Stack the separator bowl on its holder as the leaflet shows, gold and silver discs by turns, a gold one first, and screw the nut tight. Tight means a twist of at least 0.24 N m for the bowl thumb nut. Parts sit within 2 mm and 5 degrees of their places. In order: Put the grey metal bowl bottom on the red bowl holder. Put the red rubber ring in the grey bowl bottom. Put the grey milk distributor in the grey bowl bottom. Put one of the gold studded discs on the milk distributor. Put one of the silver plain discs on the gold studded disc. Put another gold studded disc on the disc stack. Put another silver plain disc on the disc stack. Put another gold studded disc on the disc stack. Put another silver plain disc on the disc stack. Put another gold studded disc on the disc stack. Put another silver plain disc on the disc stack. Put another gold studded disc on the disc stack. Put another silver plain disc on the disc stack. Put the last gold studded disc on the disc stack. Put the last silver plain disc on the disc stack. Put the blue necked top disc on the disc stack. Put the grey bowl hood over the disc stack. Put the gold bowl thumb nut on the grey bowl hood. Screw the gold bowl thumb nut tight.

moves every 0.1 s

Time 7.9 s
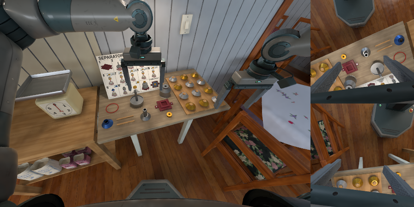C549 R586600330500600500400500498128e642497275 L488586345500600500400500498128e405518328

R499499499 L499499499
hold
R500498499
R502498498
R505497498501501499500
R507496498501502499500
R509495497501503499500e502498493
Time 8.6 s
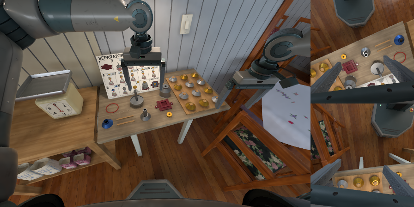C549 R588599330500600501400500499128e642498274 L489586346500600500400500498128e405518328

R512494497501503499500e502497491
R514494496501503499500e503497489
R516493496501503498500e506499487
R518493495501504498500e506500486
R520493494502505498500e506500484
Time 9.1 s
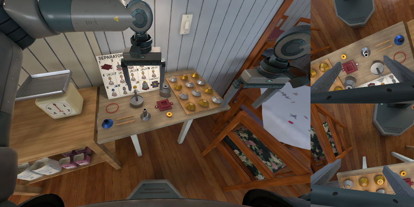C549 R594597329502600502400502504128e645497268 L489586346500600500400500498128e405518328

R521492493502505499500e507500481
R523492492502505499500e507501480
R524492491501505499500e508502479
R524493490501506499500e508503479
R524494489501506499500e509505478
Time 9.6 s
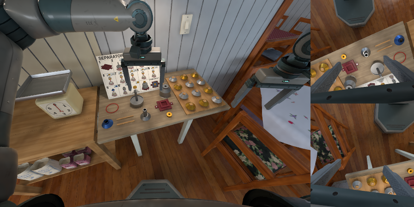C549 R603595326503600504401502511128e649499258 L489586346500600500400500498128e405519328

R524495488501506499500e509507477
R524495487501506499500e509509477
R523496487501507500500e510510475
R523497486501506500500e510512475
R521500485501506501500e510514476
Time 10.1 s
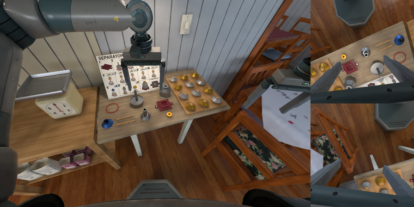C549 R614593321503600506402502521128e654503246 L488586346500600500400500498128e405519328

R520501485501506501500e510516477
R518503485500505502500e511518477
R516504485500505502500e510520480
R513506486500504502500e510523483
R511507486500504502500e510525483
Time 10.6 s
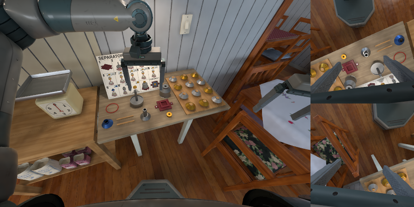C549 R622595316500600507404498528128e658511235 L488586346500600500400500498128e405519328

R508508487500503503500e510527485
R506509488500502503500e510529487
R504510490499502503500e510530491
R501511491499501503500e509532495
R499512493499500503500e509533497
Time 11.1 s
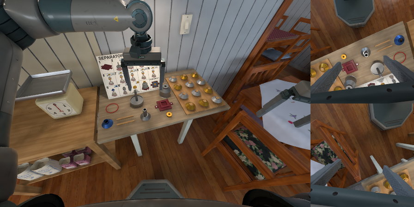C549 R625599312496600507405494531128e662522229 L488586346500600500400500498128e405519328

R497512495499499504500e508534500
R495512496499499503500e507532503
R493511498499498503500e506531506
R491511499499497503500e506532507
R490510501499496502500e505530511
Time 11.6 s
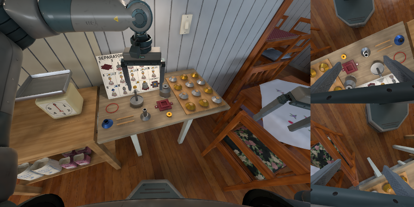C549 R623604310490599505405489530128e665535229 L488586346500600500400500498128e405519328

R489509503499496502500e505530512
R489508504499496501500e504526514
R488506504499495501500e503523515
R488505505500495501500e501519518
R488504506500494500500e502518518
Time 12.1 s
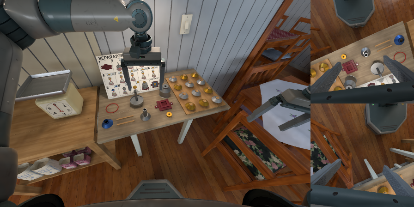C549 R619608312487599503404487523128e666545234 L488586346500600500400500498128e405519328

R488503507500494500500e500516520
R488502507499494499500
R489501507499494499500
R489499507500494498500
R490498507500494498500
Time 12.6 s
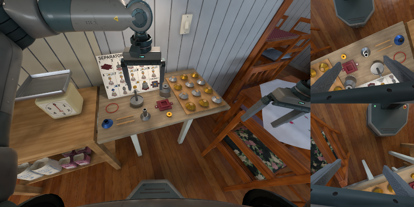C549 R615609315488599501402487516128e666550242 L488586346500600500400500498128e405518328

R491497507500495497500e498506520
R492497507500495497500e498502520 Le501499500
R493496507500495497500
R493495506500495497500
R494494507500495497500
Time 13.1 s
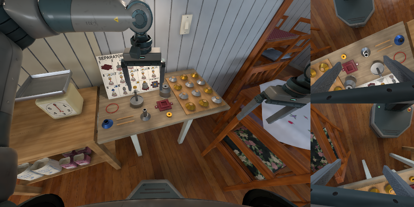C549 R611609319492600500401492508128e665552249 L488586346500600500400500498128e405518328

R495495505500496497500e497497516 Le501502501
R496495505500496497500e496497515
R496494504500496497500e496496513
R497495503500497497500e497497512
R497495503500497497500e497496511
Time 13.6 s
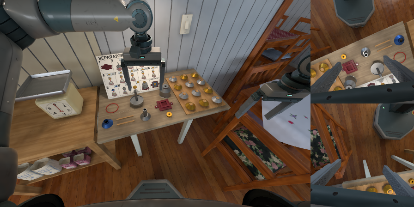C549 R610607321496600500400496502128e664551254 L488586346500600500400500498128e405518328

R498495503500498497500e498496510
R498495502500498498500e497496509
R498496502500498498500
hold
hold
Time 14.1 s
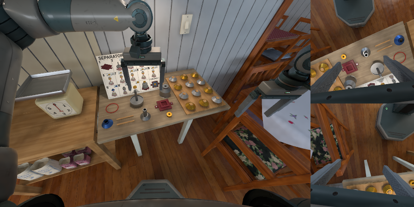C549 R610605322499600500400499499128e663549257 L488586346500600500400500498128e405518328

R499498500
hold
R499498499
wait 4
R498498498
hold
R498498498
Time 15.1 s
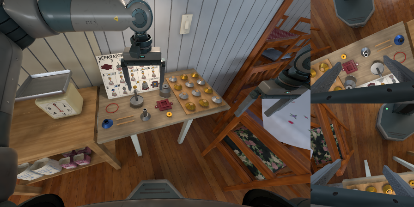C549 R609605322499600500400499499128e663549258 L488586346500600500400500498128e405518328

hold
hold
B502498501
B509491503
B518482505
R502501502500500500500 B527472508
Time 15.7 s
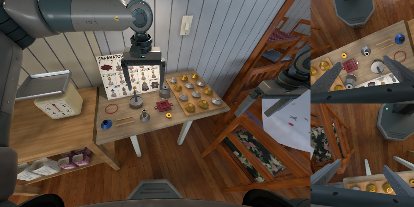C549 R610604323500600500400500499128e666549261 L489585346500600500400500498128e408519331

B535465510
B541459512
B544456513
B545455514
B544457513
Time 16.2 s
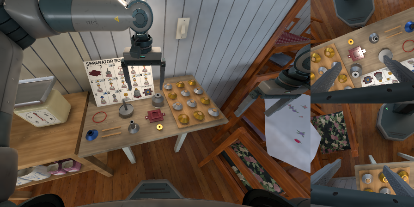C549 R609605322499600500400499499128e663549257 L488586346500600500400500498128e405518328

B540461512
R497498498 B534466510
B526473508
B517483506
B507493503
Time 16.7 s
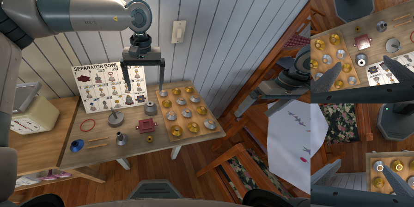C549 R608605322499600499400499499128e662549256 L488586345500600500400500498128e403518327

hold
hold
hold
hold
hold
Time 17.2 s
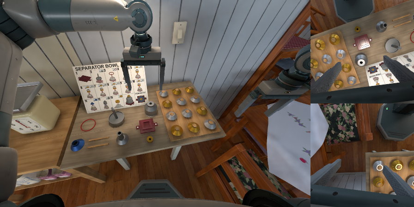C549 R609605322500600500400500499128e664549258 L488586346500600500400500498128e406518329

hold
hold
hold
hold
hold
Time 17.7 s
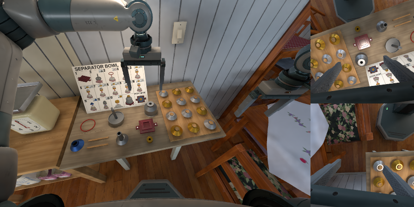C549 R609605322499600500400499499128e664549258 L488586346500600500400500498128e405518328

hold
L493503499500499500495
L485508499500499500481
L471516499500497500500
L460524500500496500485
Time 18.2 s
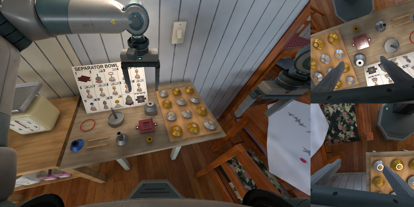C549 R609605322499600500400499499128e663549258 L484588346500600500400500497109e401520327

L451530500500495500500
L447533500500495500485e455522484
L445533500500495500500
L445534499500495500485
L444533499500494500500
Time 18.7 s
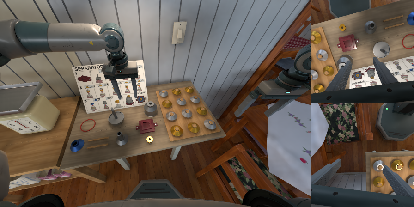C549 R609605322499600500400499499128e664549257 L466600346500600500400500490066e383530320

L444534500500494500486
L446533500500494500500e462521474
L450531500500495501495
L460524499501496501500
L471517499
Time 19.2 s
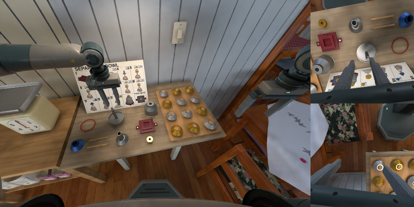C549 R609605322499600500400499499128e664549257 L444614347500600500402500482045e366538310

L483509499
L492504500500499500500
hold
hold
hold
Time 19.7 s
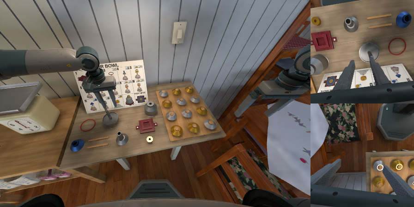C549 R609605322499600500400499499128e664549258 L438618347500600500402500480045e363540307

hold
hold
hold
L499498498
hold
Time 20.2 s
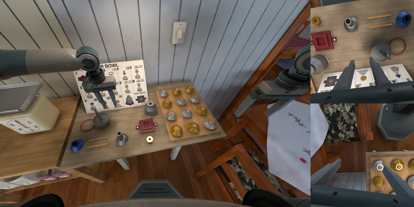C549 R609605322499600500400499499128e664549258 L438618347500600500402500480045e364540307

hold
hold
L494499498
L487499497
L473499495
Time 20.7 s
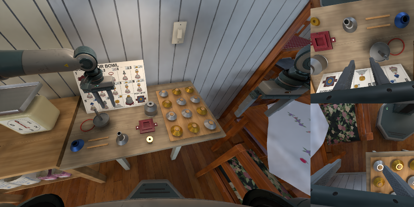C549 R609605322499600500400499499128e664549258 L436618346500600500402500480045e362540306

L462500494
L454500493500501500500
L453500493e474502467
L461500494
L472499496
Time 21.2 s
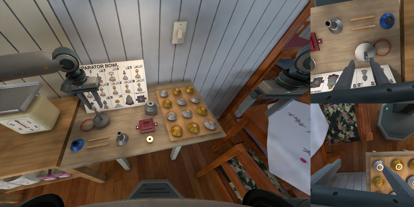C549 R610604322499600500400499499128e664549258 L420618344500600500402500481045e352541293

L485500497
hold
hold
L499499499
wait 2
L499505499
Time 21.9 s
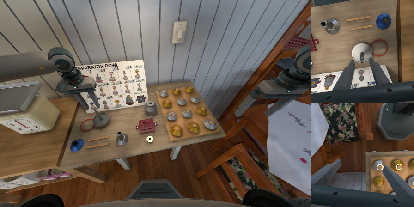C549 R609604322499600500400499499128e664549258 L416618344500600500402500481045e350542291

L500513499
L500526499
L500537500
L499542500
L499541500
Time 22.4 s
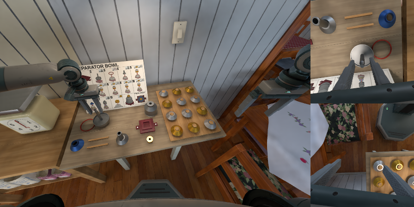C549 R609604322499600500400499499128e664549258 L416630344500600500402500481045e350547292

L499533499
L500523499
L500512498
Le500500501
hold
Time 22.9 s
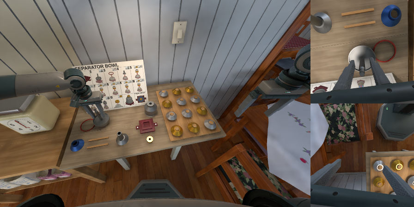C549 R609605322499600500400499499128e664549258 L416639344500600500402500481045e351552293

hold
L499500499
L499500499500499500460
L500499499500499500460
L500499499500500500460
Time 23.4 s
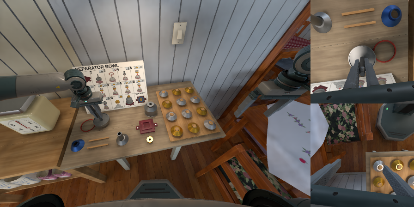C549 R609606322499600500400499499128e664549258 L416640344500600500402500480016e351552293

L499499499500500500484
L499498499
L500492499
L503484499
L517475498501502500500
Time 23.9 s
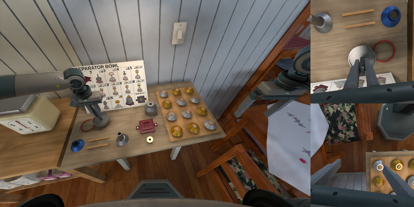C549 R610605322500600500400500499128e664549257 L416637344500600499402500480016e351551293

L534472495501504500500
L551476494501507500500e524488531
L560485492500509500500e532491539
L565493492500510500500e538494543
L566496491500510500500e542497544
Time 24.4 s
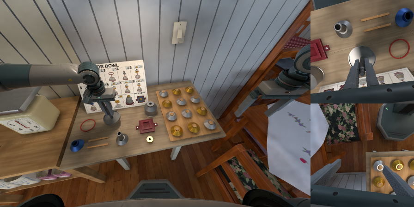C549 R609605322500600500400500499128e664549258 L435630342499600500401500490016e361547305

L566498491500510500500e547498544
L566498490500510499500e551499542
L566498490500510499500e554500540
L566498491500509499500e554501537
L565498491500509500500e557501535
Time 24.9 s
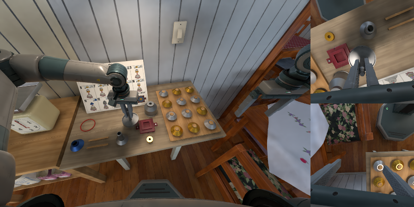C549 R609605322500600500400500499128e664549257 L463630338500600500400500504016e382546322

L562499491500509500500e557502531
L553499492500508500500e549501524
Re499499502 L541498494500506499500e538502517
L526498496e524501510
L514497497
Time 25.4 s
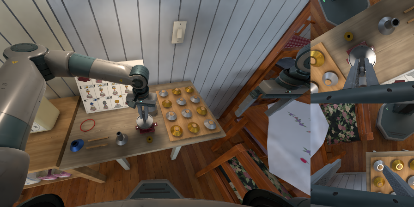C549 R609605322499600500400499499128e663549257 L485631336500600500401500514016e401547332

hold
hold
hold
L501500499
L501504498
L501506498
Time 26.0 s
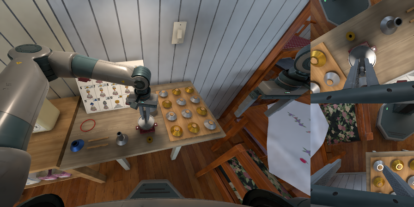C549 R609605322499600500400499499128e663549257 L486632335500600500401500514016e403548333

L499506499
L499503499
L499501499
hold
hold
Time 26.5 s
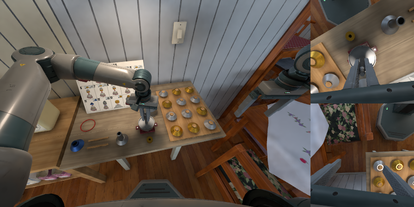C549 R609605322499600500400499499128e663549257 L486634335500600500401500514016e403549333

hold
L499501499
L498504498
L498504498
L498503498501500500529
hold
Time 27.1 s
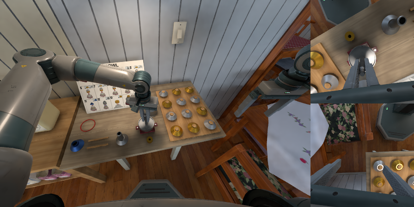C549 R609605322499600500400499499128e663549257 L486636335500600500401500514024e403551333

hold
L499500499
L499499499
L499491499
L499481499
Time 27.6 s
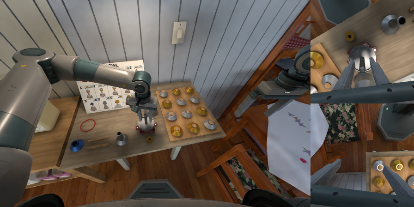C549 R609605322499600500400499499128e663549257 L486635335500600501401500514045e403550333

L496464499
L490451499500500500510
L475450500500498500500e475467487
L457460499499496500508e459474479
L442478500499495500500e446487472
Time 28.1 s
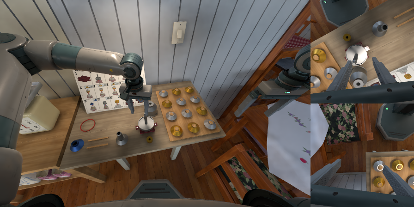C549 R609605322499600500400499499128e663549258 L477618336500600501401500512062e395539329

L434494500499495500509e439500467
L431508500500493500500e440509464
L432517500500492500505e443515462
L434523500500492501500e449517462
L435525500500492501506e452517460
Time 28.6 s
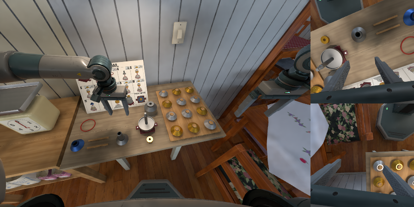C549 R609605322499600500400499499128e664549258 L449622336500600500400500502082e371542314

L435527500500493501500e455517458
L435527500500493500506e458517456
L434527500500493500500e460516454
L434527500500493500506e466515456
L434527500500493501500
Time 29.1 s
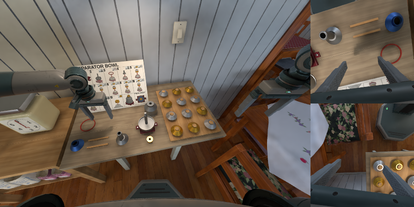C549 R609605322499600500400499499128e664549258 L422634337501600500400501491094e352549295

L435527500501493501506
L437527500501493501500
L440525500501493500500
L451521500500494500500
L464514500
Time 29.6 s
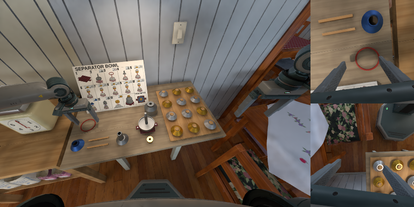C549 R609605322499600500400499499128e664549258 L399644337501600500402501482100e342554278

L480508500500498501500
L491503500
hold
hold
hold
L500507499
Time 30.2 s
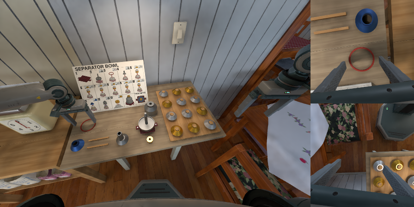C549 R609605323500600500400499499128e664549258 L394646338500600500402500481100e341555275

L501515500
L501520500e503504507
L501520500
L501513500501499500500
hold
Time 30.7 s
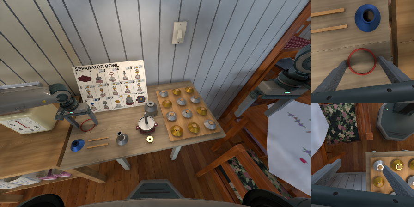C549 R609605322500600500400500499128e664549258 L395654338500600500402500480100e342557277

hold
hold
hold
L500499499500500500483
hold
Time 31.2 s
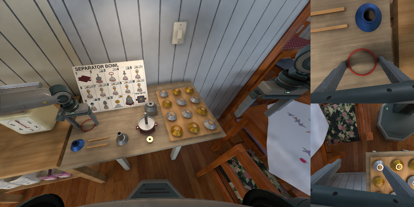C549 R609605322500600500400500499128e664549258 L395654338500600500402500480099e342557277

hold
hold
L500495500
L500488500500500500493
L508477499500500500504
L521466499
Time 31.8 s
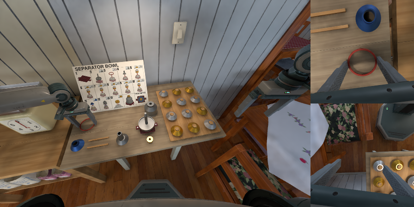C549 R609605322500600500400500499128e664549258 L395651338500600500402500480088e342556277

L537462498
L551464498
Re499500502 L559469498e521487539
L563472497e525485543
L563473497
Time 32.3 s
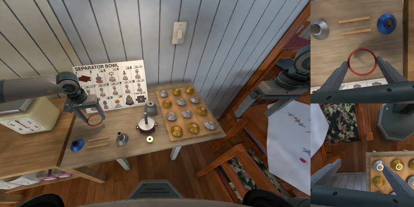C549 R609605323500600500400500499128e664549258 L415637337499600501402499480088e348551289

L564473497
L563473497
L564473497
L563473498e545483545
L563474497
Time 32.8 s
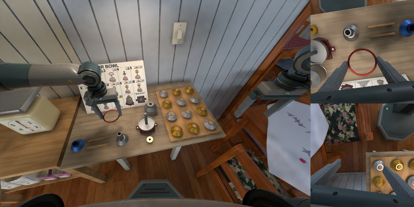C549 R609605322500600500400500499128e664549258 L442626337499600500402499480088e364546308

L564474497
L564476497
L565480497e556485537
L566485498
L563494498
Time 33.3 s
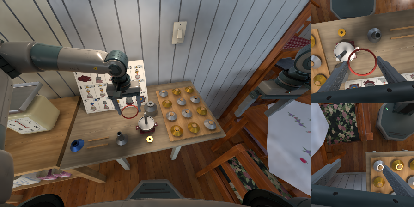C549 R609605322500600500400500499128e664549258 L470616336499600500402499480088e387538324

L558507497
L543522498
L525538498
L509544499e512529507
L501544498e506526504
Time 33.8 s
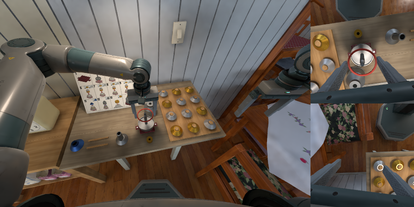C549 R609605322499600500400499499128e663549258 L486624336499600500402499480088e403544333

Re500501502 L499533499e503520502
L500521499
L500511499
hold
hold
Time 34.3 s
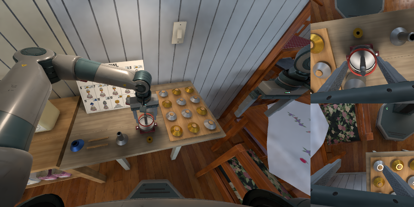C549 R609605322499600500400499499128e663549257 L487636336500600500402500480088e404550333

hold
hold
L498506499500501500500
L498513499
L498519498
L499518498
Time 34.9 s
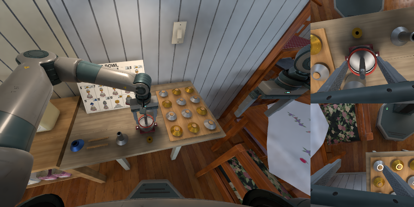C549 R609605322499600500400499499128e663549258 L486639335500600500402500481088e404553333

L499512499
hold
L499501499
hold
hold
L499499499500500500514
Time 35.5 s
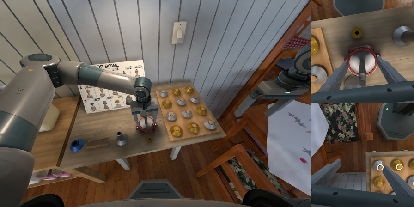C549 R609605322499600500400499499128e663549258 L486643335500600500402500481088e404555333

hold
hold
hold
L499495499
L499487499
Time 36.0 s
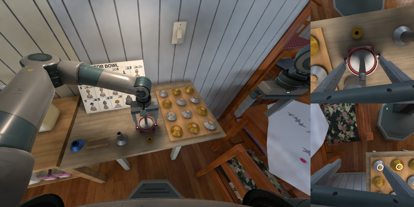C549 R609605322499600500400499499128e663549258 L486642335500600500402500481102e404555333

L499472499
L499455499
L494443496500500499492
L485438491e482459490
L472448482500500500475
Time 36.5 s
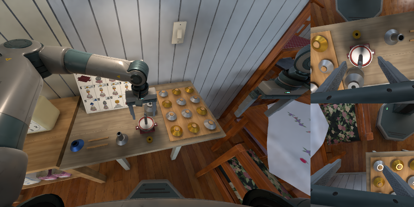C549 R609605322499600500400499499128e663549257 L484622334501600500402501481080e400543332

L457466473
L447489467499500500487
L443508465
L445524466499500500493
L449534468e454523471
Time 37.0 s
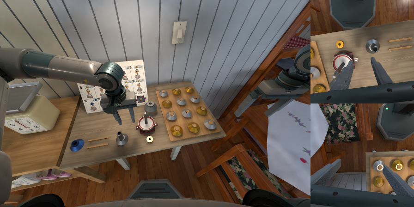C549 R609605322499600500400499499128e664549258 L463621321501600500402501481052e380541321

L458535473
L469529480
L480519487
L489509493
L495503497500500500497
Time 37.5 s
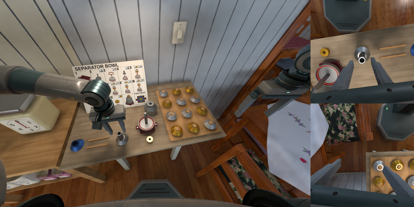C549 R609605322499600500400499499128e664549258 L452631315500600500402501481051e369548313

L498500498
hold
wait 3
L500507499
L500517500
L501531500
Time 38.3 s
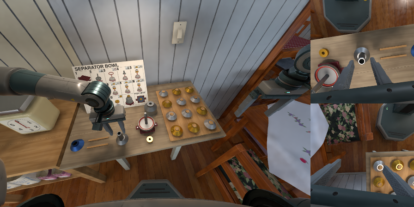C549 R609605322499600500400499499128e664549258 L452633315500600500402500481049e368550313

L501538500
L500536500501500501500e507523505
L500527499
L500515499
hold
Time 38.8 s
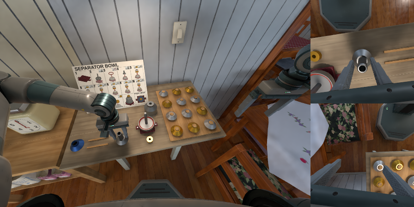C549 R609605322499600500400499499128e664549258 L453646315499600500402499481049e371558314

hold
L499500500
L499500499500500499468
hold
L499499499
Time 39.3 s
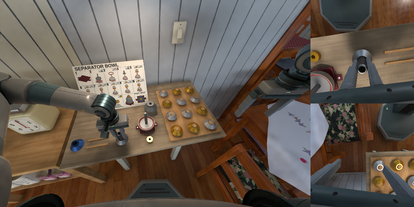C549 R609605322499600500400499499128e664549258 L452647315500600500402500481025e370559314

L499499499500500500500
L499498499
L500491500
L502481501
L508465505
L517452509
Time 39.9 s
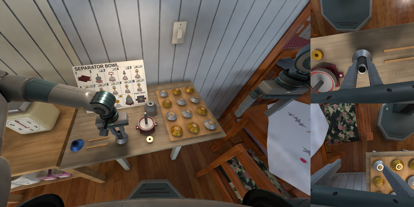C549 R609605322499600500400499499128e664549258 L453642316500600500402500480025e371555315

L526444515e524461518
L533443519e532459521
L538444522e537460522
L540447523e537463520
L545454526
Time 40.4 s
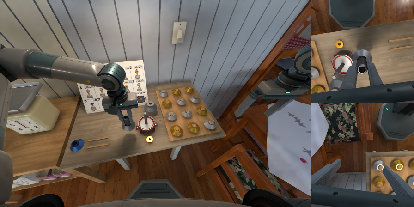C549 R609605322499600500400499499128e663549258 L467619324499600500402499481025e383539323

L547464528
L545477527
L539488523
L526495515
L515498509
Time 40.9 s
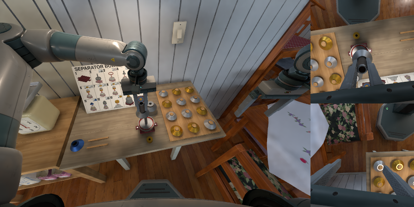C549 R609605322499600500400499499128e663549258 L484609334499600499402499481025e400533330

hold
hold
hold
hold
L500508499
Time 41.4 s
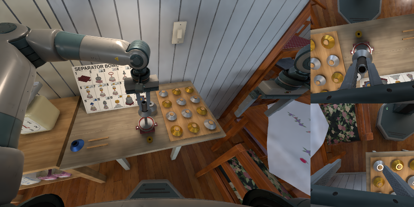C549 R609605322499600500400499499128e663549258 L486609336500600500402500481025e402534331

L500516499
L499526499e501514503
L499530499
L499535499
L499538499
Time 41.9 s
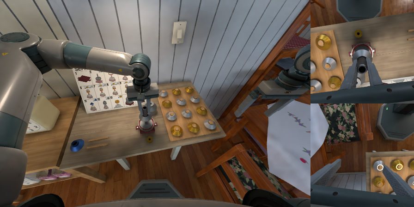C549 R609605322499600500400499499128e663549258 L486621336500600500402500481025e403539332

L499543499
L499545499
L499539498
L499528499
L499514499
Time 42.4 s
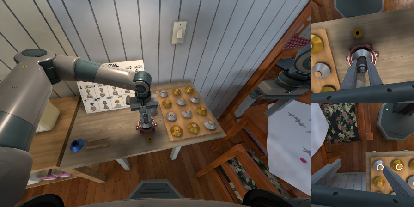C549 R609605322499600500400499499128e663549257 L486636335500600500402500481025e404551333

L499506499
hold
hold
hold
L499500499500500500525
hold
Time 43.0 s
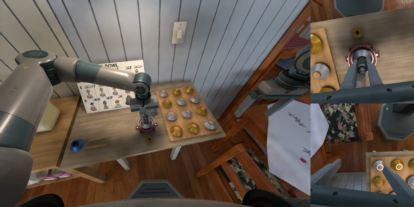C549 R609605322499600500400499499128e663549258 L486638336500600500402500480030e403552333

hold
hold
L499495499
L499487499
L499473499
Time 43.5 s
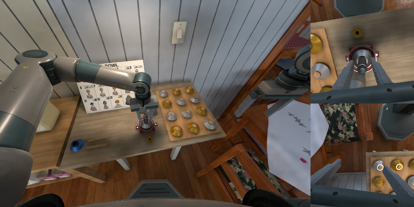C549 R609605322499600500400499499128e663549258 L486637336500600500402500480050e403551333

L498457498e498472498
L491448496e489465494
L478448492e477465488
R495500499 L462461487e462475481
R488503499500499500500 L448480483e451488475
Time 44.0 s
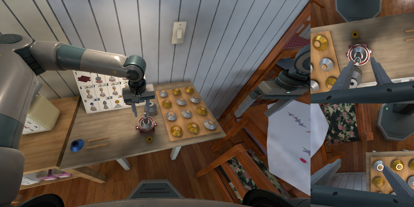C549 R609605322499600500400499499128e663549258 L480619334500600501402500480050e396539330

R475508500500498500493 L439498480e444502470
R461515501500497500500 L436510479e442509466
R449520501500497499494 L436516479e442512462
R442524501500496500500 L437519479
R439524501500496500494 L438519480
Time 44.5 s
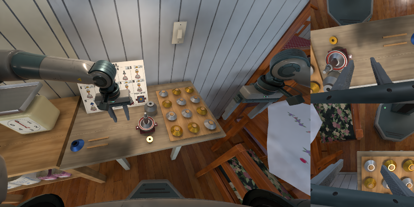C549 R594611323500600500400500495115e660550271 L455621326500600501402501481050e372541315

R437525501500496500500 L438520479
R437525501501496500494e469507560 L438520479
R437525501501496501500e465507560 L437520479
R438525501500496501494 L437519479
R438525500500496501500 L437519479e460512434
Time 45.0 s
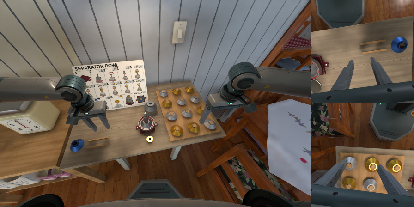C549 R570621324500600500401500490097e647552295 L432629319501600501402501481050e350548290

R438525501500496500495 L438520479e463510432
R438525501500496500500 L438520479e469509430
R438525501500496501494 L439520479e474509430
R440525501501496501500 L440519480
R448521501501496501500 L448516483
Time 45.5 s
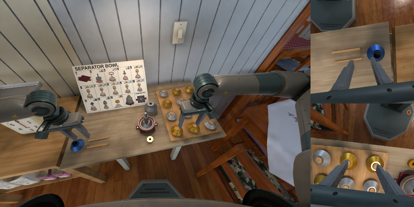C549 R542633325501600499401501483086e626560318 L403639309500600500402501481050e336553260

R461516500 L461512486
R476510500500498501500 L476507491
R489505500 L488503495
R496502500500499501497
R500500499501500500497 L500499499
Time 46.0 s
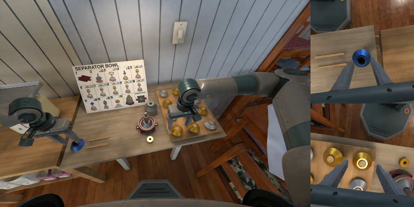C549 R531638326500600500402500480086e616564325 L392642306500600500402500481050e334554248

hold
hold
hold
hold
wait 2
R502500500 L502499499
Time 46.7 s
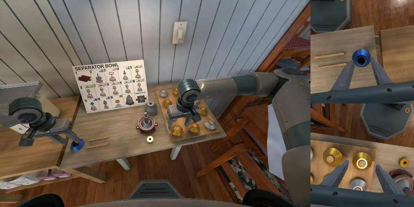C549 R531638325501600500402501481083e615564325 L392642306500600500402500480050e334554248

R503500500
L502499500
hold
hold
hold
R501504499
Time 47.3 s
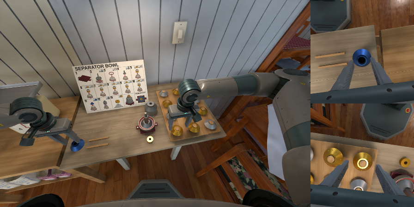C549 R531638326501600500402501481083e616564325 L392642306500600500402500480050e334554248

R501510499500500501500
R501518499
R501523499
R501522499
R500518498
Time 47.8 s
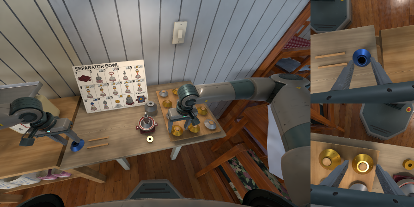C549 R531645326500600500402500481083e616569324 L392642306500600500402500480050e334554248

hold
hold
hold
R501500499
R501500499500500500481
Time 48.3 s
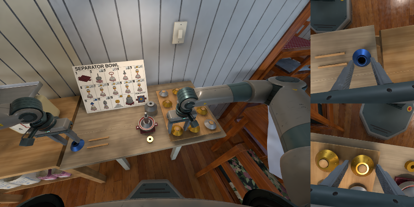C549 R531648325500600500402500481083e616571324 L392642306500600500402500480050e334554248

hold
hold
hold
R501495500
R501489500500500500493
R499476500500500500504
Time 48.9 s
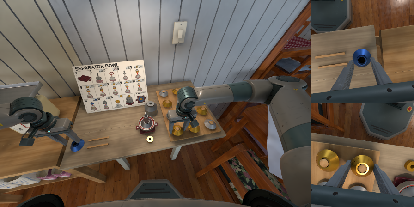C549 R531647326500600500402500481069e616570324 L392642306500600500402500480050e334554248

R495462500
R486452502
R474449505
R462453508
R454458510e455473524 L501499499
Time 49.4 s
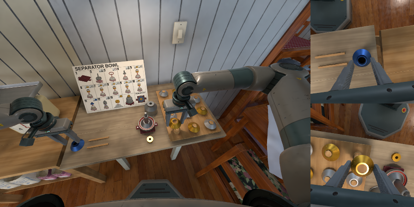C549 R525631327500600500402500481069e608559329 L392642306500600500402500480050e334554249

R449464510e449475523 Le500499502
R446468511e445478522
R444476511e444485519
R442483512e442490516 Le499499502
R447490511e447494512
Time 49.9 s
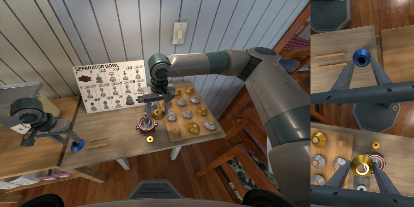C549 R503618332500600499402500481069e585551338 L393643306500600500402500480050e334554249

R457496509
R470498506
R482499504
hold
R497499500
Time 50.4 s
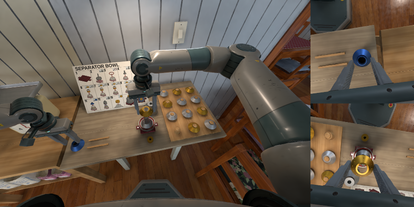C549 R488616336500600500402500481069e573550340 L393642306500600500402500480050e334554249

hold
hold
hold
hold
R501506499
R500515499
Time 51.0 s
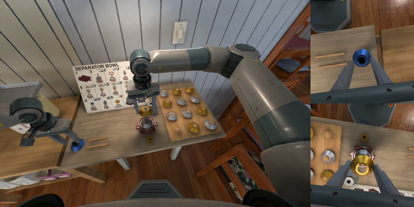C549 R487616336500600500402500481069e572550341 L393642306500600500402500480050e334554249

R500529499
R500538499
R501538499
R502533499
R501531499
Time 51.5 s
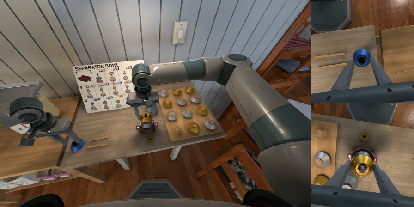C549 R487630336500600500402500480069e572559340 L393642306500600500402500480050e334554248

R501533499
R501531499
R501525499
R501515499
hold
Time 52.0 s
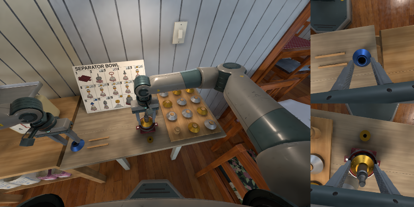C549 R487641336500600500402500480069e572567339 L393642306500600500402500480050e334554248

hold
hold
R501499499500500500515
hold
hold
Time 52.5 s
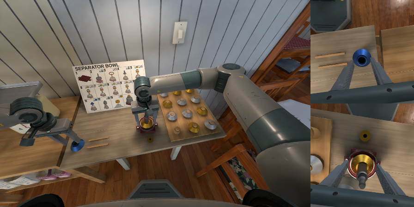C549 R487643335500600500402500480084e572567339 L393642306500600500402500480050e334554249

hold
R501498499
R501492499
R501483499
R501467499
R502452499
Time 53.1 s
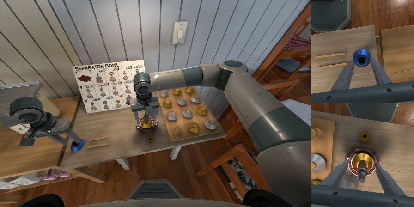C549 R487636335500600500402500481084e572564340 L393642306500600500402500480050e334554248

R507442502
R515441505
R530454511
R544472516
R554494520
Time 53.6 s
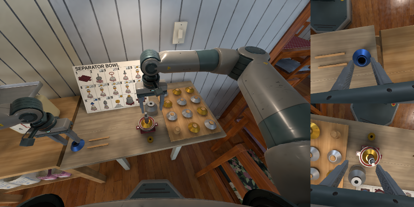C549 R495617339500600500402500480084e581552339 L393642306500600500402500480050e334554249

R557511521
R554527520e549515485
R549537519e542518485
R544542517e536522485
R541542515
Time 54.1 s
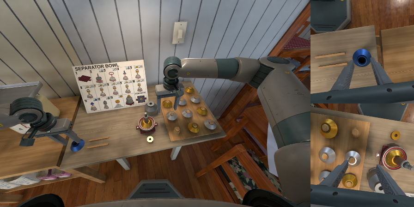C549 R518630348500600500402500480084e601557333 L393642306500600500402500480050e334554248

R533534512
R524524508
R514513504
hold
hold
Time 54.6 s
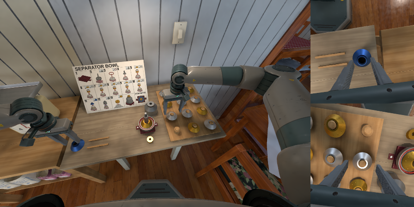C549 R526638351500600500402500480084e608563329 L393642306500600500402500480050e334554248

hold
hold
R501504499
R501510499
R500519498
R500524499
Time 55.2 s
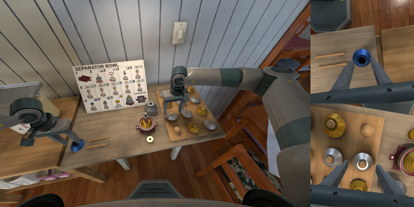C549 R526641351500600500402500480084e608565329 L393642306500600500402500480050e334554248

R500523499
R501517499
R501510499
hold
hold
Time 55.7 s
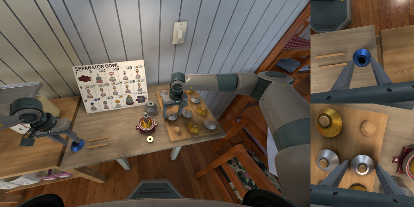C549 R526648351500600500402500481084e607569329 L393642306500600500402500480050e334554248

R501499499
R501499499501500501480
hold
hold
R501499499500500500500
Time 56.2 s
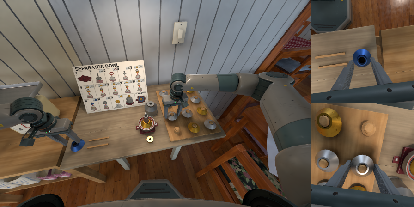C549 R526648351499600501402499480069e608569328 L393642306500600500402500480050e334554248

R501495499
R501486499500500500493
R497472498500500500504
R492455496
R482446491
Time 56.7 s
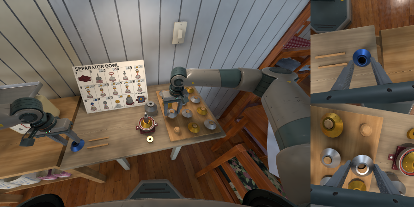C549 R524638351499600501402500481069e607565329 L393642306500600500402500480050e334554248

R469444486
R458449481
R450455479e454472519 Le500500502
R445463476
R441473475
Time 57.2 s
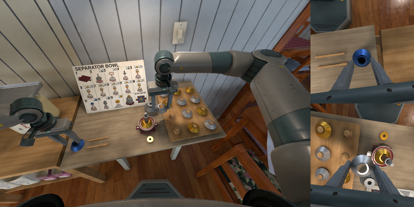C549 R505619343500600500402500481069e593553336 L393642306500600500402500480050e334554248

R443484475
R450492478
R463497484
R477498489
R489499494
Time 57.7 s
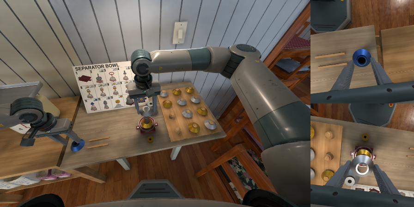C549 R488616336500600500402500481069e574550340 L393642306500600500402500480050e334554249

hold
hold
hold
R501506499
R501514499
R501528499
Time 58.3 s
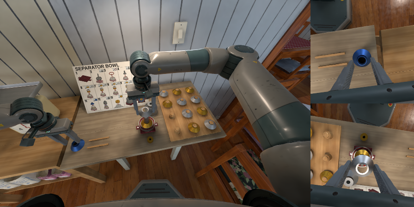C549 R487618336500600500402500481069e572552341 L393642306500600500402500480050e334554249

R501538499
R501539499
R501534499
R501531499
R501532499
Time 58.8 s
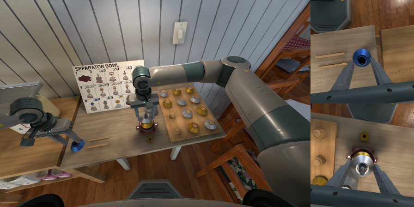C549 R487633336500600500402500480069e572561340 L393642306500600500402500480050e334554249

R501530499
R501525499
R501515499
R501507499
hold
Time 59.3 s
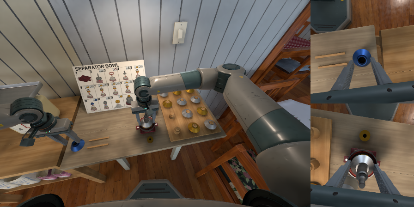C549 R487643335500600500402500480069e572567339 L393642306500600500402500480050e334554249

hold
hold
R501499499500500500515
hold
hold
hold
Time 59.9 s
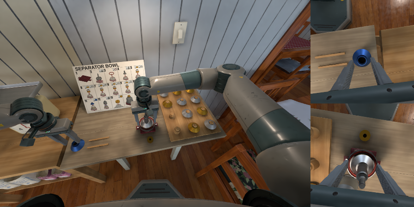C549 R487643336500600500402500480084e572568339 L393642306500600500402500480050e334554249

R501495499
R501489499
R501475499
R501460499
R503447501
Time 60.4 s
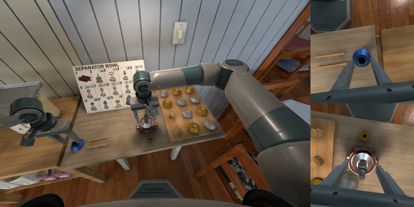C549 R487636336500600500402500481084e572563340 L393642306500600500402500480050e334554249

R506441506
R515447516
R525461528
R534480539
R539496546
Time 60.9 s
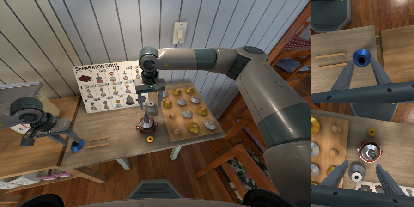C549 R494617344500600500402500480084e579552340 L393642306500600500402500480050e334554249

R541509547
R540519546
R539525544
R537529544e519514494
R536532542e515513495
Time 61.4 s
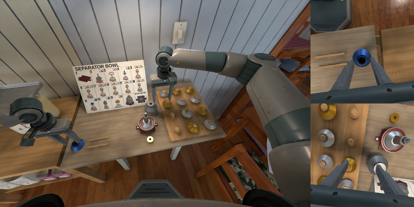C549 R511626365500600499402499480084e591556336 L393642306500600500402500480050e334554248

R533535539e510517496
R528533532
R520527522
R513517513
hold
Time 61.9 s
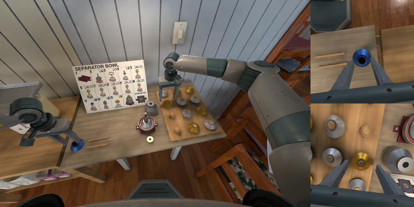C549 R521638376500600499402500480084e595562335 L393642306500600500402500480050e334554248

hold
R501500500
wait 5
R500499499
hold
hold
hold
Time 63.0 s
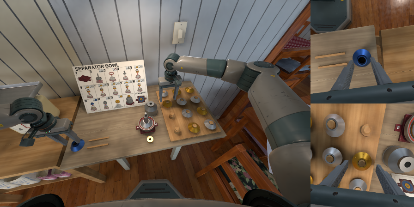C549 R521638377500600500402500480084e595563335 L393642306500600500402500480050e334554248

R501504498
R501509498
R502518498
R502523499
R502523499
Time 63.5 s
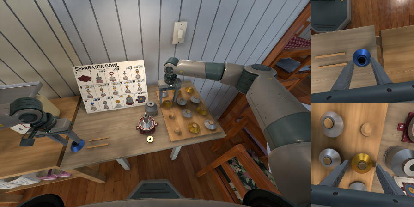C549 R521644377500600500402500481084e594565335 L393642306500600500402500480050e334554248

R501518499
hold
R501504499
hold
R501500499
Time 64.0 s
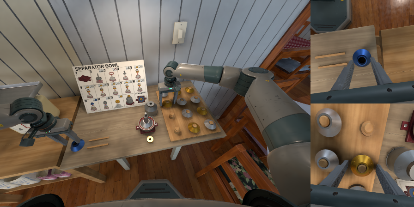C549 R521648377500600500402500480084e594568334 L393642306500600500402500480050e334554248

R501499499500499500480
hold
hold
hold
R501496499
R501489499500500500493
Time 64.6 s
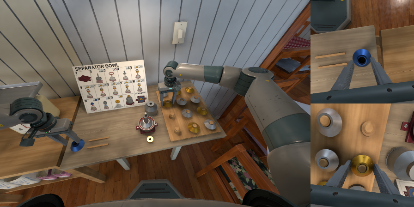C549 R521648377500600500402500480069e594568334 L393642306500600500402500480050e334554248

R499477497500501500504
R497462494
R490453487500500500500
R483451477
R474457466
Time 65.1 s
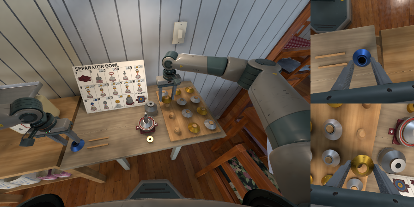C549 R518634373500600500402500480069e594560335 L393642306500600500402500480050e334554248

R469463459
R466468456
R465471455
R464474454
R462478452
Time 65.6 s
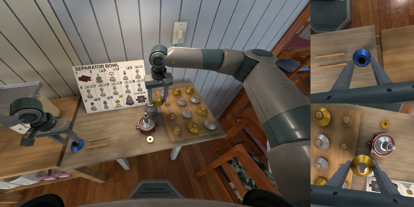C549 R504620356500600500402500480069e587553338 L393642306500600500402500480050e334554248

R462484452
R463490452e465493507
R468495458e468495505 Le500500501
R476498468
R486500479 L501499499
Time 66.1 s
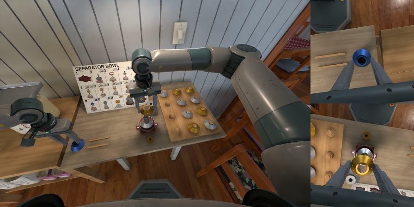C549 R488616337500600500402500480069e574550340 L393643306500600500402500480050e334554249

hold
hold
hold
hold
R501506499
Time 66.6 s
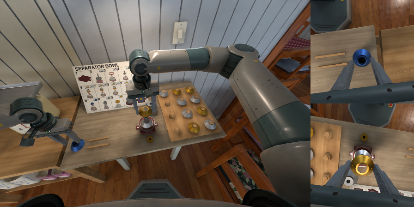C549 R487616336500600500402500480069e572550341 L393642306500600500402500480050e334554248

R501514499
R501528499
R501538499
R501538499
R501533499
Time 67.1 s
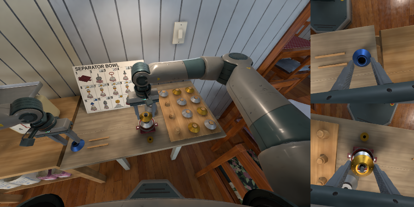C549 R487629336500600500402500480069e572558340 L393642306500600500402500480050e334554248

R501531499
R501533498
R501530499
R501525499
R501515499
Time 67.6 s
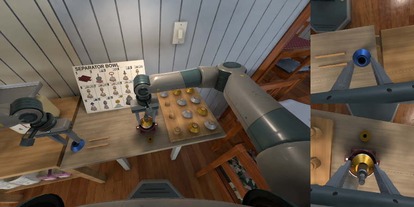C549 R487641336500600500402500480069e572566340 L393642306500600500402500480050e334554248

hold
R501501499
hold
hold
R501499499500501500515
hold
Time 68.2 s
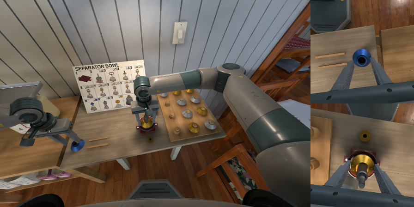C549 R487642335500600500402500480084e572567340 L393642306500600500402500480050e334554248

hold
hold
R501495499
R501488499
R501475500
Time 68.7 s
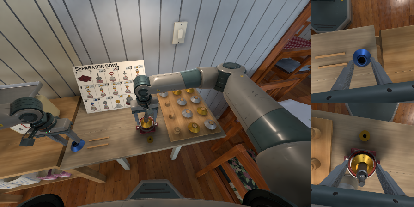C549 R487640335500600500402500481084e572566340 L393642306500600500402500480050e334554248

R501459499
R504447500
R510441502
R523448506
R539463511
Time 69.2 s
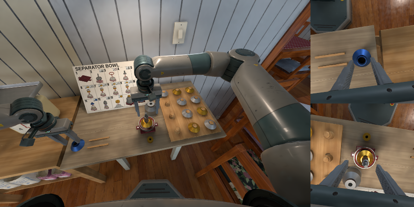C549 R491620337500600500402500481084e575554340 L393642306500600500402500480050e334554249

R553481515500500500500
R560497518
R562509519e557503484
R560518518
R559523517
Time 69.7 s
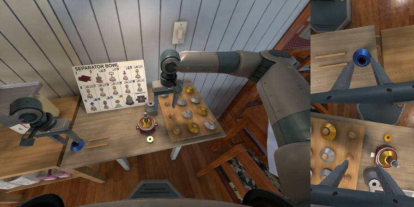C549 R513619344500600500402500481084e598552334 L393642306500600500402500480050e334554248

R558526517
R559527518
R559527517
R557526517
R556526516
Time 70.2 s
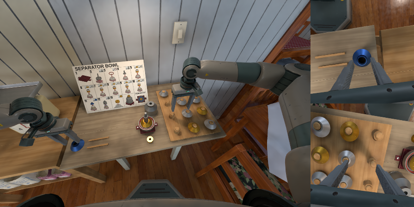C549 R539632352500600500402500481084e618559324 L392642306500600500402500480050e334554248

R548522515
R537517511
R524510507
R513505503
hold
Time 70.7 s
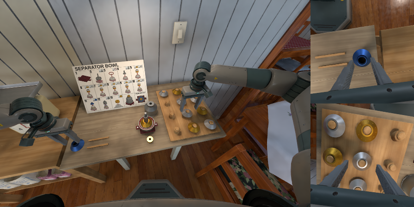C549 R552638357500600500402500480084e627562317 L392642306500600500402500480050e334554248

hold
hold
R500504499
R500510499
R500519498
R501524498
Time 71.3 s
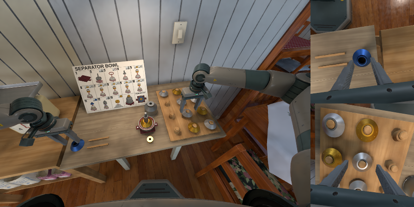C549 R552640357500600500402500481084e627564317 L392642306500600500402500480050e334554248

R501523499
R501518499e497507501
hold
hold
hold
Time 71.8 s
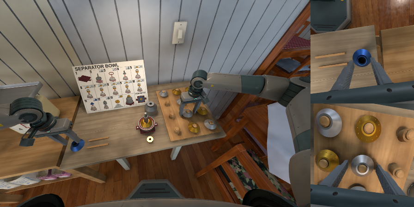C549 R552648356500600500402500481084e626567317 L392642306500600500402500480050e334554248

hold
R501500499500500500480
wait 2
R500499499
R500495499
R500489499500500500493
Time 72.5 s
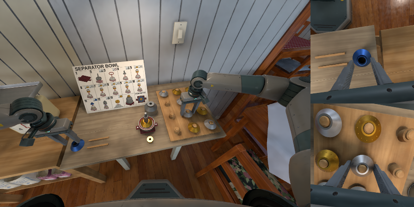C549 R552648356500600500402500481069e626567317 L392642306500600500402500480050e334554248

R498476499500500500504
R493462497
R482454493
R468455488
R455462484
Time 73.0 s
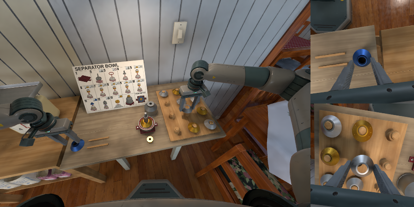C549 R546634355500600500402500481069e623560320 L392642306500600500402500480050e334554248

R447470482
R443475481e458487527
R442477480e455488526
R442478479e452487525
R442477479
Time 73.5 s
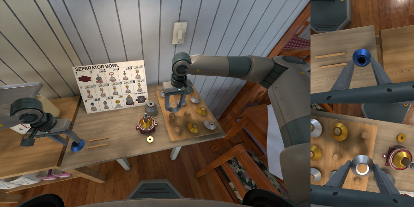C549 R523623347501600500402501481069e606555331 L393643306500600500402500480050e334554248

R442480479
R441482480
R441487480
R442492480
R449496482
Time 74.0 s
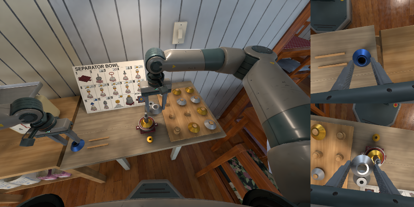C549 R498616339501600500402501481069e582551339 L393642306500600500402500480050e334554248

R461498486
R476499490
R489499495
hold
hold
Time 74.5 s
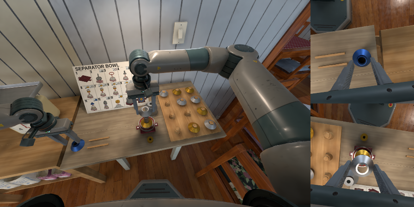C549 R487616336500600500402500481069e572551341 L393642306500600500402500480050e334554249

hold
hold
R501506499
R501514499
R501528499501500501500
R501537499
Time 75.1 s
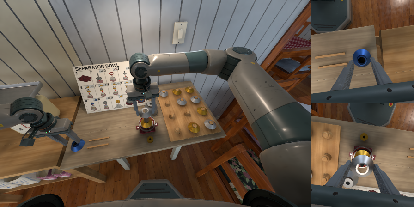C549 R487620336500600500402500481069e572553341 L393642306500600500402500480050e334554249

R502538499
R502533498
R501530499
R501530499
R501528499
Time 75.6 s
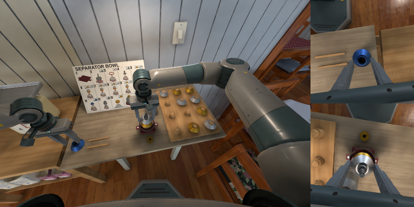C549 R487634336500600500402500481069e572563340 L393642306500600500402500480050e334554248

R501523499
R501514499
R501507499500500500500
hold
hold
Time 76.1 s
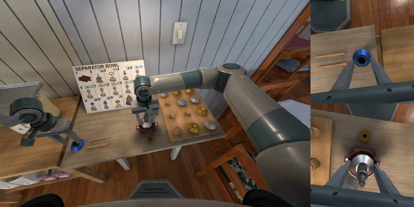C549 R487642336500600500402500481069e572567340 L393642306500600500402500480050e334554249

R501500499500500500515
hold
hold
hold
R501497499
R501491499
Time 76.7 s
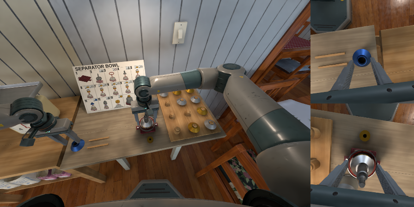C549 R487642335500600500402500481084e572567339 L393642306500600500402500480050e334554248

R500482499
R500466499e499475503
R502452499e500467503
R510443499
R520444497
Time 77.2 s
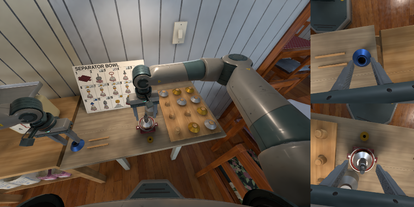C549 R488627336500600501402500481084e573557340 L393642306500600500402500480050e334554248

R537458496
R552475495
R562494495
R565506495
R564516494499500499500
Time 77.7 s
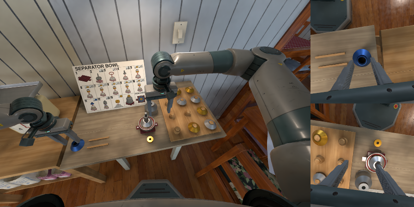C549 R508617334499600501402499481084e593551336 L393642306500600500402500480050e334554248

R563522494
R562525494e559515472
R562526495e556513469
R562526494e557512465
R562526494e554513462
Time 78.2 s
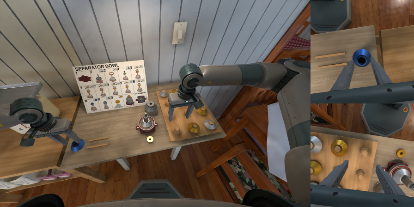C549 R534628332500600500402500480084e618558324 L393642306500600500402500480050e334554248

R560525495e551512460
R557524495e546510460
R546520496
R533514497
R518507497
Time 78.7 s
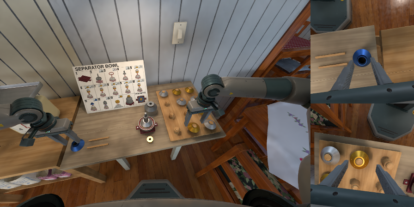C549 R554637331500600500402500480084e636562308 L392642306500600500402500480050e333554249

R508503498
hold
hold
hold
R500504499
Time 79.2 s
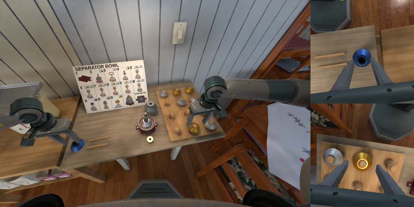C549 R557639331500600500402500481084e638562307 L392643306500600500402500480050e334554249

R500510500
R500519500
R500524500
R501523499
R501517499
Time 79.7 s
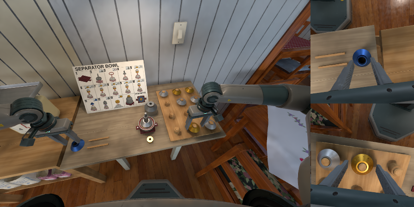C549 R557647331500600500402500480084e637566307 L392643306500600500402500480050e334554249

R501510499
hold
hold
hold
R501499499501500500480
hold
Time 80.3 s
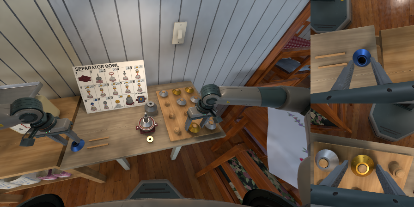C549 R557649331500600500402500480084e637568307 L392643306500600500402500480050e334554249

hold
hold
R500498499
R500492499500500500493
R499483499500500500504
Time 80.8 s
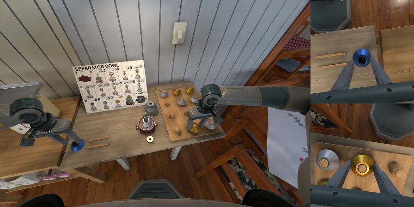C549 R557647331500600501402500480069e637567307 L392643306500600500402500480050e334554249

R495468500
R487456500e491477513
R472453501e478475525
R457458502e466477535
R446467503
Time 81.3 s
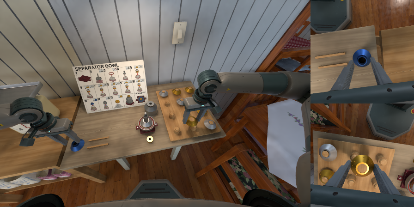C549 R549632332500600501402500481069e631559313 L392642306500600500402500480050e333554249

R440474503
R438477503
R437478503
R437478503
R437479503
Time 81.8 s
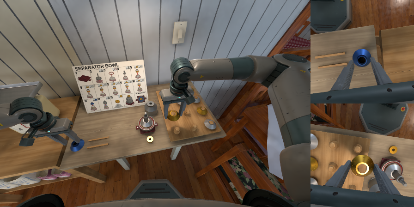C549 R520621333501600500402501481069e607554330 L393642306500600500402500480050e334554248

R436481503500500501500e437488525
R436484503e436489522
R437489503e437492518 Le500500502
R440494503e440497514
R452498502e452500509 Le500503501
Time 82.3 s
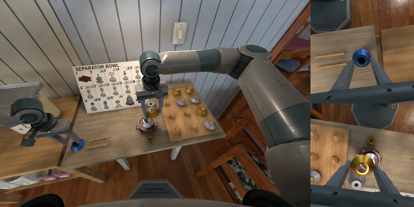C549 R494617335501600500402501481069e581551339 L393643306500600500402500480050e334554249

R466498502
R482500500
hold
hold
hold
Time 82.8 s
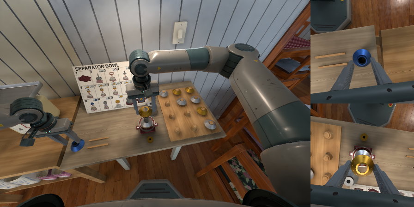C549 R487616335500600500402500481069e572550341 L393642306500600500402500480050e334554248

hold
R501505500
R501513500
R501527500
R501536499
R501537499
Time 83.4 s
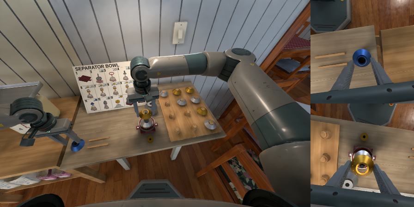C549 R487622336500600500402500481069e572555341 L393642306500600500402500480050e334554249

R501533499
R501530499
R501529498
R501526499
R501521499
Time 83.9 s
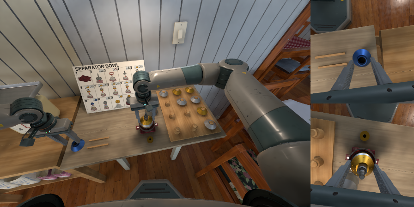C549 R487637336500600500402500480069e572564340 L393642306500600500402500480050e334554248

R501513499
hold
R501501499
R501500499
hold
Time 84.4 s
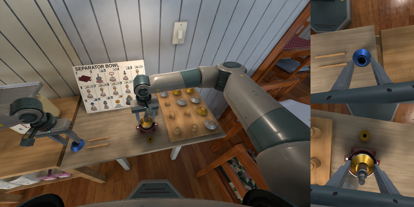C549 R487641336500600500402500481069e572566340 L393642306500600500402500480050e334554248

hold
R501500499500500500515
hold
hold
hold
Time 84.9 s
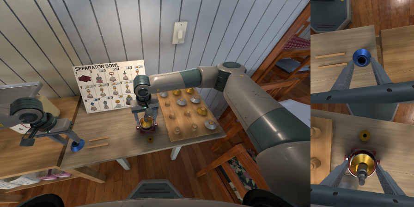C549 R487641336500600500402500481084e572566340 L393642306500600500402500480050e334554248

R501495499
R501488499
R501474499
R501457500
R503446505
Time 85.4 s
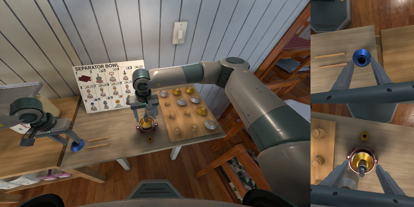C549 R487632336500600500402500481084e572561340 L393642306500600500402500480050e334554248

R507442514
R513452528
R520469543
R524489553
R527504558
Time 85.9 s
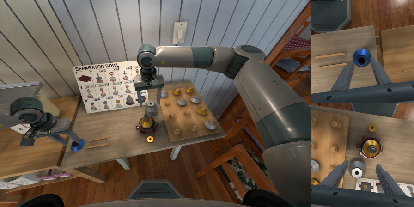C549 R492617349500600500402500481084e577551340 L393642306500600500402500480050e334554249

R527514559
R527520558
R526523557
R525525557
R525526557
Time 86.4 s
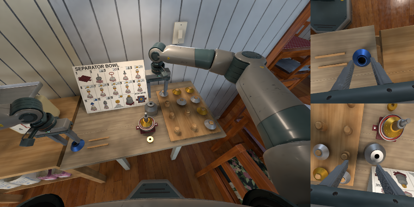C549 R504626376500600499402500481084e581556339 L393642306500600500402500480050e334554248

R526526557
R525526556
R524525555
R521522547
R517516537
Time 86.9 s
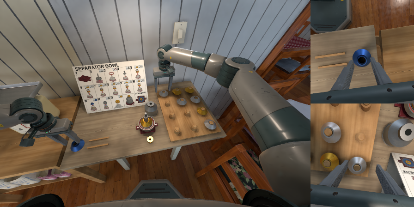C549 R514636398500600499402500481084e576561339 L393642306500600500402500480050e334554248

R511511523
hold
hold
hold
hold
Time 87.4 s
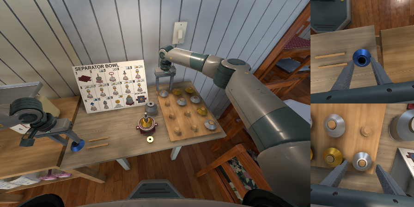C549 R516638403500600500402500480084e573563340 L393642306500600500402500480050e334554248

R501504499
R501510499
R501518499500500501500
R501523499
R502522499
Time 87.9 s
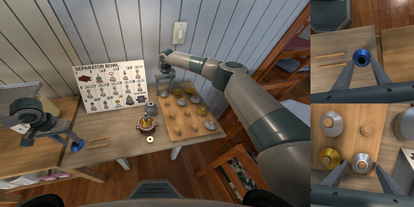C549 R516645403500600500402500481084e573566339 L393642306500600500402500480050e334554248

R502518499
hold
R501504499
hold
R501500499501500500480
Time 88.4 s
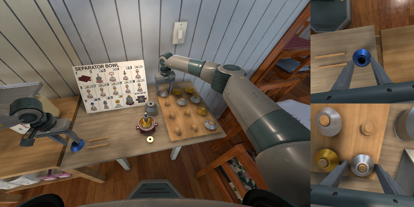C549 R516648403500600500402500480083e572568339 L393642306500600500402500480050e334554248

hold
hold
hold
R501498498500500500493
R501491498500500500504
R500481498
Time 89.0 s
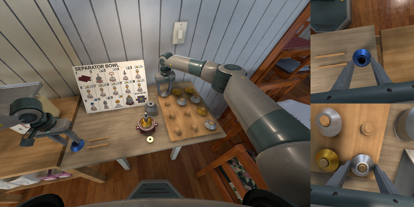C549 R516647403500600501402500480069e573568339 L393642306500600500402500480050e334554248

R498466493
R495454485
R488453470
R483459456499500500500
R478468445
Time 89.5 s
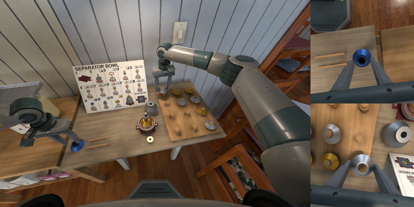C549 R512632395500600501402500481069e578559339 L393642306500600500402500480050e334554248

R477474441
R476477438
R476479438e502488500
R475478438e497488501
R475479437e493488502
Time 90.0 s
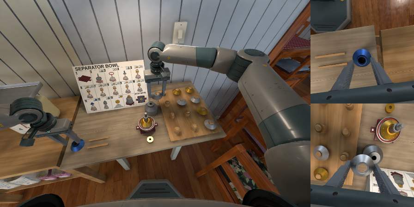C549 R501621368500600501402500481069e582554339 L393642306500600500402500480050e334554248

R475482436e489490502
R475485437
R474490437
R475493440
R480497451
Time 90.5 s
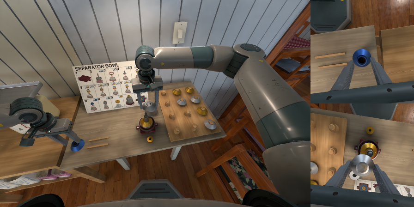C549 R490616343500600501402500481069e576550340 L393642306500600500402500480050e334554248

R486498464
R493499479
hold
hold
hold
hold
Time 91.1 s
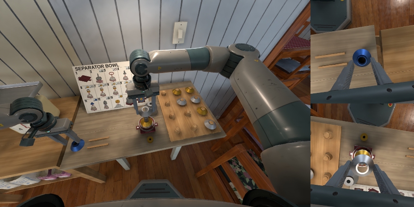C549 R487616336500600500402500481069e572550340 L393642306500600500402500480050e334554248

R501505500
R501513500
R501526500
R501535500
R501537499
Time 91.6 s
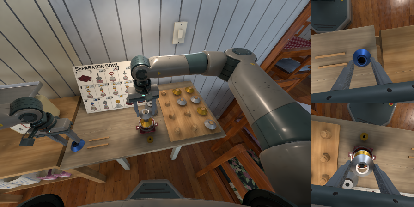C549 R487623336500600500402500481069e572555341 L393642306500600500402500480050e334554248

R501533499
R500529499
R501527499
R501524499
R501520499500500500500
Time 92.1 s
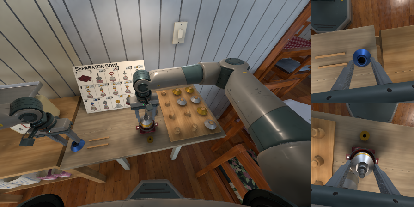C549 R487636336500600500402500480069e572563340 L393642306500600500402500480050e334554248

R501513499
hold
hold
hold
R501500499500500500515
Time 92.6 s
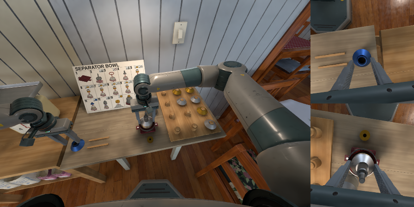C549 R487640336500600500402500480074e572565340 L393642306500600500402500480050e334554249

hold
hold
hold
R501494499
R501487499
R501472500
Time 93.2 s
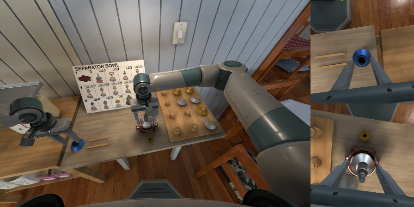C549 R487638336500600500402500480084e572564340 L393642306500600500402500480050e334554248

R501456500
R506445506
R514444516
R525456530
R534475542
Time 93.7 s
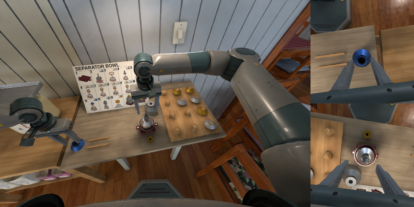C549 R491619341500600500402500480084e576552340 L393642306500600500402500480050e334554249

R540493550
R542506553
R542513553
R542517552
R542519552
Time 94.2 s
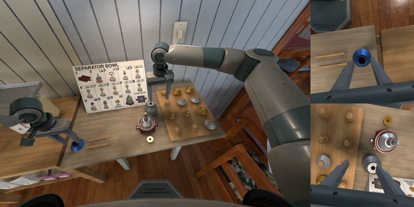C549 R505619360500600499402500480084e588553337 L393642306500600500402500480050e334554248

R541520552
R541521553e511509496
R541521553e507509497
R541520553e503509498
R541520552e498509500
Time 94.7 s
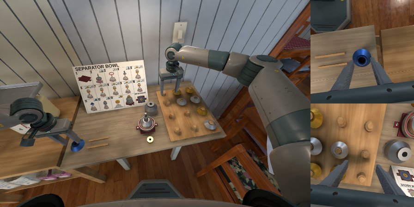C549 R524630385500600499402499480084e593558336 L393643306500600500402500480050e334554248

R541520551
R540519551
R534517545502500500500
R527513534
R517508521
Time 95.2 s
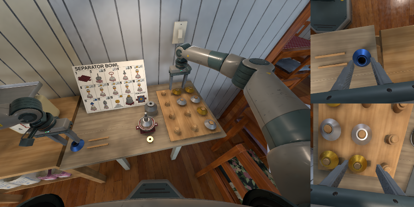C549 R540637405500600499402499480084e590561336 L393642306500600500402500480050e334554248

R508503510
R503500504
hold
hold
R501499499
R501500498
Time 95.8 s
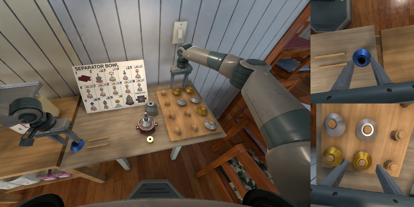C549 R541638408500600500402500480084e588561337 L393642306500600500402500480050e334554248

R501504498
R501510498
R501518498
R501523498
R502522499
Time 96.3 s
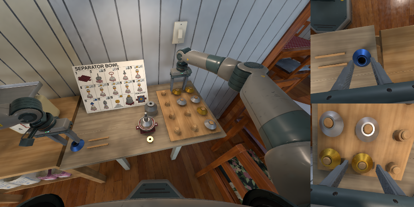C549 R542643408500600500402500480084e588564337 L393642306500600500402500480050e334554248

R501517498
R501510498
hold
hold
hold
R501499499500500500480
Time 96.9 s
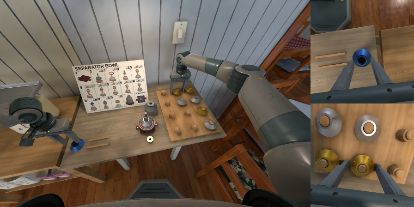C549 R542648408500600500402500480084e588567336 L393642306500600500402500480050e334554248

hold
hold
hold
R501494499
R501486499500500500493
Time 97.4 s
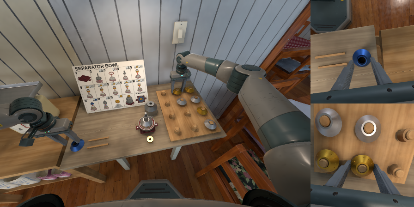C549 R542648408500600500402500480069e587567336 L393642306500600500402500480050e334554248

R498472495500500500504
R493458489
R484453476
R474458463
R466468452
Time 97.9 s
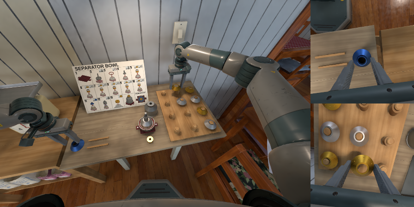C549 R537633402500600501402500480069e592559336 L393642306500600500402500480050e334554248

R462476446
R460481443
R459482443
R459482443
R458483442
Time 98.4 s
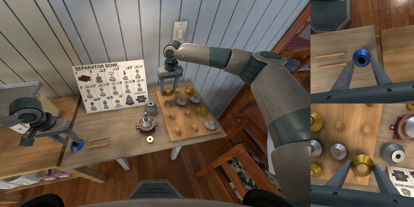C549 R520624379500600501402501480069e594554336 L393642306500600500402500480050e334554248

R458483442
R458483442
R458484442
R458486442
R458489442
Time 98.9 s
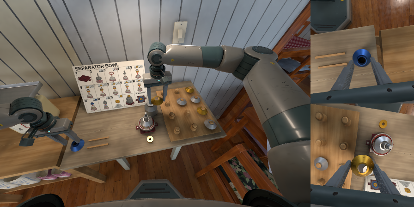C549 R502618356500600501402501480069e585551338 L393642306500600500402500480050e334554248

R459493443
R464496450
R473498461e472496504
R483498474e481497503
R492499486 Le500499502
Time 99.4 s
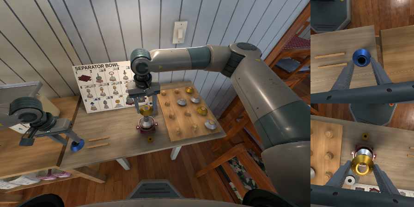C549 R488616336500600500402501480069e573550340 L393642306500600500402500480050e334555248

hold
hold
hold
hold
R501508499
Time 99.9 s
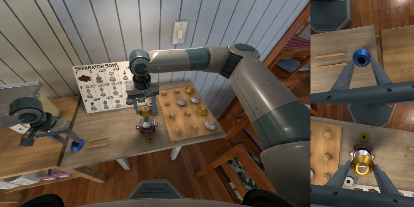C549 R487616335500600500402500480069e572550341 L393642306500600500402500480050e334554248

R501518500
R501532500
R501541499
R501541499
R501536498
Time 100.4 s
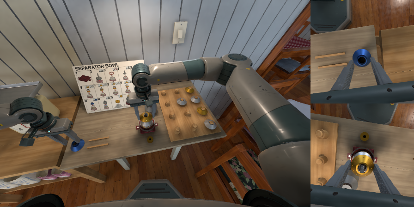C549 R487630336500600500402500480069e572558340 L393642306500600500402500480050e334554248

R501529499
R501525499
R501516499
R501508499
hold
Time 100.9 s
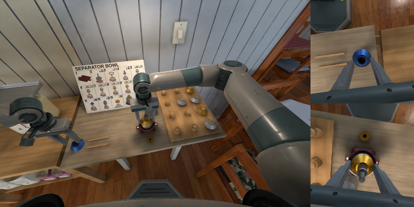C549 R487638336500600500402500480069e572564340 L393642306500600500402500480050e334554248

hold
hold
R501499499500500500515
hold
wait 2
R501495499
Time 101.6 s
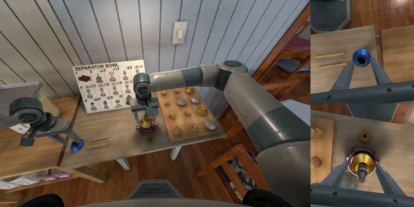C549 R487638336500600500402500480084e572565340 L393642306500600500402500480050e334554248

R501488499
R501474500
R502457500e500472502
R508447505e508464501 Le500499502
R519446512
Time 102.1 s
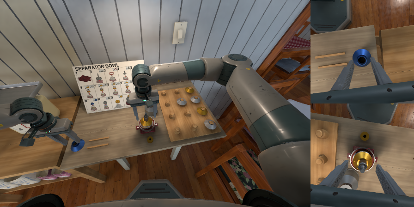C549 R487629336500600500402500480084e573557340 L393642306500600500402500480050e334554248

R532459522
R543476531
R550494537
R552507540
R552516539
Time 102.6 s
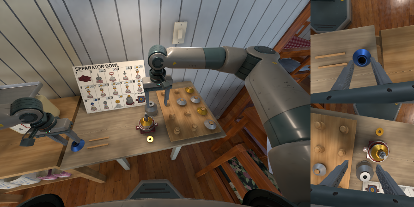C549 R504618349500600500402500480084e589551337 L393642306500600500402500480050e334554248

R551521538
R551523538501500500500
R551524538
R552525538
R551525538
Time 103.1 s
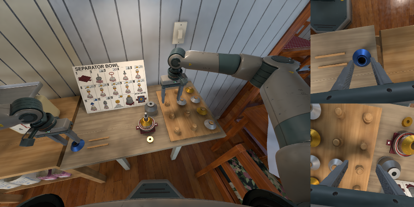C549 R525627366500600500402500480084e604557332 L393642306500600500402500480050e334554248

R550524538
R549523536
R543520532
R534515524
R522510515
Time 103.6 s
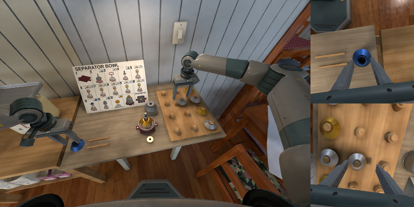C549 R543636379500600500402500480084e611562328 L392642306500600500402500480050e334554248

R511504507
hold
hold
hold
R501504499
R501510499
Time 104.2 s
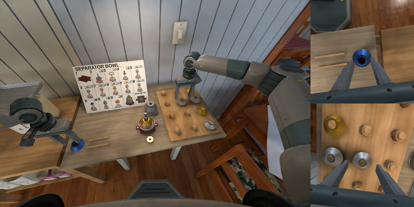C549 R547638382500600500402500480084e612562327 L392643306500600500402500480050e334554248

R501519499
R501524499
R502524499
R502518499
R501510499
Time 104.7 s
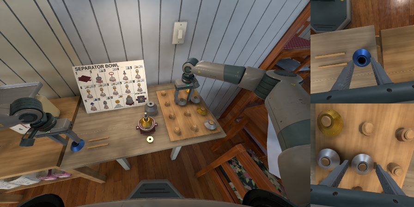C549 R547647382500600500402500480084e611567327 L392643306500600500402500480050e334554248

hold
hold
hold
R501499499500500500480
hold
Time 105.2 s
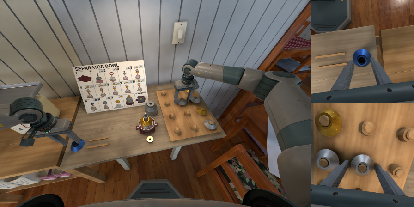C549 R547648382500600500402500480083e611568327 L393642306500600500402500480050e334554248

hold
hold
R501495499500500500493
R501487499500500500504
R498473497e502484501
R492458492e500476503
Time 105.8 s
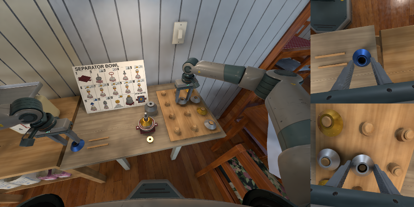C549 R547645382500600500402500480069e611565327 L392642306500600500402500480050e334554248

R481452483
R468455473
R457465464
R451473460
R448477458
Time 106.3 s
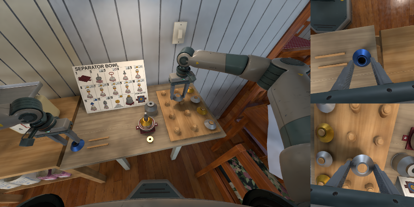C549 R535629373500600501402501480069e607556330 L392642306500600500402500480050e334554248

R448478458
R448478457
R448479457
R448481457
R447482457
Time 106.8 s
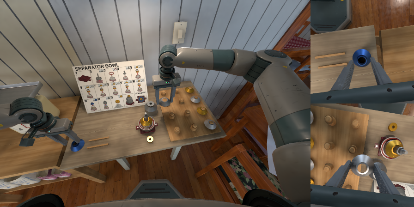C549 R511619354501600501402501480069e594552336 L393642306500600500402500480050e334554248

R447486457e454491513
R448491457e452492511 Le500500502
R455495461
R465499470
R478498481
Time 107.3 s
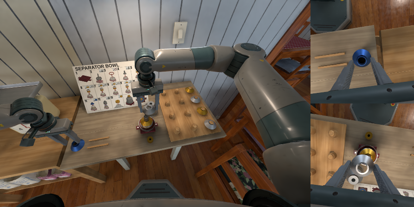C549 R490616338501600500402501480069e575549340 L393642306500600500402500480050e334554248

R489499490
R497499495
hold
hold
hold
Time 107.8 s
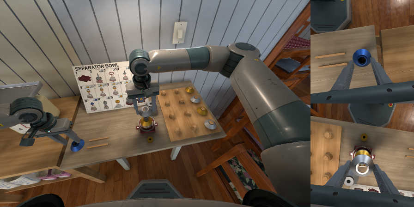C549 R487616336500600500402500480069e572549340 L393642306500600500402500480050e334554248

R501507499
R501517500
R501532500
R501541500
R501541499
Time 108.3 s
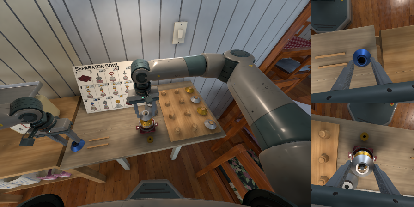C549 R487625336500600500402500480069e572555341 L393642306500600500402500480050e334554248

R501534499
R501528499501500501500
R501523499
R501515499
R501508499
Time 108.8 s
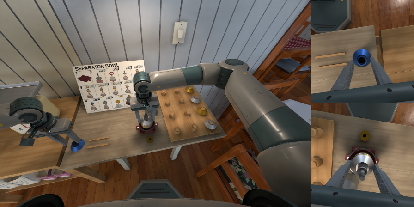C549 R487637336500600500402500480069e572563340 L393642306500600500402500480050e334554248

hold
hold
hold
R501499499500500500515
hold
hold
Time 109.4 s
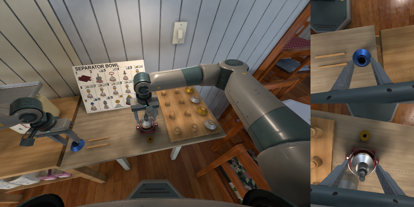C549 R487638336500600500402500480084e572563340 L393642306500600500402500480050e334554248

hold
R501495499
R501487499
R502472499
R503455500
R513447502
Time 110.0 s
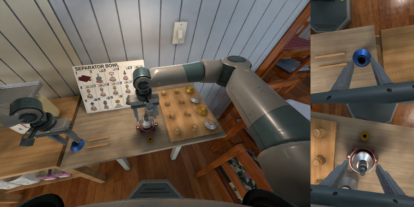C549 R487630336500600500402500480084e573559340 L393642306500600500402500480050e334554248

R529449507
R546464511
R559482515
R565498517
R567508518499500499500
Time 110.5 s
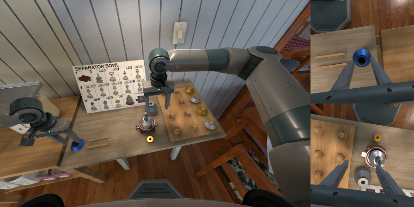C549 R505617341499600501402499480084e591551337 L393642306500600500402500480050e334554248

R567514518e558508478
R567518517e557509475
R566519517e554510473
R567519518e552508471
R567520518
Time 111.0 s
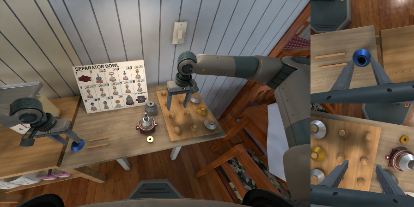C549 R530623348500600500402500480084e615555326 L393642306500600500402500480050e334554248

R567520517
R566519517
R566519518
R566519518
R565520517
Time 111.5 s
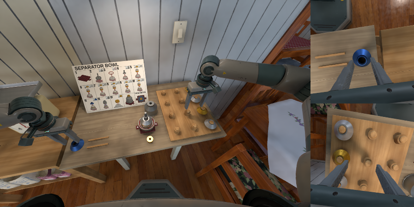C549 R560632357500600499402500480084e633558312 L392641306500600500402500480050e334554248

R557517515e524505475
R544513511e517500482
R528508507e510500489
R515504503
hold
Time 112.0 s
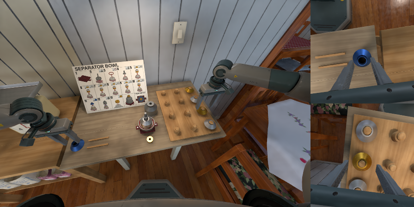C549 R577638361500600499402500480084e640560305 L392642306500600500402500480050e333554248

hold
hold
R500504499
R499509499
R499518499
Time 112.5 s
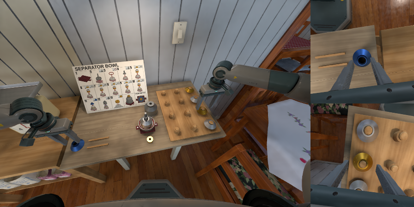C549 R578640362500600500402500480084e640560305 L392642306500600500402500480050e334554248

R499523499
R500523499
R500518499
R500510499
hold
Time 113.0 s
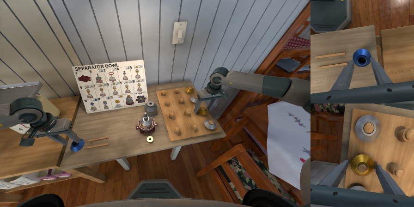C549 R577648362500600500402500480084e639564305 L392642306500600500402500480050e334554248

hold
hold
R501499499501500501480
hold
hold
R500499499500500500500
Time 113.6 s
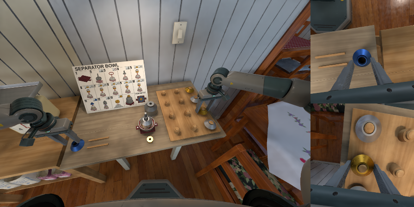C549 R578648362500600500402500480069e639565304 L392642306500600500402500480050e334554248

R500495499
R500488499500500500493
R497475498500500500504
R491461496
R479455493
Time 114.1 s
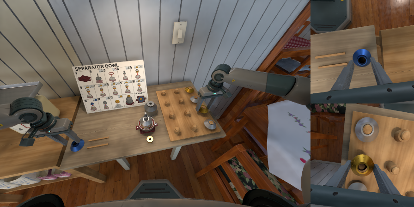C549 R576641361500600501402500480069e640562305 L392642306500600500402500480050e333554248

R463459489e485482518
R450468485e477486525
R442476482e471491529
R439482481e465493532
R438484480
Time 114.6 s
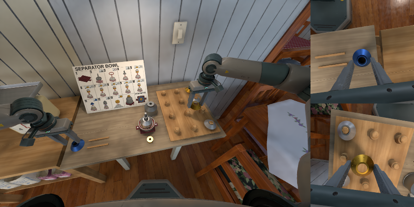C549 R557628356500600501402500480069e631556314 L392642306500600500402500480050e334554248

R438484480
R438484481
R438485481
R438485481
R438485480
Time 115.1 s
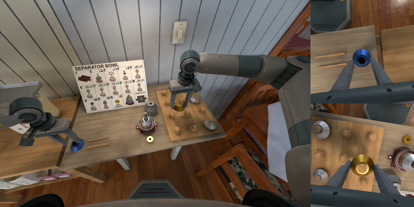C549 R530622348500600500402500480069e613553327 L392642306500600500402500480050e334554248

R438484480e444491526
R438485481e441490524
R437487481e441489521
R438491481e439494518 Le500499502
R439494481
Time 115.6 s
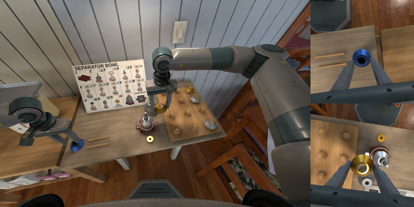C549 R504616341500600500402500480069e588549337 L393641306500600500402500480050e334554248

R447496483
R460499486
R475499491
hold
hold
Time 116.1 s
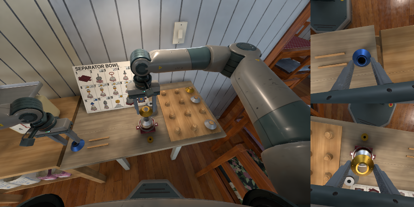C549 R488616336500600500402500480069e573549340 L393642306500600500402500480050e334554249

hold
hold
hold
R501507499
R501516499
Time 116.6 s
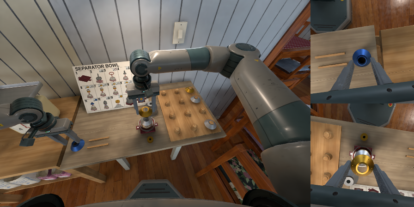C549 R487617336500600500402500480069e572550341 L393642306500600500402500480050e334554249

R501530499
R501539500500500500500
R501539499
R501533499
R501526499
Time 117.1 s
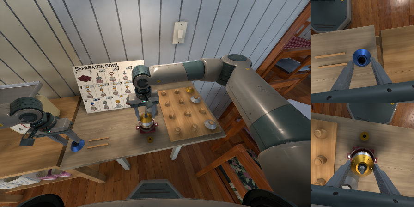C549 R487632336500600500402500480069e572559340 L393642306500600500402500480050e334554248

R501522499
R501514499
hold
hold
hold
hold
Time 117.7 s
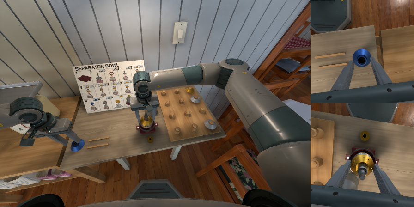C549 R487637336500600500402500480069e572563340 L393642306500600500402500480050e334554248

R501499499500500500515
hold
hold
hold
R501495499
R501487499
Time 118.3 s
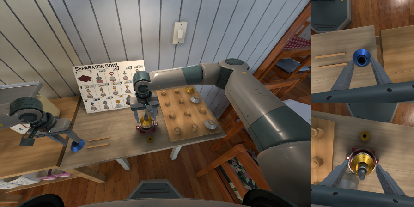C549 R487636336500600500402500480084e572563340 L393642306500600500402500480050e334554248

R502472499
R505455499
R516448499
R533452499
R551468499
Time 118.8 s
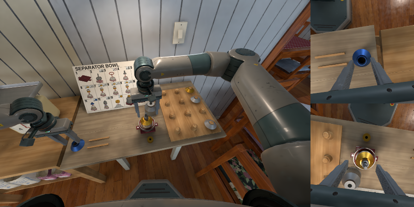C549 R492620336500600500402500480084e577553340 L393642306500600500402500480050e334554249

R564485499
R569500499e567498481
R570510499
R569515499
R569517499
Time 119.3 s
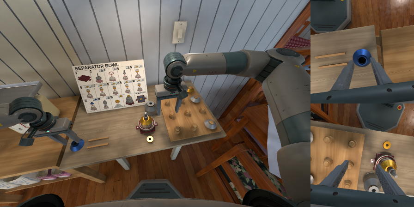C549 R519619336499600500402499480084e604551332 L393642306500600500402500480050e334554248

R569519499
R570520498
R569520499e558510458
R569519498e555506455
R569519499
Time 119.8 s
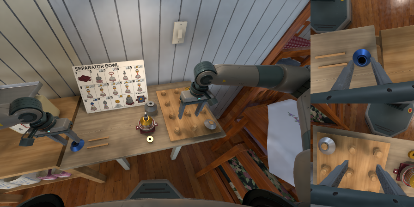C549 R544627336500600500402500480084e630556315 L392642306500600500402500480050e334554248

R569519499
R568519499
R567519499
R560516499
R546513499
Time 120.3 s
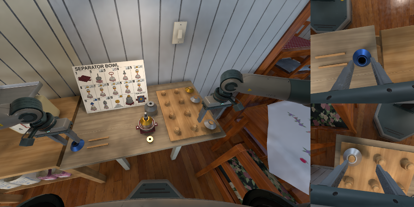C549 R575636336500600500402499480084e648559293 L392642306500600500402500480050e333554248

R530507499
hold
hold
hold
hold
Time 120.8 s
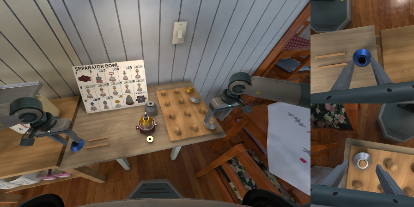C549 R583638336500600500402500480084e652559288 L392642306500600500402500480050e334554249

R500505499
R500511499
R500519499e498505503
R500524499
R500523499
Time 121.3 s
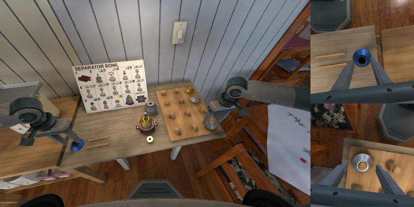C549 R583643336500600500402500480084e652561288 L392642306500600500402500480050e334554249

R500518499
R500510499
hold
hold
hold
R500500499500500500480
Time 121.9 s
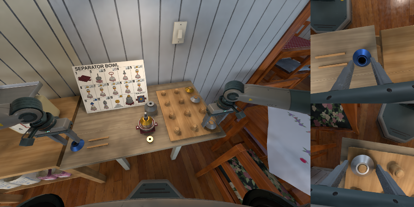C549 R582648336500600500402500480084e651563289 L392642306500600500402500480050e334554249

hold
hold
hold
R501495499
R501488499500500500493
R497475499500500500504
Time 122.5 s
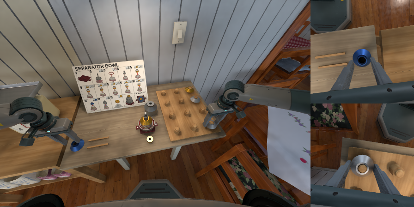C549 R583647336500600500402500480069e651562289 L392642306500600500402500480050e334554249

R490460499
R477454500
R460459499500500500500
R446469499e471487543
R438477499e462491550
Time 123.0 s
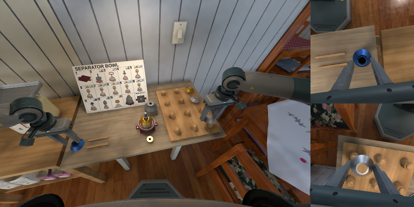C549 R571631336500600500402500481069e646557297 L392642306500600500402500480050e333554249

R436481499e455493552
R434484498e451495551
R434484498
R434485498
R434484499
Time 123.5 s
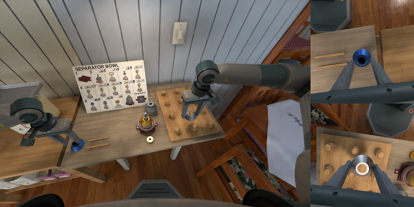C549 R544625336501600500402501481069e626555318 L392643306500600500402500480050e334554249

R434484499
R435484498e439491537
R435485498e437490532
R434486498e436491529
R434487498e435493525 Le500502501
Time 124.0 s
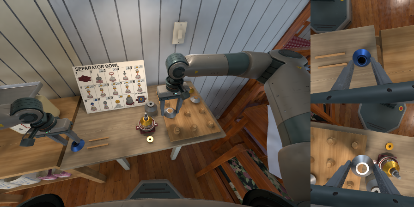C549 R516619336501600500402501481069e600551333 L393643306500600500402500480050e334554249

R435490499e435496521
R436494499e436497516 Le500504501
R444496499
R457499498
R473498499
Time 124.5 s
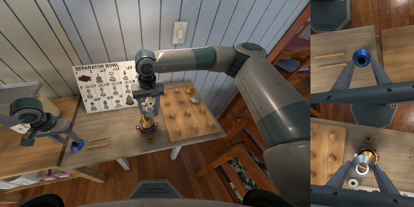C549 R491616336501600500402501481069e575549340 L393642306500600500402500480050e334554248

R487498498
hold
R500499499
hold
hold
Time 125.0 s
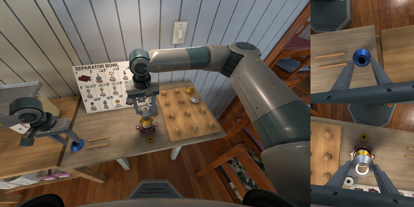C549 R487616336500600500402500481069e572549341 L393642306500600500402500480050e334554248

R501507499
R502515499
R502529499
R502539500
R501540499
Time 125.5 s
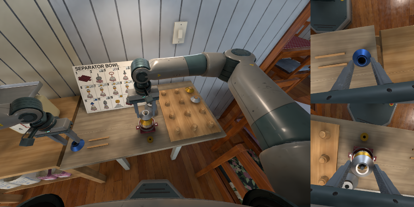C549 R487626336500600500402500480069e572554341 L393642306500600500402500480050e334554248

R501533499
R501525499
R501520499
R501513499
hold
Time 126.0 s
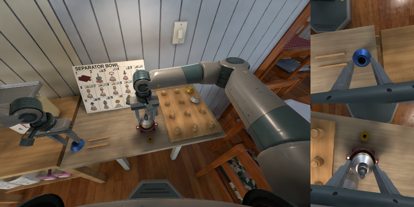C549 R487636336500600500402500480069e572562340 L393642306500600500402500480050e334554248

hold
hold
R501500499500500500515
hold
hold
hold
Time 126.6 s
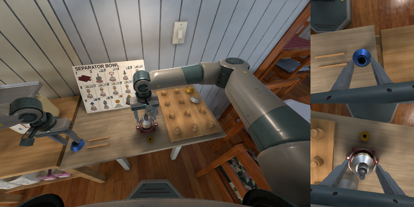C549 R487636336500600500402500480084e572562340 L393642306500600500402500480050e334554248

R501497499
R501490499
R501479500
R503462502
R508449506
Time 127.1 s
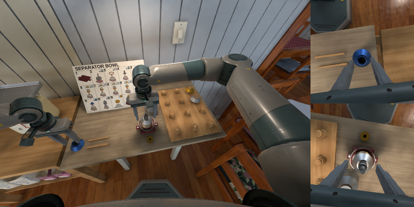C549 R488628336500600500402500481084e572558340 L393642306500600500402500480050e334554248

R520451517
R534462530
R545481541
R550495546
R552506548
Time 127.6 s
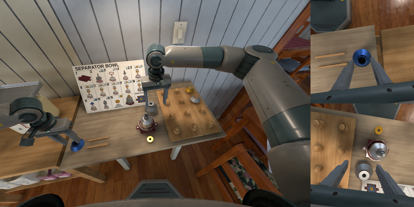C549 R503617351500600499402500480084e585550338 L393642306500600500402500480050e334554248

R552512548
R552515548e532505490
R551516548e528507490
R551516548e524508491
R552516548e520508492
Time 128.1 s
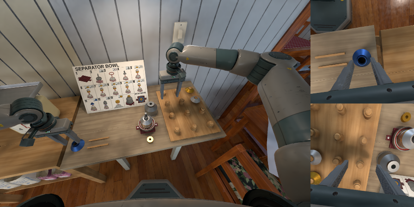C549 R524624371500600499402500480084e599554334 L393642306500600500402500480050e334554248

R552516548
R552516548
R552516548
R552516548
R552516548
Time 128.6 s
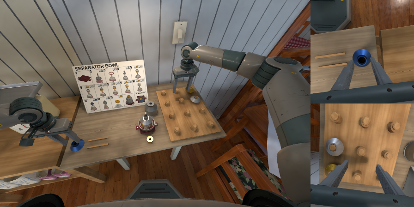C549 R545631392500600499402500480084e605557331 L393642306500600500402500480050e334554248

R551516548
R550516547
R548515545
R539512537
R528508527
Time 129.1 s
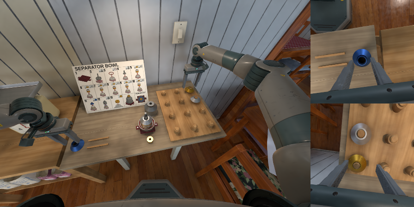C549 R563637409500600498402499480084e600561333 L392642306500600500402500480050e334554248

R516504515
hold
hold
hold
R500499499501500500500
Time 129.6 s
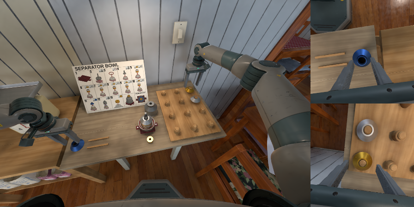C549 R567638413500600500402500480084e597561334 L392642306500600500402500480050e334554248

hold
hold
hold
R501504498
R501510498
R501519497
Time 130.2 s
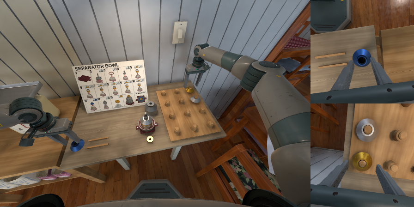C549 R567640413500600500402500480084e598562334 L392642306500600500402500480050e334554248

R500524497
R500522498
R501517498
R501509498
hold
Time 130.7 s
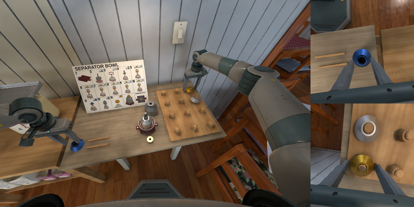C549 R567648413500600500402500480084e597566333 L392642306500600500402500480050e334554248

hold
R501500499
R501500499500500500480
hold
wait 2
R501498499500500500493
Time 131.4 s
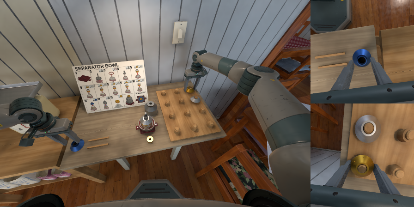C549 R567648413500600500402500480069e597567333 L392642306500600500402500480050e334554248

R501491499500500500504
R500481498
R495466493
R488455486
R476456474
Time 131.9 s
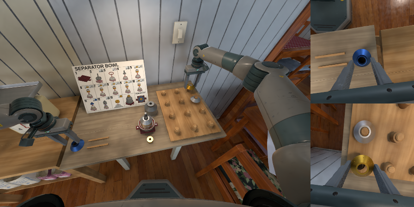C549 R566639411501600500402501481069e600562333 L392642306500600500402500480050e334554248

R464464464
R457476456
R453482452
R452486451
R451486451
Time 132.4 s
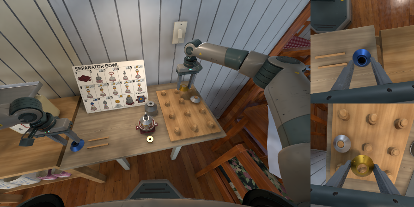C549 R546627393501600501402501481069e605556331 L392642306500600500402500480050e334554248

R451487451
R451487450
R451487450
R450487450e482491508
R450487450e478491509
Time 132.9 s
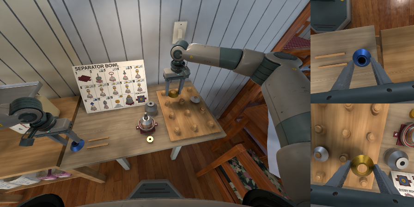C549 R525622372500600501402501481069e602553332 L393642306500600500402500480050e334554248

R451487450
R451487451
R451488451
R451489451
R452490451
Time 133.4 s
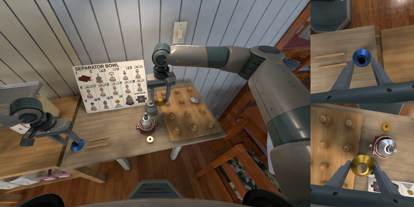C549 R504617352501600500402501481069e590550337 L393642306500600500402500480050e334554248

R452492452
R455495454
R463497462
R474499472
R486499484
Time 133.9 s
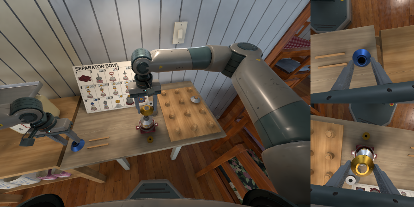C549 R489616337501600500402501481069e574549340 L393642306500600500402500480050e334554249

hold
hold
hold
hold
R501505499
R501514498
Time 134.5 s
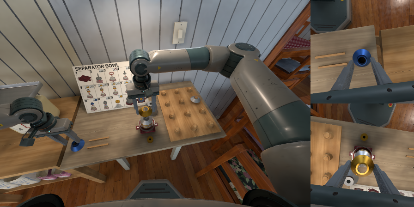C549 R487616336500600500402500480069e572550341 L393642306500600500402500480050e334554248

R501527498
R501537499
R501538499
R501532499
R501524499
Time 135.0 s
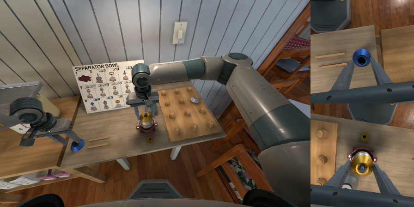C549 R487630335500600500402500480069e572558340 L393642306500600500402500480050e334554248

R501518499
R501511499
R501505499
hold
hold
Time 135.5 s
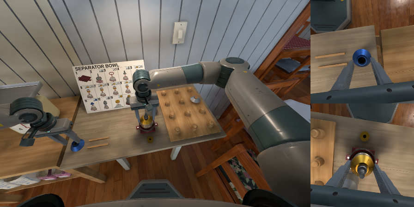C549 R487635335500600500402500480069e572562340 L393642306500600500402500480050e334554248

hold
R501499499500500500515
hold
hold
hold
R501495499
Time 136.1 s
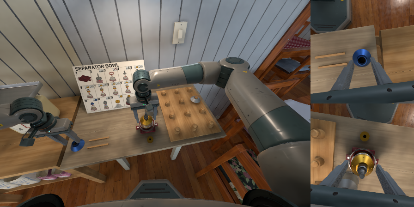C549 R487635335500600500402500480084e572562340 L393642306500600500402500480050e334554248

R501486499
R503471500
R506454503
R518450509
R534459519e534471495
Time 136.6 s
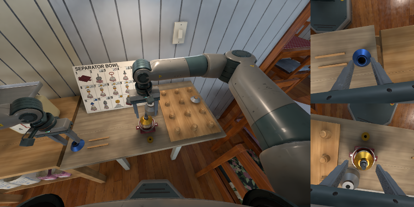C549 R488625336500600500402500480084e574554340 L393642306500600500402500480050e334554248

R549476527e548482491
R558491534
R561503536500500500500
R561511536
R561516535
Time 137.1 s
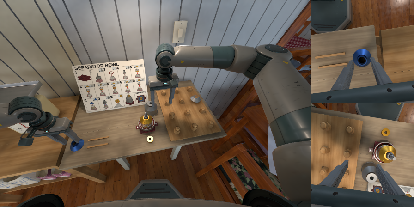C549 R511617350500600500402500480084e595550335 L393641306500600500402500481050e334554248

R561518535
R561519535
R561519535
R561519535
R561518536e529506483
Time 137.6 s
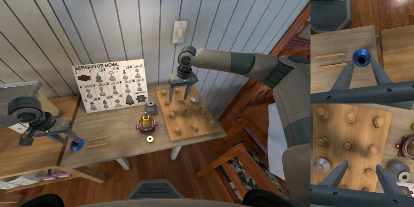C549 R536625366500600500402500480084e613555327 L393641306500600500402500480050e334554248

R561519535
R560518535
R560519535
R559518534
R552516530
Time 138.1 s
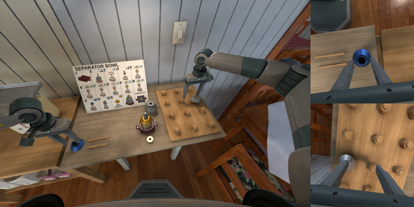C549 R561634381500600499402500480084e622559321 L392642306500600500402500480050e334554248

R541512523
R527507515
hold
hold
hold
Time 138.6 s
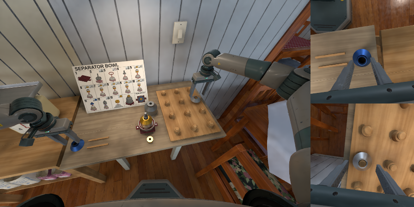C549 R572638387500600500402500480084e623560320 L392642306500600500402500480050e334554248

hold
R501504499
R501510499
R500519499
R500524499
R500523498
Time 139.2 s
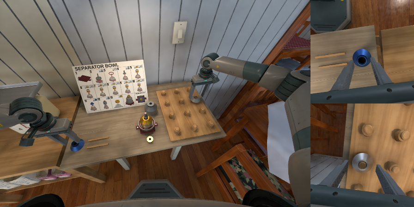C549 R572642387500600500402500480084e623563320 L392642306500600500402500480050e334554248

R500518498
R500509499
hold
hold
R501500499500500501480
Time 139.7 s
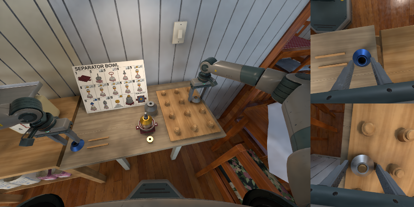C549 R572648387500600500402500480084e623565320 L392642306500600500402500480050e334554248

hold
hold
hold
R500498499
R500491499500500500493
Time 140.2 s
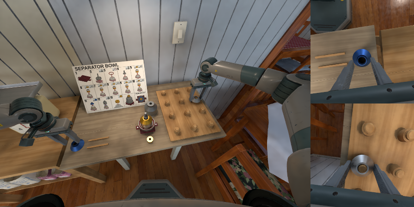C549 R572648387499600500402499480069e623565319 L392642306500600500402500480050e334554248

R499481498500500500504
R494466495
R486455490
R471455481
R458464473e491481508
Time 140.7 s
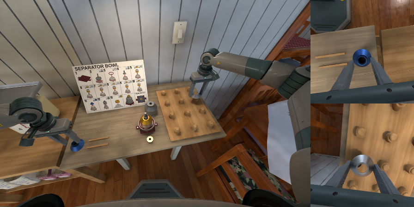C549 R566633384499600500402500480069e624559320 L392642306500600500402500480050e334554248

R448474467
R444480465500500500500
R442484463
R442484463
R442484463
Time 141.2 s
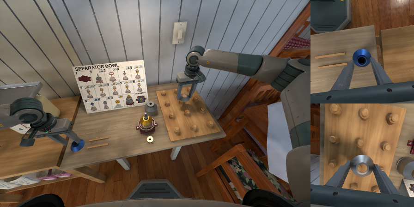C549 R542626369500600501402500481069e617555325 L392643306500600500402500480050e334554248

R442485463
R443485463
R442485463
R443485463e457491520
R443485463e454490519 Le500500503
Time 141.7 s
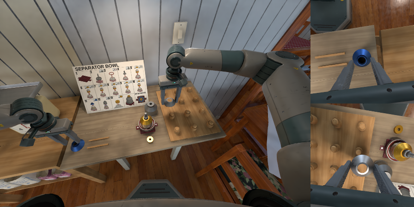C549 R520621356500600501402500481069e602553332 L393643306500600500402500480050e334554248

R443486463e452490517
R442489463
R443492463
R445494465
R456497471
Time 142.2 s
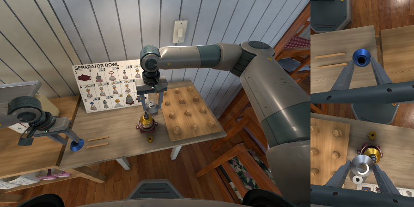C549 R494615339500600501402500480069e581548339 L393641306500600500402500480050e334554248

R468498479
R483499488
hold
hold
hold
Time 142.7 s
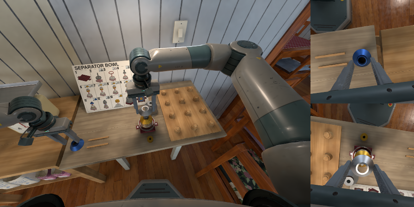C549 R487615335499600500402500480069e572548340 L393641306500600500402500481050e334554248

hold
R501505499
R501513500499500499500
R501526500
R501535499500500500500
R501536499
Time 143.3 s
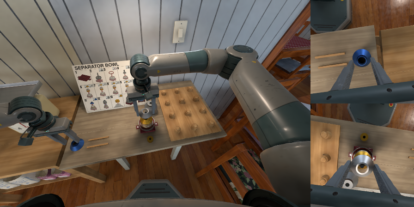C549 R487622336500600499402500480069e572552341 L393641306500600500402500480050e334554248

R501532498
R501524499
R502518499
R501510499
hold
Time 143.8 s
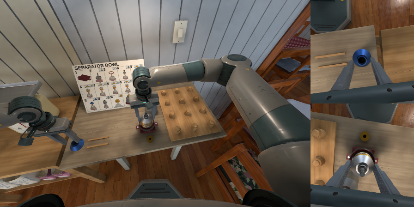C549 R487632336500600500402500480069e572559340 L393641306500600500402500480050e334554248

hold
hold
R501499499500500500515
hold
hold
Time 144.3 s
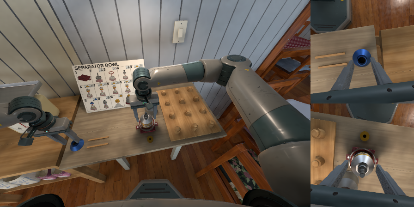C549 R487633336500600500402500480084e572559340 L393641306500600500402500480050e334554248

hold
R501498499
R501491499
R502481499
R505465500
R512453502
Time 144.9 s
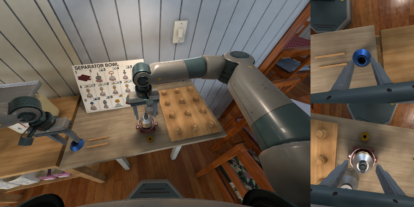C549 R488626336500600500402500480084e573556340 L393641306500600500402500480050e334554248

R529454505
R547465508
R561480511
R568490513
R569496512e563497479
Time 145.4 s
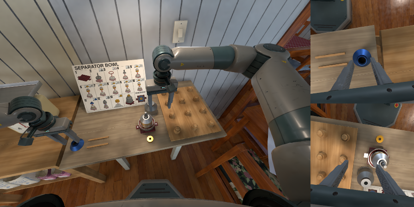C549 R509614340499600500402499480084e591549336 L393641306500600500402500480050e334554248

R569498512
R569498512
R569499512
R570499512
R570499513
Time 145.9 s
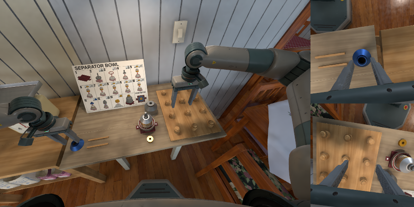C549 R537614346499600500402499480084e617549324 L393641306500600500402500480050e334554248

R569498513
R565498512e543499465
R553498509
R538498506
R521499503
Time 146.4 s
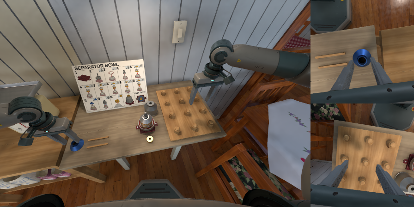C549 R559614350499600500402499480084e634549311 L392641306500600500402500480050e333554248

hold
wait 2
R501499499
hold
L501503499
L501509500
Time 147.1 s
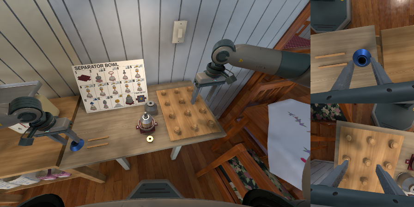C549 R561614351500600500402500480084e636549309 L392641306500600500402500480050e334554248

L501515500
L501517500
L501514500
L501508500500500500500
hold
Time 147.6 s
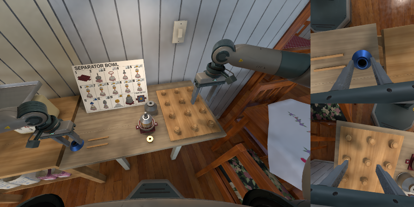C549 R561613351500600500402500480084e636549309 L393648307500600500402500480050e334555251

hold
hold
L501499499500500500473
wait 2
L500499499
L500495499
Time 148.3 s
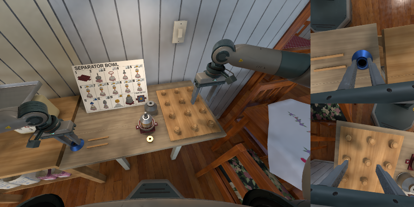C549 R561613351500600500402500480084e636549309 L393648307500600500402500480031e334555251

L500488499500500500490
L508477502
L520468506
L536464510
L548467514
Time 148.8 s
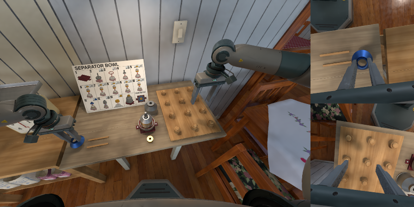C549 R561613351500600500402500480084e636549310 L396640308500600500402500480031e335553255

Re500501501 L556472516e520486565
L559476517e524484569
L560477517e531484571
L561477517e536483570
L561477517e541483568
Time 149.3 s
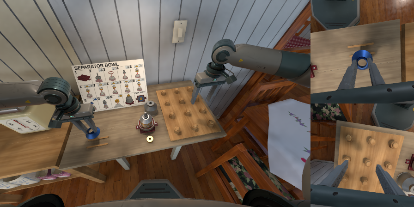C549 R561613351500600500402500480084e636549309 L419629315499600500402499480031e345547283

L561477517e544482564
L561478517e547484560
L561478518e548484555
L560478517e553482551
L560477517
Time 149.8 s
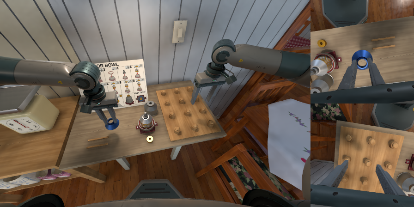C549 R561613350500600500402500480084e636549309 L447619324500600500402500480031e365539308

L560478517
L561478518
L561482518e558486535
L561486518
L555491516
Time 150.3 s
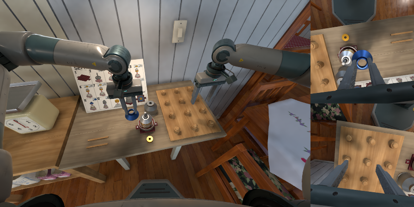C549 R561613350500600500402500480084e635549309 L470611331500600499402499480031e390532325

L546495513
L532497508
L519499504
L509499502
hold
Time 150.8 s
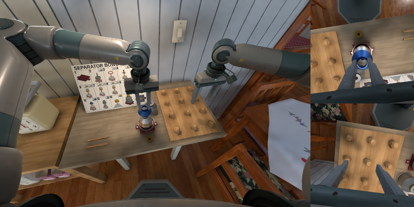C549 R561613350500600500402500480084e635549309 L486609335500600500402500480031e402531330

hold
hold
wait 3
L497500498
hold
hold
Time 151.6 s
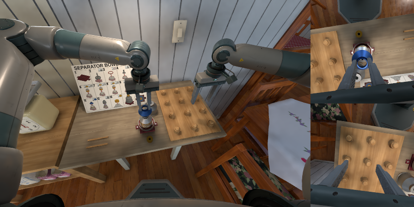C549 R561613350500600500402500480084e635549309 L487610335500600500402500480031e402531330

hold
hold
L499504499
L499511499
L499524499
L500533499e502518505
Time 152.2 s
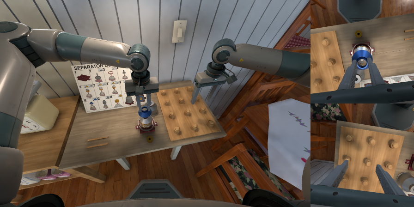C549 R561613350500600500402500480084e635549309 L486612335500600500402500480031e402534331

L500535498e502520505
L499529498501500500500
L499522498
L499515499
L499509499
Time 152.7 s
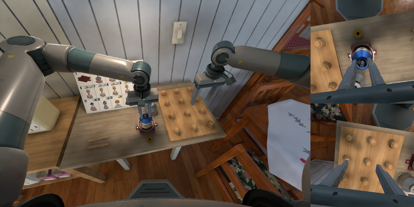C549 R561615350500600500402500480084e635550309 L486626335500600500402500480031e403542332

hold
hold
hold
L499499499500500500519
hold
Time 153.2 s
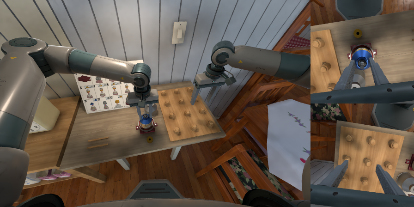C549 R561615350500600500402500480084e635550309 L486628335500600500402500480050e403543332

hold
hold
L499498499
L499491499
L500481501500500500515
L502470512
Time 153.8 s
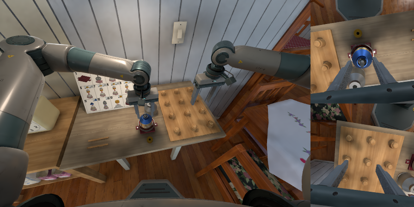C549 R561615350500600500402500480084e635550309 L486626335500600500402500480061e403541332

L504465526500500500535
L507474543
L510489556500500500508
L510512559e520512508
L509529553
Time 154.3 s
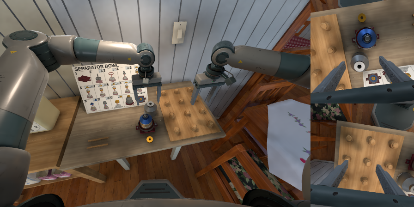C549 R561615350500600500402500480084e635550309 L490619355500600499402500480102e408539333

L506534538
L504529523
L501518511
hold
hold
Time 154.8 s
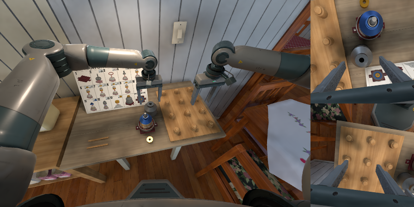C549 R561615350500600500402500480084e635550309 L491629364500600500402500480102e413545335

hold
hold
L499506499
L499513499
L500526499
L500535499
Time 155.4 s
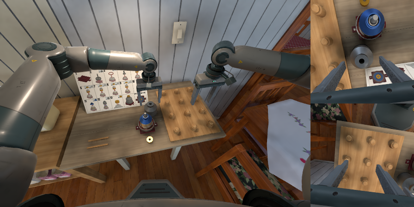C549 R561615350500600500402500480084e635550309 L492633364500600500402500480102e413548336

L500541499
L500540499
L500532498501500499500
L500522498
L499511499
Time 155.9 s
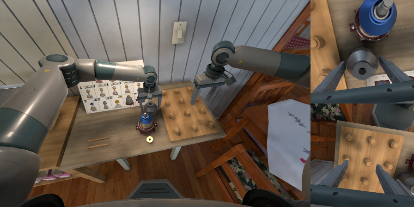C549 R561615350500600500402500480084e635550309 L492647364500600500402500480102e414557336

hold
hold
hold
L499499499500500500472
hold
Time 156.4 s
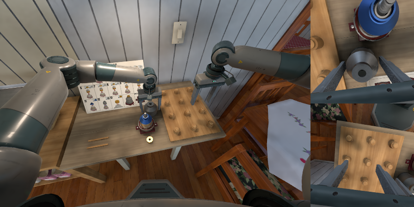C549 R561615350500600500402500480084e635550309 L492649364500600500402500480102e414558336

hold
hold
L499495499
L499487499
L500471499
L500453498
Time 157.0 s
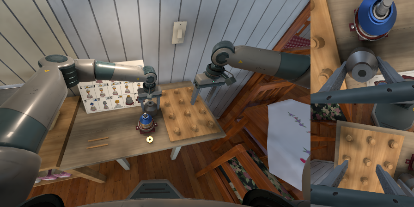C549 R561615350500600500402500480084e635550309 L492646364500600500402500480085e414556336

L499439496e496464499
L498431493e493459497
L496432483e491458495
L494437472e488461493
L491450457
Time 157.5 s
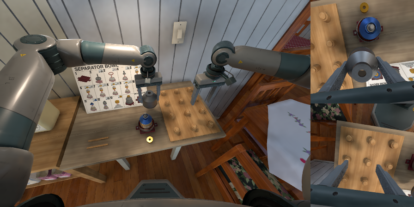C549 R561615350500600500402500480084e635550309 L491620359501600501402501480085e410540334

L488465445
L487481441
L488491447
L492496460
L495499474
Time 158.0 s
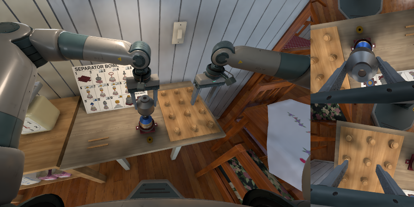C549 R561615350500600500402500480084e636550309 L487611339501600501402501480085e403533331

L497500486
hold
hold
hold
L499504498
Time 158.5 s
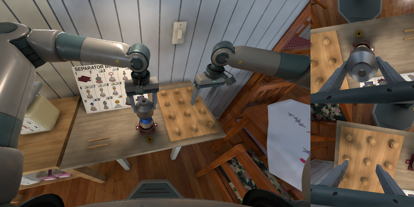C549 R561615350500600500402500480084e635550309 L486611335500600500402500480085e402533331

L499512498e503508502
L499526498e502515503
L499537498500500500500e503523504
L499541498e505528505
R499499499 L499539499e503527504
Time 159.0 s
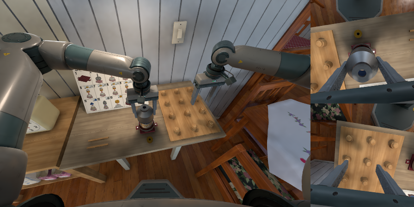C549 R561615350500600500402500480084e635550309 L486624335500600500402500480085e403540332

L499533499e503522503
L499528499
L499522499
L500518499
L499515499
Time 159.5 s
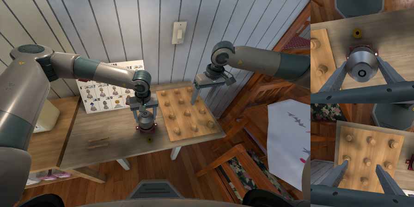C549 R561615350500600500402500480084e635550309 L486636335500600500402500480085e404548333

L499512499
L499507499
hold
hold
hold
L500499499
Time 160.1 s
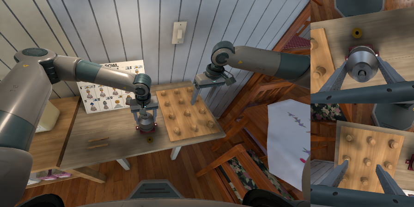C549 R561615350500600500402500480084e635550309 L486639335500600500402500480085e404550333

L500500500
hold
L499500499500500500519
hold
hold
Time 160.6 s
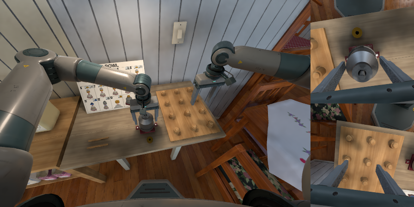C549 R561615350500600500402500480084e635550309 L486639335500600500402500480104e404551333

hold
L500499498
L501499493
L503498484
L505497469
L508498456500500500472
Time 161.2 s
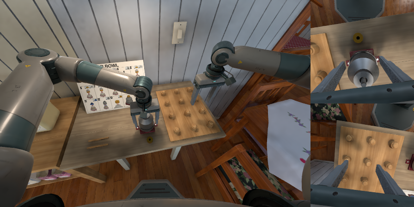C549 R561615350500600500402500480084e635550309 L488639329500600500402500480104e405551333

L510506450e518506506
L510516452500500500460
L508521464
L505520476
L502513488
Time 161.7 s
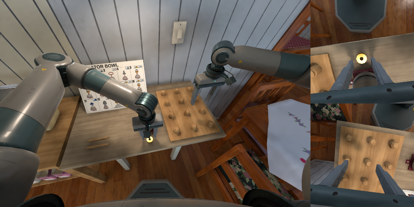C549 R561615350500600500402500480084e635550309 L491645314500600500402500480052e412556336

hold
hold
hold
hold
L500503499500498500500
L500507499500496500500
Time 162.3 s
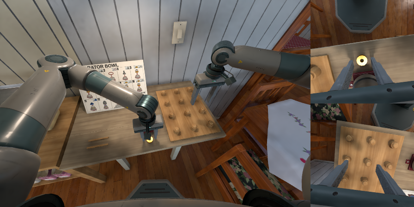C549 R561615350500600500402500480084e635550309 L492647313500600500402500479052e413557336

L500512499500494500500
L500515499500493500500
L500515499500494500500
L500513499
hold
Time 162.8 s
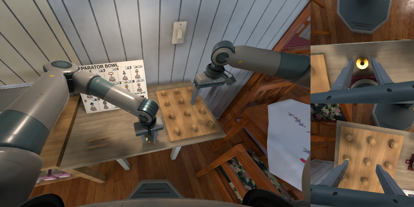C549 R561615350500600500402500480084e635550309 L492653313500600500404500472052e414562335

L499503499
hold
hold
L499499499500500500474
hold
hold
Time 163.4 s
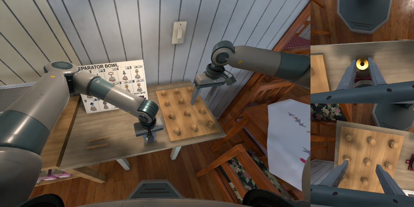C549 R561615350500600500402500480084e635550309 L492653313500600500404500472034e414563335

hold
L499498499
L499492499
L499482499
L500465499
L499450500
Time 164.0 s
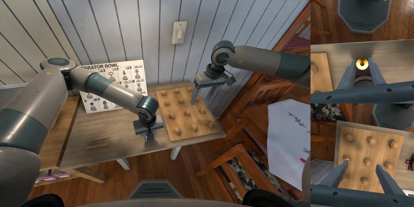C549 R561615350500600500402500480084e635550309 L492646313500600500404500472034e413560335

Re498501501 L499439500e495455500
L498435502e492451498
L496435510e488452495
L494440520e484457492
L491455535e479472491
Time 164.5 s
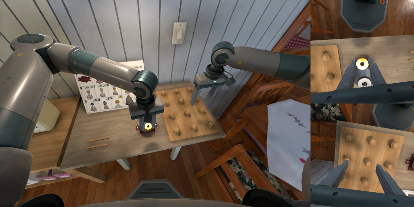C549 R561615350500600500402500480084e635550309 L491621318500600500404500472034e410541334

L488471545e477484491
L487486546e480495493
L488494539
L492498526
L495499514
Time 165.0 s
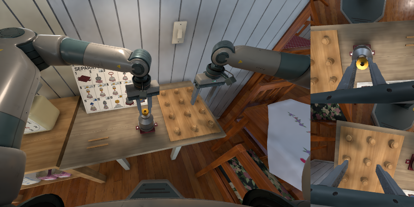C549 R561615350500600500402500480084e635550309 L487615334500600499404500472034e403536331

L498500506
hold
L499499500
L499499499
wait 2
L499502498
L499504498
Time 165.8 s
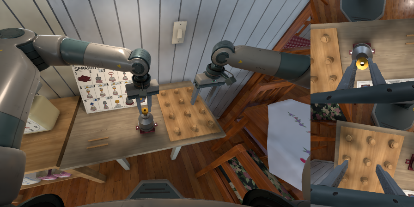C549 R561615350500600500402500480084e635550309 L486615335500600500404500472034e403537331

L499507498
L500507499500500499500
L500507499
L500505499
L499503499
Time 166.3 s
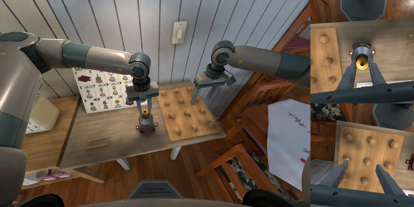C549 R561615350500600500402500480084e635550309 L486618335500600500404500472034e402539332

hold
hold
hold
L499502499
L499504499500502500500
L499504499500512500500
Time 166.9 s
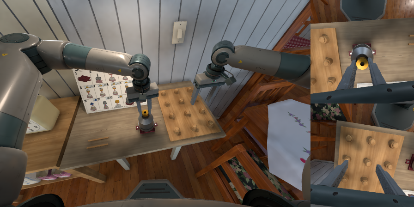C549 R561615350500600500402500480084e635550309 L486620335500600500404500472034e402540332

L499502499500525500500
L499501499501541500500e502503501
L499501499500552500500
L499501499500559500500
L499501499500562500500e499502500
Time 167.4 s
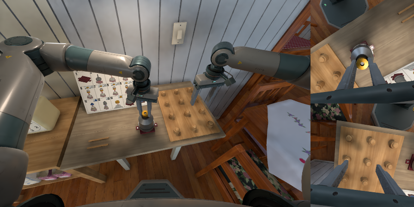C549 R561616350500600500402500480084e635551309 L486621335500600500404500528034e403542332

L500501499500563499500
L500501499500562499500
L500501499500555499500
L500501498500545500500
L500501498500529500500
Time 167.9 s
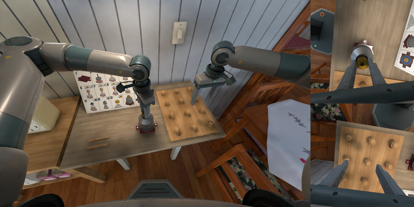C549 R561615350500600500402500480084e635550309 L486621335500600500451500587034e403542332

hold
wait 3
L499499499500500500500
hold
hold
hold
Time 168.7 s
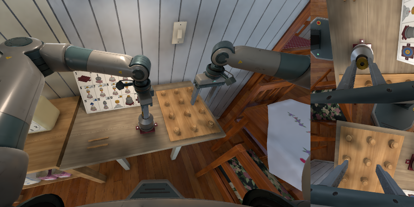C549 R561615350500600500402500480084e635550309 L486621335500600500468500595034e402542332

L500499499500500500514
L500499499500500500510
hold
hold
L499500499500499500500
L499500498500489499500
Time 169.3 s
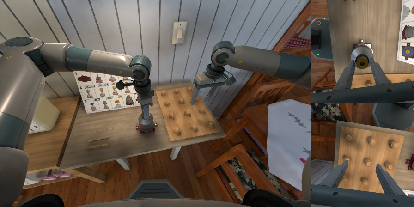C549 R561615350500600500402500480084e635550309 L486621335500600500468500595044e403542332

L499501498500476499500
L499500498500459499500
L500500499500446500500
L500499499500437500500e501497500
L500499499500434500500
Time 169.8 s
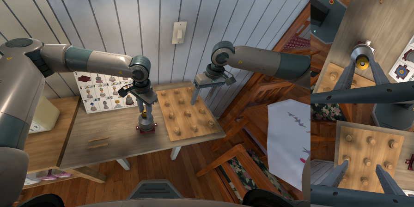C549 R561615350500600500402500480084e635550309 L487621335500600500421500561044e402543332

L499499499500432500500
L499499499500432500500
L499499499500432500500e499497500
L499499499500432500500
L499499499500432500500
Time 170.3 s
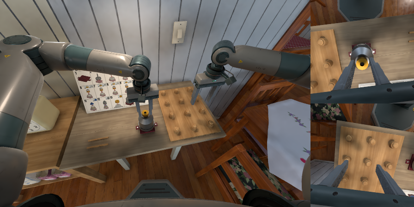C549 R561615350500600500402500480084e635550309 L486621335500600500405500468044e403541332

L500499499500432500500
L499499499500432500500
L499499499500432500500e501498500
L499499499500432500500
L499499499501432500500
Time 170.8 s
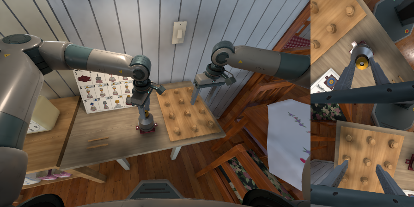C549 R561615350500600500402500480084e635550309 L486621335500600499475499403044e403540332

L499499498501432500500e501498500
L499499499501432500500
L499499499500432499500e500496499
L499499499500432499500
L499499499500432500500
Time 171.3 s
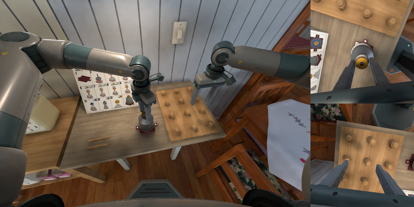C549 R561615350500600500402500480084e635550309 L486621335500600500568500426044e403539332

L500499499500432500500
L500499499500432500500e501496500
L500499499500432500500
L499499499500432500500
L499499498500433500500
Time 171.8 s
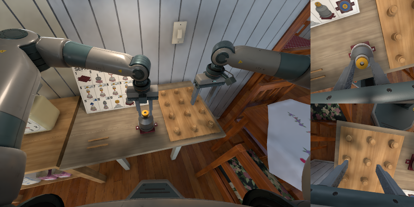C549 R561615350500600500402500480084e635550309 L487621335500600500600500507044e403537332

L499499498500439500500
L499499499500449500500e502496500
L499500499500466500500
L499499499500482500500
hold
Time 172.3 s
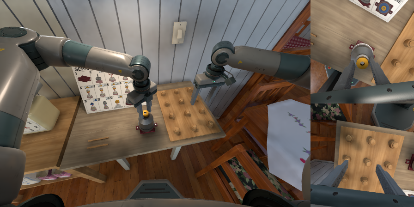C549 R561615350500600500402500480084e635550309 L487621335501600500567500574044e403536331

L499499499
hold
L499499499500500500482
hold
hold
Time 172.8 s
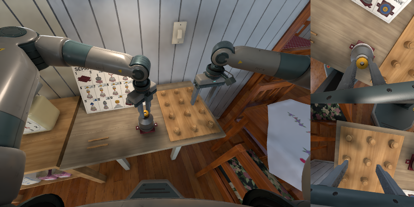C549 R561615350500600500402500480084e635550309 L487621335500600500566500575034e403536331

hold
L499499498500501500500
L499499498500511500500
L499500498500524500490
L499500499500541500500
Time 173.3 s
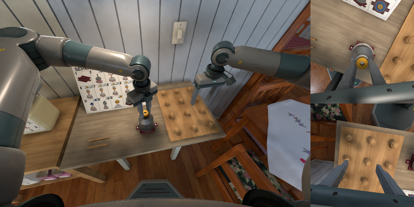C549 R561615350500600500402500480084e635550309 L486621335500600500577500563034e403536331

L499500499500554500500
L499500499500563500500e500505501
L499500498500567500500
L499500498500568500500
L499500498500568499500
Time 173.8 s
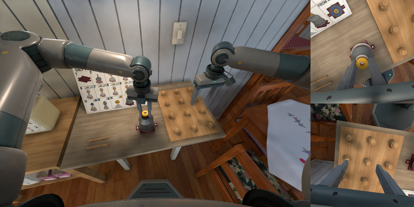C549 R561616350500600500402500480084e635550309 L486621335500600500597500477034e403538332

L499500499500568499500e500505500
L500500499500568499500
L500500498500568500500
L500500498500568499500
L500500498500568499500e500505500
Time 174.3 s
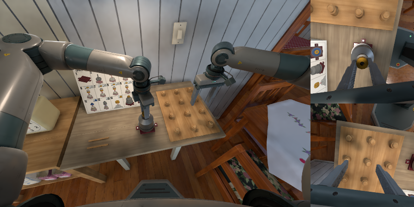C549 R561616350500600500402500480084e635550309 L486622335500600500543500410034e403540332

L500500498499568500500
L500500498499568500500
L500500498499568500500
L500500498499568499500e500505500
L500500498499568500500
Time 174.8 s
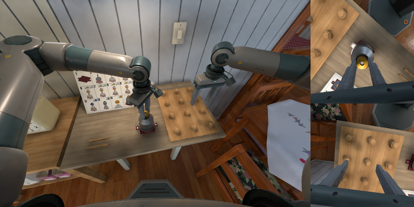C549 R561616350500600500402500480084e636550309 L486621335500600500440500420034e403541332

L500500498499568500500
L500500498499568500500
L500500498499568500500e499503500
L500500497499568500500
L499499497500569500500
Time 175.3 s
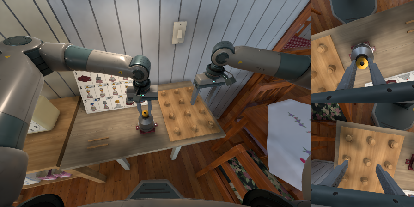C549 R561615350500600500402500480084e635550309 L487621335500600500400500506034e402542332

L499499497500569500500
L499500498499568500500e500503500
L499500498499567501500
L499500498500561501500
L499499498500552500500
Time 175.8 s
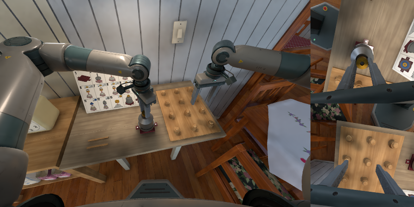C549 R561614350500600500402500480084e635550309 L487620335500600500447500585034e402542332

L499499498500535500500
hold
hold
hold
hold
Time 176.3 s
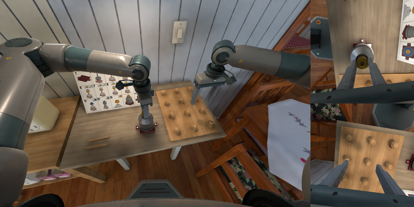C549 R561614350500600500402500480084e635550309 L487620335501600500468500595034e402543332

L499499498500500500515
L499499498500500500510
hold
hold
hold
L499500499500490500500
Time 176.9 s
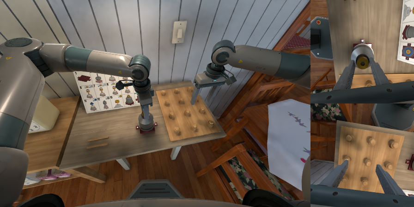C549 R561614350500600500402500480084e635550309 L486620335500600500468500595044e402543332

L499500499500476500500
L499500499500459500500e500497500
L499499499500445500500
L499499499500437500500
L499499499500433500500
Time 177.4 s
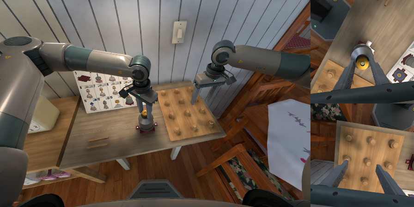C549 R561614350500600500402500480084e635550309 L486621335500600500415500553044e402542332

L500499499500432500500e502498501
L500499499500432500500
L499499499500432500500
L499500499500432499500e498499499
L499499499500432499500
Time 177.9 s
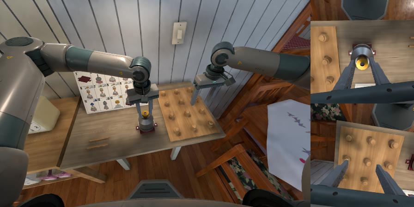C549 R561615350500600500402500480084e635550309 L486622335500600500409500458044e403542332

L499499499500432499500
L499498499500432500500
L499499499500432500500e501497500
L500499499500432500500
L500499499500432500500
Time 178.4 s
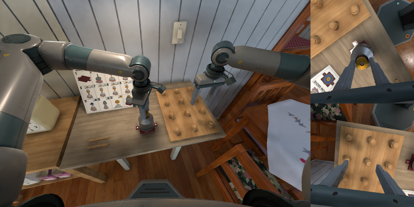C549 R561615350500600500402500480084e635550309 L487621335500600500485500401044e403540332

L499499499500432500500
L499499499500432500500e501499500
L499500499500432500500
L499500499500432500500
L499499499500432500500e502497500
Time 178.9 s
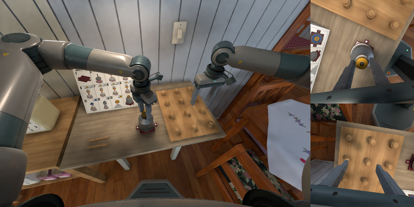C549 R561615350500600500402500480084e635550309 L486621335500600499575499434044e403540332

L499499499501432500500
L499499499501433500500
L499499498500433500500e502497500
L499499499500432500500
L499499499500432500500
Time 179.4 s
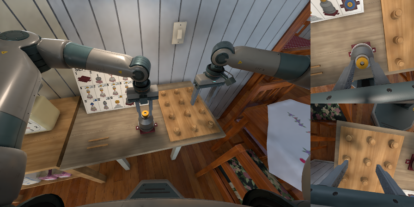C549 R561615350500600500402500480084e635550309 L486621335500600500597500526044e403538332

L499499499500439500500e503498500
L499499499500449500500
L499499499500466500500
L500499499500482500500
L500499499500493500500
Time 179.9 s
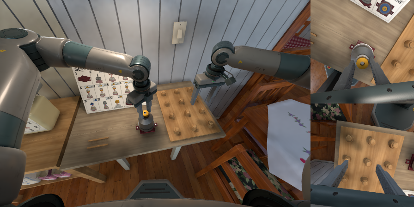C549 R561615350500600500402500480084e635550309 L486621335500600500567500574044e403537332

hold
hold
L499500498500500500482
hold
hold
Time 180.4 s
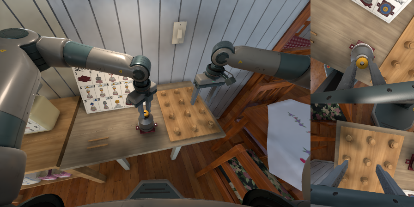C549 R561615350500600500402500480084e635550309 L487621335500600500566500575034e403537332

hold
L499499499500501500500
L499500499500511500500
L499500499500524500500
L499500499500541500500e498501500
L499500499500555500500
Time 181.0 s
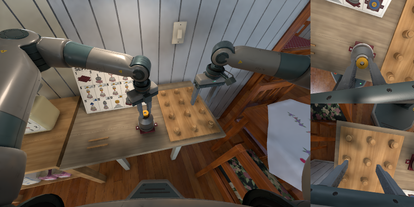C549 R561615350500600500402500480084e635550309 L487621335500600500581500558034e403537332

L499500499500563500500
L499500499500567500500
L499500499500568499500e499505500
L499500499500568499500
L500500499500568500500
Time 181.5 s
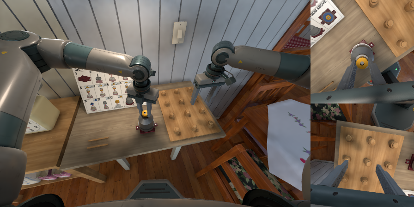C549 R561615350500600500402500480084e635550309 L486621335500600500591500458034e403538332

L500500499500568500500
L500500499500568500500e501504501
L500500499500568499500
L500500498500568499500
L500500498500568499500
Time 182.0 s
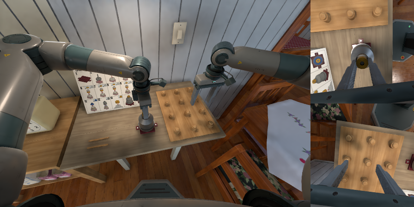C549 R561615350500600500402500480084e635550309 L486622335500600500525500403034e403540332

L500500498500568500500
L500500498499568500500e499502500
L500500498499568500500
L500500498499568500500
L500500497500568500500
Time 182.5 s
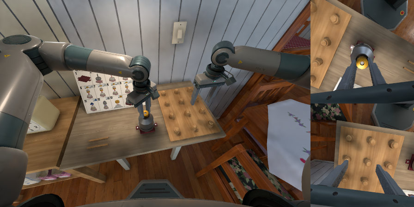C549 R561615350500600500402500480084e635550309 L486621335500600500426500433034e403541332

L500500497499568500500
L500500497499568500500e502504501
L500500498499568500500
L500500498499569500500
L499500497500569500500e500503500
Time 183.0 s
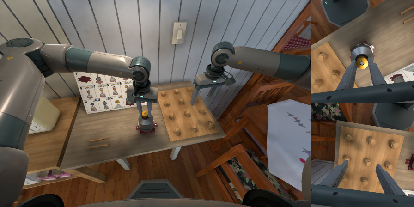C549 R561616350500600500402500480084e635550309 L487622335500600500403500526034e402543332

L499500497500568500500
L499500497500567500500
L499500498499561500500
L499500498499552500500
L499500498499535500500
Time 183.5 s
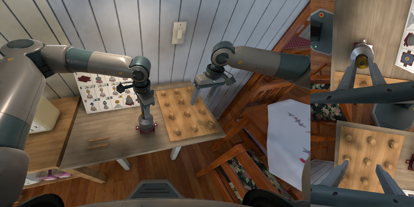C549 R561615350500600500402500480084e635550309 L487622335500600500459500591034e402544332

hold
L499499498500507500500
hold
hold
hold
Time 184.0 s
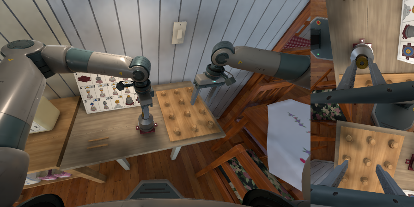C549 R561615350500600500402500480084e635550309 L487622335500600500469500595034e402544332

L499499498500500500514
L499499498500500500510
hold
hold
L499500499500495500500e501497500
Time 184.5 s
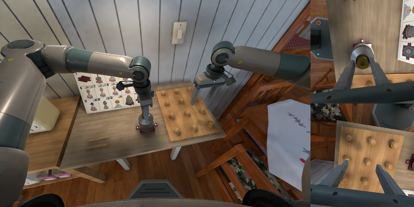C549 R561615350500600500402500480084e635550309 L487622335500600500469500595044e402544332

L499500499500483500500
L499499499500468500500
L499499499500452500500
L499499499500442500500
L499500499500436500500e500499500
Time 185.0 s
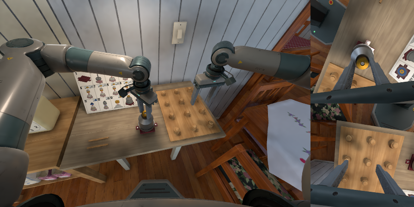C549 R561615350500600500402500480084e635550309 L486622335500600500422500562044e402543332

L499499499500435500500
L499499499500434500500
L500499498500434500500
L499499498500434500500e500498500
L499499499500434500500
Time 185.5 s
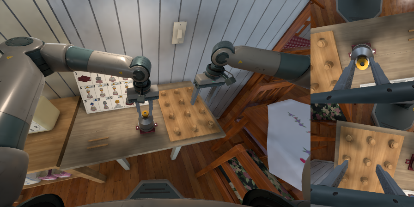C549 R561615350500600500402500480084e635550309 L486622335500600500404500472044e403542332

L499499499500434500500
L500499499500434499500
L500500499500434499500e499498499
L499499499501434500500
L499499499500434500500
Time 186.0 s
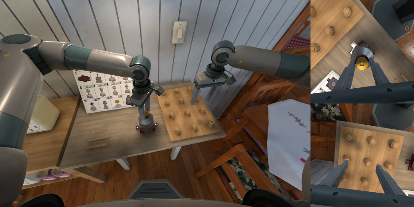C549 R561615350500600500402500480084e635550309 L487621335500600500460500409044e403541332

L499499499500434500500
L499500499500433500500
L499500499500433500500e500496500
L499499499500434500500
L499499499500434500500
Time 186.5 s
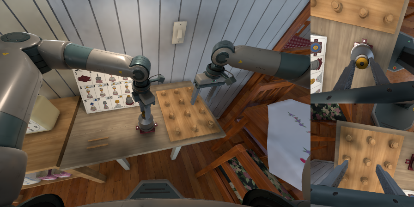C549 R561615350500600500402500480084e635550309 L486621335500600500560500420044e403539332

L500499499500434500500
L499499499500434500500
L499499499500434500500
L499499499500437500500e502497500
L499499499501445500500
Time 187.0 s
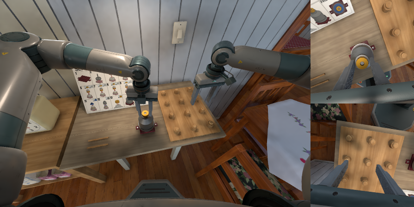C549 R561615350500600500402500480084e635550309 L487621335501600499600499502044e403539332

L499499499501458500500
L499499498500475500500
L499499499500488500500
hold
hold
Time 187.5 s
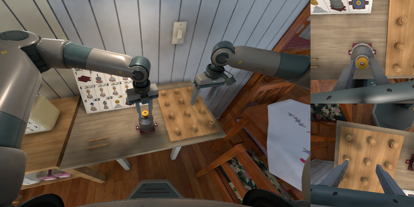C549 R561615350500600500402500480084e635550309 L486622335500600500595500532044e403538332

hold
L500499499500500500482
hold
hold
hold
L499499499500505500500
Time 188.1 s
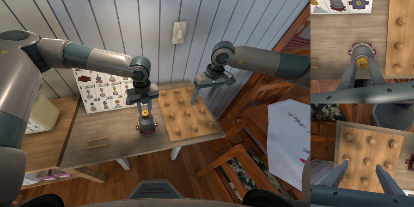C549 R561615350500600500402500480084e635550309 L487622335500600500595500532034e403538332

L499499499500517500490
L499500499500532500500
L499500498500547500500e499501500
L499500499500558500500
L499500499500564500500
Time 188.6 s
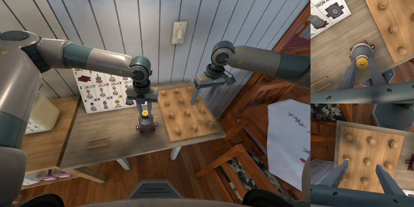C549 R561615350500600500402500480084e635550309 L486621335500600500597500476034e403538332

L500500499500566500500
L500500499500566500500
L500500498500566500500e501504501
L500500498500566500500
L500500498500566500500
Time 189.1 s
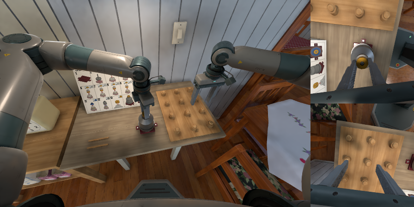C549 R561615350500600500402500480084e635550309 L486622335500600500535500406034e403540332

L500500498500566500500
L500500498500566500500e498503500
L500500498499567500500
L500500498499567500500
L500500498499566500500
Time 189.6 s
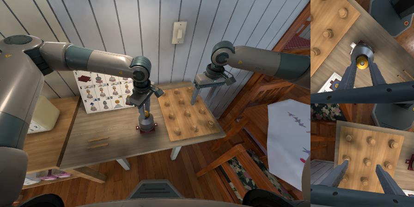C549 R561615350500600500402500480084e635550309 L486622335500600500443500418034e403541332

L500500498499566499500e500504500
L500500498499566499500
L500500498499566500500
L500500497500566500500
L500500497500567500500e499501500
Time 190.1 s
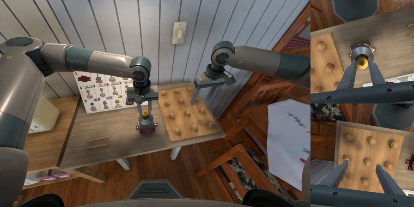C549 R561615350500600500402500480084e635550309 L486622335500600501400500500034e403542332

L499500497499567500500
L499500498499567500500
L499500498499566500500
L499500498499563500500
L499500497500555500500e499501500
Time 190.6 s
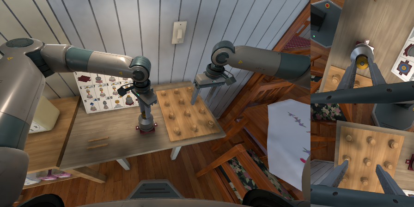C549 R561615350500600500402500480084e635550309 L487622335500600500442500581034e402543332

L499500497500542500500
L499499497500525500500
L499500498499512500500
hold
hold
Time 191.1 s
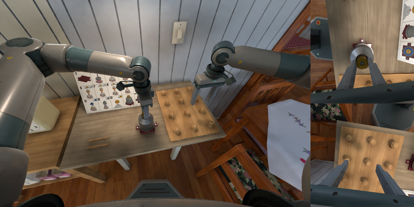C549 R561615350500600500402500480084e635550309 L487622335500600500469500595034e403543332

hold
L499499497500499500515
L499499497500499500510
hold
L499499499
hold
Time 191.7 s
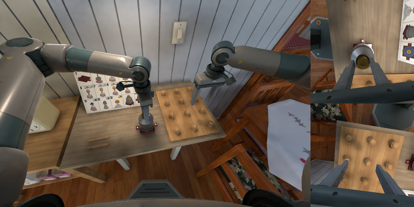C549 R561615350500600500402500480084e635550309 L487622335500600500468500595044e403543332

L499500500500490500500
L499500499500476500500
L499499499500460500500
L499499499500447500500
L499499499500439500500
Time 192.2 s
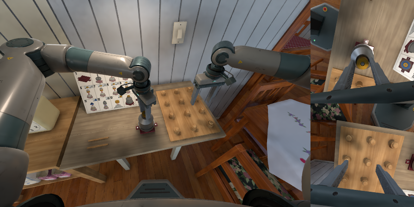C549 R561615350500600500402500480084e635550309 L487622335500600500435500576044e403543332

L499499499500435500500e500498500
L499499499500434500500
L499499499500434500500
L500500498500434500500
L500500499500434500500e500498500
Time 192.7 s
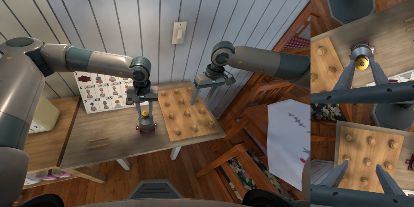C549 R561615350500600500402500480084e635550309 L486622335500600500400500491044e403543332

L499499499500434500500
L499499499500434500500
L499499499501434500500
L499499499501433500500
L499499499501434500500e500497500
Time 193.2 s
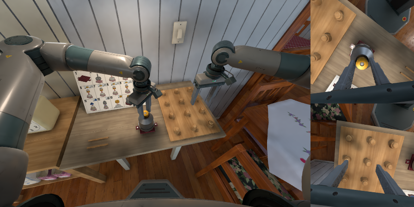C549 R561615350500600500402500480084e635550309 L486622335500600500451500413044e403541332

L499499499500434499500
L499499499500434499500
L499499498500434500500e501498500
L499499498500434500500
L500499499500434500500
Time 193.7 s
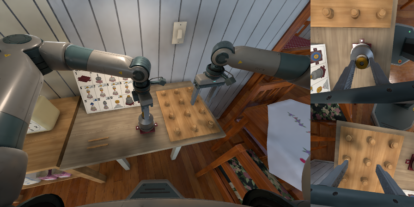C549 R561615350500600500402500480084e635550309 L486622335500600500544500410044e403540332

L500499499500434500500
L499499499500433500500e502498500
L499499499500434500500
L499499499501434500500
L499500499501441500500
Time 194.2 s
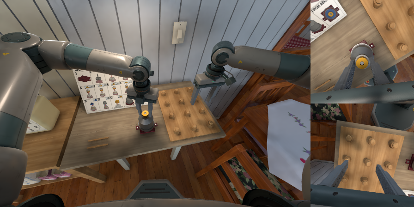C549 R561615350500600500402500480084e635550309 L486622335500600500599500485044e403539332

L499500499500450500500e501497500
L499500499500466500500
hold
hold
hold
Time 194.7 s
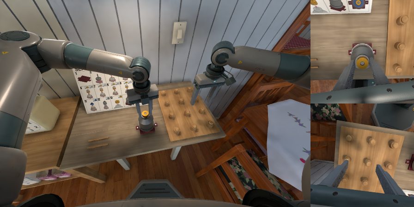C549 R561615350500600500402500480084e635550309 L486622335500600500595500532044e403538332

hold
L500499499500500500482
hold
hold
L499499499
L499499499500505500500
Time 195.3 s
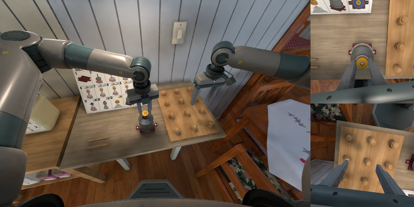C549 R561615350500600500402500480084e635550309 L487622335500600500595500532034e403538332

L499499499500517500500
L499499499500532500500
L499499499500547500500
L499499499500557500500
L499499499500563500500e499503500
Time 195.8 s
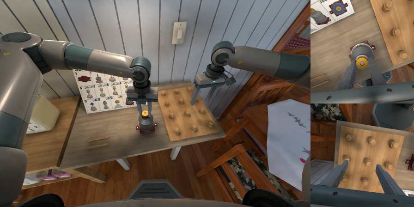C549 R561615350500600500402500480084e635550309 L486622335500600500599500485034e403540332

L500499499500566500500
L500499499500566500500
L500499499500566500500e498502500
L500499498500566499500
L500499498500566499500
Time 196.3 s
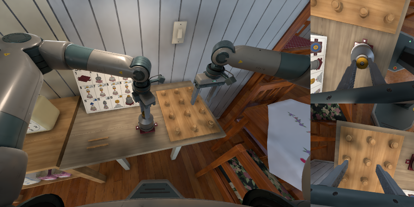C549 R561615350500600500402500480084e635550309 L486622335500600500544500410034e403540332

L500499498500567499500
L500499498499567500500e501503501
L500499498499567500500
L500499498499566500500
L500499497499566500500
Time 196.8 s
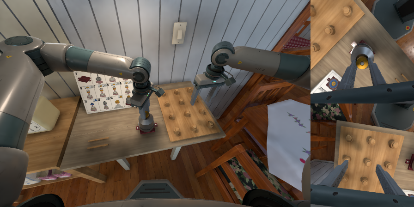C549 R561616350500600500402500480084e635550309 L486623335500600501451500413034e403542332

L500499497499566500500e499503500
L500499497499566500500
L500499497499566500500
L500499497499566500500
L499499497499567500500e500502500
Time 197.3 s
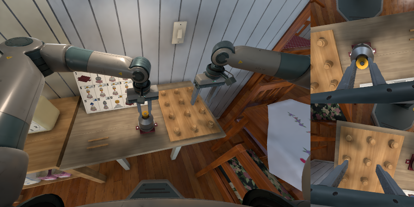C549 R561615350500600500402500480084e635550309 L486622335500600501401500490034e402543332

L499499498499567500500
L499499498499567500500
L499499498500566500500
L499499498500563500500e499501500
L499499498500555500500
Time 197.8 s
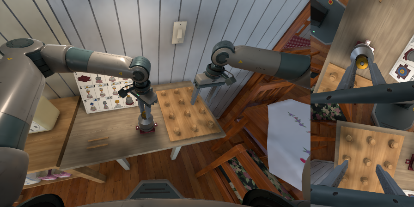C549 R561615350500600500402500480084e635550309 L486622335500600500435500576034e402543332

L499499498500542500500
L499499498500525500500
L499499498500512500500
hold
hold
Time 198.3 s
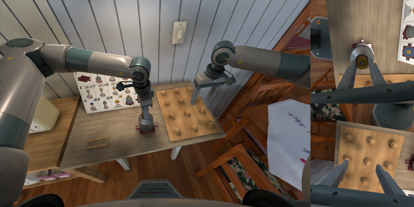C549 R561615350500600500402500480084e635550309 L486622335500600500468500595034e402543332

hold
L499499498500500500514
L499499498500500500510
hold
hold
L499499499500499500500
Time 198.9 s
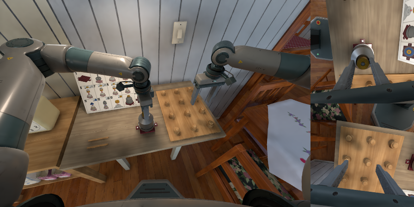C549 R561615350500600500402500480084e635550309 L486622335500600500468500595044e402543332

L499499499500489500500
L499499499500476500500
L499499499500460500500
L500499499500447500500e499498500
L500499499500439500500
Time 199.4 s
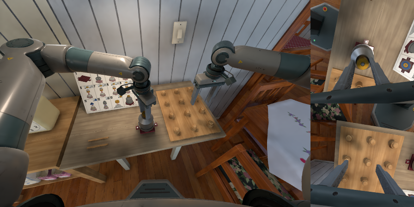C549 R561615350500600500402500480084e635550309 L486622335500600500435500576044e403543332

L500499499500435500500
L499499499500434500500
L499499499500434499500
L499500499500434499500e500500500
L499500499500434500500
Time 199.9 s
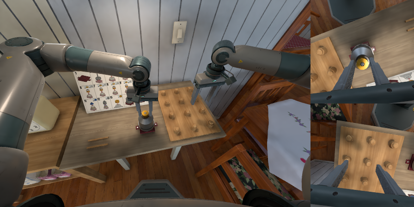C549 R561615350500600500402500480084e635550309 L486622335500600500400500491044e402542332

L499499499500434500500
L499500499500434500500e501499500
L499499499500434500500
L499499499500434500500
L499499499500434500500e501499500
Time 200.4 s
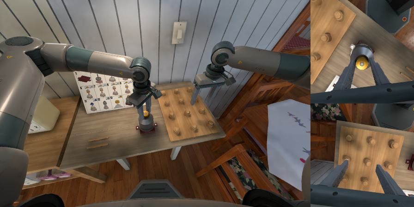C549 R561615350500600500402500480084e635550309 L486622335500600500443500418044e403542332

L499499499501434500500
L499499499501434500500
L500499498501434500500e500497500
L500499499500434499500
L499499499500434499500
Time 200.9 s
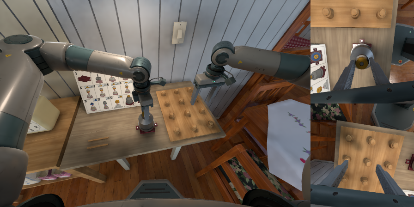C549 R561615350500600500402500480084e635550309 L487622335500600500544500410044e403541332

L499499499500433500500e500498500
L499499499500434500500
L500499499500434500500
L499499499500434500500e502498500
L499500499500441500500
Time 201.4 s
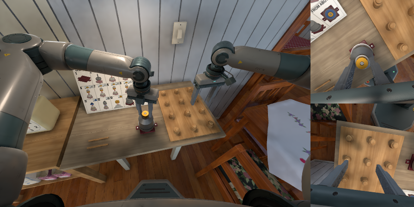C549 R561615350500600500402500480084e635550309 L487622335500600500599500485044e403540332

L499499499500450500500
L499499498500466500500
L499499499
hold
hold
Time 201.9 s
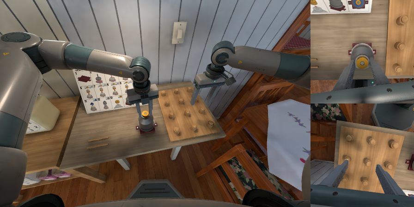C549 R561615350500600500402500480084e635550309 L486622335500600500595500532044e403539332

hold
L499499499500500500482
hold
hold
hold
L499499498500505500500
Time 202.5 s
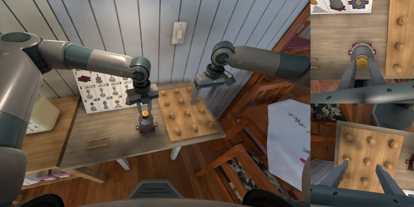C549 R561615350500600500402500480084e635550309 L486622335500600500595500532034e403539332

L499499498500517500490
L499499498500533500500e499500500
L499499498500549500500
L499500498500560500500
L499500499500565500500
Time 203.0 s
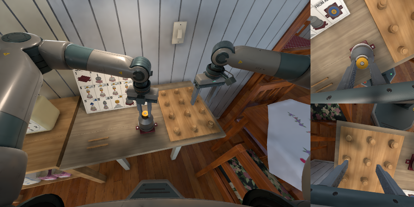C549 R561615350500600500402500480084e635550309 L486622335500600500599500483034e403539332

L499500499500567500500e498502500
L500500499500568500500
L500500498500568500500
L500499498500568499500
L500500498500568499500
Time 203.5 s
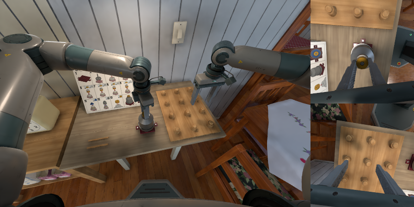C549 R561615350500600500402500480084e635550309 L486622335500600500541501409034e403540332

L500500498499569499500e499504500
L500500498499569500500
L500500498499569500500
L500500498499568500500
L500500498499568500500e498502500
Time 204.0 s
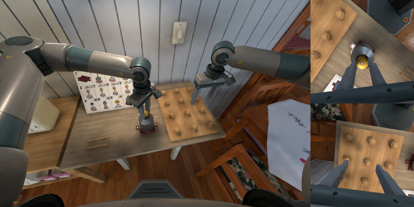C549 R561615350500600500402500480084e635550309 L486622335500600501437500422034e403542332

L500500497499568500500
L500499497499568500500
L500499497499564500500
L500499497499555500500
L499499498499545500500
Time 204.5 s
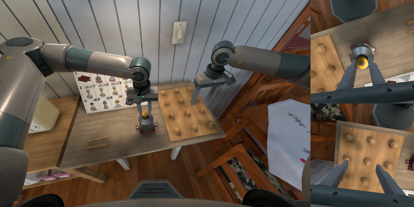C549 R561615350500600500402500480084e635550309 L486622335500600501400500495034e403542332

L499499498499539500500e500501500
L499499498499536500500
L499499497499536500500
L499499497499536500500
L499499497499536500500
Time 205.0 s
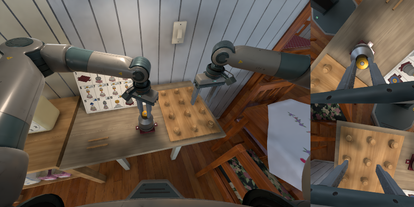C549 R561615350500600500402500480084e635550309 L486622335500600500414500551034e402543332

L499499498500535500500
L499499498500533500500
L500499498500527499500e501501500
L500499499500517500500
hold
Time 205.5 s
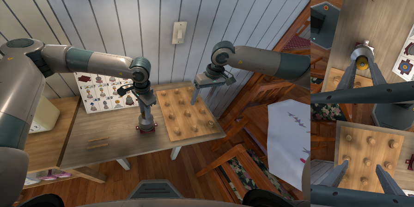C549 R561615350500600500402500480084e636550309 L486622335500600500439500579036e403543332

hold
hold
L501499498500501499514
L501499498500501499509
hold
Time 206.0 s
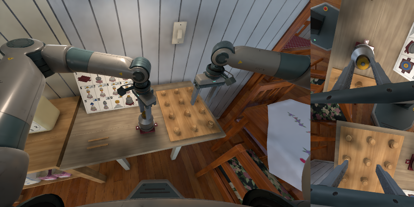C549 R561615350500600500402500480084e635550309 L487622335500600500441500581044e403543332

hold
L499499500500499500500
L499499500500493500500
L499499499500485500500
L499500499500475500500
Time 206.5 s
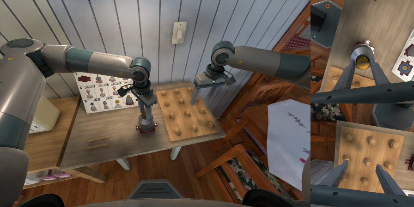C549 R561615350500600500402500480084e635550309 L487622335500600500435500576044e402543332

L499500499500468500500
L499499499500466500500
L499499499500470500500
L499499499500480500500e501497500
L499499499500489500500
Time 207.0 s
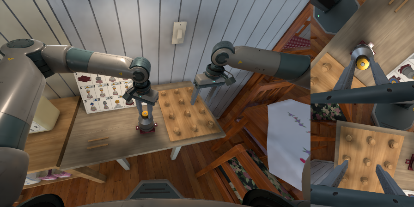C549 R561615350500600500402500480084e635550309 L486623335500600500409500541044e402544332

hold
hold
hold
L499500498500501500482
hold
hold
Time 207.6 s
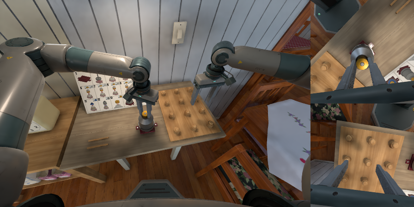C549 R561615350500600500402500480084e635550309 L486622335500600500408500540035e403543332

L500500498500500500500
L500500498500501500500
L500500499500512500500
L500500499500525500500
L500500499500534500500
L500499499500534500500
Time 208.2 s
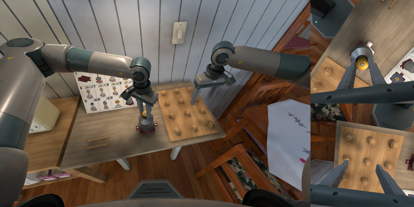C549 R561615350500600500402500480084e636550309 L486622335500600500418500558035e403543332

L500499499500526499500
hold
L500499498500507499500
hold
hold
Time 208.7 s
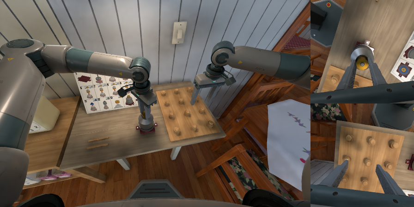C549 R561615350500600500402500480084e636550309 L486622335500600500433500574035e402544332

hold
L501499498500501500514
L501499498500501500509
hold
hold
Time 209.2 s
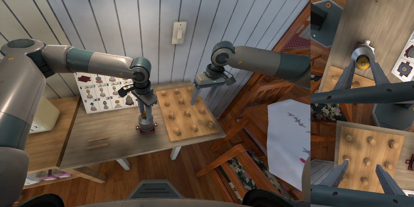C549 R561615350500600500402500480084e635550309 L487622335500600500434500575044e403544332

L499499500500497500500
L499499500500490500500
L499499499500480500500
L499500499500471500500
L499500499501466500500e500499500
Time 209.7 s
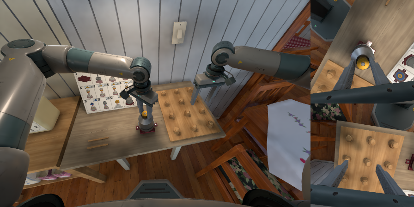C549 R561615350500600500402500480084e635550309 L487622335500600499421500561044e403544332

L499499499501468500500
L499499499500475500500
L499499499500485500500
hold
hold
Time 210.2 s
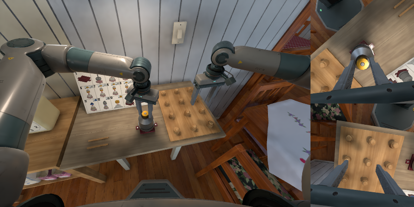C549 R561615350500600500402500480084e635550309 L486623335500600500405500532044e403543332

hold
L499499498500500499482
hold
hold
L500499498500500500500
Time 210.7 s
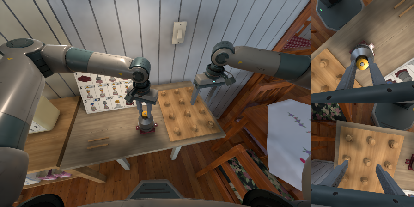C549 R561615350500600500402500480084e635550309 L486623335500600500405500532035e402543332

L500499499500501500500
L500499499500512500500
L500499499500525500500
L500499499500534500500
L500499499500534500500e499499500
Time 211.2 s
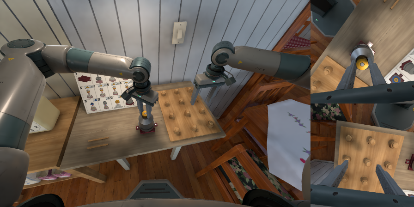C549 R561615350500600500402500480084e636550309 L486623335500600500417500555035e403544332

L500499499500525500500
hold
hold
hold
L500499498500502499500
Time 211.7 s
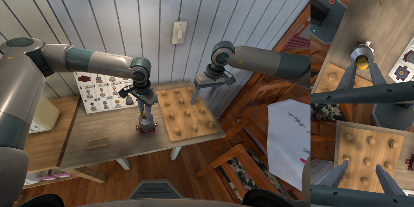C549 R561615350500600500402500480084e636550309 L486622335500600500426500568035e403543332

hold
hold
hold
L500499498500501500517
hold
hold
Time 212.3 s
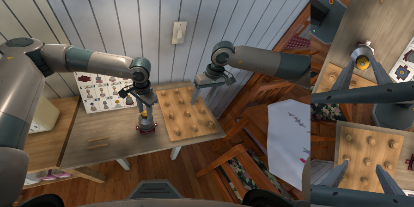C549 R561615350500600500402500480084e635550309 L486622335500600500427500569052e403543332

hold
L499497499
L499490499
L499477499
L499459499
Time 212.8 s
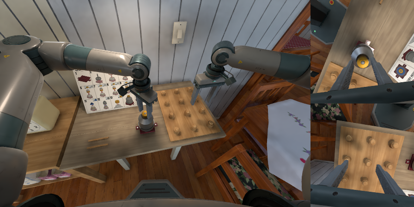C549 R561615350500600500402500480084e635550309 L486618335500600500427500569052e402541332

L499445499
L500438499
L500440499e500464493
L500452499e502471494
L499467499e501479495
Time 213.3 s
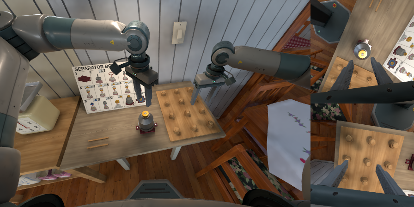C549 R561615350500600500402500480084e635550309 L487597335500600500427500569052e402527329

L499483498
hold
hold
hold
L499499499
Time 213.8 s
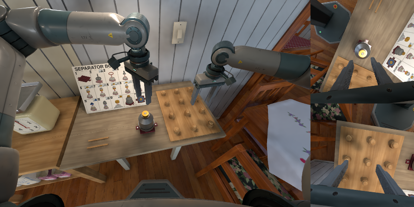C549 R561615350500600500402500480084e635550309 L487592335500600500427500569052e402524328

hold
hold
hold
hold
hold
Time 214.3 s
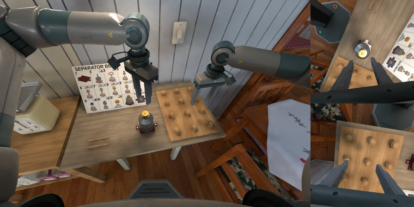C549 R561615350500600500402500480084e635550309 L487592335500600500427500569052e402524328

done
